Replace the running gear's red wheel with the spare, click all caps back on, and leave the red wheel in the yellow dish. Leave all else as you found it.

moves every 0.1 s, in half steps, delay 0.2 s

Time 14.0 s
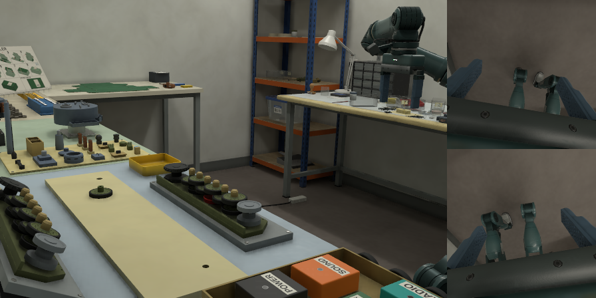C513 R615542562500600500465500594110e621500636 L622539468500600499466500594110e692496444

hold
B502500501
B508500502
B516501503
B525501505
B532501507
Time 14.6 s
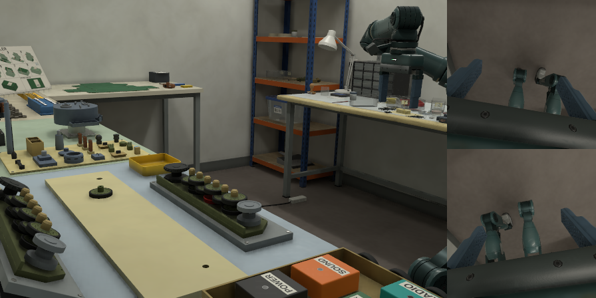C513 R612542560499600499465500594110e618500635 L620539466500600499465500594110e689496442

B539501509
B546502511
B552502512
B557503513
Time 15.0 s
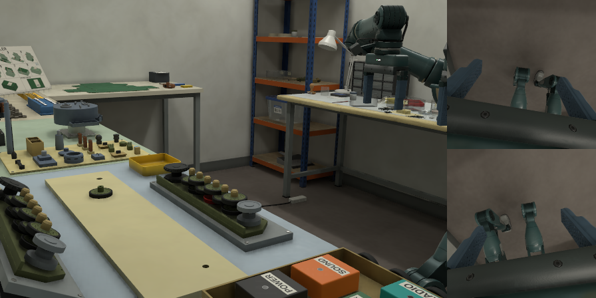C513 R597542551499600499462500593110e600500626 L607539457500600499463500593110e677496435

B561503514
B564503515
B567503515
B569503516
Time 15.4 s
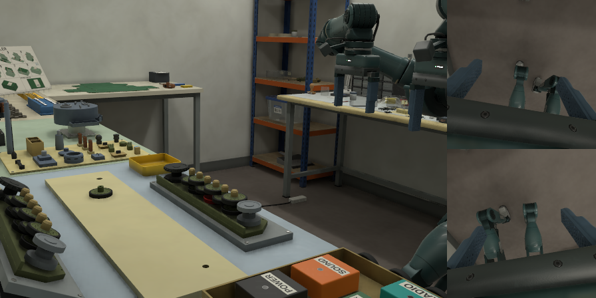C513 R573542535500600499458500591110e573500610 L587539442500600499459500591110e658496423

B570503516
B570503516
B569503516
B568503516
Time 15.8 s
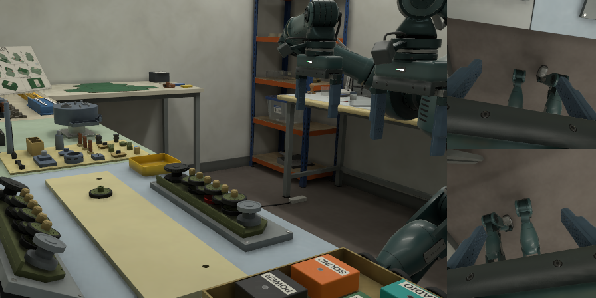C513 R546542516500600499454500589110e543500591 L565539424500600499455500589110e637496408

B565503515
B561503514
B556503513
B551502511
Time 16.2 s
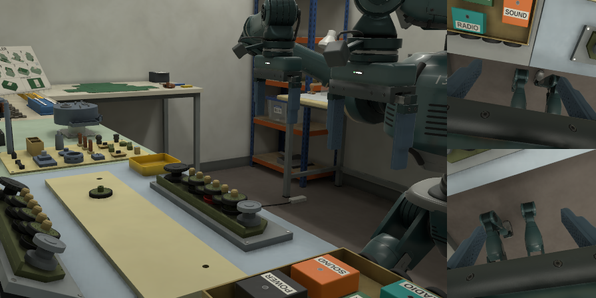C513 R522542496500600500450500586110e515500571 L545539405500600499451500587110e617496393

B545502510
B538502509
B531501507
B524501505
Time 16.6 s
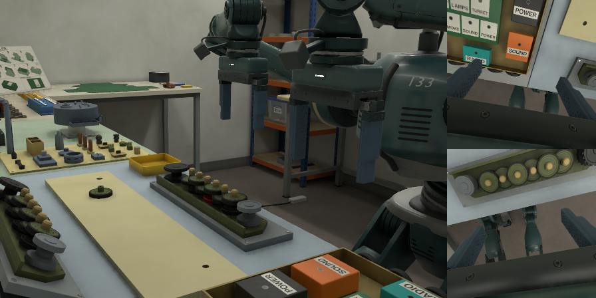C513 R505542482500600500447500585110e497500556 L531539392500600500448500585110e604496382

B516500504
B508500502
hold
hold
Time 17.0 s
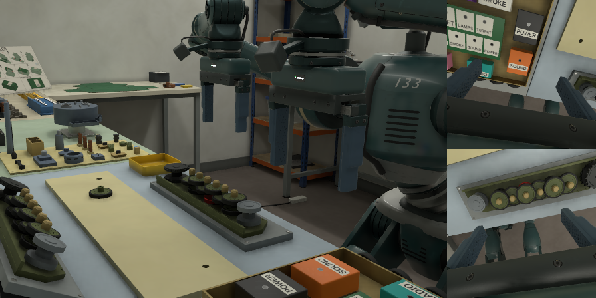C513 R499542476500600500446500584110e489500551 L526539386500600500447500585110e599496378

hold
hold
R499500502500504500460
R495504509500520500460
R490508515500538500460
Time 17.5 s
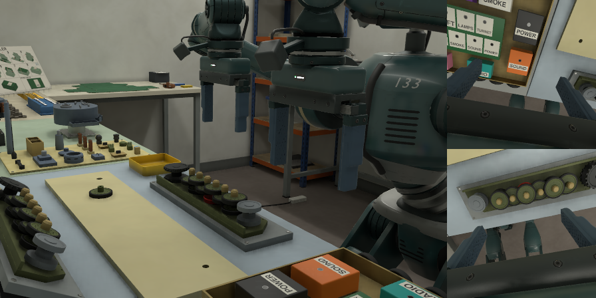C513 R500542477500600499446500584110e490500551 L526539387500600499447500585110e599496378

R485516524500558500460
R480524531500574500460
R477532532500582500460e508504537
R477536532500584500460
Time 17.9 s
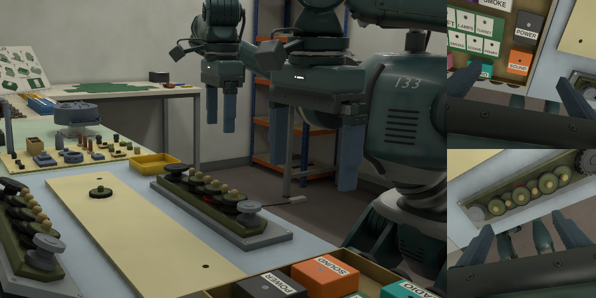C513 R497544481500600500478500598077e490502557 L526539387500600499447500585110e599496378

R479540533500582500465
R479546533501582498500
R477550532501582498500
R477552532502580501500e505516532
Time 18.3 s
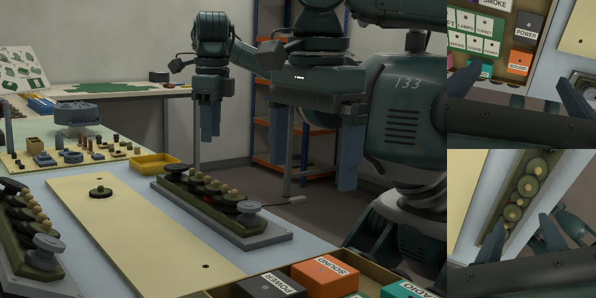C513 R492553488500600500539501592041e491505565 L526539387500600499447500585110e599496378

R484544526502566501500e506512525
R489532517500546500500e504510518
R494518511500524500500
hold
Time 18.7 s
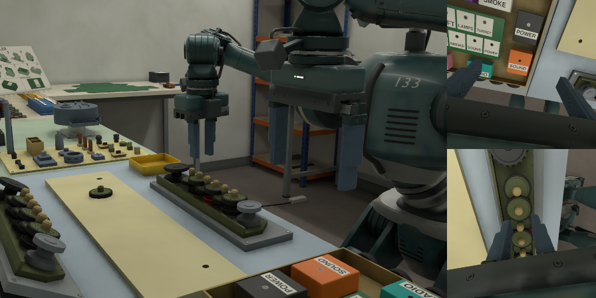C513 R488563494500600500581500559028e492508570 L526539387500600499447500585110e599496378

hold
R500498500500500500500
R499500497
R498510493
R500522489
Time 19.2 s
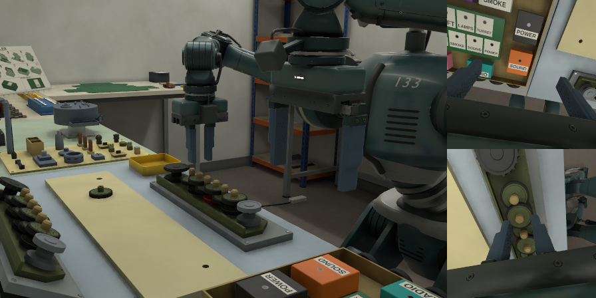C513 R487564495500600500585500553028e492508571 L526539387500600499447500585110e599496378

R499530491
R500532494500500500495
R501526498
R500518500
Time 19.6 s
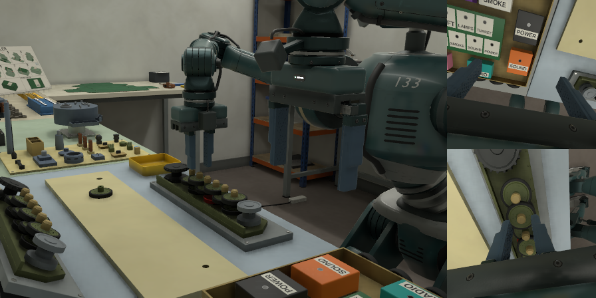C513 R487569493500600500585500553028e491510569 L526539387500600499447500585110e599496378

hold
R500502500
R500500500500500500483
hold
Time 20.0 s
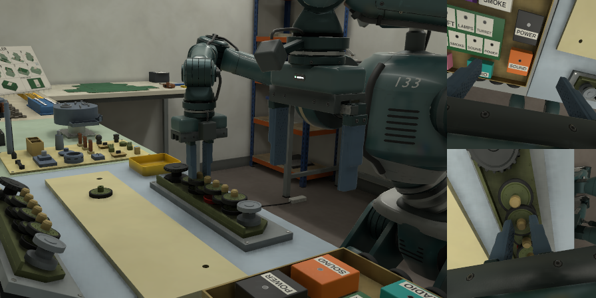C513 R487572493500600500585500553023e491511569 L526539387500600499447500585110e599496378

hold
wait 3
R500490500
R500482500
R500468500
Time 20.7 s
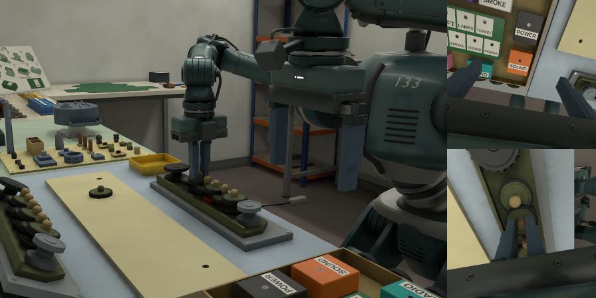C513 R487573493500600500585500553013e491511569 L526539387500600499447500585110e599496378

R496460499
R481476489
R464488476
R446502463e488492457
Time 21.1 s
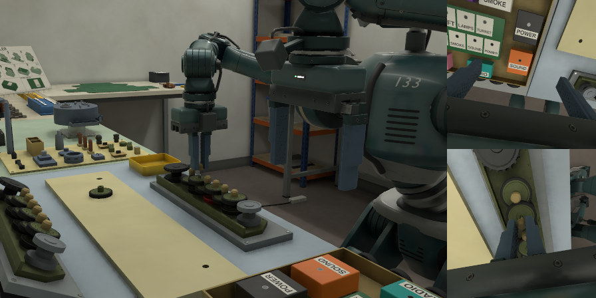C513 R486566493500600500585500553013e491509568 L526539387500600499447500585110e599496378

R429520455e484498445
R422542452
R426560453
R440566461
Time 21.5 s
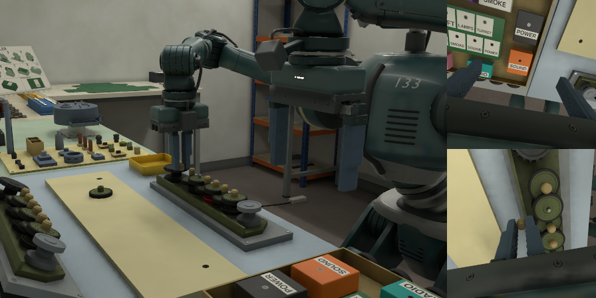C513 R473568484501600500585499553013e487509557 L526539387500600499447500585110e599496378

R457564473
R475546487
R493528495
R500512500
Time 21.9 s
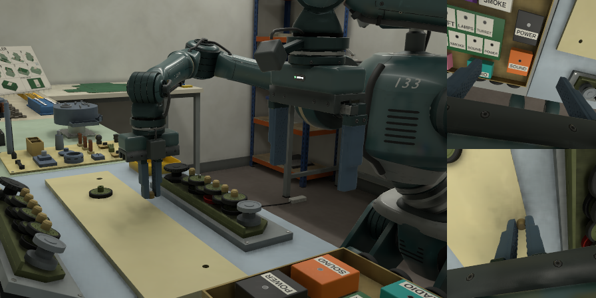C513 R462582477501600500585499553013e484515548 L526539387500600499447500585110e599496378

hold
hold
R500502500
R500500500500500500511
hold
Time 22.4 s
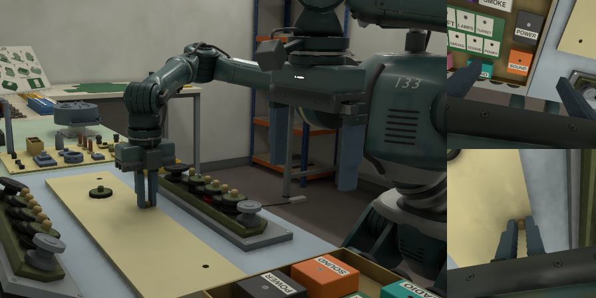C513 R461584477500600500585500553013e484516548 L526539387500600499447500585110e599496378

hold
hold
R500496500
R500482500
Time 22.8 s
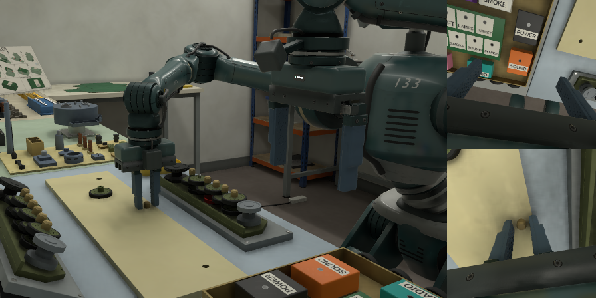C513 R461584477500600500585500553024e484516548 L526539387500600499447500585110e599496378

R504468501
R521456508
R544450514500500500504
R567448521e514468537
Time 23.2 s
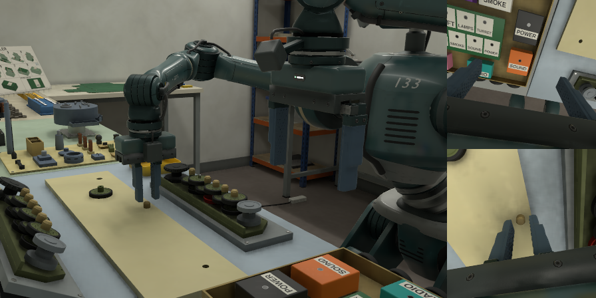C513 R463577477500600500585500553024e485513549 L526539387500600499447500585110e599496378

R582454526e516468538
R590466527
R588480526
R571494522
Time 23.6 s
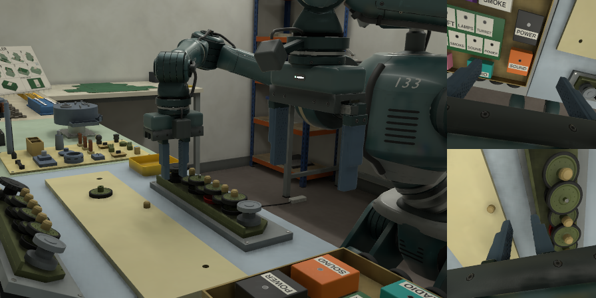C513 R480568482500600500585501553028e488507558 L526539387500600499447500585110e599496378

R549506516
R527520508
R510528502500500500495
R502524501
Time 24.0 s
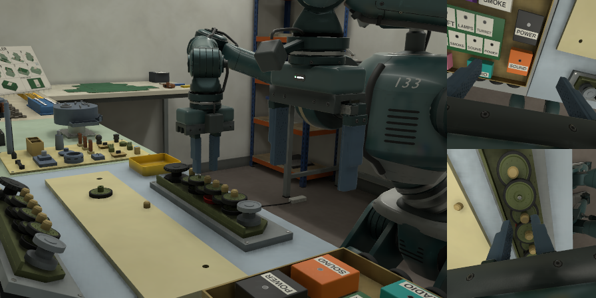C513 R491568486500600500585500553028e489507562 L526539387500600499447500585110e599496378

R500516500
R500508500
R500504500
hold
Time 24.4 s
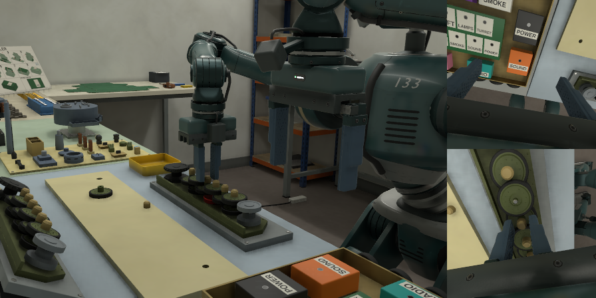C513 R492572486500600500585500553023e489509562 L526539387500600499447500585110e599496378

R500500500501500498483
hold
R500500500500500500500
hold
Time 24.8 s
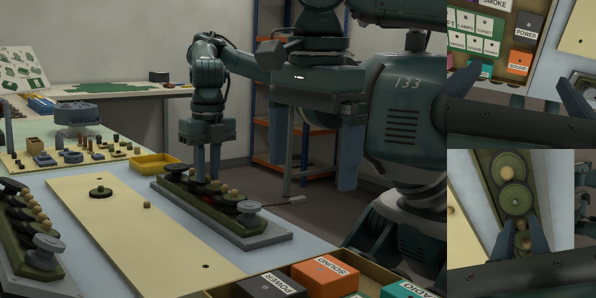C513 R492572486501600500585500553014e489509561 L526539387500600499447500585110e599496378

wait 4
R500492500
R500482500
R500468500e506482500
R496464499
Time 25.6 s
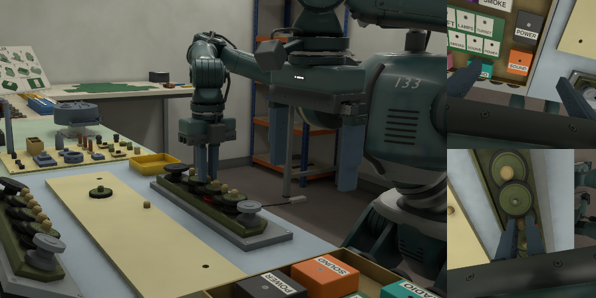C513 R492572486501600500585499553013e489509562 L526539387500600499447500585110e599496378

R481476489
R462488477
R445502465
R429518457
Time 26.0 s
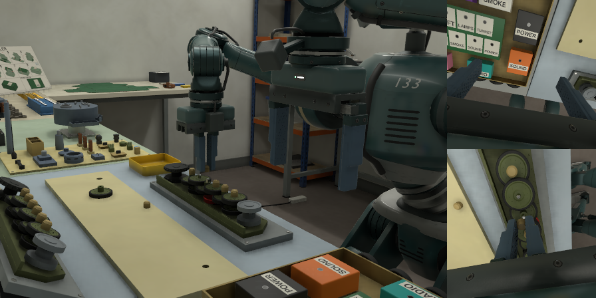C513 R489566485500600500585500553013e489506559 L526539387500600499447500585110e599496378

R422542452
R426558453e485522441
R439564463
R456562475
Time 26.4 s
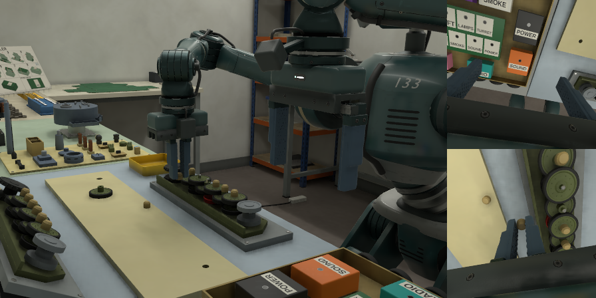C513 R474572475501600500585499553013e486510547 L526539387500600499447500585110e599496378

R475548487
R491528495
R500510500
hold
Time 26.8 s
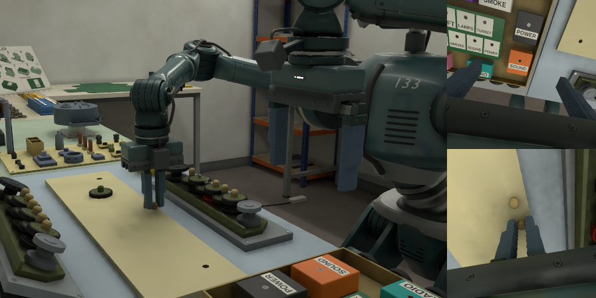C513 R465583470500600500585500553013e484515542 L526539387500600499447500585110e599496378

hold
hold
R500502500500500500511
hold
R500502500
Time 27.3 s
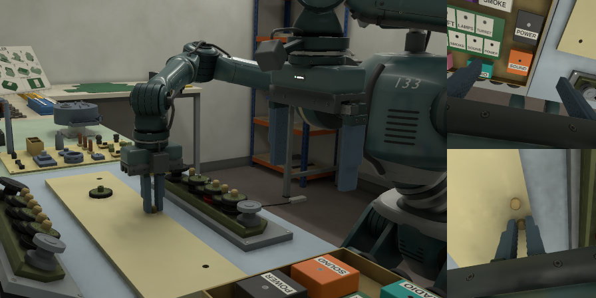C513 R466583470500600500585500553013e484515542 L526539387500600499447500585110e599496378

hold
R500496500
R500490500
R500482500
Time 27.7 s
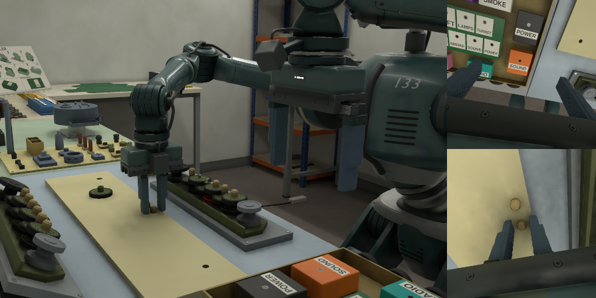C513 R466584470500600500585500553024e484515542 L526539387500600499447500585110e599496378

R500478500
R511470504
R531458509
R556450514500500500504
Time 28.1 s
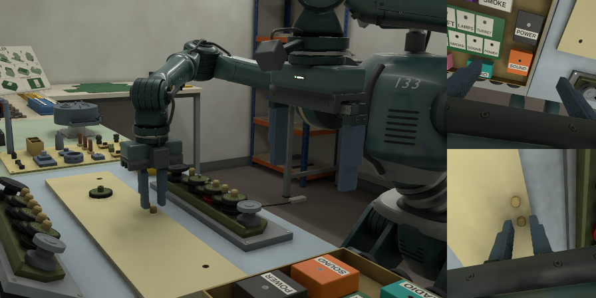C513 R466580470500600500585500553024e485513543 L526539387500600499447500585110e599496378

R578450520
R586458526e513468533
R591470525
R582488522
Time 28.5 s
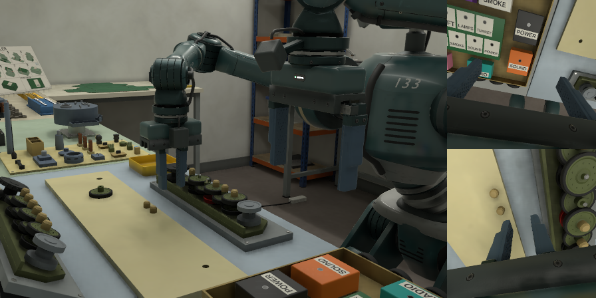C513 R479569474500600500585501553028e487507550 L526539387500600499447500585110e599496378

R564502517
R539514510
R518524504
R504526501501500498495
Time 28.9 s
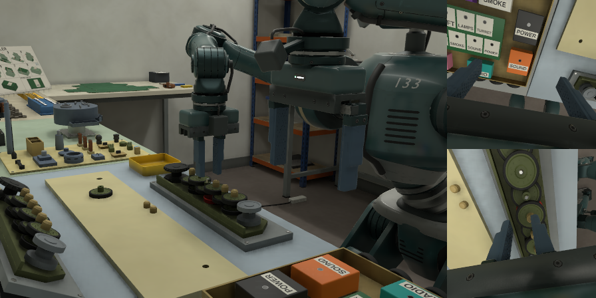C513 R495567478500600500585501553028e488505554 L526539387500600499447500585110e599496378

R500520500
R498512499
R500506500
hold
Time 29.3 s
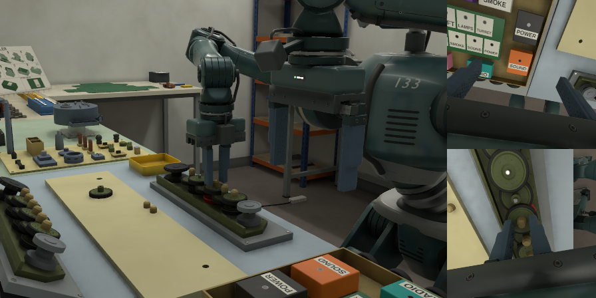C513 R496572479500600500585500553023e487507553 L526539387500600499447500585110e599496378

R500500500500500500483
hold
hold
hold
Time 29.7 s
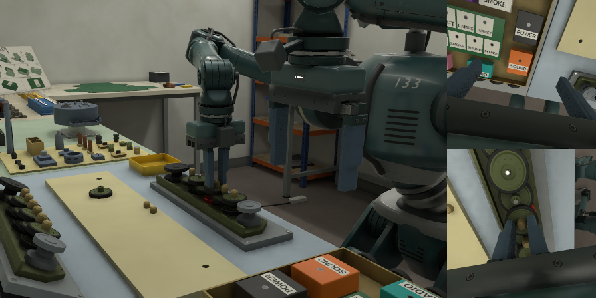C513 R496572479500600500585500553013e487507553 L526539387500600499447500585110e599496378

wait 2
R498490499
R498482499
R498468499
R496454499
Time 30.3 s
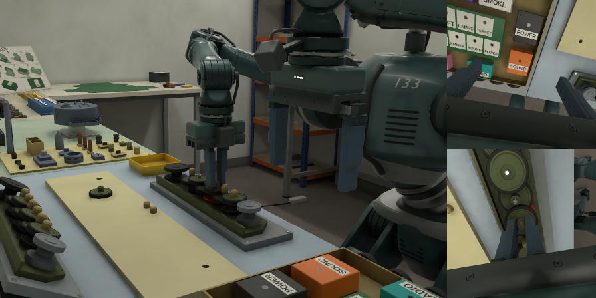C513 R496572479501600500585499553013e487507553 L526539387500600499447500585110e599496378

R483470489e505480491
R462488475e499490478
R443504464
R431520457
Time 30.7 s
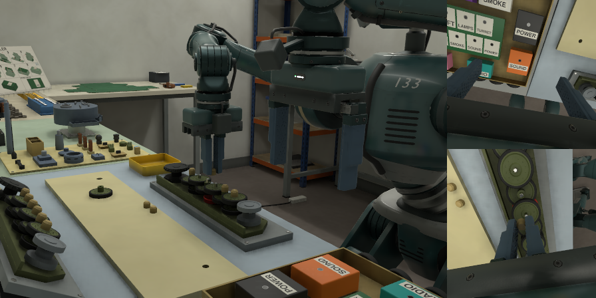C513 R492565476500600500585500553013e488504552 L526539387500600499447500585110e599496378

R424542453
R426558453
R440564461
R457562473
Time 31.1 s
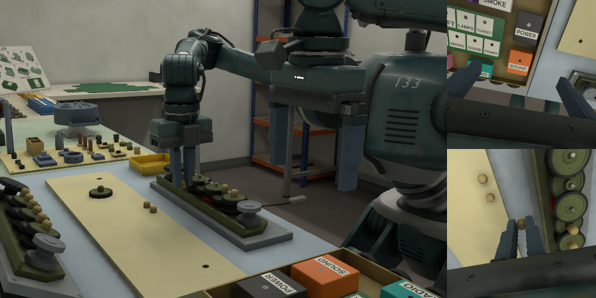C513 R476573466501600500585499553013e485510541 L526539387500600499447500585110e599496378

R478546485499500502500
R491526495
R498510499
hold
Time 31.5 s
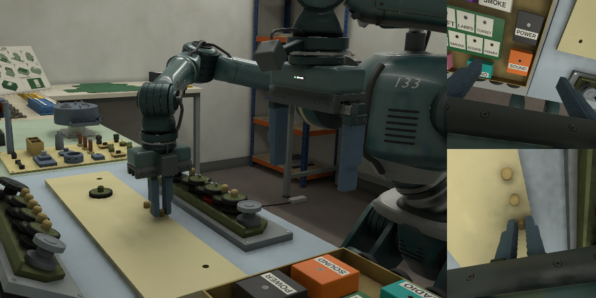C513 R470583462500600500585500553013e484515536 L526539387500600499447500585110e599496378

R502502501
hold
R500502500500500500511
hold
hold
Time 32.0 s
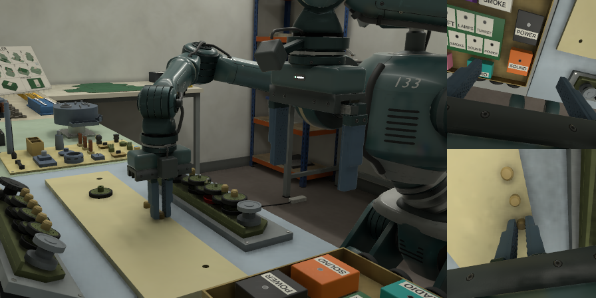C513 R470583462500600500585500553013e484515536 L526539387500600499447500585110e599496378

hold
R500498500
R500492500
R500486500
R500480500
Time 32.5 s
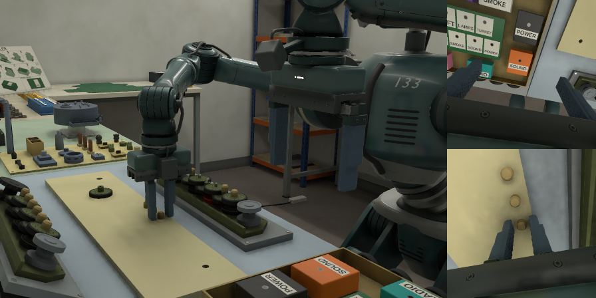C513 R470584462500600500585500553024e484515536 L526539387500600499447500585110e599496378

R504474501e504482501
R521464506e507472511
R545454512500500500504
R567450521
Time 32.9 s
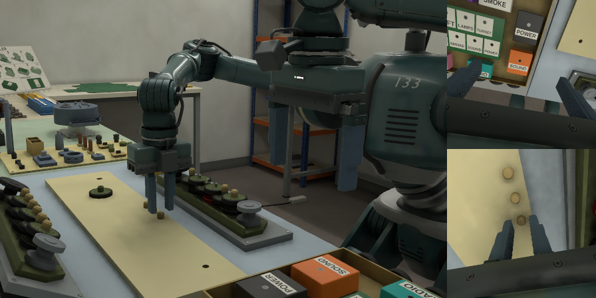C513 R471579463500600500585500553024e485511537 L526539387500600499447500585110e599496378

R582452526
R588464526
R588478526
R573494523
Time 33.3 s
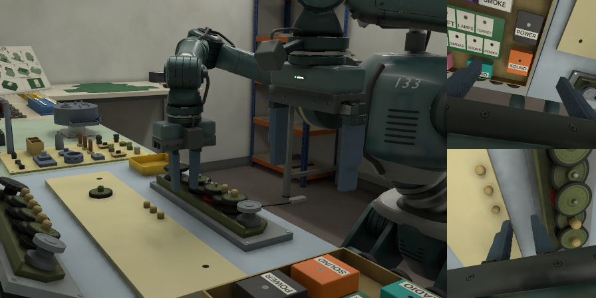C513 R486568467500600499585501553028e487505544 L526539387500600499447500585110e599496378

R552506515
R528520506e501498498
R508528501501500498495
R500524500
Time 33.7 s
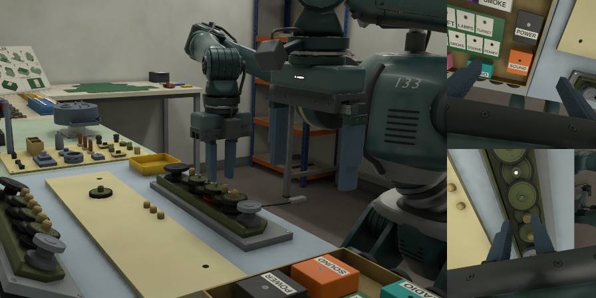C513 R500568472500600500585500553028e488504546 L526539387500600499447500585110e599496378

R500516500
R500508500
hold
hold
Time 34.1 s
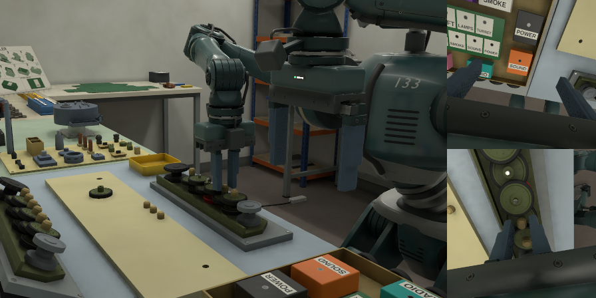C513 R501572472500600500585500553023e487505545 L526539387500600499447500585110e599496378

R500500500500500500483
hold
hold
hold
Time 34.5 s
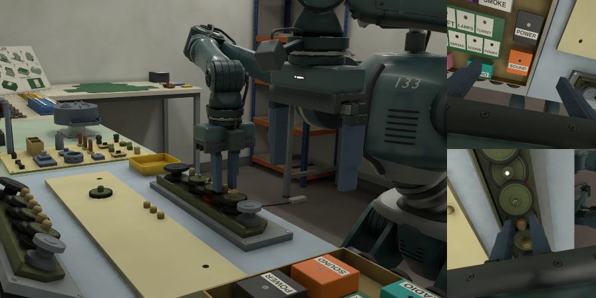C513 R501572472501600500585500553017e487505545 L526539387500600499447500585110e599496378

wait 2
R498492499
R500482500
R500468500499500502500
R496462499
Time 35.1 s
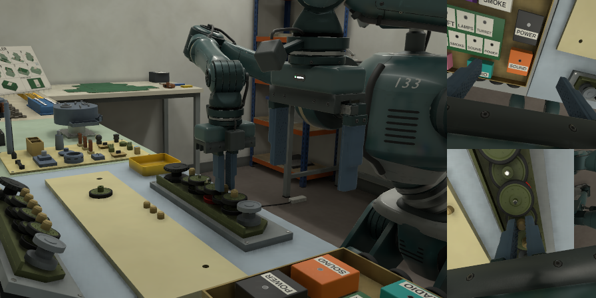C513 R501572472501600500585499553013e487505545 L526539387500600499447500585110e599496378

R481476489
R462488477
R444504467
R429520457
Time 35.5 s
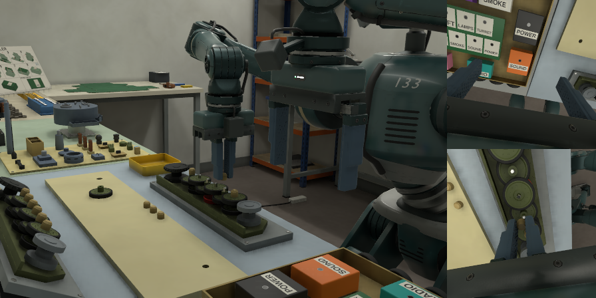C513 R498566470500600500585500553013e488503544 L526539387500600499447500585110e599496378

R422542452e493522450
R423558454
R439564463
R457562473
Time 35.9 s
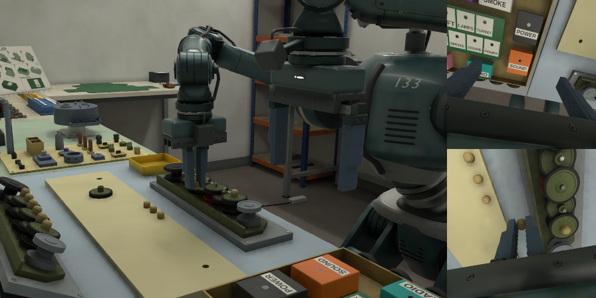C513 R482572460501600500585499553013e486508534 L526539387500600499447500585110e599496378

R475546487
R493526495
R500510500
hold
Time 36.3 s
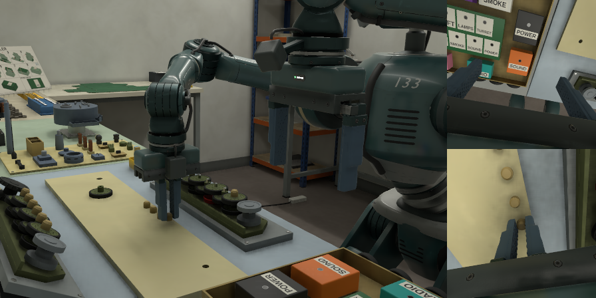C513 R474583456500600500585500553013e485514529 L526539387500600499447500585110e599496378

hold
R500502500501500498511
hold
R500502500500500500500
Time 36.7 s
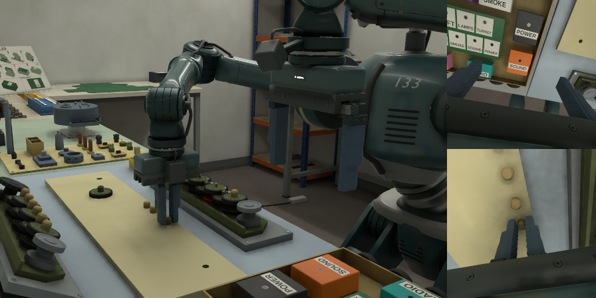C513 R475584456500600500585500553015e485514529 L526539387500600499447500585110e599496378

hold
R500496500
R500490500
R500482500
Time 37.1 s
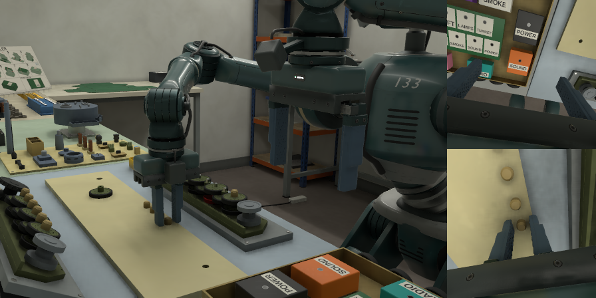C513 R475584456500600500585500553024e485514529 L526539387500600499447500585110e599496378

R500478500
R511468504
R531456509
R556450514500500500504
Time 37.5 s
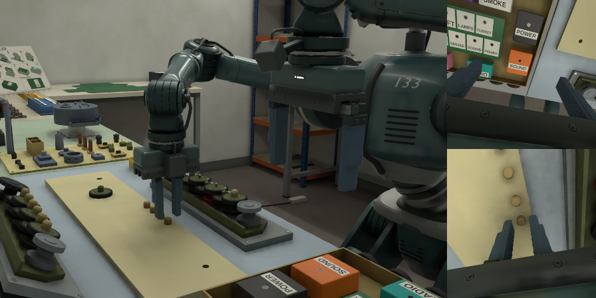C513 R475579456500600500585500553024e485512530 L526539387500600499447500585110e599496378

R578450520
R589458524e510462525
R590472527e511466521
R581488524
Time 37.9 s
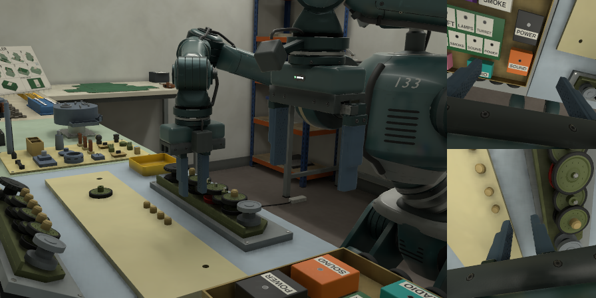C513 R491568460500600500585500553028e487505536 L526539387500600499447500585110e599496378

R563500519
R539512510
R516524504
R504528501500500500495
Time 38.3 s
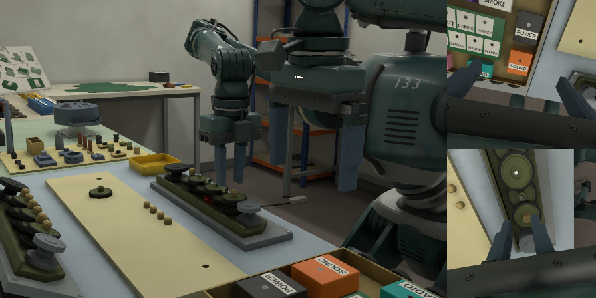C513 R505568464500600500585500553028e488502538 L526539387500600499447500585110e599496378

R500522500500500500500
R500512500
hold
hold
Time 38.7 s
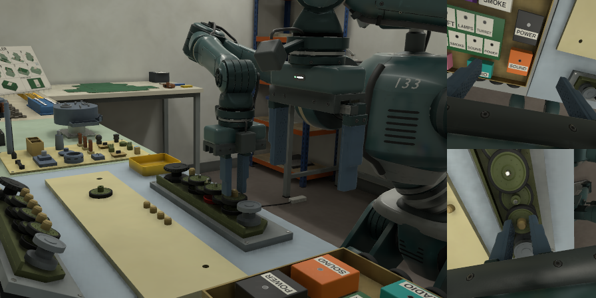C513 R505572465500600500585500553023e487504537 L526539387500600499447500585110e599496378

R500500500500500500483
hold
hold
hold
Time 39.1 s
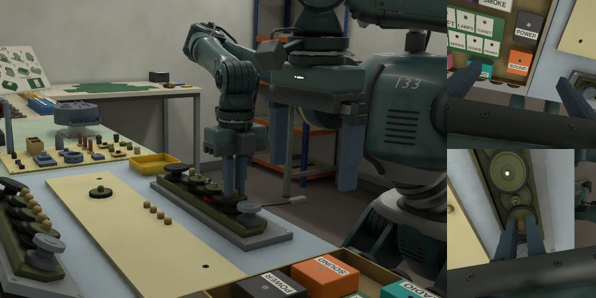C513 R505572465500600500585500553013e487504537 L526539387500600499447500585110e599496378

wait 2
R500492500
R500482500
R500468500
R496460499
R481476489
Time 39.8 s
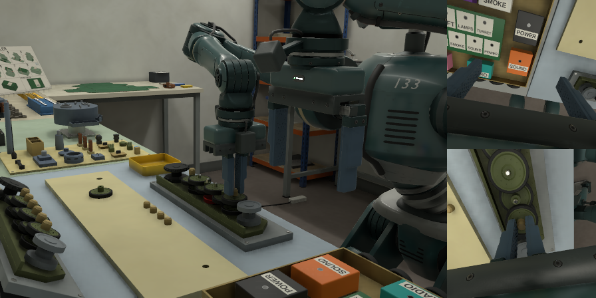C513 R505569465500600500585500553013e488503538 L526539387500600499447500585110e599496378

R462488477
R443504464
R429520455e497516463
R424542453e495526456
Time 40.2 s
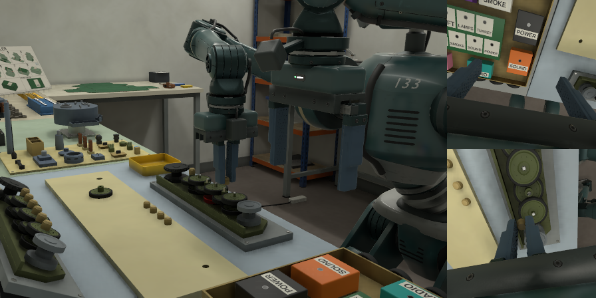C513 R498566460500600500585500553013e488503535 L526539387500600499447500585110e599496378

R426558453e494538453
R439566463e496540460
R457562473
R478544485
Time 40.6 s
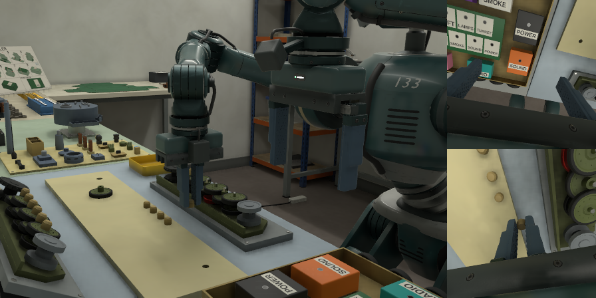C513 R482577450500600500585500553013e487510525 L526539387500600499447500585110e599496378

R491526495
R500512500500500500500
hold
hold
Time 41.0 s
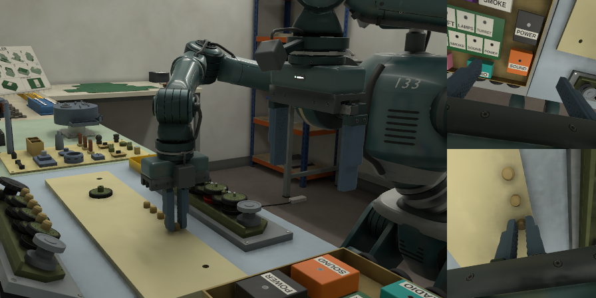C513 R479583448500600500585500553013e486514522 L526539387500600499447500585110e599496378

R500502500500500500511
hold
hold
hold
R502496501
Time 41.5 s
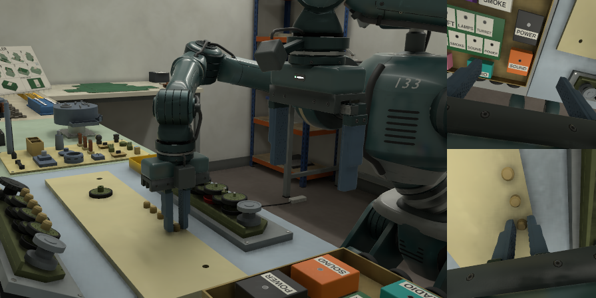C513 R479584448500600500585500553024e486514522 L526539387500600499447500585110e599496378

R502490501
R500482500
R500478500
R509468505
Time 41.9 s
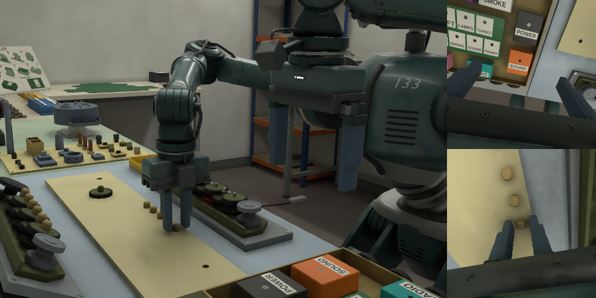C513 R479582448500600500585500553024e487513523 L526539387500600499447500585110e599496378

R526456516
R547450528500500500540
R564452541
R574460547
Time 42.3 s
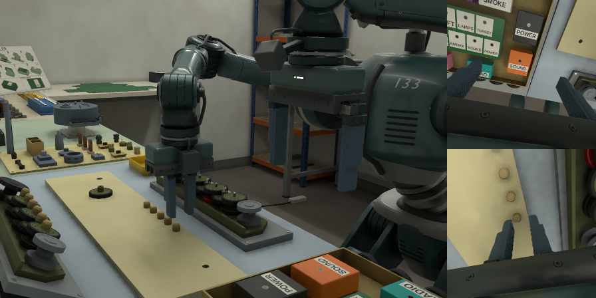C513 R483574451500600500585500553025e487508527 L526539387500600499447500585110e599496378

R578474548e506470541
R569492543e505478532
R554506533
R533520521
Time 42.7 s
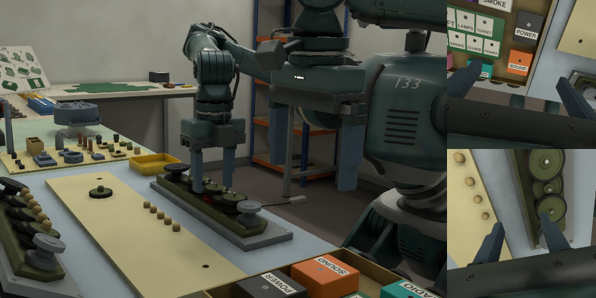C513 R499567461499600500585501553062e488502536 L526539387500600499447500585110e599496378

R514534509
R504536501501500498494
R500526500
R500516500
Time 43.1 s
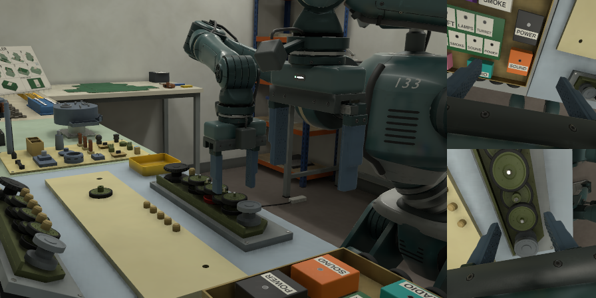C513 R505572464500600500585500553064e487504537 L526539387500600499447500585110e599496378

hold
hold
R500500500500500500482
hold
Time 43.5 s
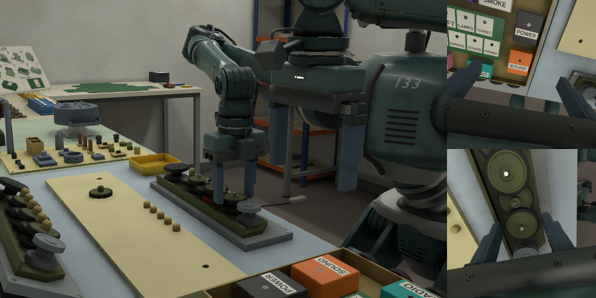C513 R505575464500600500585500553058e487505536 L526539387500600499447500585110e599496378

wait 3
R500500500500500500490
hold
hold
R500488500
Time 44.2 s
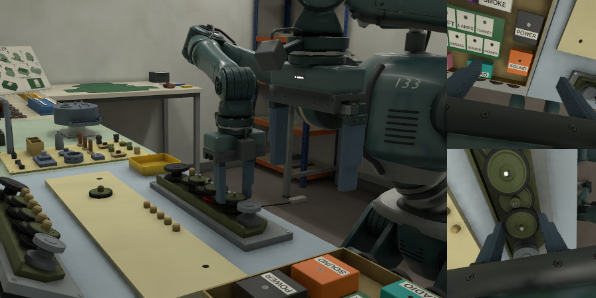C513 R505575464500600500585500553048e487505536 L526539387500600499447500585110e599496378

R500478500
R498468499
R497464497
R487468484
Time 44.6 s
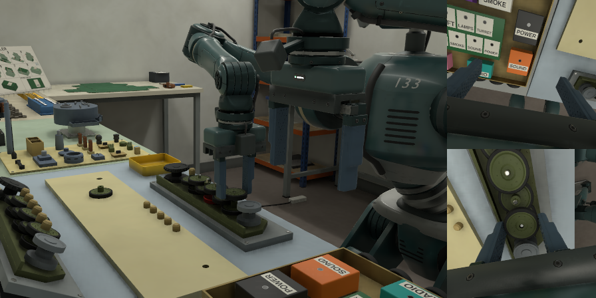C513 R505571464501600500585499553048e487504537 L526539387500600499447500585110e599496378

R476482472
R464498455
R453510442e503506452
R448524438
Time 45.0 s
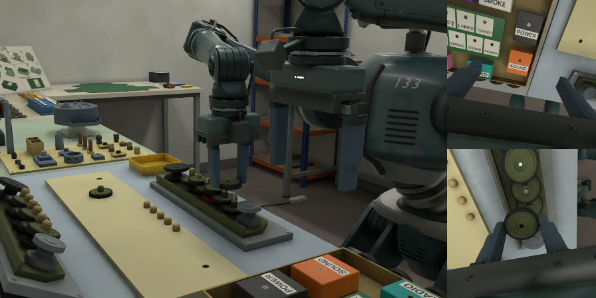C513 R500567458501600500585499553048e488503533 L526539387500600499447500585110e599496378

R446536438
R446544439
R449546441
R459546451
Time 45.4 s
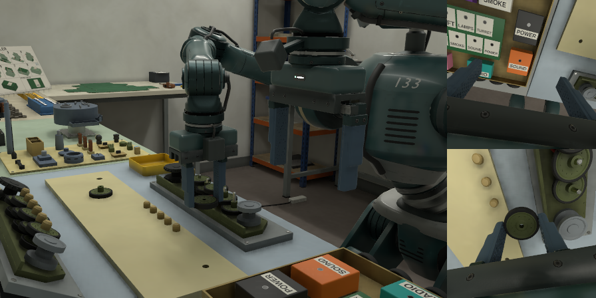C513 R489573445501600501585499553048e489508520 L526539387500600499447501585110e599496378

R470542465
R484534481
R496522494
R500512500
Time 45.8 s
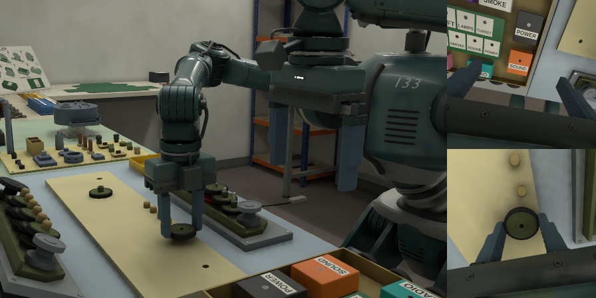C513 R482582437501600500585499553048e490515511 L526539387500600499447500585110e599496378

hold
hold
R500502500500500500511
hold
hold
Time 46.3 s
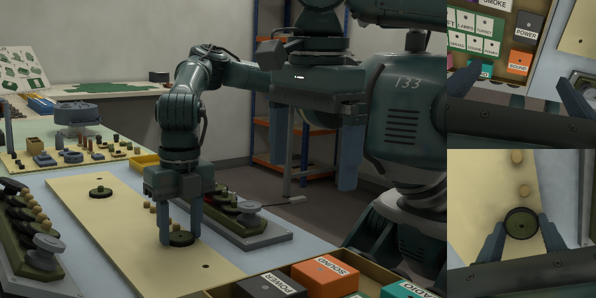C513 R482584437500600500585500553048e490516511 L526539387500600499447500585110e599496378

hold
R500490500
R500478500
R502464511
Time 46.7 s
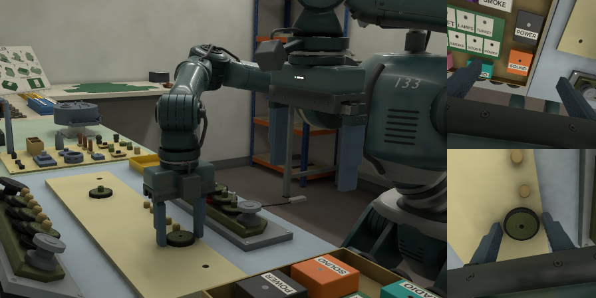C513 R482584437500600500585500553059e490516511 L526539387500600499447500585110e599496378

R511452534
R519446558500500500506
R527446578
R531454590e494460592
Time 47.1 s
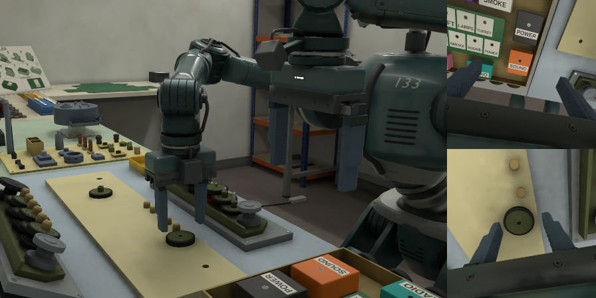C513 R484575442500600500585500553059e488510519 L526539387500600499447500585110e599496378

R533466595
R533480595
R533494595
R528506585
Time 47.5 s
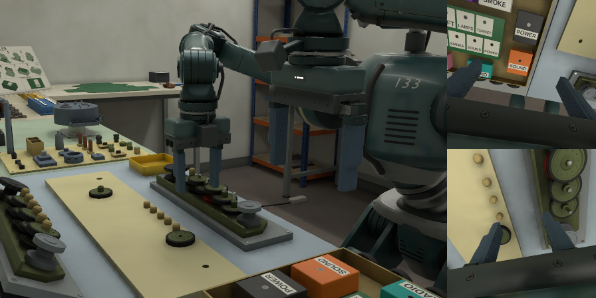C513 R490566461500600499585501553064e487504540 L526539387500600500447500585110e599496378

R523518566
R515528540
R506536517
R500536504500500500493
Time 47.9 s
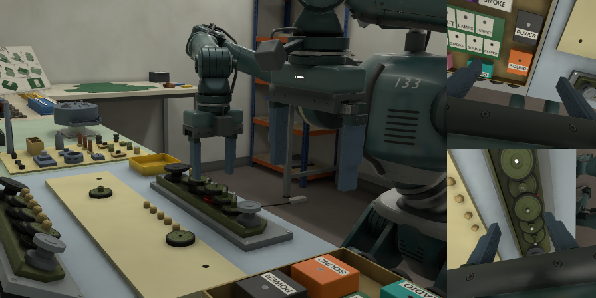C513 R496568478500600500585500553065e488506553 L526539387500600499447500585110e599496378

R500528500500500500500
R500516500
hold
hold
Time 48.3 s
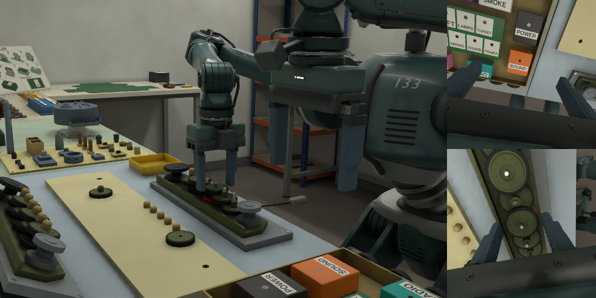C513 R496575479500600500585500553058e487508553 L526539387500600499447500585110e599496378

R500500500500500500482
hold
hold
hold
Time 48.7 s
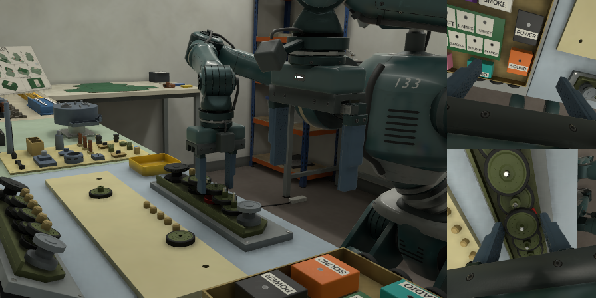C513 R496575479500600500585500553048e487508553 L526539387500600499447500585110e599496378

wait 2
R500488500e503490497
R500478500e504486500
R500468500e506484502
R496464499
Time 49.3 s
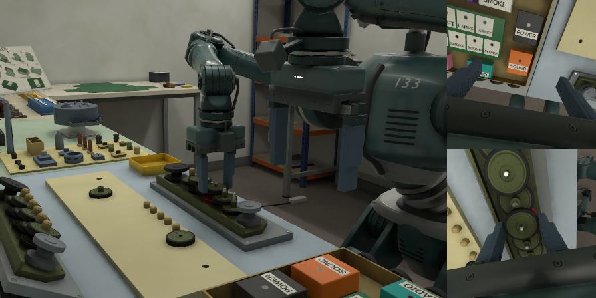C513 R496573479500600500585500553048e487507553 L526539387500600499447500585110e599496378

R480470486
R458482474
R438498460
R422510452
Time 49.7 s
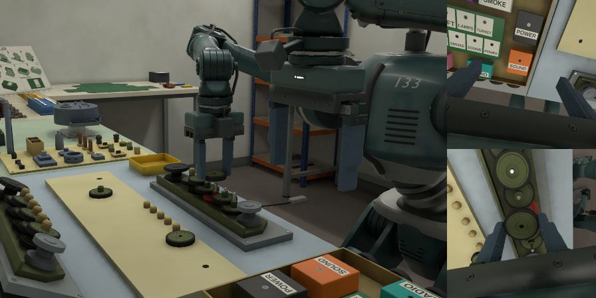C513 R493567477500600500585500553048e488505551 L526539387500600499447500585110e599496378

R415524447
R413536447e492520435
R413544447
R415546447
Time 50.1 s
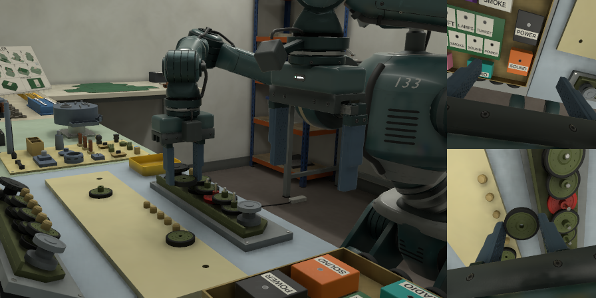C513 R476570466501600500585499553048e486509539 L526539387500600499447500585110e599496378

R431546457
R452542469
R474534484
R491522495
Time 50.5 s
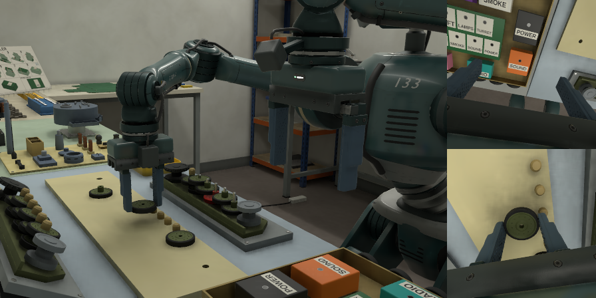C513 R460580456500600500585500553048e485516526 L526539387500600499447500585110e599496378

R498510499500500500500
hold
hold
R500502500500500500511
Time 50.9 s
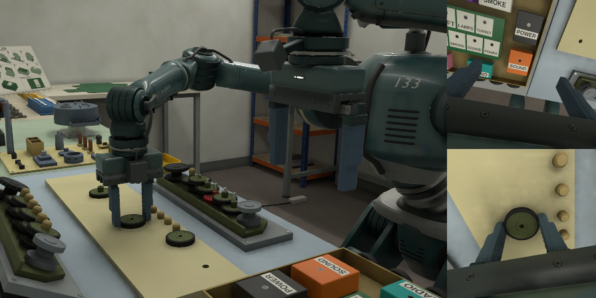C513 R458583455500600500585500553048e485518525 L526539387500600499447500585110e599496378

hold
hold
hold
R502498501
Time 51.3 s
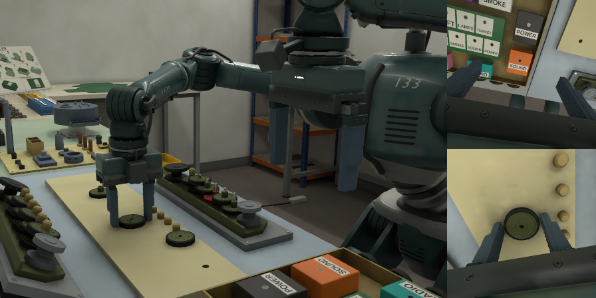C513 R458584455500600500585500553059e485518525 L526539387500600499447500585110e599496378

R500486500
R501470503
R513462516
R526460533500500500505
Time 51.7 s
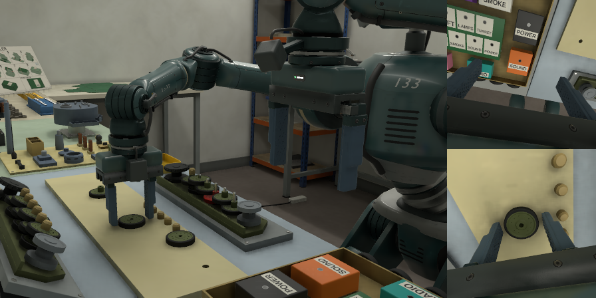C513 R458581455500600500585500553059e485517525 L526539387500600499447500585110e599496378

R539462551
R547462562e502468575
R552466568e507470579
R553470569
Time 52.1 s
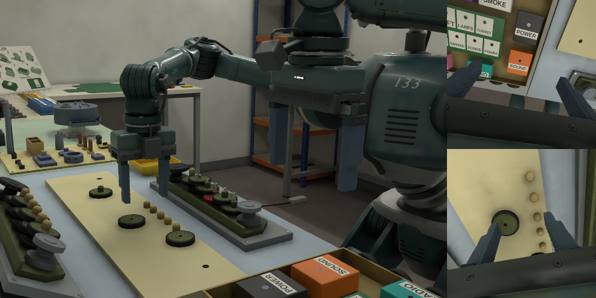C513 R466572465500600500585500553064e485510538 L526539387500600500447500585110e599496378

R553476571
R553482571
R553492571
R550498566
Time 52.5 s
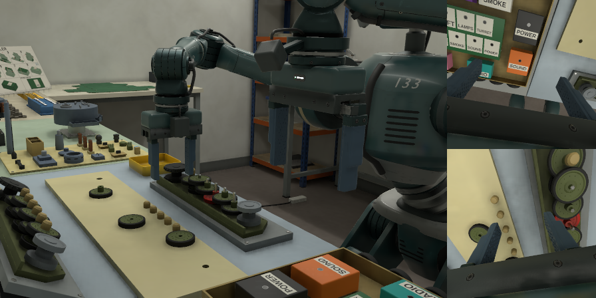C513 R477567481500600500585501553064e488507556 L526539387500600500447500585110e599496378

R542508554
R530518539e511506538
R516530521
R504536508500500500494
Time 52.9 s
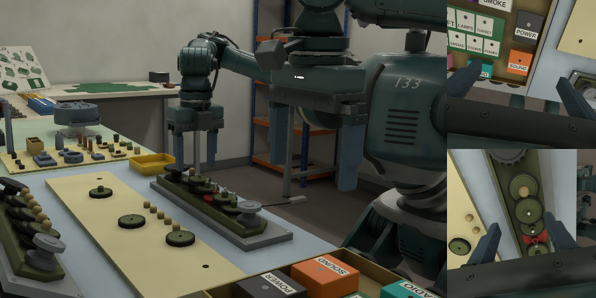C513 R486568492500600500585500553064e491509568 L526539387500600499447500585110e599496378

R500532500
R500522500
R500510500
hold
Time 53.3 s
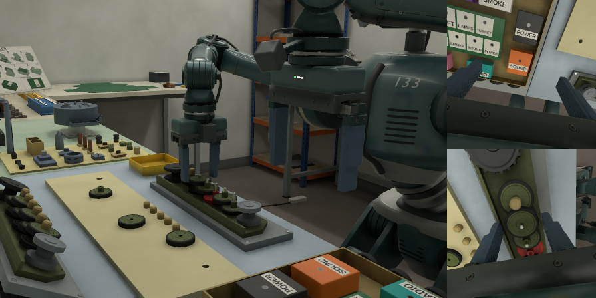C513 R487575493500600500585500553058e490511569 L526539387500600499447500585110e599496378

hold
R500500500501500498482
hold
hold
hold
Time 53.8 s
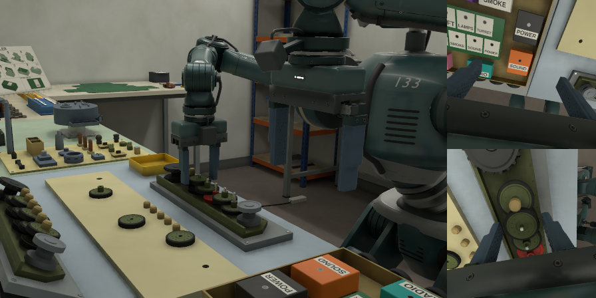C513 R487575493500600500585500553053e490512569 L526539387500600499447500585110e599496378

hold
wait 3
R500490500
R500478500
R500468500
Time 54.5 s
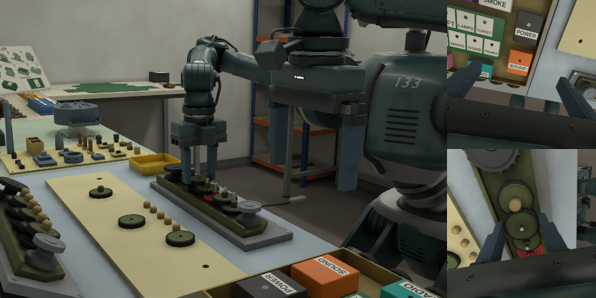C513 R487575493501600500585499553048e490511569 L526539387500600499447500585110e599496378

R497462497
R480470486
R458482474
R437498462e487492455
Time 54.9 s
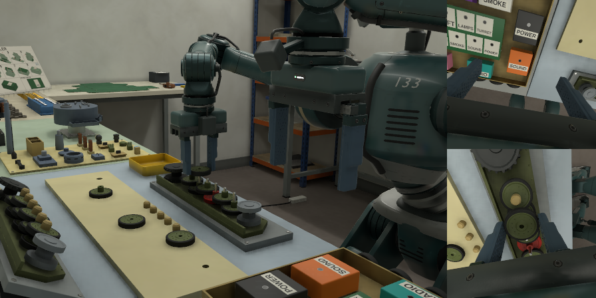C513 R486568493500600500585500553048e491509568 L526539387500600499447500585110e599496378

R422510452e484496441
R413524447e482506434
R411536446
R413544447
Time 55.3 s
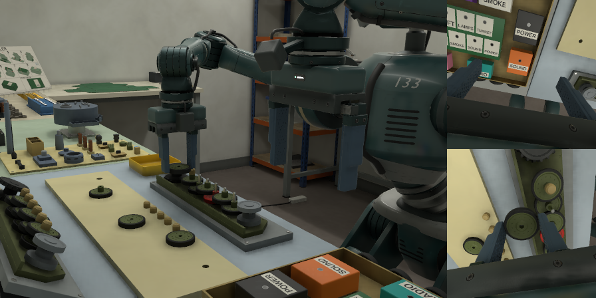C513 R472568484501600500585499553048e487509555 L526539387500600499447500585110e599496378

R417548448
R431546457
R450542469
R474532484
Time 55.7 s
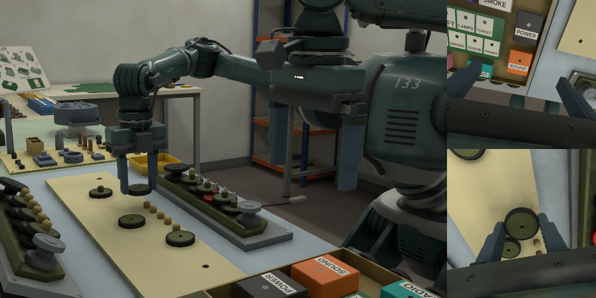C513 R454577472501600500585499553048e484515539 L526539387500600499447500585110e599496378

R491524495
hold
hold
hold
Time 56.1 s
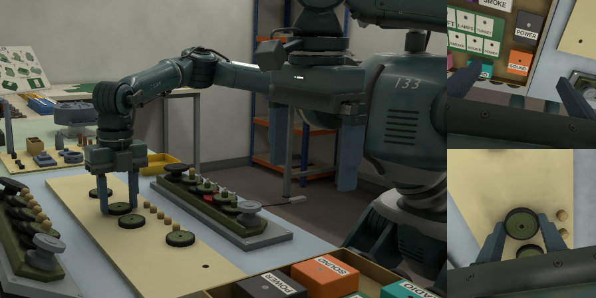C513 R449583469500600500585500553048e484518536 L526539387500600499447500585110e599496378

R500502500500500500511
hold
hold
hold
R500492500
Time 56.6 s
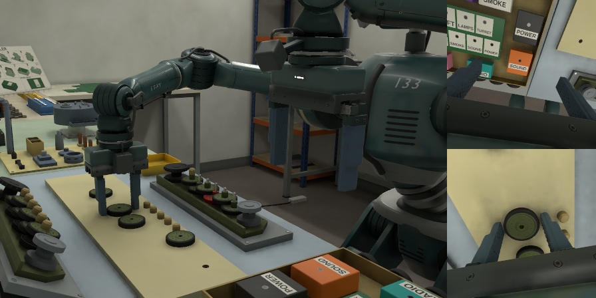C513 R449584469501600500585499553059e484518535 L526539387500600499447500585110e599496378

R500478500
R511466504
R533462514
R559462524500500500469e507466550
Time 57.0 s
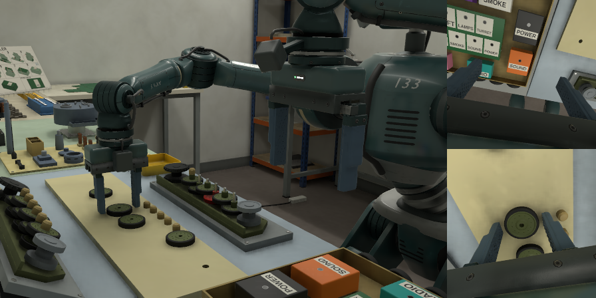C513 R449581469500600500585500553059e484516537 L526539387500600499447500585110e599496378

R580460532
R593462537500500500500
R598468536
R598476536
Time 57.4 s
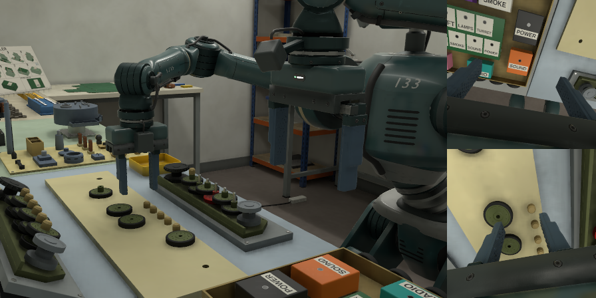C513 R463572475500600500585500553043e486510549 L526539387500600499447500585110e599496378

R597482538
R586494534e513488539
R567506527
R543518516
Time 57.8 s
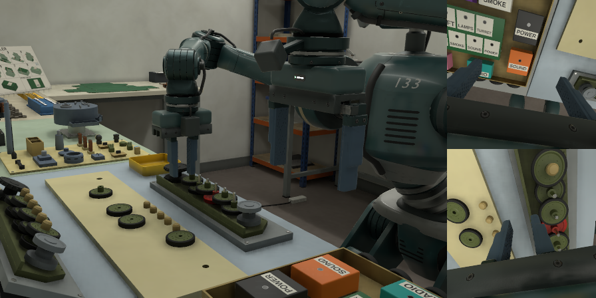C513 R484567483499600500585501553028e489507560 L526539387500600500447500585110e599496378

R517532506
R504536501501500498494
R500528500
R500514500
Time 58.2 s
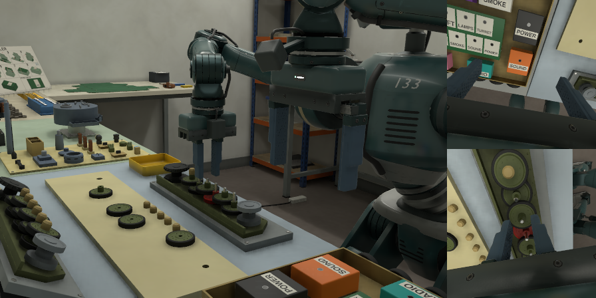C513 R492572486500600500585500553028e489509561 L526539387500600499447500585110e599496378

R500506500
hold
hold
R500500500500500500485
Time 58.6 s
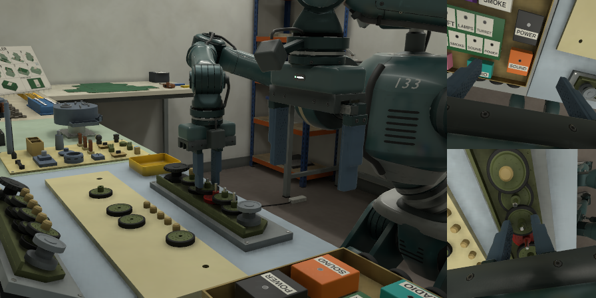C513 R492575486500600500585500553024e488510561 L526539387500600499447500585110e599496378

hold
hold
hold
hold
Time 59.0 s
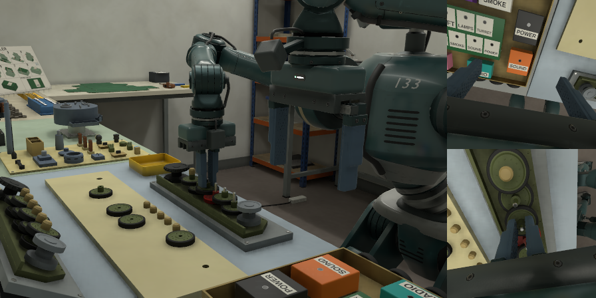C513 R492575486501600500585500553012e488510561 L526539387500600499447500585110e599496378

hold
R500486500
R500470500
R500456500
R496452499
R479462499
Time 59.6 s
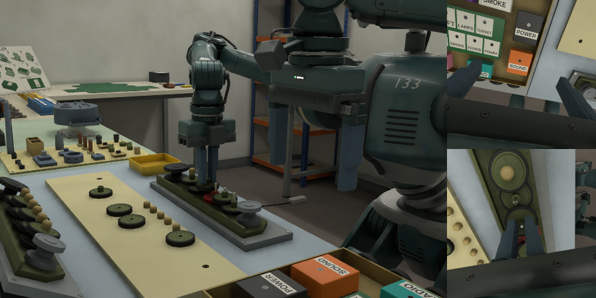C513 R492571486500600500585500553012e489508562 L526539387500600499447500585110e599496378

R458478497e501492496
R435496497e498498493
R420512498
R413528498
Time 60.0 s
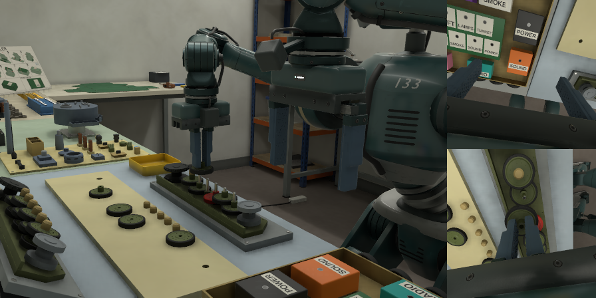C513 R485564486501600500585499553012e489506561 L526539387500600499447500585110e599496378

R412536497
R412542495
R416546497
R430546498
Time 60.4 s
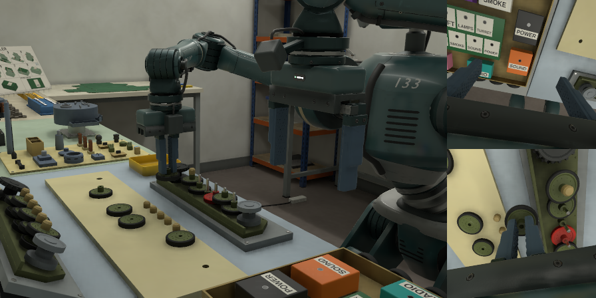C513 R466570485501600500585499553012e487511557 L526539387500600499447500585110e599496378

R449542498
R475532497
R492520499
R500510500
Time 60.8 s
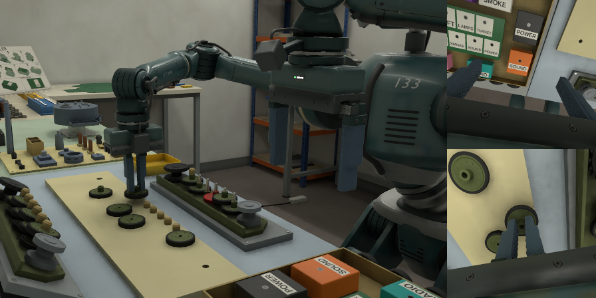C513 R453580485501600500585499553012e485516552 L526539387500600499447500585110e599496378

hold
hold
R500502500500500500511
hold
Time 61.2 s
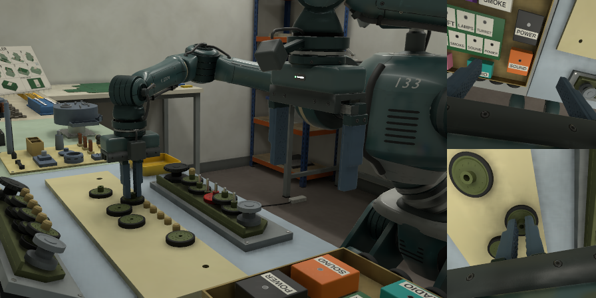C513 R452581484500600500585500553012e485516552 L526539387500600499447500585110e599496378

R500502500
hold
R500492500
R500476500e503484499
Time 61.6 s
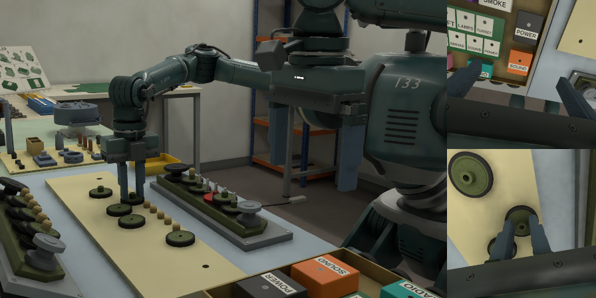C513 R452582484500600500585500553023e485516552 L526539387500600499447500585110e599496378

R511466498
R531464492
R552464485500500500505
R573466480
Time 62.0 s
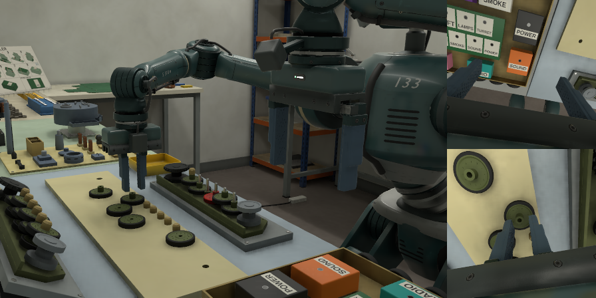C513 R455575484500600500585500553023e486513553 L526539387500600499447500585110e599496378

R585470478
R587472477
R587478477
R586484476e506476485
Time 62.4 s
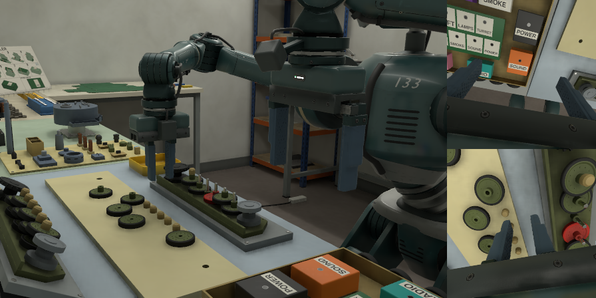C513 R473569479500600500585500553028e487509554 L526539387500600499447500585110e599496378

R586490476
R587496477
R576504479
R559514484
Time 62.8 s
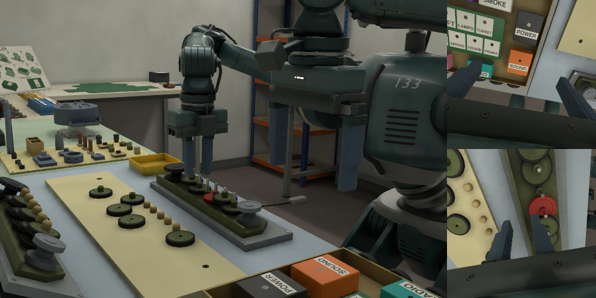C513 R492566474500600500585500553028e488504550 L526539387500600499447500585110e599496378

R538526490
R514534497
R503534499500500500494
R500528500
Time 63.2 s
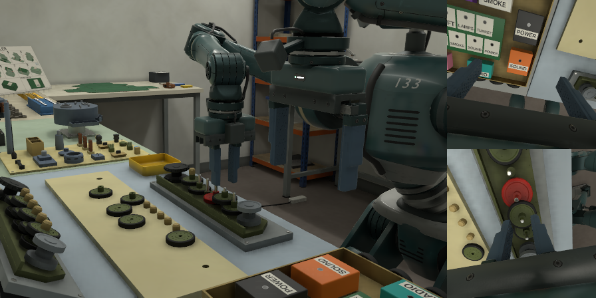C513 R501571472500600500585500553028e487505546 L526539387500600499447500585110e599496378

R500516500
hold
hold
R500500500500500500485
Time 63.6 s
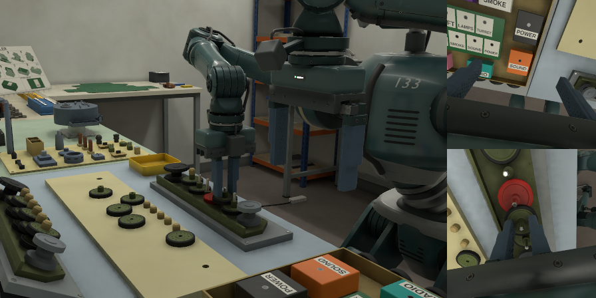C513 R501575472500600500585500553022e486507545 L526539387500600499447500585110e599496378

hold
hold
hold
hold
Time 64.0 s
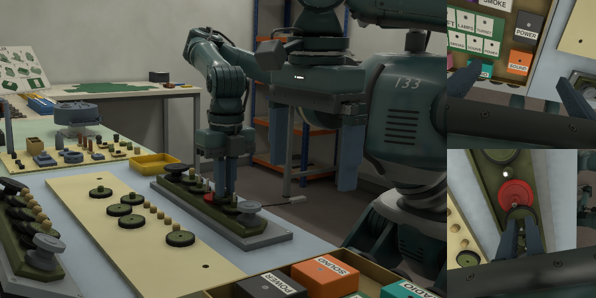C513 R501575472500600500585500553012e486507545 L526539387500600499447500585110e599496378

hold
R498486499
R498470499e506482502
R500456500e509476505
R498450499e509476503
R485458488
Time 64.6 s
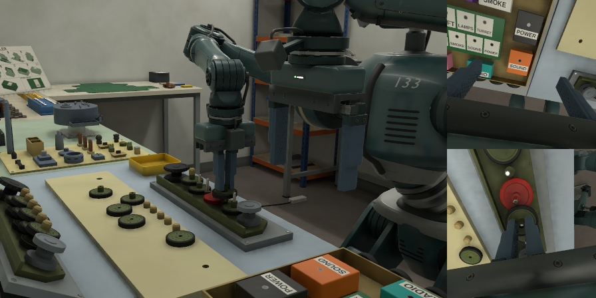C513 R501569472500600500585500553012e488504546 L526539387500600499447500585110e599496378

R471472474
R453490459
R441504451
R438514449
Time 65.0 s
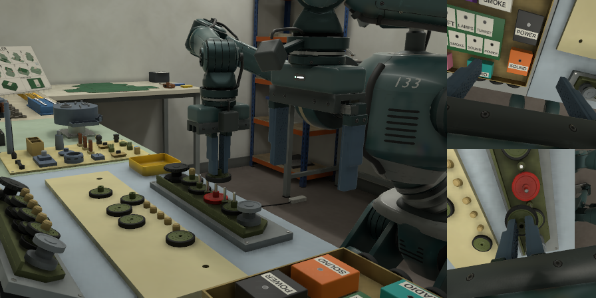C513 R495563466500600500585500553012e488502542 L526539387500600499447500585110e599496378

R437522447
R437530447
R437536447
R437540447e504528437
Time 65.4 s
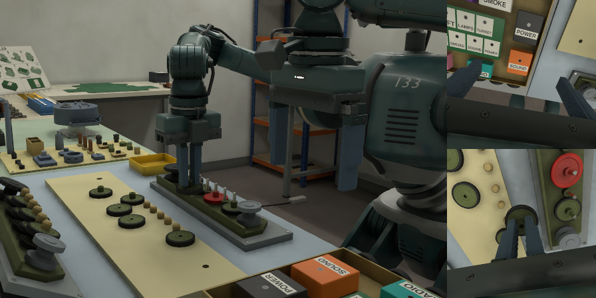C513 R481567455500600500585499553012e487507530 L526539387500600499447500585110e599496378

R438544449e506530436
R449542458
R464540470
R480532484
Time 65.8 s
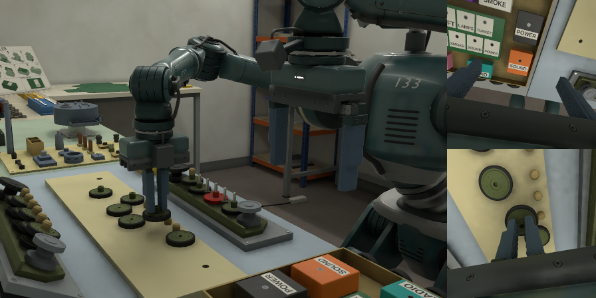C513 R468576444500600500585499553012e488513517 L526539387500600499447500585110e599496378

R493522495500500500500
R500510500
hold
hold
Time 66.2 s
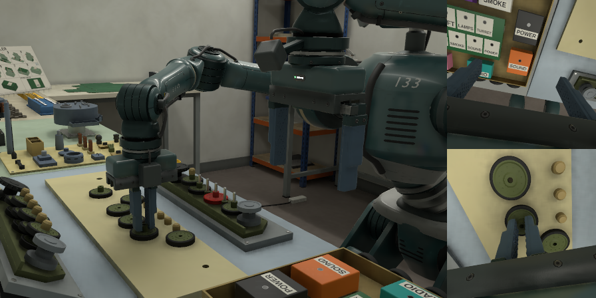C513 R466581442500600500585500553012e488517514 L526539387500600499447500585110e599496378

R500502500500500500511
hold
hold
hold
R500498500
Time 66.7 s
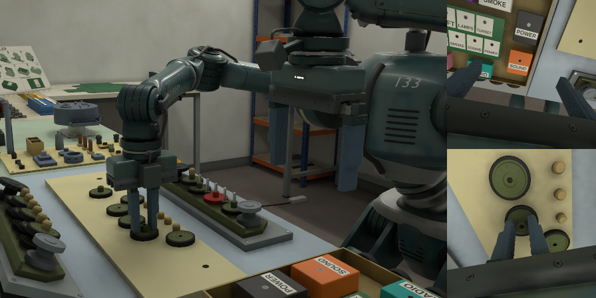C513 R466581442500600500585500553023e488517514 L526539387500600499447500585110e599496378

R500484500
R503470503
R516464519
R532466540500500500505
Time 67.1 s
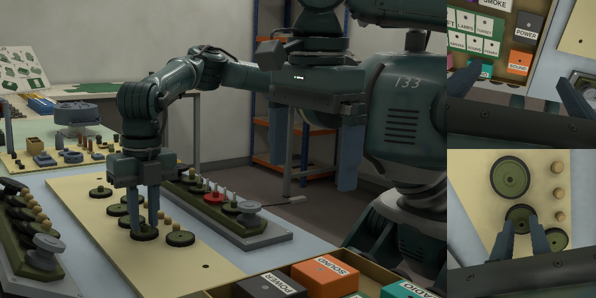C513 R466578442500600500585500553023e489515514 L526539387500600499447500585110e599496378

R550466561
R561468576
R568472581e498466591
R569476583
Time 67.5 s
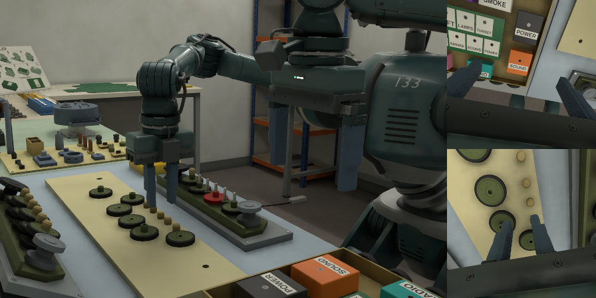C513 R476571455499600500585500553028e486509529 L526539387500600500447500585110e599496378

R569484583
R566492580
R555504565
R538514546
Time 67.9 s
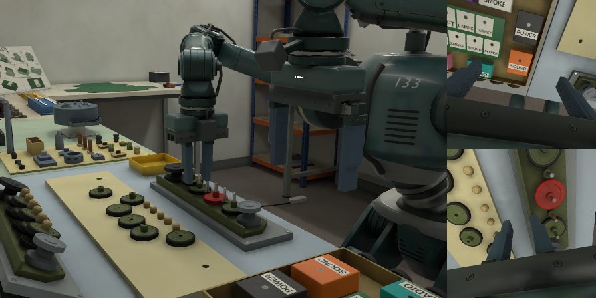C513 R491567472499600500585501553028e487505548 L526539387500600500447500585110e599496378

R521526525
R507536509e499506504
R500536500e497506497
R498530499500500500494
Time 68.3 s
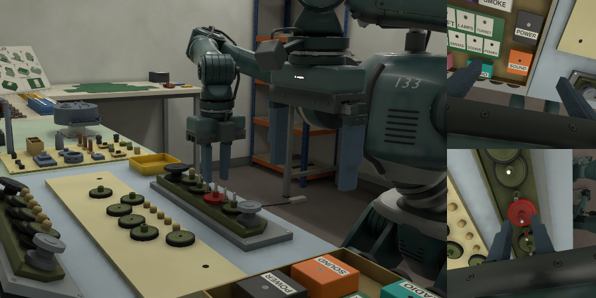C513 R496572479500600500585500553028e488506553 L526539387500600499447500585110e599496378

R500522500
R500516500
hold
hold
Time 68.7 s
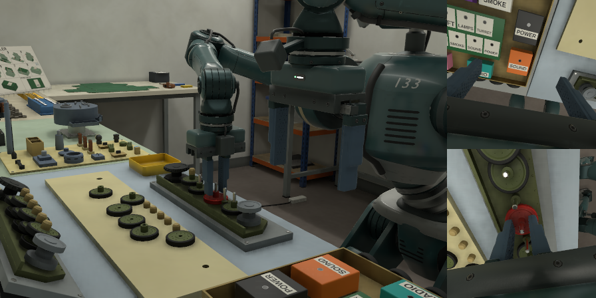C513 R496577479500600500585500553022e487508553 L526539387500600499447500585110e599496378

R500500500500500500485
hold
hold
hold
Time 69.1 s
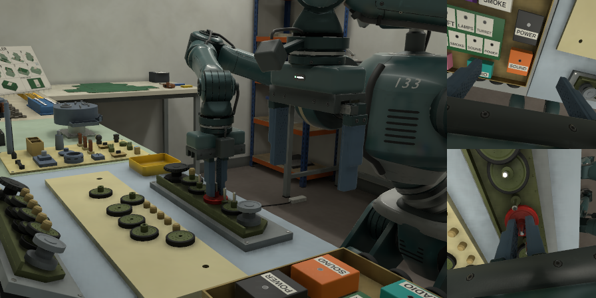C513 R496578479500600500585500553012e487508553 L526539387500600499447500585110e599496378

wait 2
R500492500
R500482500
R500470500
R500462500
R500454500
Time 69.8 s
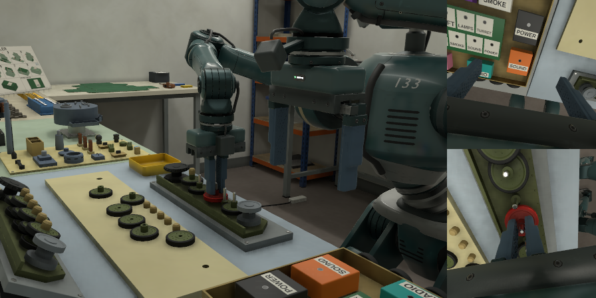C513 R496575479500600500585500553012e487507553 L526539387500600499447500585110e599496378

R499452504
R489458519
R477466540
R466474564
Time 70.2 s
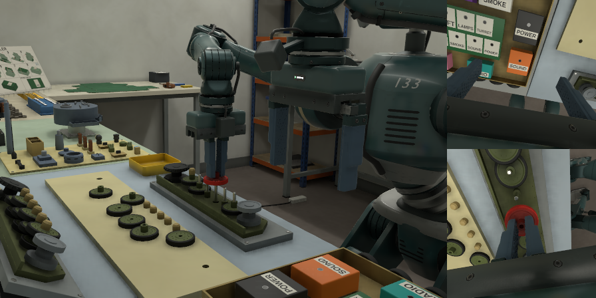C513 R496565480500600500585500553012e489504556 L526539387500600499447500585110e599496378

R458482580e521514580
R453490587e527520583
R452496589e529526577
R453502587
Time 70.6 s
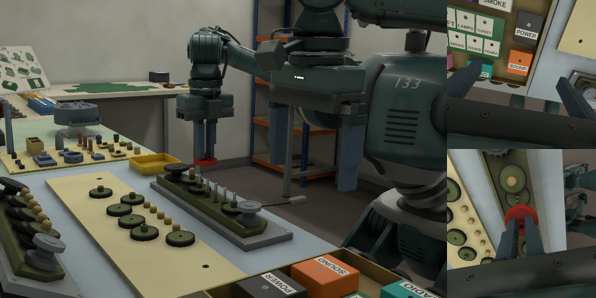C513 R487560494500600500585500553012e493507572 L526539387500600499447500585110e599496378

R453506587
R453514587
R453518587
R453522587500500500500
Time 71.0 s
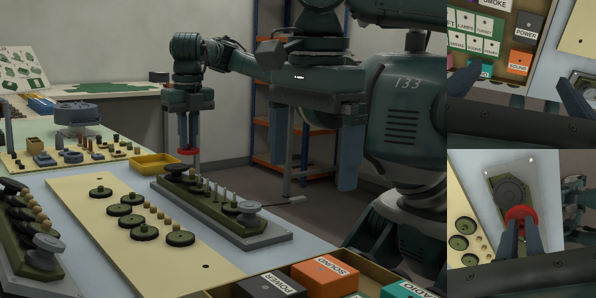C513 R477561514500600500585500553012e500516587 L526539387500600499447500585110e599496378

R453524587
R451528586
R454530585
R454530585
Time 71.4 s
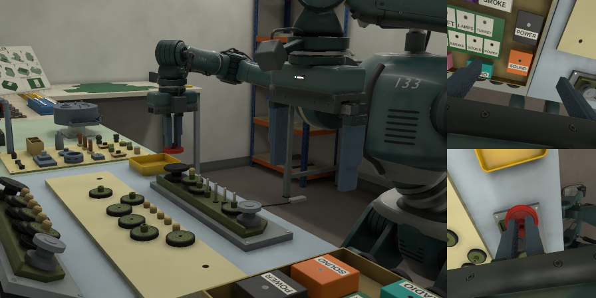C513 R466566533500600499585500553012e508524597 L526539387500600499447500585110e599496378

R454530583
R462526569
R474520548
R487510525
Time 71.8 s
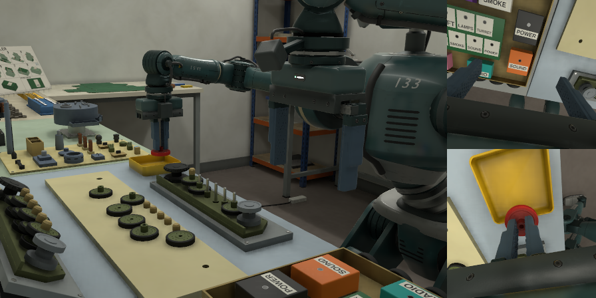C513 R456572551500600500585500553012e513529602 L526539387500600499447500585110e599496378

hold
hold
hold
hold
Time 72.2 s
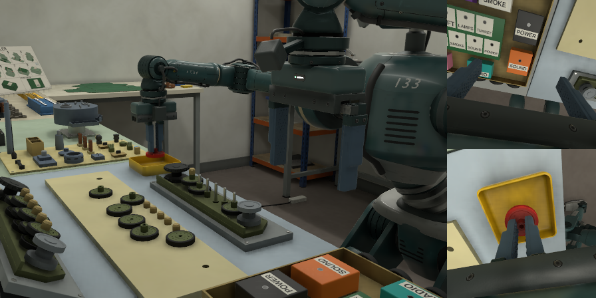C513 R454574556500600500585500553012e513529602 L526539387500600499447500585110e599496378

R500512500
R500526500
R500536500
R500536500
R500528500
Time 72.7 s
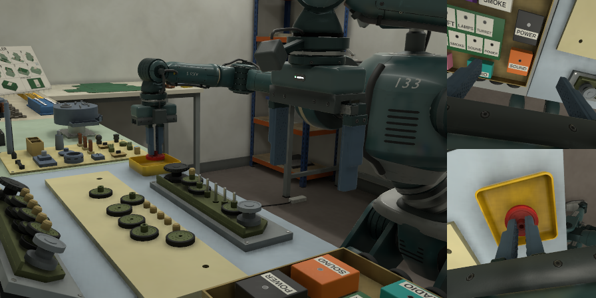C513 R454578556500600500585500553012e513530602 L526539387500600499447500585110e599496378

R500518500
R500510500
hold
hold
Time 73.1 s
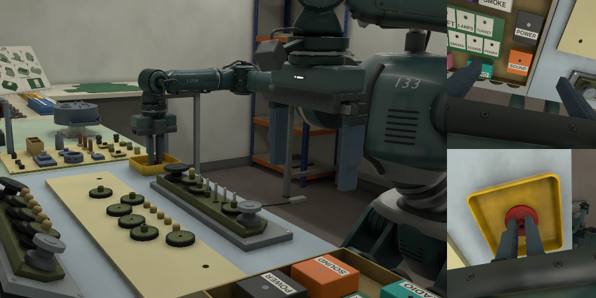C513 R454583556500600500585500553012e514530602 L526539387500600499447500585110e599496378

R500502500
R500500500500500500511
hold
hold
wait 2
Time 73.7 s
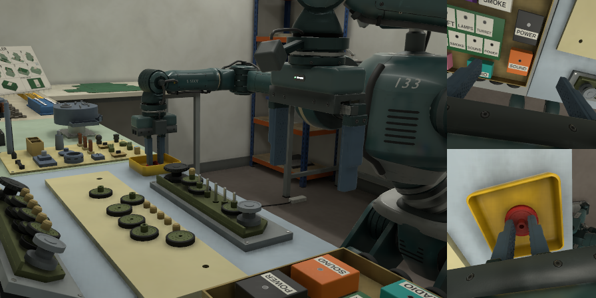C513 R454583556500600500585500553023e514530602 L526539387500600499447500585110e599496378

R500494500
R500486500
R500480500
R499478497
R493478478
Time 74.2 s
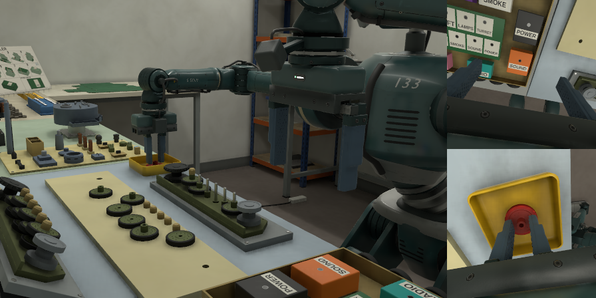C513 R454581556500600500585500553023e514530602 L526539387500600499447500585110e599496378

R485480454500500500505
R477482430e454462457 Le500500500
R472484415
R468484409500500500500
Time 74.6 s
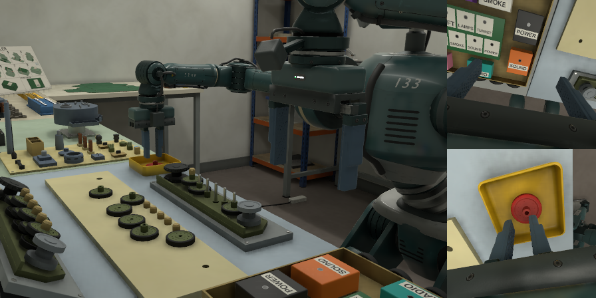C513 R452577549500600500585500553028e507525597 L526539387500600499447500585110e599496378

R471492406
R469494405
R469496405
R468500407
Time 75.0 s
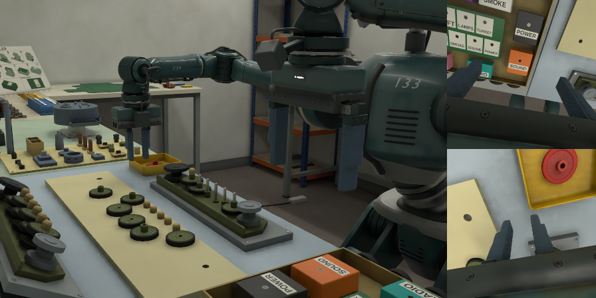C513 R445574529500600500585500553028e496518581 L526539387500600499447501585110e599496378

R470504408
R470506408
R469510410
R476514427e482500423
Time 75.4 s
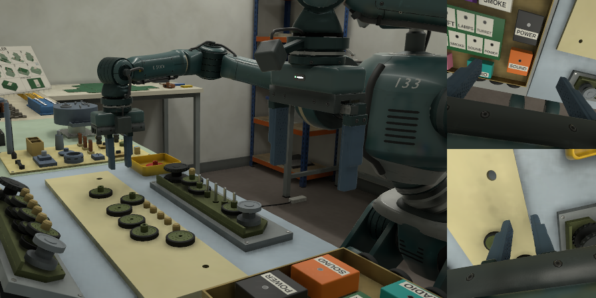C513 R438574508500600500585500553028e487515562 L526539387500600499447501585110e599496378

R483516447e489500443
R491510473
hold
hold
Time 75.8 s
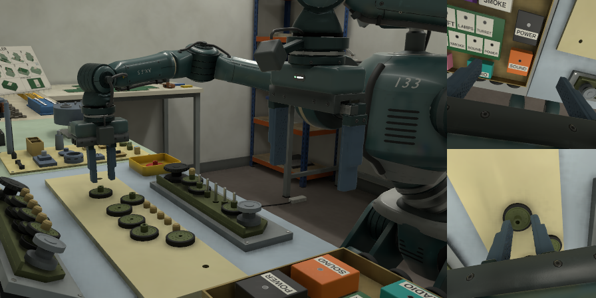C513 R434577494500600500585500553028e484516549 L526539387500600499447500585110e599496378

hold
hold
hold
R497510503
R496520505500500500494
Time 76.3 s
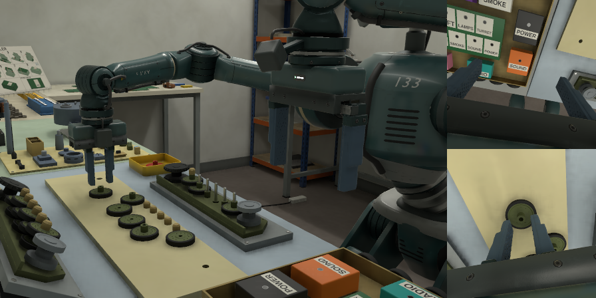C513 R434577494500600500585500553028e484516549 L526539387500600499447500585110e599496378

R497520503
R499514502
R500508500
hold
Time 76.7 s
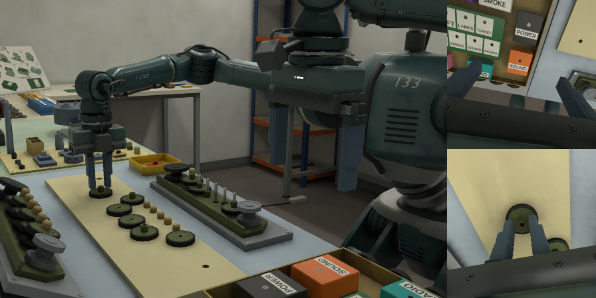C513 R433580494500600500585500553022e484517549 L526539387500600499447500585110e599496378

hold
R500500500500500500485
hold
hold
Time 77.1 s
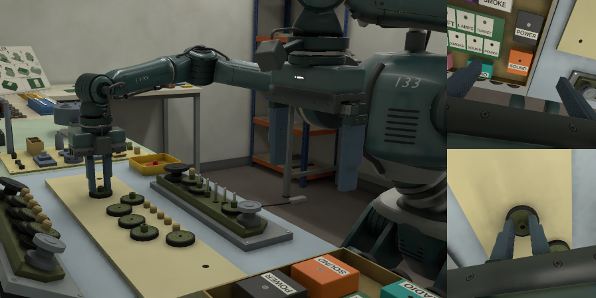C513 R433581494500600500585500553021e484518549 L526539387500600499447500585110e599496378

hold
R500498500
R500486500
R504472500
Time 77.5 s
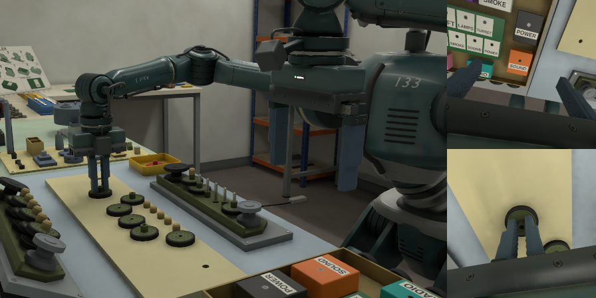C513 R433581494500600500585500553012e484518549 L526539387500600499447500585110e599496378

R524466494
R545466489
R568468483
R587470479
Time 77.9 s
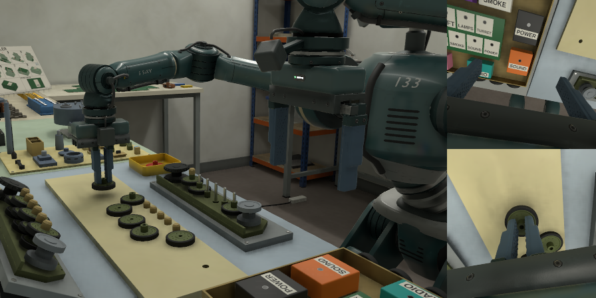C513 R438575493500600500585500553012e485514552 L526539387500600499447500585110e599496378

R594474477
R596476476
R596480476e509478510
R594482477
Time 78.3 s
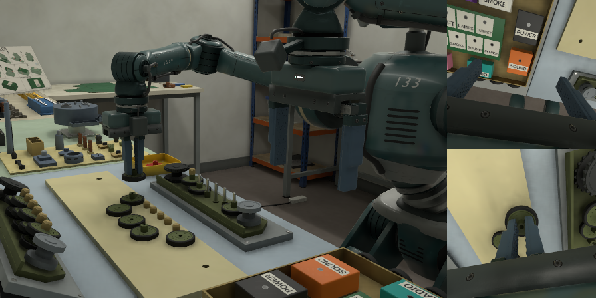C513 R458569488500600500585501553012e487510558 L526539387500600499447500585110e599496378

R594486475
R594488475
R594494477
R591498478
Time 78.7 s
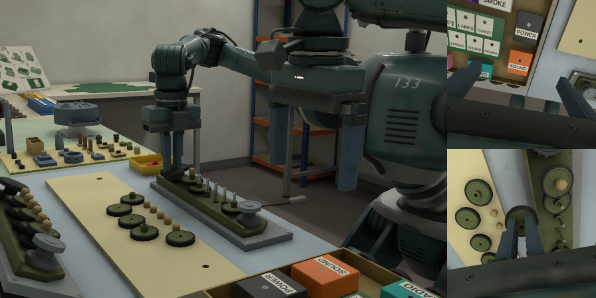C513 R479566483500600500585500553012e489506558 L526539387500600499447500585110e599496378

R573502480e502482477
R552506487
R528506493
hold
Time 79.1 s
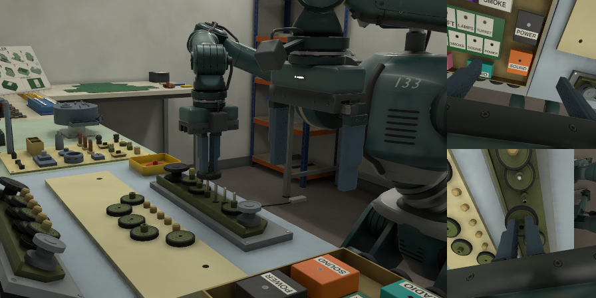C513 R495566479500600500585500553012e489503554 L526539387500600499447500585110e599496378

hold
hold
R500506500
R498512499
R498520499
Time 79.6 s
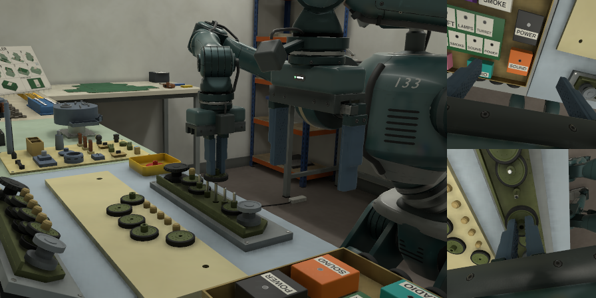C513 R496566479500600500585500553012e489503554 L526539387500600499447500585110e599496378

R500524500
R500534500
R498544499
R500538500
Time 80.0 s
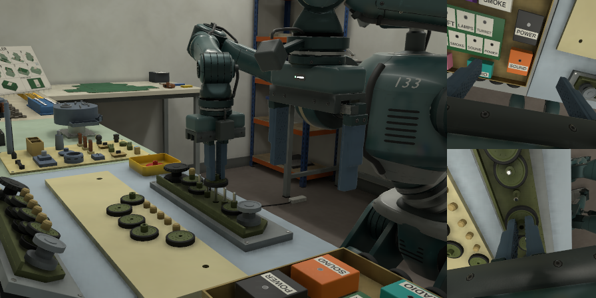C513 R496571479500600500585500553012e488505553 L526539387500600499447500585110e599496378

R498524499
hold
R498502499
hold
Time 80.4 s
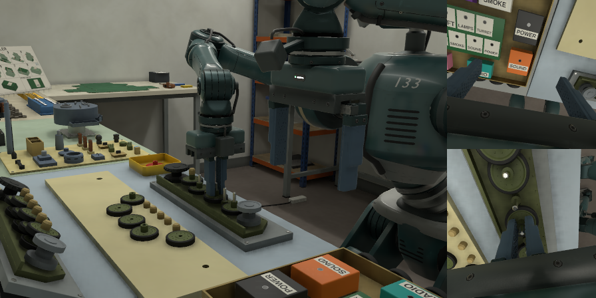C513 R496578479501600500585500553012e487508553 L526539387500600499447500585110e599496378

hold
R498500499502500501511
hold
hold
R502500501
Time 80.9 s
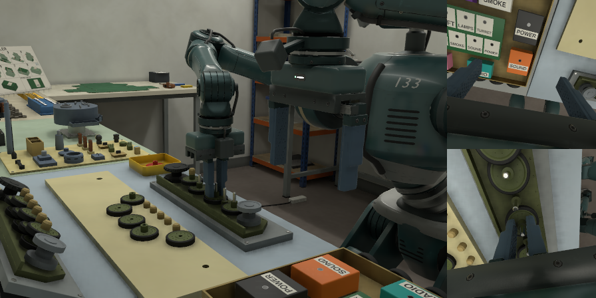C513 R496578479500600500585499553023e487508552 L526539387500600499447500585110e599496378

R502494501
R500482500
R500466500
R500456500
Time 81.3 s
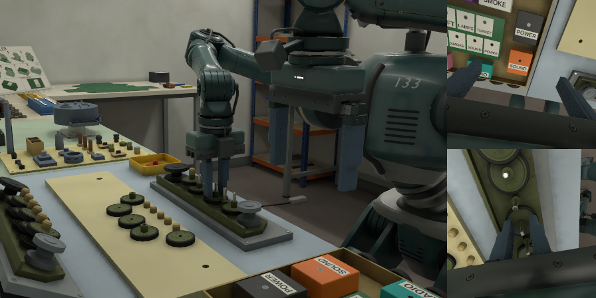C513 R496576479500600501585499553023e487507553 L526539387500600499447500585110e599496378

R491460490e506480496
R475470469e503482475
R459486449500500500505e498490454
R443500430
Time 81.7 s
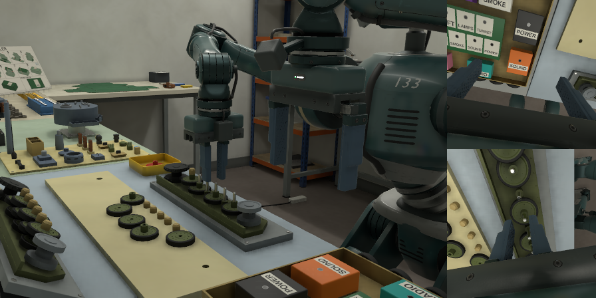C513 R493568476500600500585500553023e488503551 L526539387500600499447500585110e599496378

R434512420
R432522417
R432528417
R431530417
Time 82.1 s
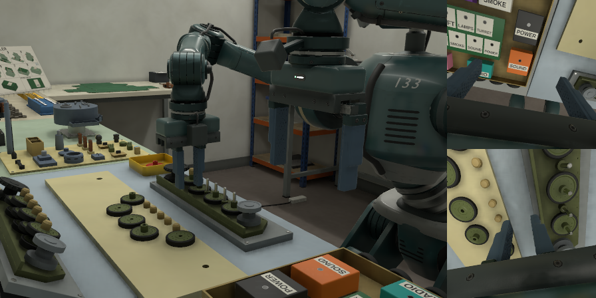C513 R480570460501600501585499553028e487506534 L526539387500600499447500585110e599496378

R440530427
R453528442
R471520464
R487510484
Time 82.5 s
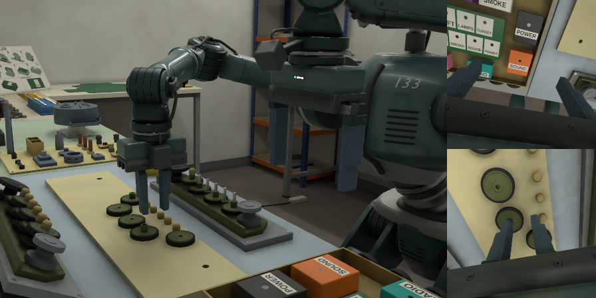C513 R468576444501600501585499553028e488513516 L526539387500600499447500585110e599496378

hold
hold
hold
R499510502
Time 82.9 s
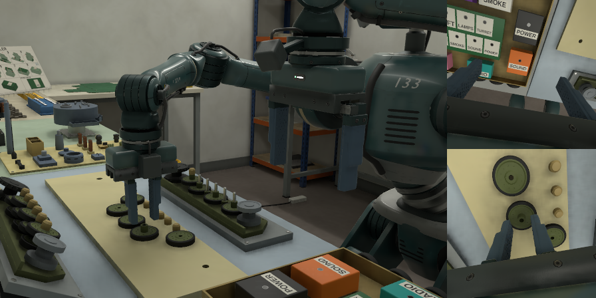C513 R466577442500600500585500553028e489515513 L526539387500600499447500585110e599496378

R499520502500500500494
R500520500
R500514500
R500508500
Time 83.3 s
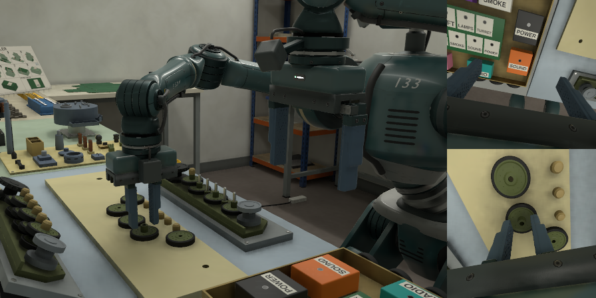C513 R466580442500600500585500553022e489516514 L526539387500600499447500585110e599496378

hold
hold
R500500500500500500485
hold
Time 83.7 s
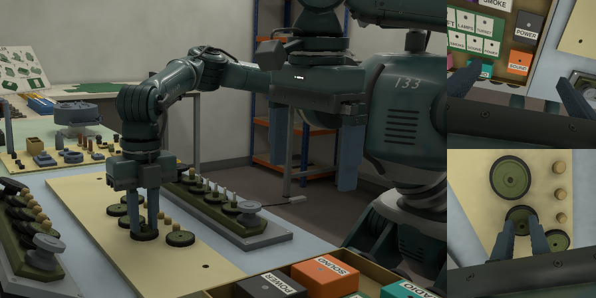C513 R466581442500600500585500553022e489517513 L526539387500600499447500585110e599496378

hold
hold
R500496500
R500484500
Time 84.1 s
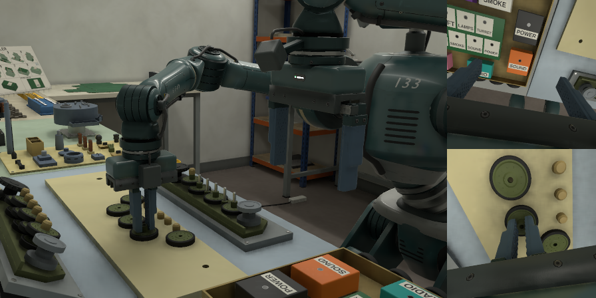C513 R466581442500600500585500553012e489517513 L526539387500600499447500585110e599496378

R504470501
R518462515
R537460533e495462543
R557458549e495452564
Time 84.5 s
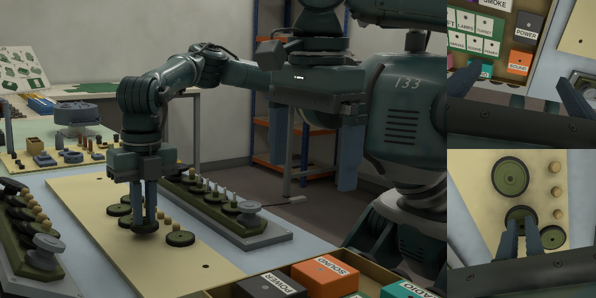C513 R467576443500600500585500553012e488514516 L526539387500600499447500585110e599496378

R573460561
R579466568
R579472568
R580484566
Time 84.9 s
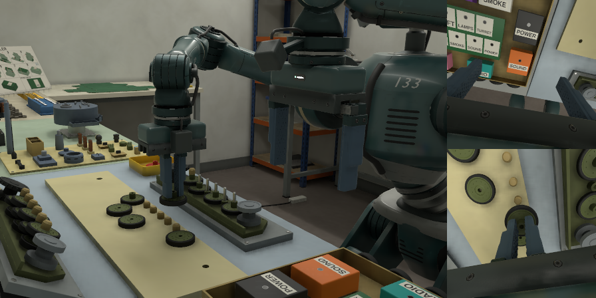C513 R482567456499600500585501553012e488504531 L526539387500600499447500585110e599496378

R576494564
R562502553
R546508538e505490532
R525508520e503494514
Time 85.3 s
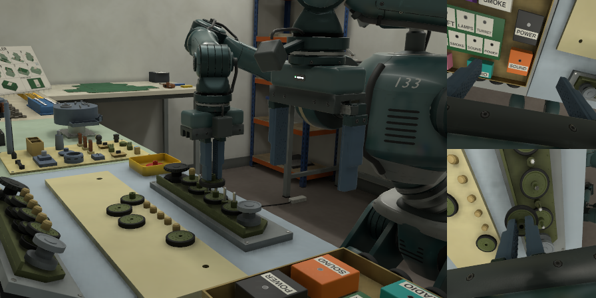C513 R498565469500600500585500553012e488502544 L526539387500600499447500585110e599496378

hold
R500500500
hold
R500500500
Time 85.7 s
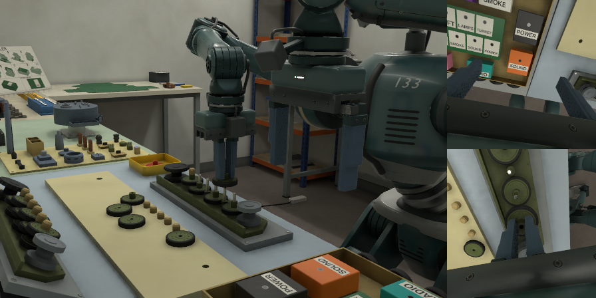C513 R501566472500600500585500553012e489501546 L526539387500600499447500585110e599496378

R500506500
R500512500
R500516500
R500520500
R500528500
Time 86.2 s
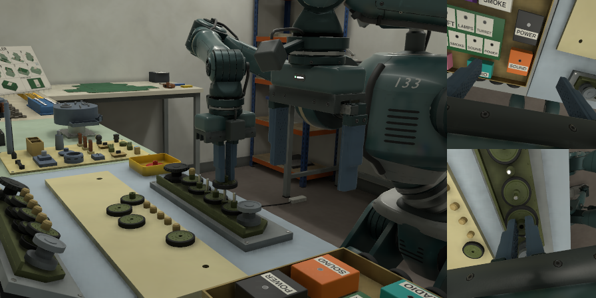C513 R501568472500600500585500553012e488502545 L526539387500600499447500585110e599496378

R500532500
R500526500
R501516498
R500508500
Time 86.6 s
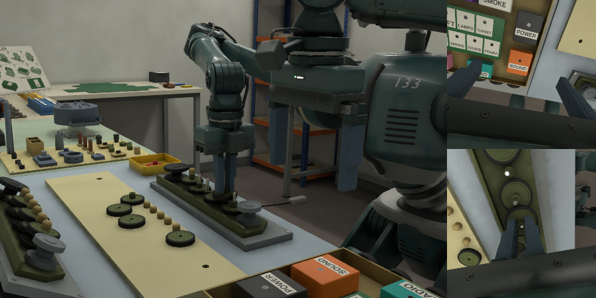C513 R501574472500600500585499553012e487504545 L526539387500600499447500585110e599496378

hold
hold
R500500500500500500511
hold
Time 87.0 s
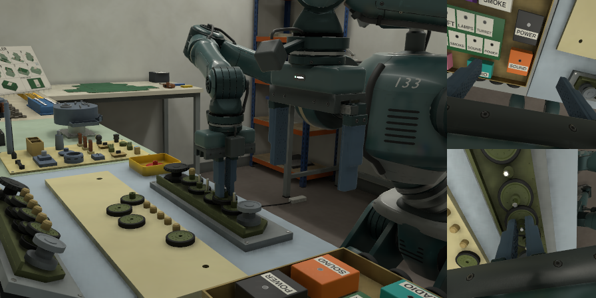C513 R501575472500600500585500553012e487505544 L526539387500600499447500585110e599496378

hold
hold
R500496500
R500488500
R498476499
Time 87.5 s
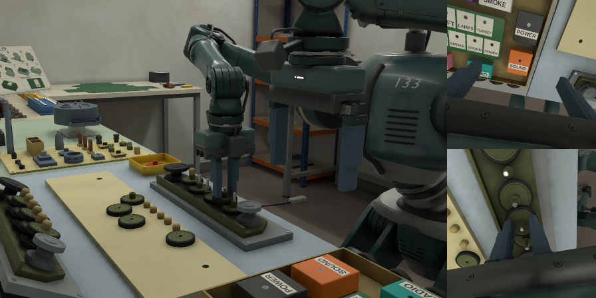C513 R501575472500600500585500553023e487505544 L526539387500600499447500585110e599496378

R498468499
R489470502
R471476509
R448484515500500500505
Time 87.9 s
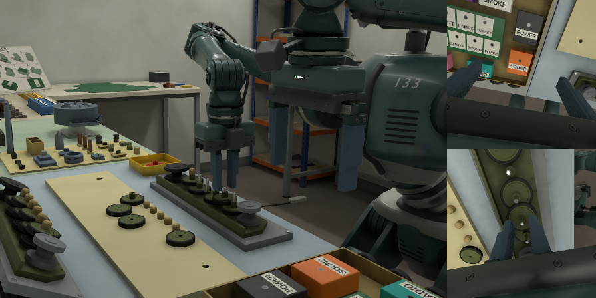C513 R500570472500600500585500553023e488503546 L526539387500600499447500585110e599496378

R427492520e501506526
R415500522e499510525
R413508523e498514518
R414516524
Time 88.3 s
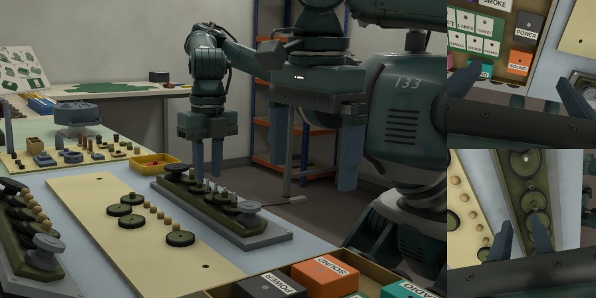C513 R487567475500600500585500553028e488504551 L526539387500600499447500585110e599496378

R414524524
R413528523
R413530523
R424528521
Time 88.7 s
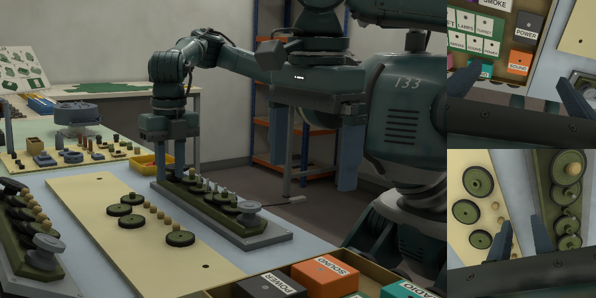C513 R468571480501600500585499553028e487509553 L526539387500600499447500585110e599496378

R441526515
R462518510
hold
hold
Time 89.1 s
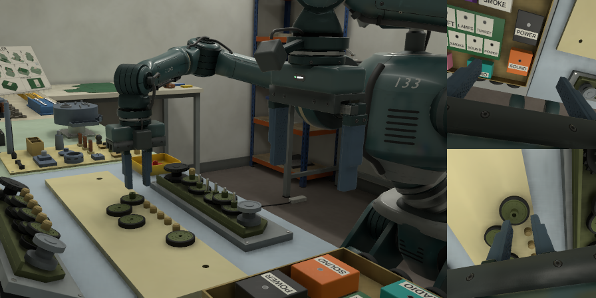C513 R453577484500600500585499553028e485513552 L526539387500600499447500585110e599496378

hold
hold
R500510500
R500520500500500500494
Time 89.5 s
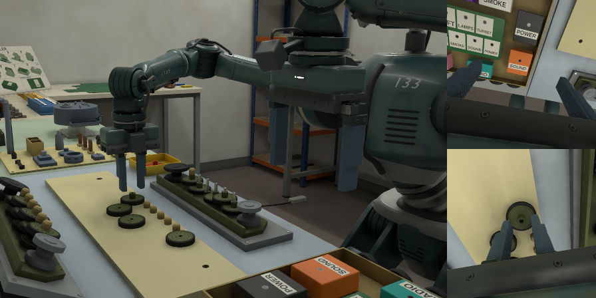C513 R452577484500600500585500553028e485513552 L526539387500600499447500585110e599496378

R500520500
R500514500
R500508500
hold
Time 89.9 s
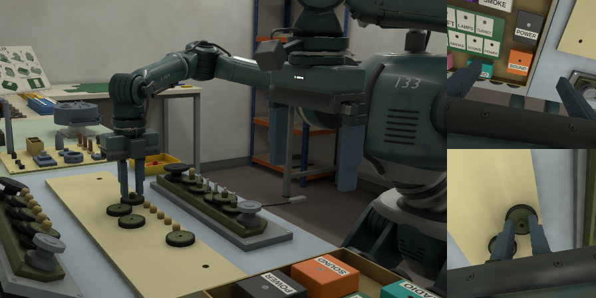C513 R452581484500600500585500553022e485515552 L526539387500600499447500585110e599496378

hold
R500500500500500500485
hold
hold
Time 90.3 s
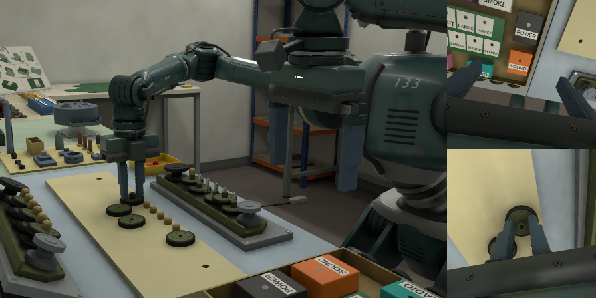C513 R452581484500600500585500553017e485515552 L526539387500600499447500585110e599496378

hold
R500496500
R500484500
R504472500
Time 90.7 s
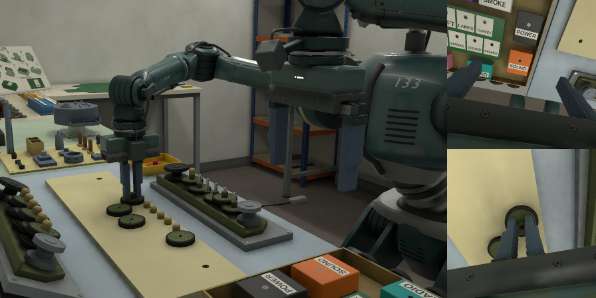C513 R452581485500600500585500553012e485515552 L526539387500600499447500585110e599496378

R522462499
R542458501e510474519
R563458502e513470524
R580460504
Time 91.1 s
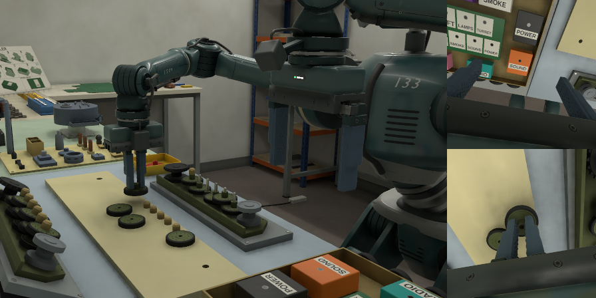C513 R457573485500600500585500553012e486511554 L526539387500600499447500585110e599496378

R588466505
R588472503
R588484503
R584496503
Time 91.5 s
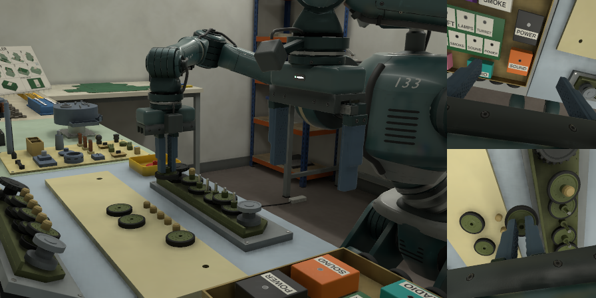C513 R475566485499600500585500553012e489507560 L526539387500600499447500585110e599496378

R570502502e505490508
R549506501e504490506
R525506501
R508502501
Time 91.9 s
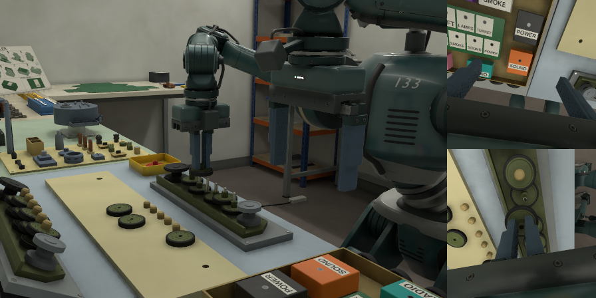C513 R490566486500600500585500553012e490505561 L526539387500600499447500585110e599496378

hold
hold
R498506499
R498512499
R498518499
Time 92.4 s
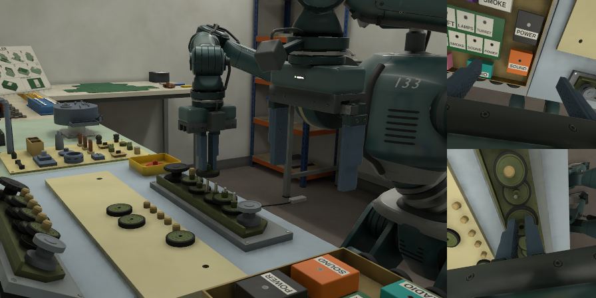C513 R492566486500600500585500553012e490505561 L526539387500600499447500585110e599496378

R500522500
R500526500
R498532499
R500526500
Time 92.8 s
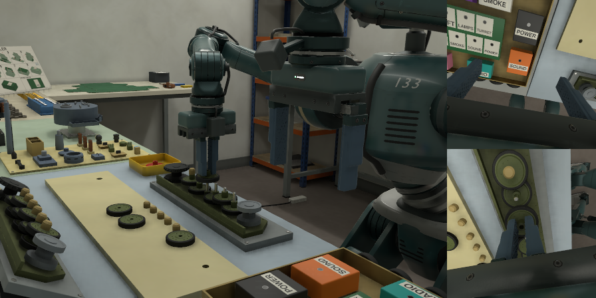C513 R491570486500600500585500553012e489507561 L526539387500600499447500585110e599496378

R500518500
hold
hold
hold
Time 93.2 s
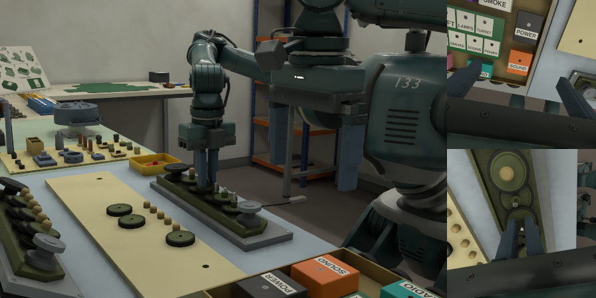C513 R491575486500600500585500553012e489508561 L526539387500600499447500585110e599496378

R498502499500500500511
hold
hold
hold
R502494501
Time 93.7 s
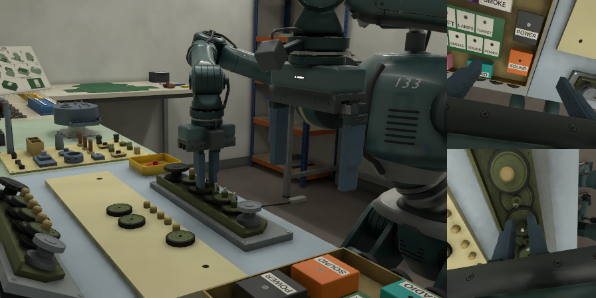C513 R491576486500600500585500553023e489508561 L526539387500600499447500585110e599496378

R502486501
R500476500
R500468500
R488470493
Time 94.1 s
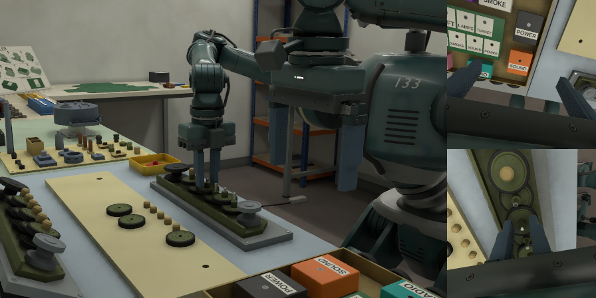C513 R491574486500600500585500553023e489507561 L526539387500600499447500585110e599496378

R467478486
R441488476500500500540e496494477
R420500468500500500540e492498465
R409510464500500500538e487508455
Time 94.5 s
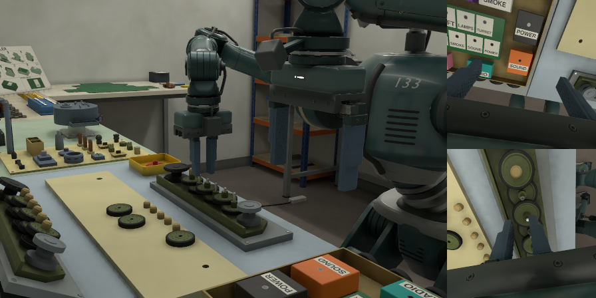C513 R486568484500600500585500553023e489506558 L526539387500600499447500585110e599496378

R405520463e485516448
R403526462e487520442
R403532462e489522436
R414532466e491526439
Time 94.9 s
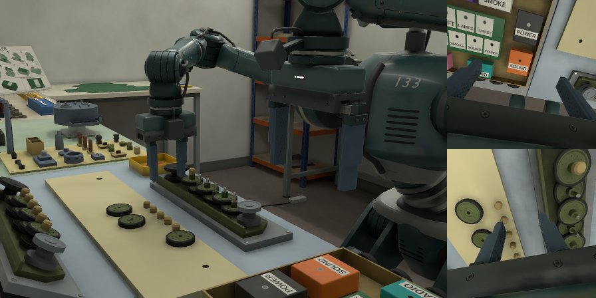C513 R467570476501600500585499553058e486509547 L526539387500600499447500585110e599496378

R433528473
R459520485
R483508494
R496502499
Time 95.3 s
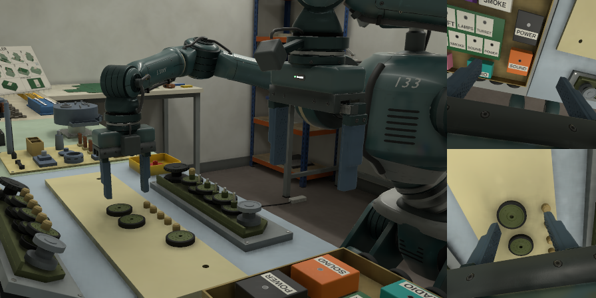C513 R450576470501600500585499553064e484514536 L526539387500600499447500585110e599496378

hold
hold
R498516499
R498532499500500500494
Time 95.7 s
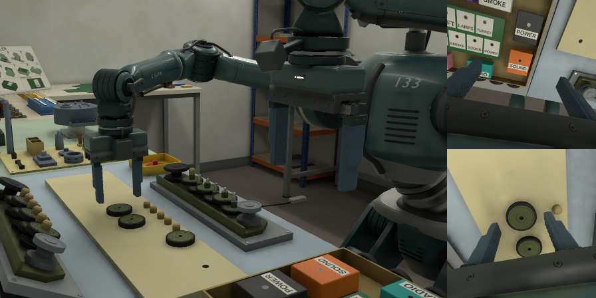C513 R449577469500600500585500553064e484514535 L526539387500600499447500585110e599496378

R500532500
R500522500
R500512500
hold
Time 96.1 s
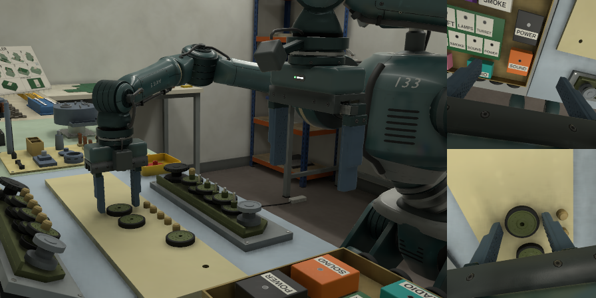C513 R449583469500600500585500553058e484517535 L526539387500600499447500585110e599496378

hold
R500500500500500500482
hold
hold
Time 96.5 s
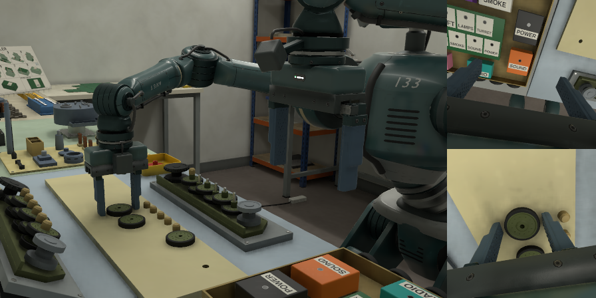C513 R449584469500600500585500553057e484517535 L526539387500600499447500585110e599496378

hold
R500496500
R500484500
R504470501500500500490
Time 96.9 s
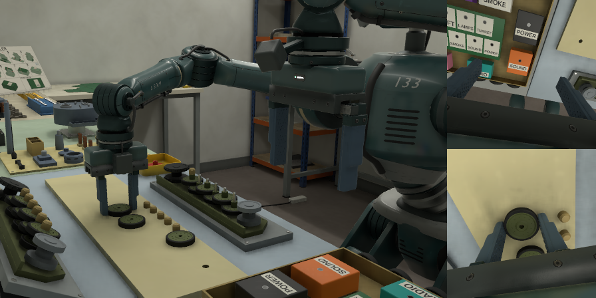C513 R449583469500600500585500553048e484517535 L526539387500600499447500585110e599496378

R521462512
R542458526
R562458540
R577460550e515468576
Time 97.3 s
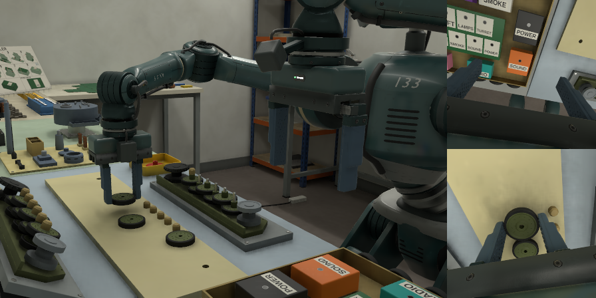C513 R453576472500600500585500553048e485513540 L526539387500600499447500585110e599496378

R587466553
R589472554
R588484556
R585496553
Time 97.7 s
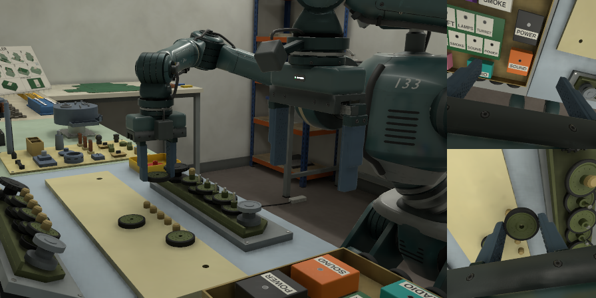C513 R471568483499600500585501553048e488507557 L526539387500600500447500585110e599496378

R568504542e515500550
R548506531e512500536
R526506516
hold
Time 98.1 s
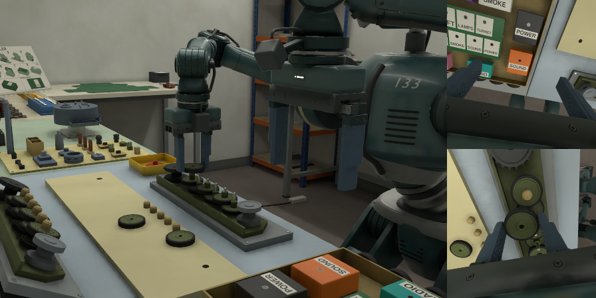C513 R486568493500600500585500553048e491508568 L526539387500600499447500585110e599496378

hold
R500500500
hold
R500506500
R500512500
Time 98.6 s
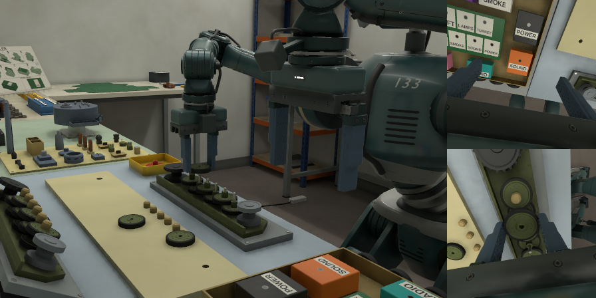C513 R487569493500600500585499553048e491508568 L526539387500600499447500585110e599496378

R500518500
R500520500
R500524500
R500524500
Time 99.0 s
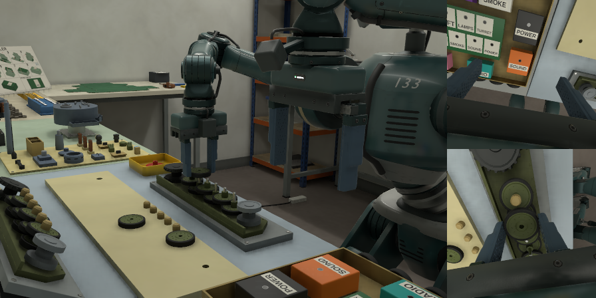C513 R487572493500600500585500553048e491509568 L526539387500600499447500585110e599496378

R500514500
hold
hold
R500500500500500500511
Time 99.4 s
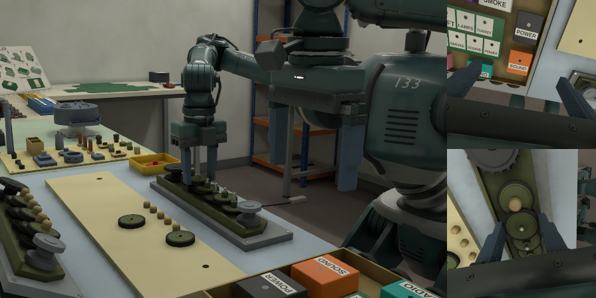C513 R487575493500600500585500553048e491510568 L526539387500600499447500585110e599496378

hold
hold
hold
R500496500
R500488500
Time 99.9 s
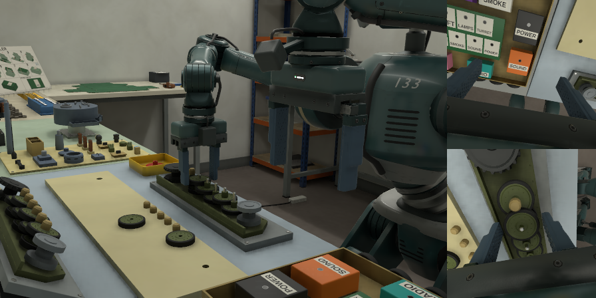C513 R487575493500600500585500553059e491510568 L526539387500600499447500585110e599496378

R500478500
R500470500
R492470488
R477478470
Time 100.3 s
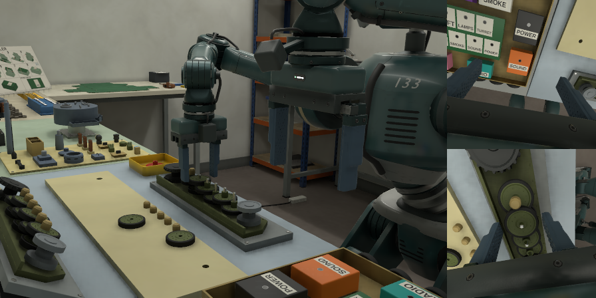C513 R487572493500600500585500553059e491509569 L526539387500600499447500585110e599496378

R460488447500500500506e487482444
R443500428e482486423
R435510416e480498410
R434518414e483508406
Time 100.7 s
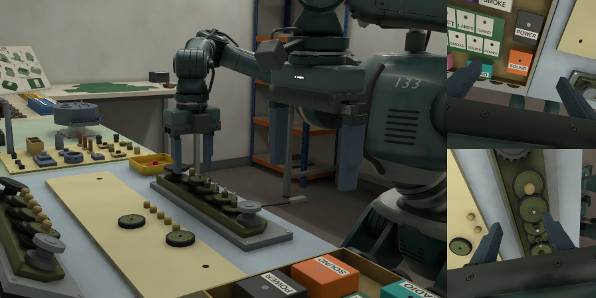C513 R481568485500600500585500553065e488506557 L526539387500600499447500585110e599496378

R434526414
R434530414
R441530423
R454528440
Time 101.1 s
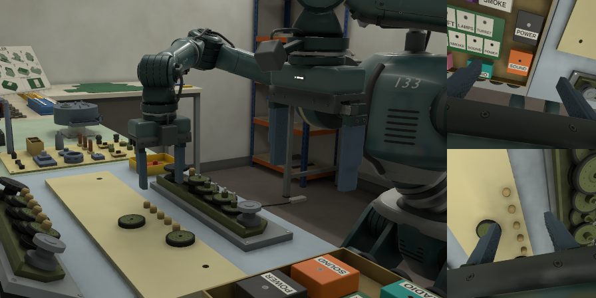C513 R466572466501600501585499553065e485510536 L526539387500600499447501585110e599496378

R471520464
R487510484
R497502497
hold
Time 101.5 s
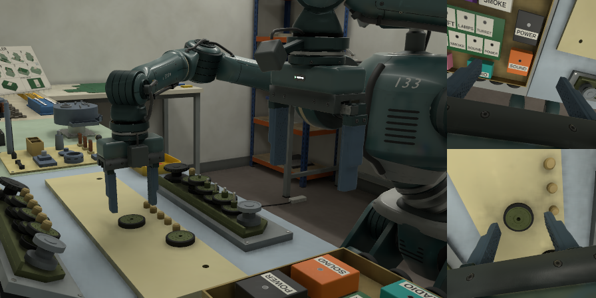C513 R458577455501600500585499553065e486514524 L526539387500600499447500585110e599496378

hold
R500516500
R500532500500500500493
R500532500
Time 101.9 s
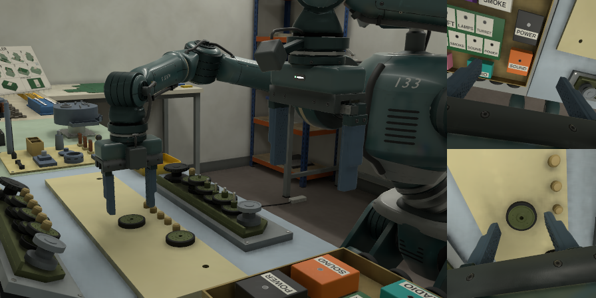C513 R458577455500600500585500553065e486515525 L526539387500600499447500585110e599496378

R501522498
hold
R500504500
R500500500500500500482
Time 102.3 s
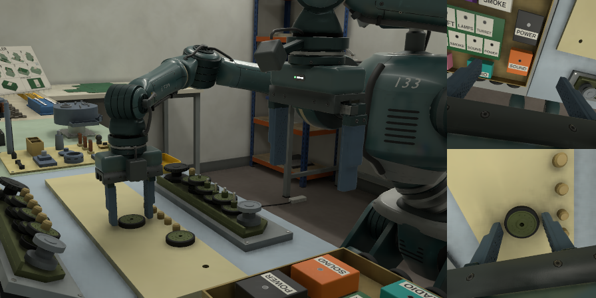C513 R458583455500600500585500553058e485517524 L526539387500600499447500585110e599496378

hold
hold
hold
R500496500
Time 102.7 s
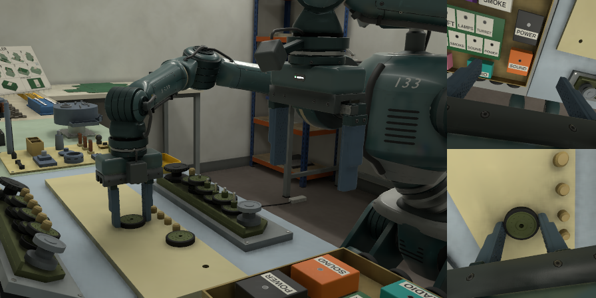C513 R458584455500600500585500553048e485517524 L526539387500600499447500585110e599496378

R500484500
R503472503
R519462513
R540458525
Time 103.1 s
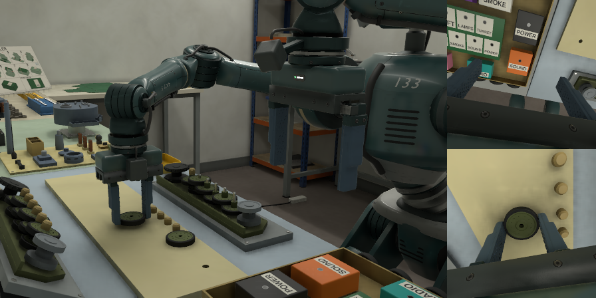C513 R458580455500600500585500553048e486516525 L526539387500600499447500585110e599496378

R564458541e503458556
R579460551
R587466553
R587472553
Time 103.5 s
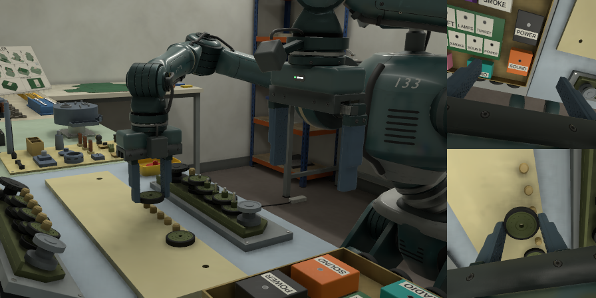C513 R471571463500600500585500553048e486508537 L526539387500600500447500585110e599496378

R587484553
R583494552
R569504545e509490540
R550508531
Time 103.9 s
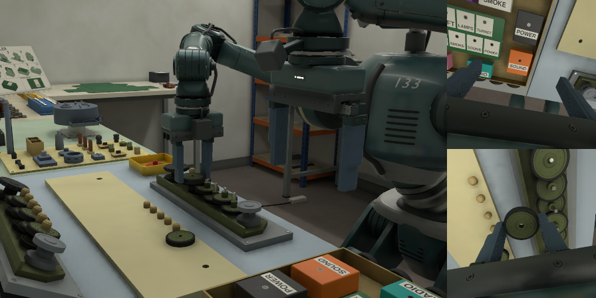C513 R489567475500600500585500553048e488504550 L526539387500600500447500585110e599496378

R526506516
R507502505
R500500500500500500500
hold
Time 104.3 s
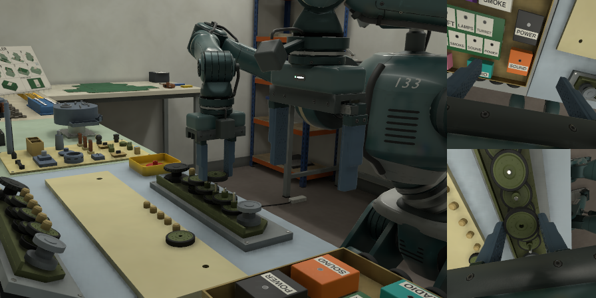C513 R496568479500600500585500553048e489503554 L526539387500600499447500585110e599496378

R500502500
R501506498
R501512498
R501516498
R500520500
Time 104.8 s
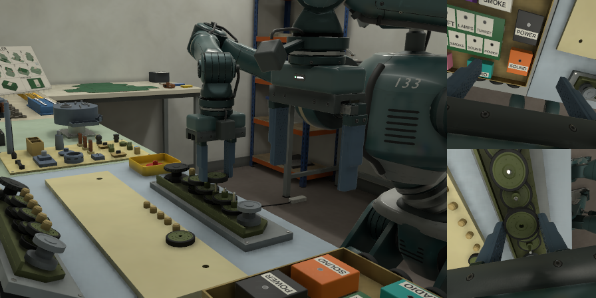C513 R496570479500600500585500553048e488504553 L526539387500600499447500585110e599496378

R500524500
R500526500
R500516500
hold
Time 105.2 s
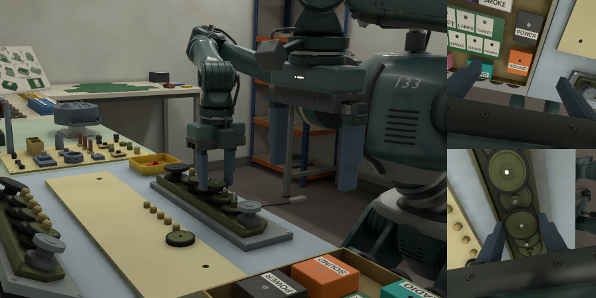C513 R496575479500600500585500553048e488506553 L526539387500600499447500585110e599496378

hold
R498500499500500500511
hold
R500500500
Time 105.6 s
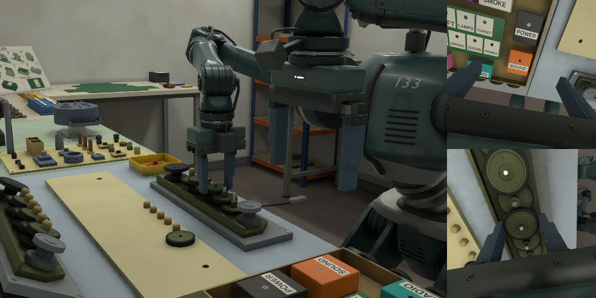C513 R496575479500600500585500553052e487506553 L526539387500600499447500585110e599496378

hold
R500496500
R500488500
R500476500
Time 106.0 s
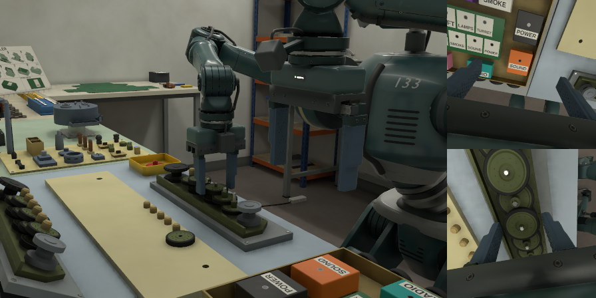C513 R496575479500600500585500553059e488506553 L526539387500600499447500585110e599496378

R500468500
R496470488
R489474466
R481482442500500500505
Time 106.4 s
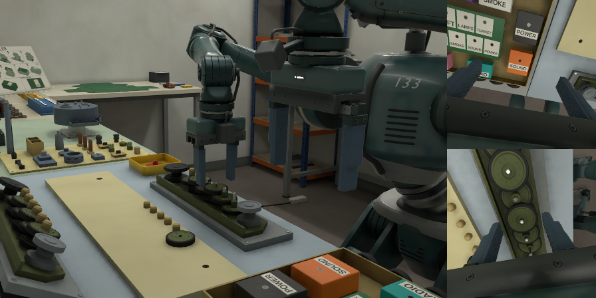C513 R496569478500600500585500553059e488504552 L526539387500600499447500585110e599496378

R473490422e499490423
R469500410e501496411
R466510407
R466522407
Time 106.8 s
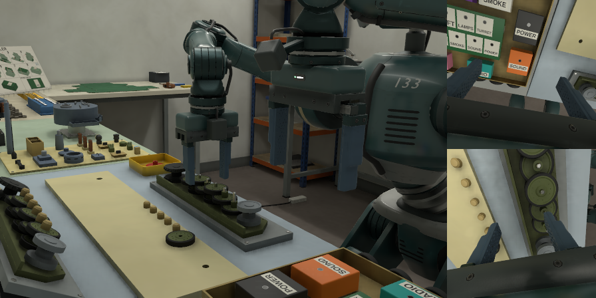C513 R491567462500600500585500553064e488502537 L526539387500600499447501585110e599496378

R469534405
R474540416
R477542436
R485532460
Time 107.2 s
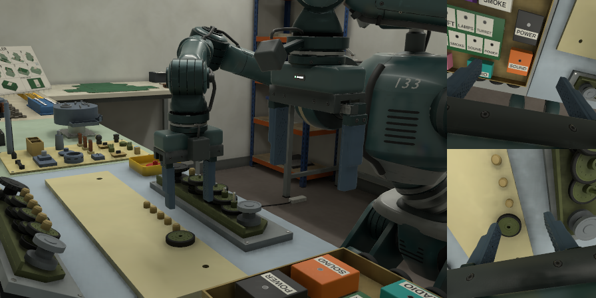C513 R484573442501600500585499553064e490508517 L526539387500600499447500585110e599496378

R494514483
hold
hold
hold
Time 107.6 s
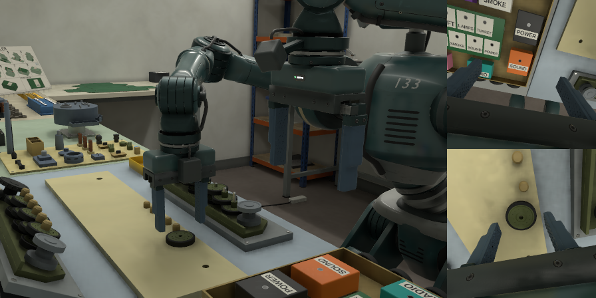C513 R482577437500600500585500553064e491512511 L526539387500600499447500585110e599496378

R497518501
R497532501500500500494
R500532500
R500524500
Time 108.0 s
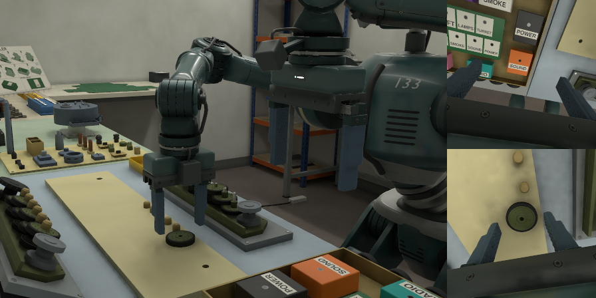C513 R482580437500600500585500553063e490513511 L526539387500600499447500585110e599496378

hold
R500504500
R500500500500500500482
hold
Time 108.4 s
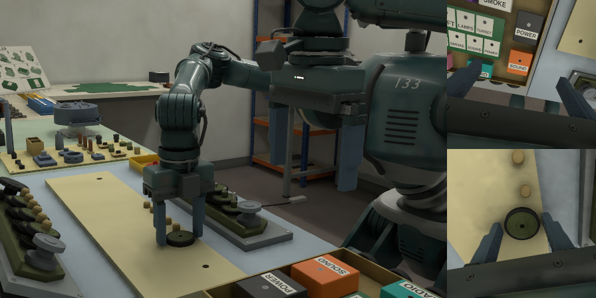C513 R482583437500600500585500553058e490515511 L526539387500600499447500585110e599496378

hold
hold
R500498500
R500486500
R503470503
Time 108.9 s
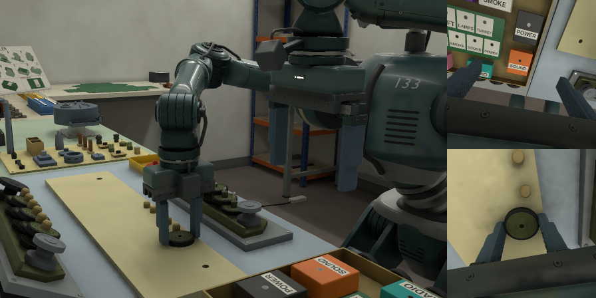C513 R482583437500600500585500553048e490515511 L526539387500600499447500585110e599496378

R512460515500500500490
R526458529
R539458544e496460545
R548460556e496458556
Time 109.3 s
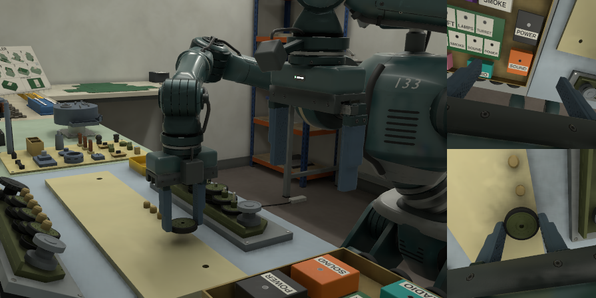C513 R485576440500600500585500553048e490510515 L526539387500600499447500585110e599496378

R552466562e496468558
R554474562e498472557
R554484562
R551494559
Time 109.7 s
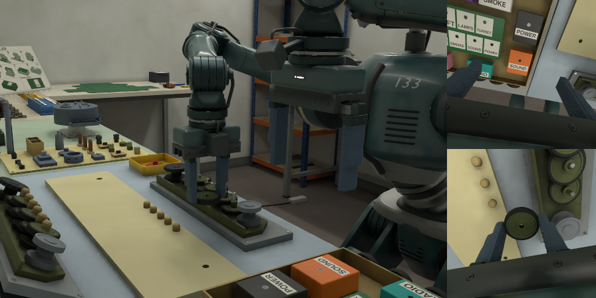C513 R496568453500600499585501553048e489502528 L526539387500600499447500585110e599496378

R541504549
R530508535
R515506518
R504502506
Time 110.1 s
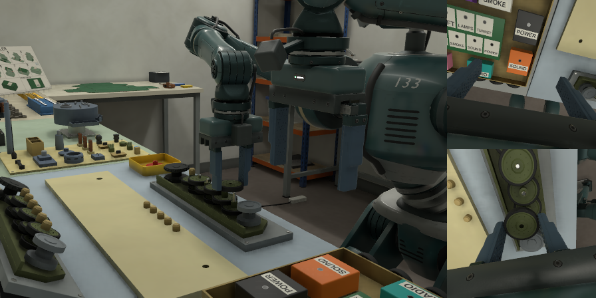C513 R505568464500600500585500553048e489500537 L526539387500600499447500585110e599496378

hold
hold
R500506500
R500512500
R500516500
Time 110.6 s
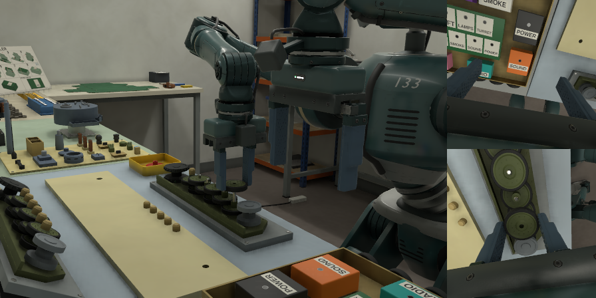C513 R505569465500600500585500553048e488501537 L526539387500600499447500585110e599496378

R501520498
R501522498
R500524500
R500516500
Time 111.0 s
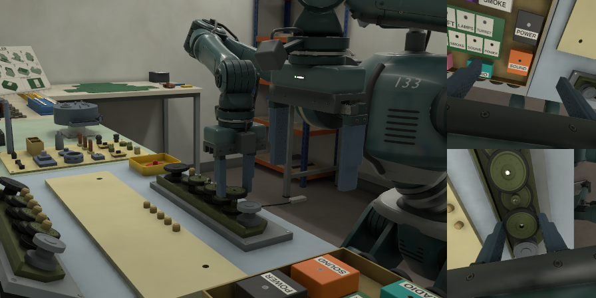C513 R505573464500600500585500553048e488503536 L526539387500600499447500585110e599496378

hold
hold
R500500500500500500511
hold
hold
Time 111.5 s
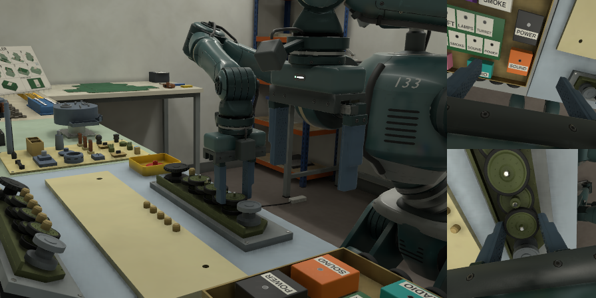C513 R505575464500600500585500553048e487503536 L526539387500600499447500585110e599496378

hold
R500496500
R500488500
R498478499
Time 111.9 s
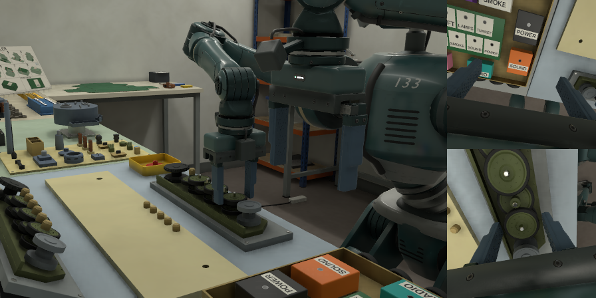C513 R505575464500600500585500553059e488503536 L526539387500600499447500585110e599496378

R498470499
R489470494
R474476484
R454488470500500500469e503498480
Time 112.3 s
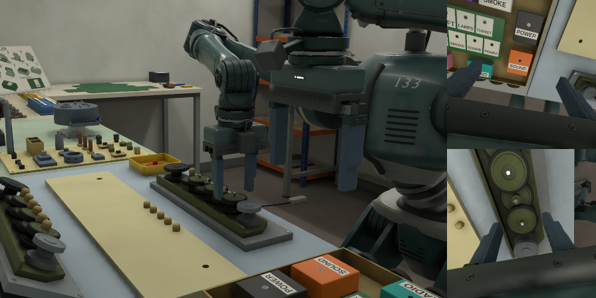C513 R505570464500600500585500553059e488501537 L526539387500600499447500585110e599496378

R434500459e501506468
R424514453
R422530452
R431540457
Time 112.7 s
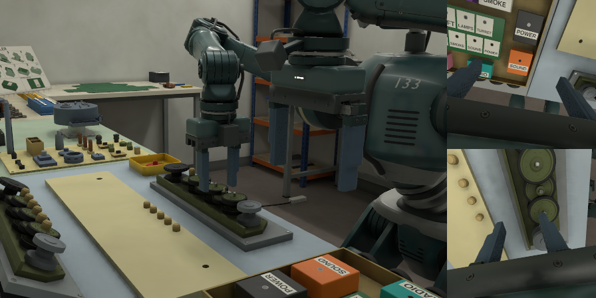C513 R493568457500600500585500553040e488503531 L526539387500600499447500585110e599496378

R446542467
R466532481
R486514493
hold
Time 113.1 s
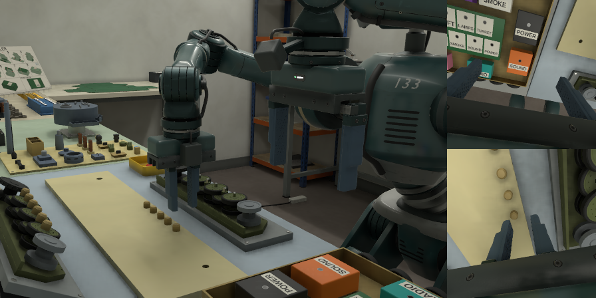C513 R480576449500600500585500553028e487510523 L526539387500600499447500585110e599496378

R501500498
hold
R500510500
R502524501
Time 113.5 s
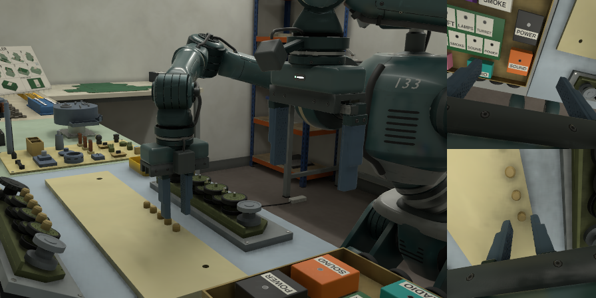C513 R479577448500600500585500553028e487510522 L526539387500600499447500585110e599496378

R502532501500500500495
R502528501
R500518500
R500506500
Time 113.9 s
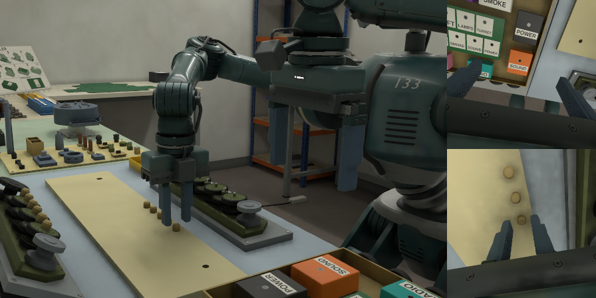C513 R479582448500600500585500553023e487513522 L526539387500600499447500585110e599496378

hold
R500500500500500500484
R500500500
hold
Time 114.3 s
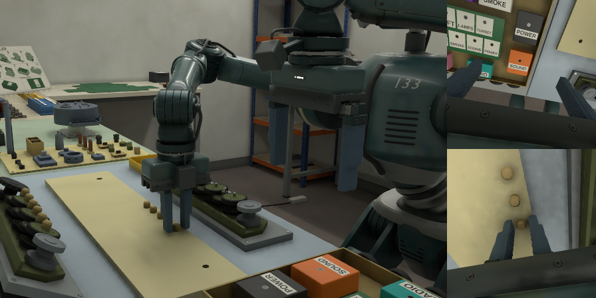C513 R479583448500600500585500553018e487513522 L526539387500600499447500585110e599496378

hold
R500498500
R500486500
R502470501
R517454511
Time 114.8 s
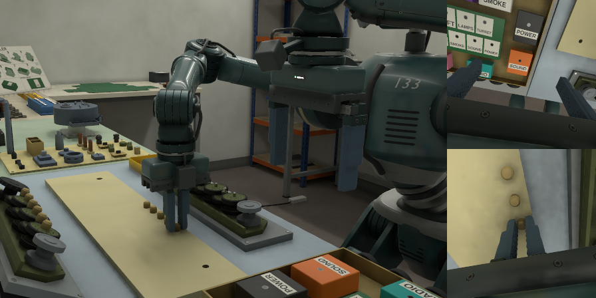C513 R479583448500600500585500553013e487513522 L526539387500600499447500585110e599496378

R538444523e506458525
R557444536
R571452545
R576472549
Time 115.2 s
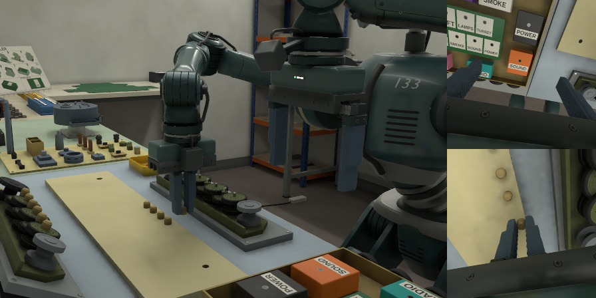C513 R485573451499600499585501553013e488505528 L526539387500600499447500585110e599496378

R574490547
R561504537
R543510527
R522508515
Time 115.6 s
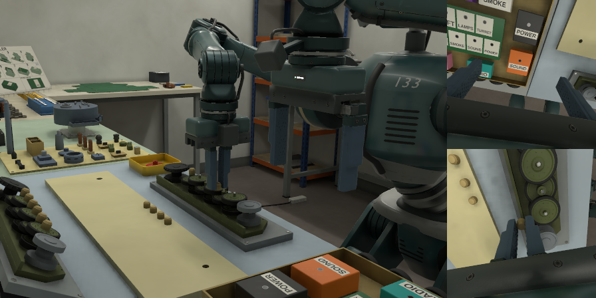C513 R501568462500600500585501553013e488501536 L526539387500600499447500585110e599496378

R509504505
hold
hold
R498504499
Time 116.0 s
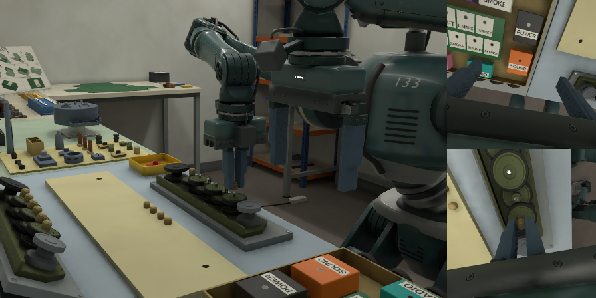C513 R505569465500600500585500553013e488501537 L526539387500600499447500585110e599496378

R498508499e503494497
R501514498e502498494
R501516498
R500524500
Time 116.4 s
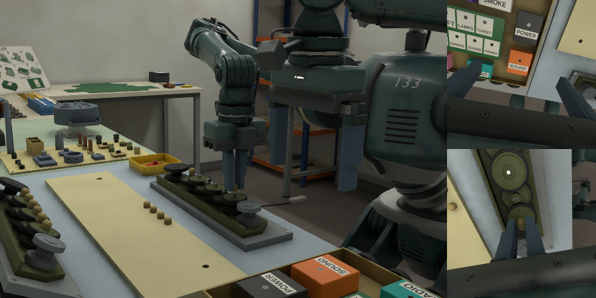C513 R505570464500600500585500553013e489501537 L526539387500600499447500585110e599496378

R500526500
R500528500
R500530500
R500530500
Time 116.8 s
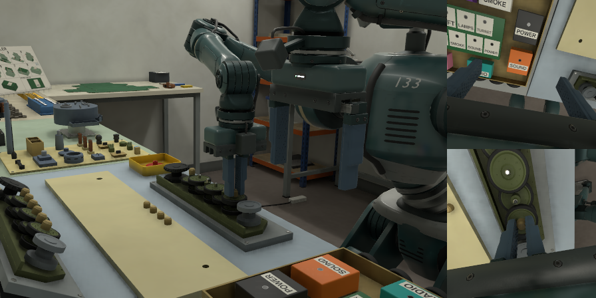C513 R505573464500600499585501553013e488502537 L527538387500600499447500585110e599496378

hold
hold
hold
R498514499
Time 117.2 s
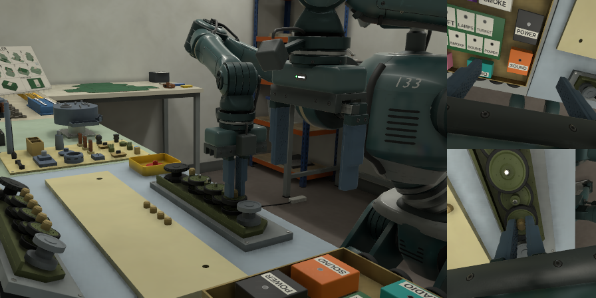C513 R506573464499600499585501553013e488502536 L527539387500600499447500585110e599496378

R498502499503500499511
R498500499
R500498500
hold
R500496500
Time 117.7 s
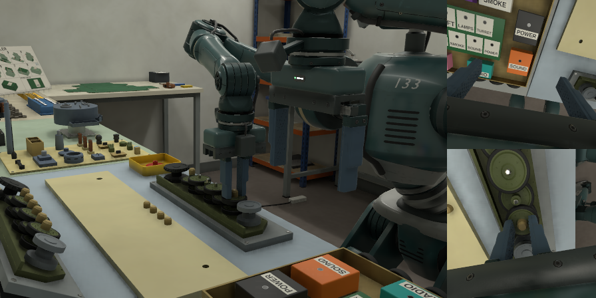C513 R505573464500600501585500553024e488502536 L526539387500600499447500585110e599496378

R500484500
R496470499
R479472494
R455482488498500499504
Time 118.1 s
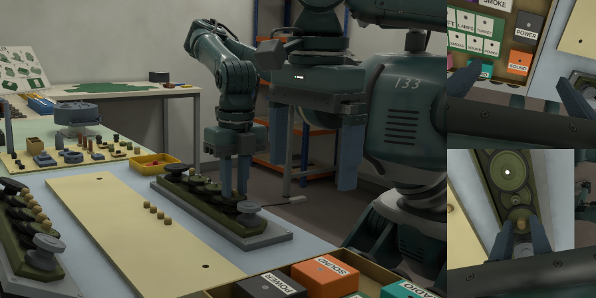C513 R505571464500600501585500553024e489501537 L526539387500600499447500585110e599496378

R432498481
R417510478500500500500e495514485
R409526475
R411536476
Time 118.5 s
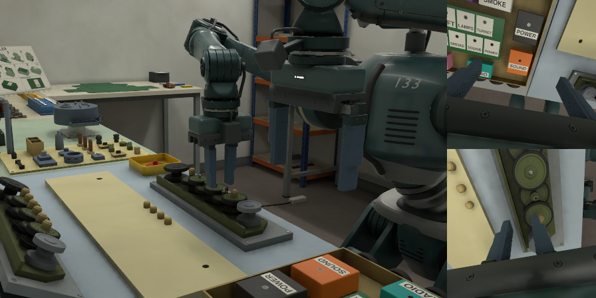C513 R494568461501600500585500553028e488503536 L526539387500600499447500585110e599496378

R426542481
R448538485
R473522492
hold
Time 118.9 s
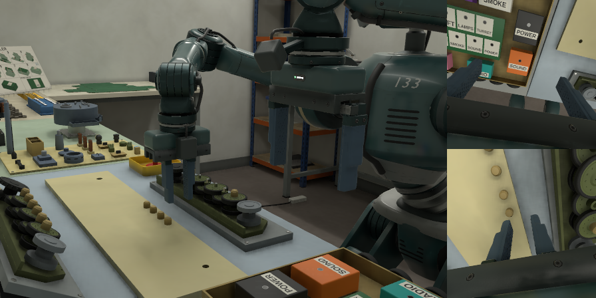C513 R477575456501600500585499553028e486510530 L526539387500600499447500585110e599496378

hold
hold
R501518498
R501532498500500500495
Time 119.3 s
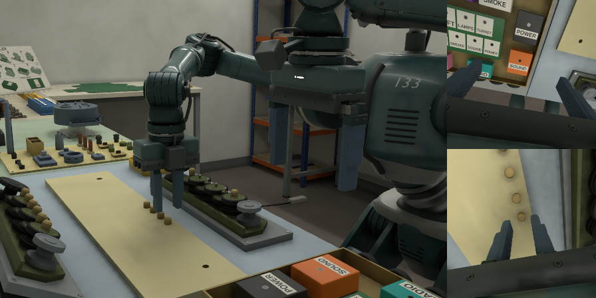C513 R475577456500600500585500553028e486510530 L526539387500600499447500585110e599496378

R503532499
R500522500
R500512500
R500504500
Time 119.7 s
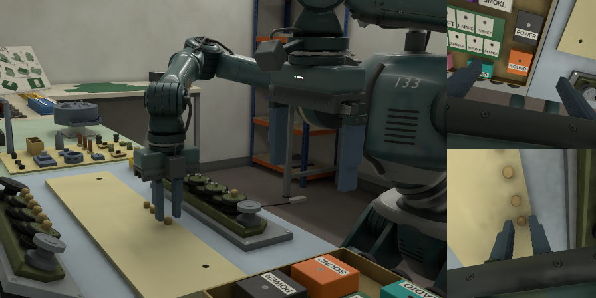C513 R475582456500600500585500553023e485513529 L526539387500600499447500585110e599496378

hold
R500500500500500500483
hold
hold
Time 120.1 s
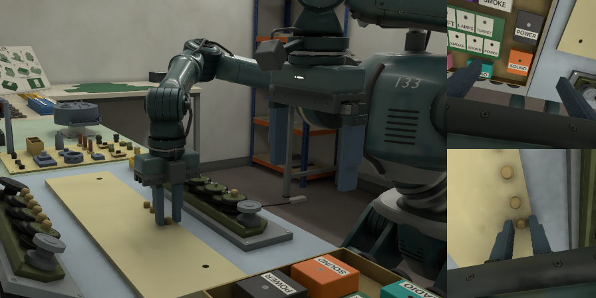C513 R475583455500600500585500553022e485513529 L526539387500600499447500585110e599496378

hold
R500492500
R500478500
R511462506
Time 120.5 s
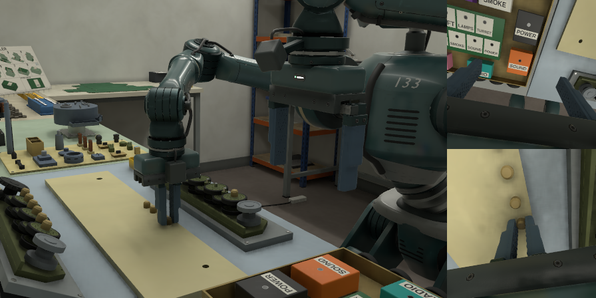C513 R475583456500600500585500553013e485513529 L526539387500600499447500585110e599496378

R528448517
R546444530e508460535
R564446541e511456545
R576460547
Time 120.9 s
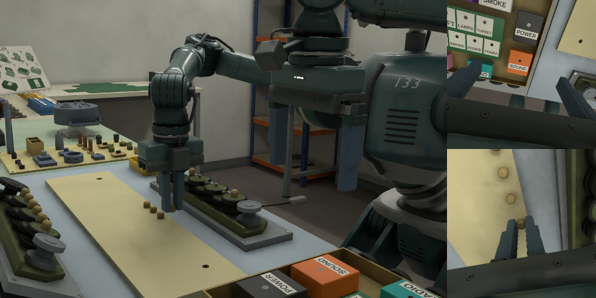C513 R479574458500600500585500553013e486507534 L526539387500600499447500585110e599496378

R580480549
R569500543
R554510533
R534510519
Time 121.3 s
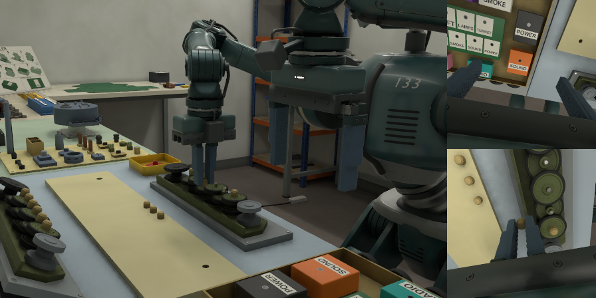C513 R495567468500600500585501553013e488502544 L526539387500600499447500585110e599496378

R514506507
hold
hold
hold
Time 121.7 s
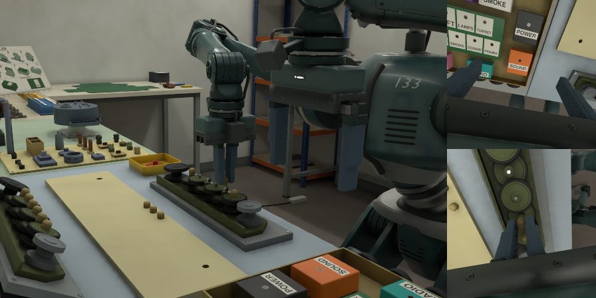C513 R501569472500600500585500553013e488502545 L526539387500600499447500585110e599496378

R500504500
R501508498
R501514498
R500518500
R499524502
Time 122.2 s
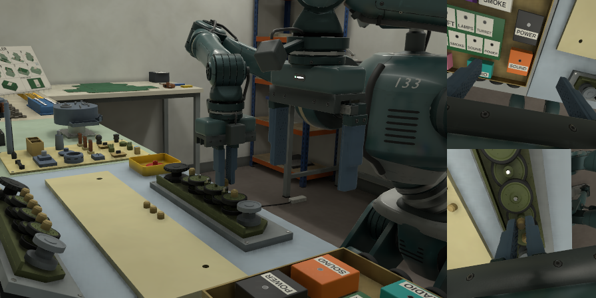C513 R501570471500600500585500553013e488503545 L526539387500600499447500585110e599496378

R500526500
R500526500
R500530500
hold
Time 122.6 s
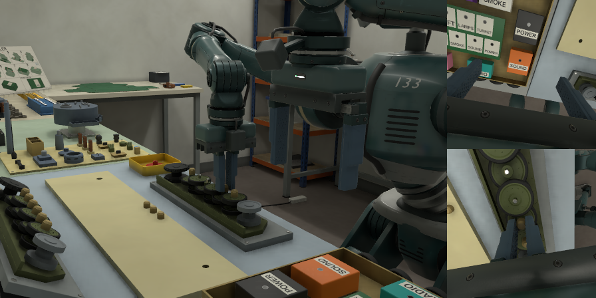C513 R501573471499600500585501553013e487504545 L527538387500600499447500585110e599496378

hold
hold
R499514502
R499502502501500498511
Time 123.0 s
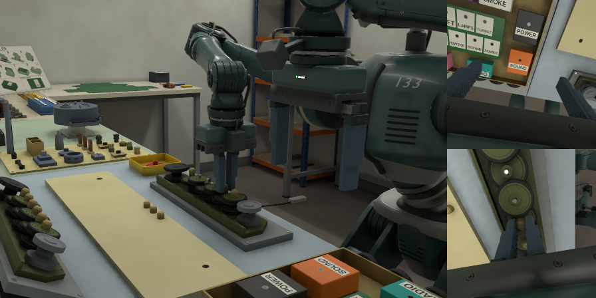C513 R501573471499600500585501553013e487504545 L527539387500600499447500585110e599496378

R500500500e503492499
R500498500
hold
R500496500
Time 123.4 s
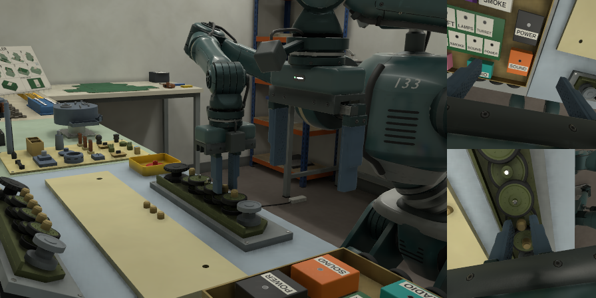C513 R501573471500600500585500553024e488503545 L526539387500600499447500585110e599496378

R500484500
R496470499
R477472494
R455484488500500500504
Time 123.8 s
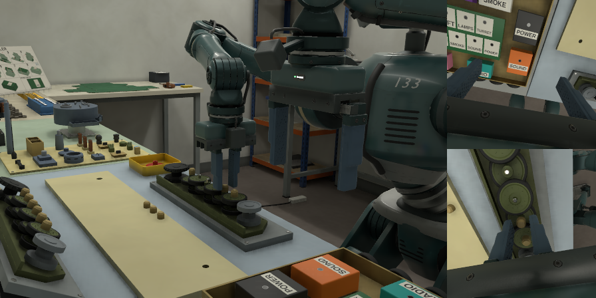C513 R501569471500600500585500553024e488502545 L526539387500600499447500585110e599496378

R433498479
R417510476
R410526473
R412538474e492524465
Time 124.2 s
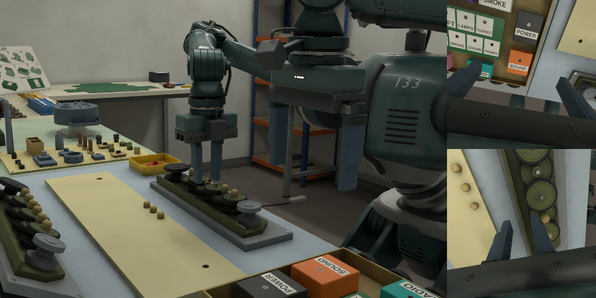C513 R487568467500600500585500553028e487504543 L526539387500600499447500585110e599496378

R427540479
R448536485
R473524492
hold
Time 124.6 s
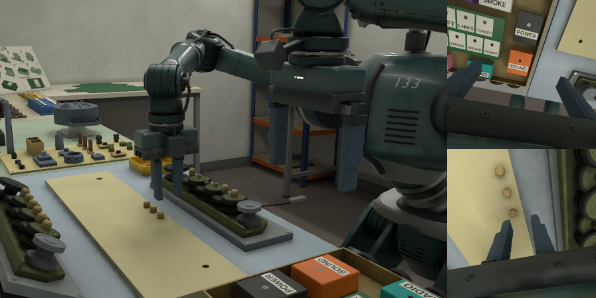C513 R471576463500600500585500553028e485509536 L526539387500600499447500585110e599496378

R498500499
hold
R500502500
R502516501
R502530501500500500495
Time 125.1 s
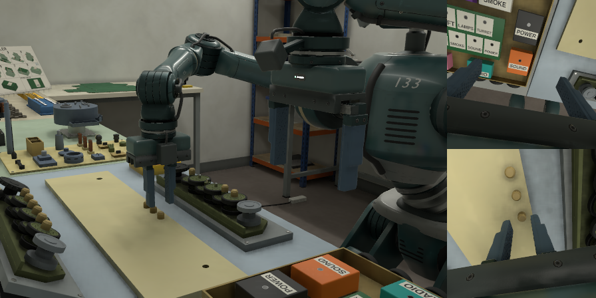C513 R470577462500600500585500553028e485510536 L526539387500600499447500585110e599496378

R500532500
R500522500
R500510500
R500504500
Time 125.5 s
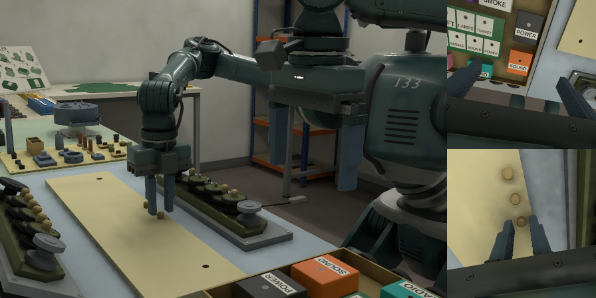C513 R470583462500600500585500553023e485513535 L526539387500600499447500585110e599496378

hold
R500500500500500500483
hold
hold
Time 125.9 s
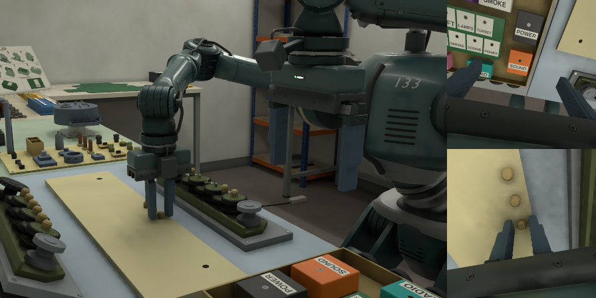C513 R470583462500600500585500553023e485513535 L526539387500600499447500585110e599496378

hold
R500492500
R500478500
R511462506
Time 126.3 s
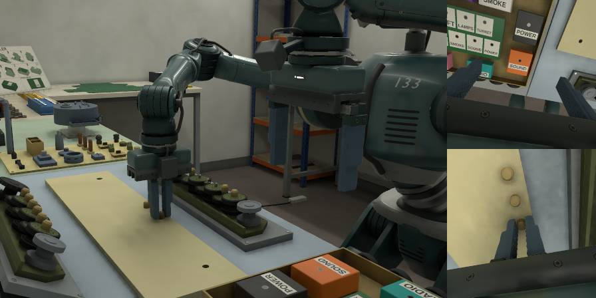C513 R470583462500600500585500553013e485513535 L526539387500600499447500585110e599496378

R528448517
R546444530
R564446541e512464547
R574460547e514468550
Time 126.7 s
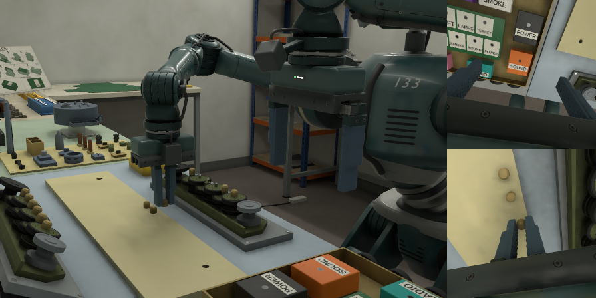C513 R474574465500600499585501553013e486508541 L526539387500600499447500585110e599496378

R578480548
R569500543
R554510533
R534510519
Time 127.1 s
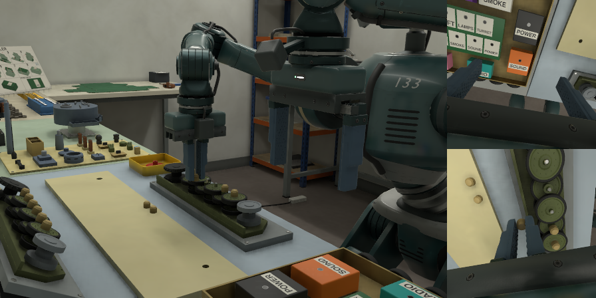C513 R490567475499600499585501553013e488503552 L526539387500600499447500585110e599496378

R514506507
hold
hold
hold
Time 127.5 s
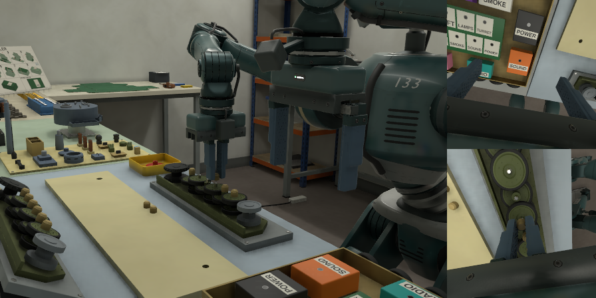C513 R496569479500600500585500553013e489504554 L526539387500600499447500585110e599496378

R499504502
R499508502
R500514500
R500518500
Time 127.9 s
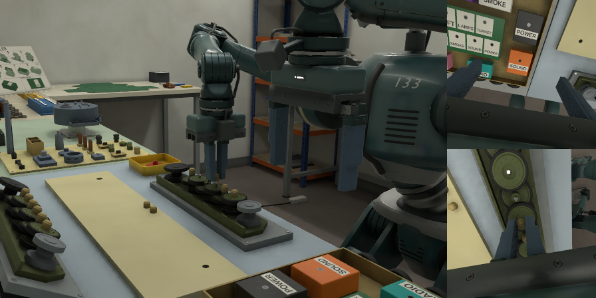C513 R496570479500600500585500553013e488504554 L526539387500600499447500585110e599496378

R500524500
R500526500
R500528500
R500530500
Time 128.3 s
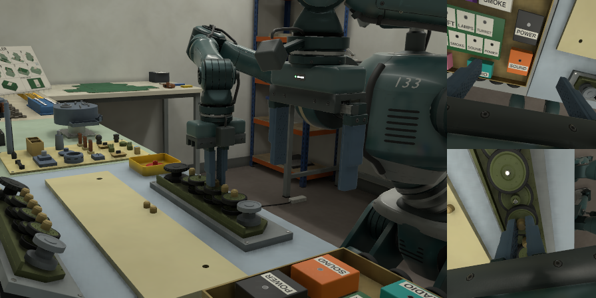C513 R496572479499600499585501553013e488505553 L527538387500600499447500585110e599496378

R500530500
hold
hold
hold
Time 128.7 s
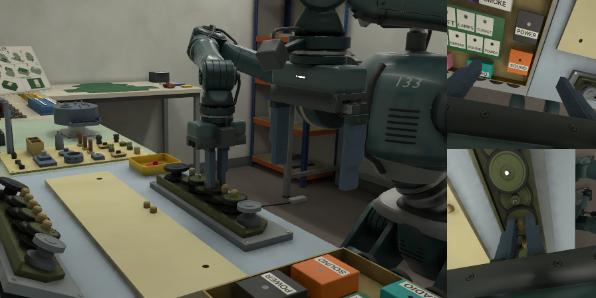C513 R496573479499600499585501553013e488506553 L527539387500600499447500585110e599496378

R500514500
R500502500501500498511e503492499
R500500500
R500498500
hold
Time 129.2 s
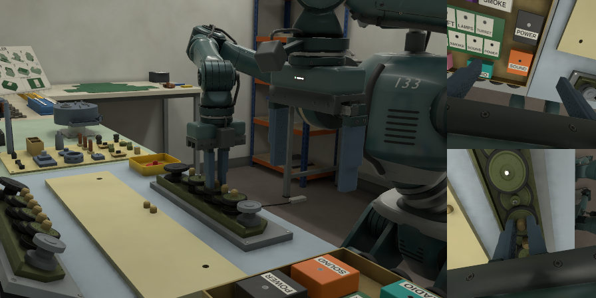C513 R496573479500600500585500553024e488505553 L526539387500600499447500585110e599496378

R500496500
R500484500
R496470499
R477472494
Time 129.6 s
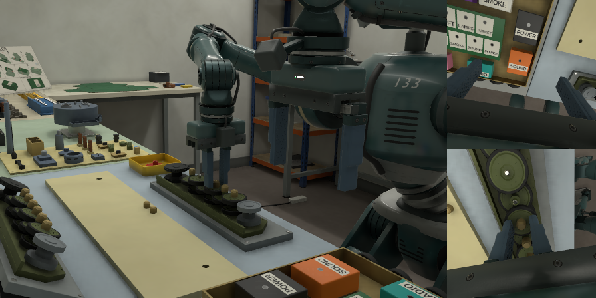C513 R496571479500600500585500553024e488504553 L526539387500600499447500585110e599496378

R455484488502500501504
R432498481
R417510476500500500500
R409524475
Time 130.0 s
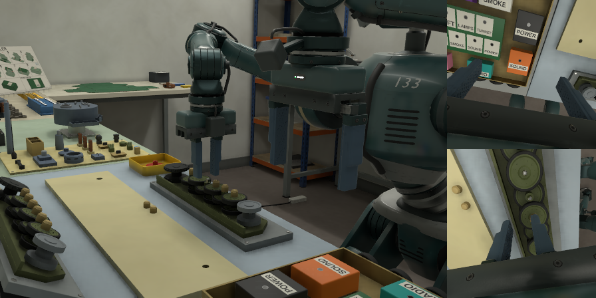C513 R487567476500600500585500553028e488504551 L526539387500600499447500585110e599496378

R412536474e490520462
R429542480
R448538485
R473522492
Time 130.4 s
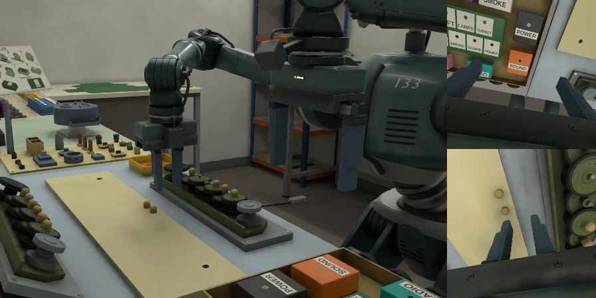C513 R469574471500600500585499553028e486509544 L526539387500600499447500585110e599496378

R492508497
R500502500
hold
R500504500
R500516500
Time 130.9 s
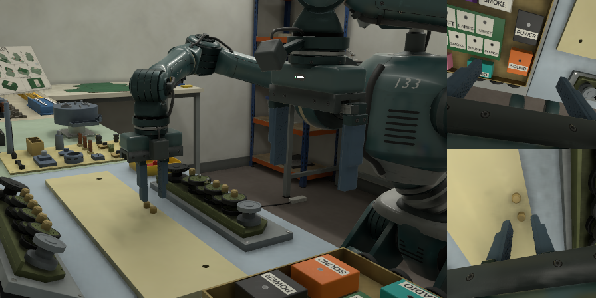C513 R466577470500600500585500553028e485511542 L526539387500600499447500585110e599496378

R500530500500500500495
R500530500
R502522501
R500512500
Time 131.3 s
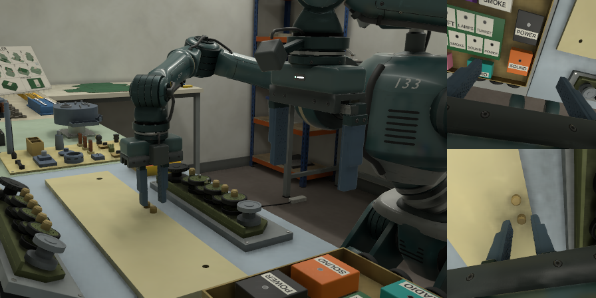C513 R465581470500600500585500553023e485513542 L526539387500600499447500585110e599496378

R500504500
hold
R500498500500500500483
hold
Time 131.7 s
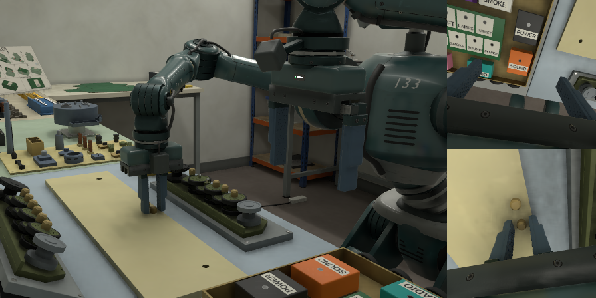C513 R466584470500600500585500553023e484513542 L526539387500600499447500585110e599496378

hold
hold
R501498498
R501486498
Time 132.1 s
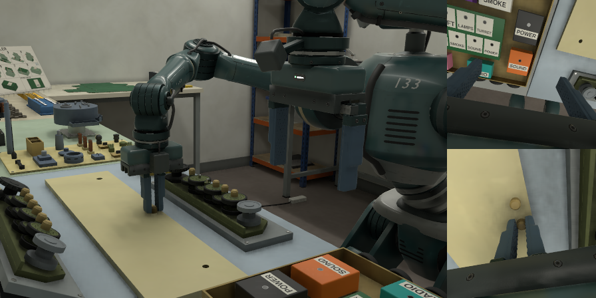C513 R466583470500600500585500553013e484513542 L526539387500600499447500585110e599496378

R504470501
R517456513
R536446524
R558444534
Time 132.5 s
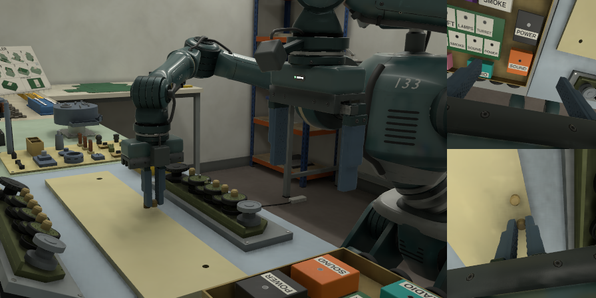C513 R467578471500600500585500553013e485511544 L526539387500600499447500585110e599496378

R571452543e516468555
R578470548
R576490547
R563506538
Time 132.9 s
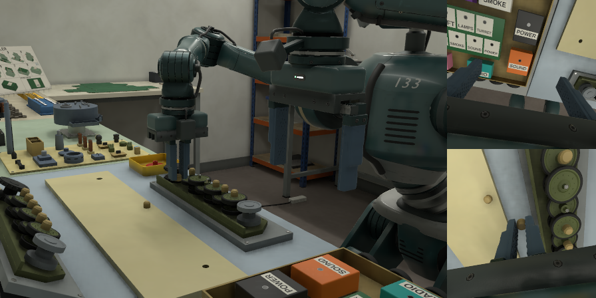C513 R482567480499600500585501553013e488505555 L526539387500600499447500585110e599496378

R543512527
R522510515
R507504505
hold
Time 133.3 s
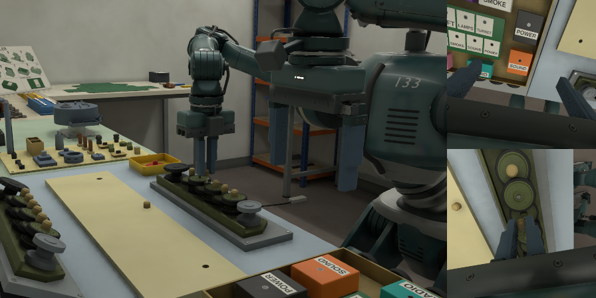C513 R491569486500600500585500553013e490506561 L526539387500600499447500585110e599496378

hold
R500504500
R500508500
R500514500
R500518500
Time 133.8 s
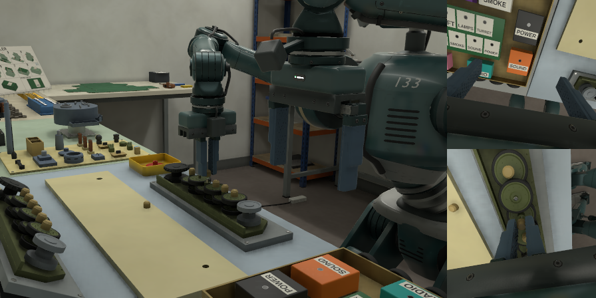C513 R492569486500600500585500553013e489506561 L526539387500600499447500585110e599496378

R500524500
R500526500
R500526500
R500530500e499504497
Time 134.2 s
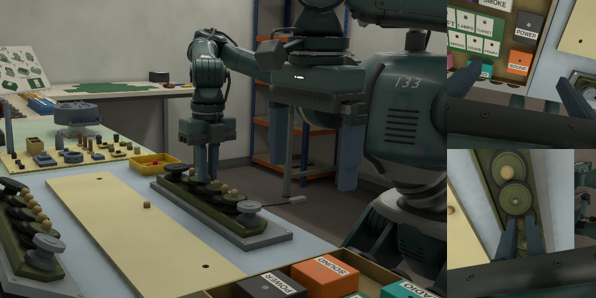C513 R492572486500600500585500553013e489507561 L527539387500600499447500585110e599496378

hold
R500530500
hold
hold
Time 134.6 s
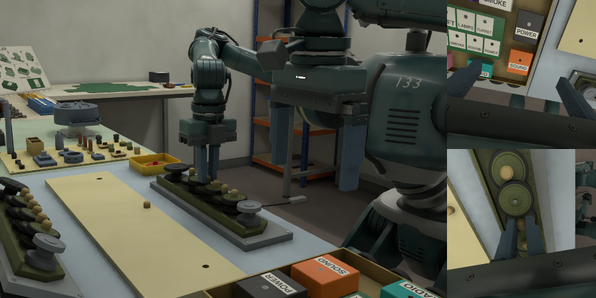C513 R492573486499600500585501553013e489507561 L527539387500600499447500585110e599496378

R500514500
R500502500501500498511
R500500500
R500498500
hold
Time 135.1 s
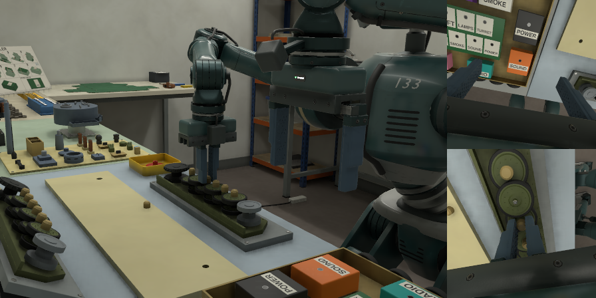C513 R492573486500600500585500553021e489507561 L526539387500600499447500585110e599496378

R500496500
R500484500
R496470499
R479472494
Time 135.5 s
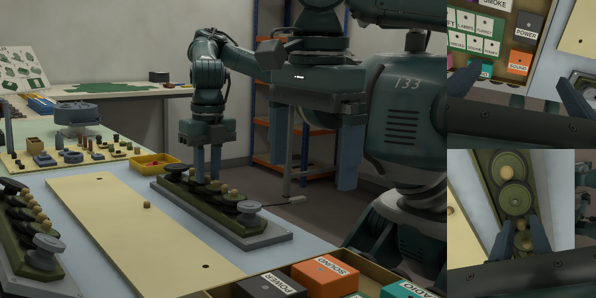C513 R492572486500600500585500553024e489506561 L526539387500600499447500585110e599496378

R456482486500500500504
R433498479
R418510474e489506466
R412526474e487510459
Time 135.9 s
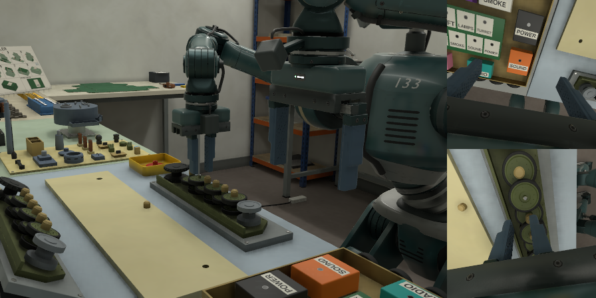C513 R485567484500600500585500553028e489506559 L526539387500600499447500585110e599496378

R414538474
R427542477
R449538483
R473522492
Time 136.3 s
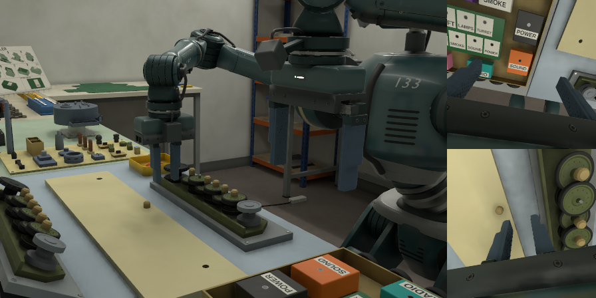C513 R466573478501600500585499553028e486510550 L526539387500600499447500585110e599496378

hold
hold
R500500500
R500504500
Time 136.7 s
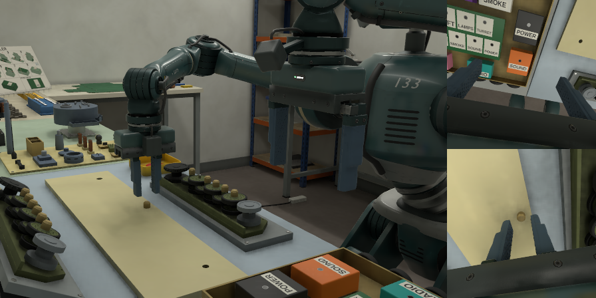C513 R461577477500600500585500553028e485511548 L526539387500600499447500585110e599496378

R500518500
R500530500500500500495
R498530499
R500522500
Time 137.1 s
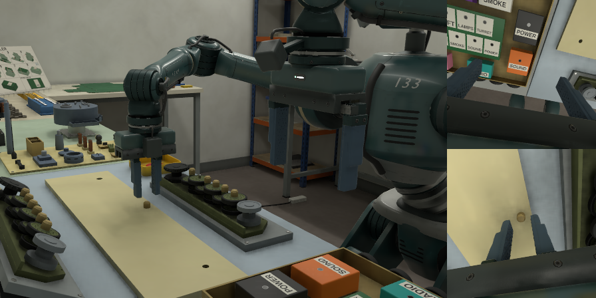C513 R461580477500600500585500553028e485513548 L526539387500600499447500585110e599496378

R500512500
R500504500
hold
R500500500500500500483
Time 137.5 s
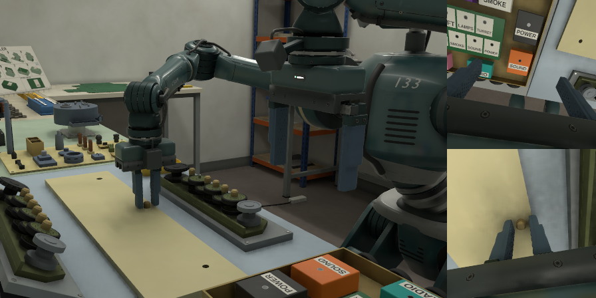C513 R461584477500600500585500553023e485514547 L526539387500600499447500585110e599496378

hold
hold
hold
R500496500
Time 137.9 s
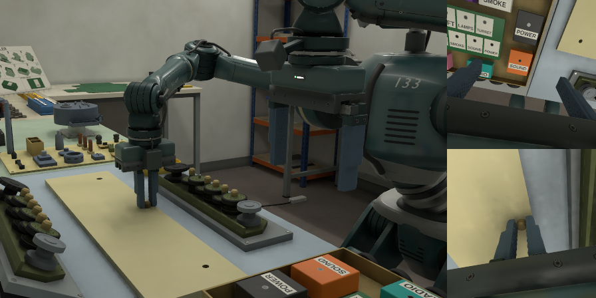C513 R461584477500600500585500553013e485514547 L526539387500600499447500585110e599496378

R500484500
R504470501
R519456511
R536446524
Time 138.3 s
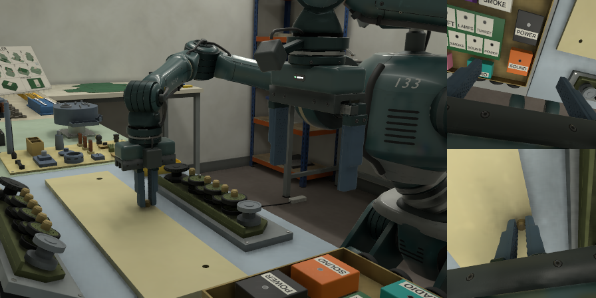C513 R461581477500600500585500553013e485513548 L526539387500600499447500585110e599496378

R555444535e518466549
R571452545
R577472550
R574490549
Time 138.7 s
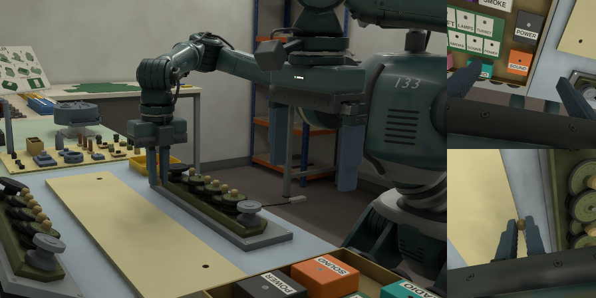C513 R471570483499600500585501553013e488507558 L526539387500600499447500585110e599496378

R560504539
R545512527
R525510513
hold
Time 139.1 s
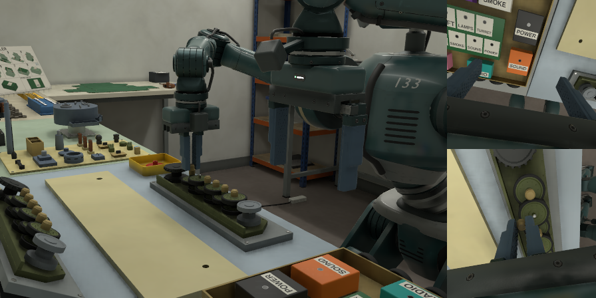C513 R485568492499600500585501553013e491508568 L526539387500600499447500585110e599496378

hold
hold
R499504502
R499508502
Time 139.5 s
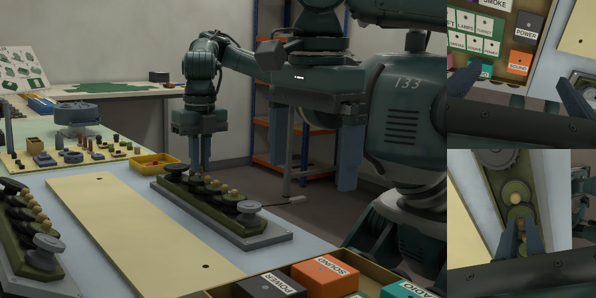C513 R487569493500600500585500553013e491508569 L526539387500600499447500585110e599496378

R500514500
R500518500
R500524500
R500526500
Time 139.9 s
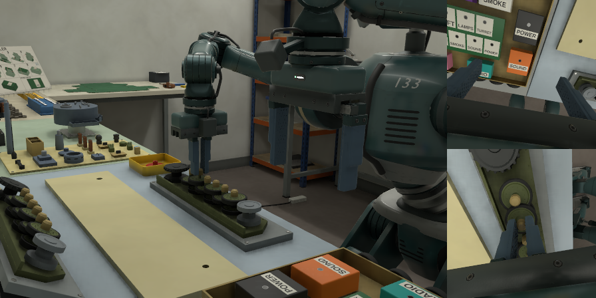C513 R487572493500600500585500553013e491509569 L526539387500600499447500585110e599496378

R500526500
R500530500
hold
hold
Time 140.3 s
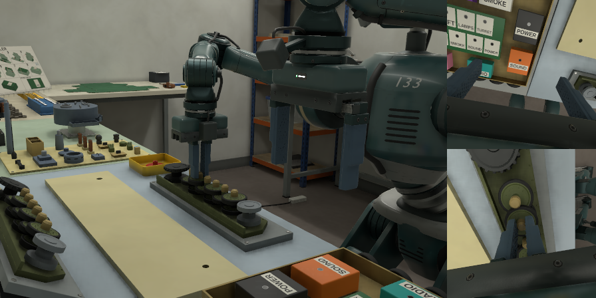C513 R487573493499600500585501553013e491510569 L527539387500600499447500585110e599496378

hold
R500514500e501496498
R500502500501500498511
R500500500
R500498500
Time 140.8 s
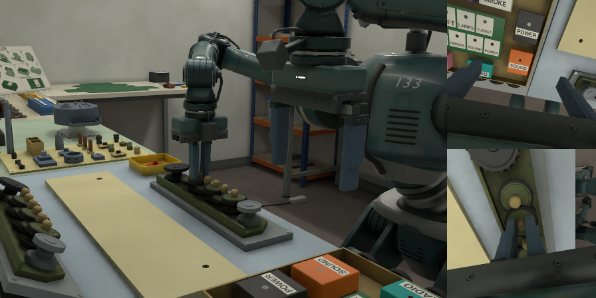C513 R487573493500600500585500553013e491509568 L527539387500600499447500585110e599496378

hold
R500496500
R500484500
R502466501
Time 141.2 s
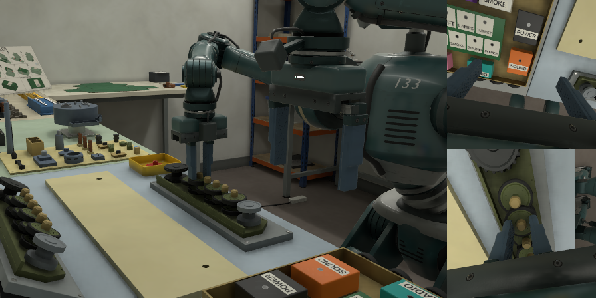C513 R487573493500600500585500553024e491509568 L526539387500600499447500585110e599496378

R509442505
R519426513500500500540
R531420520500498500540
R538424523500498500540e520474520
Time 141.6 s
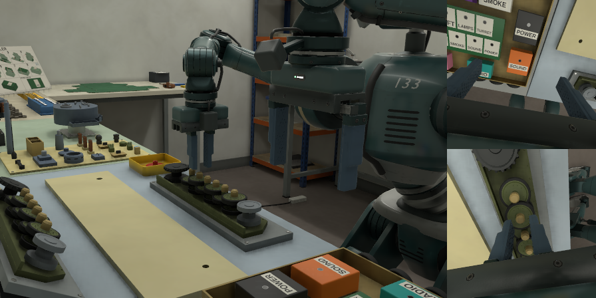C513 R488563494500600500585500553024e493506571 L526539387500600499447500585110e599496378

R533440521501500498540e518476515
R524462515501500498540
R512482509500500500540
R504496501500500500540
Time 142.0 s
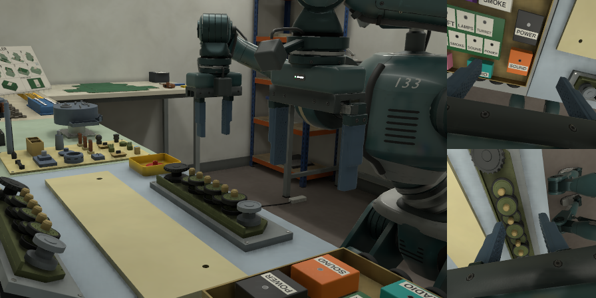C513 R496548499500600500585500553059e497501574 L526539387500600499447500585110e599496378

R500500500500500500538
hold
hold
hold
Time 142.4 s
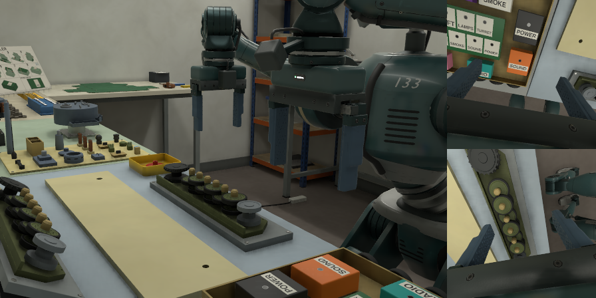C513 R497547499500600500585500553095e497501575 L526539387500600499447500585110e599496378

hold
hold
hold
hold
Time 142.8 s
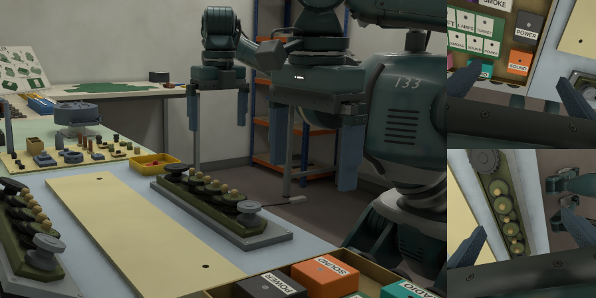C513 R496547499500600500585500553110e497501575 L526539387500600499447500585110e599496378

hold
hold
hold
hold
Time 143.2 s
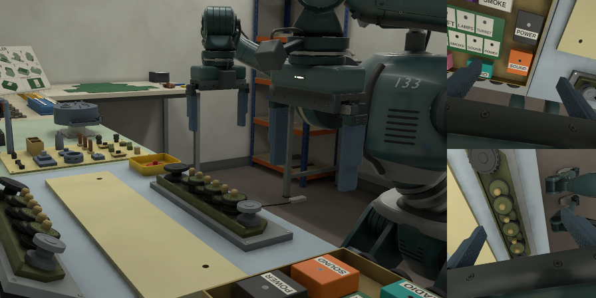C513 R496547499500600500585500553110e497501575 L526539387500600499447500585110e599496378

hold
hold
hold
hold
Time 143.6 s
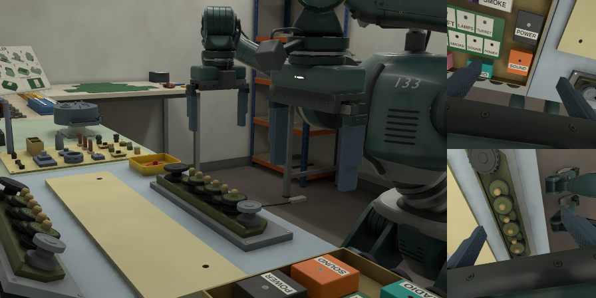C513 R496547499500600500585500553110e497501575 L526539387500600499447500585110e599496378

done
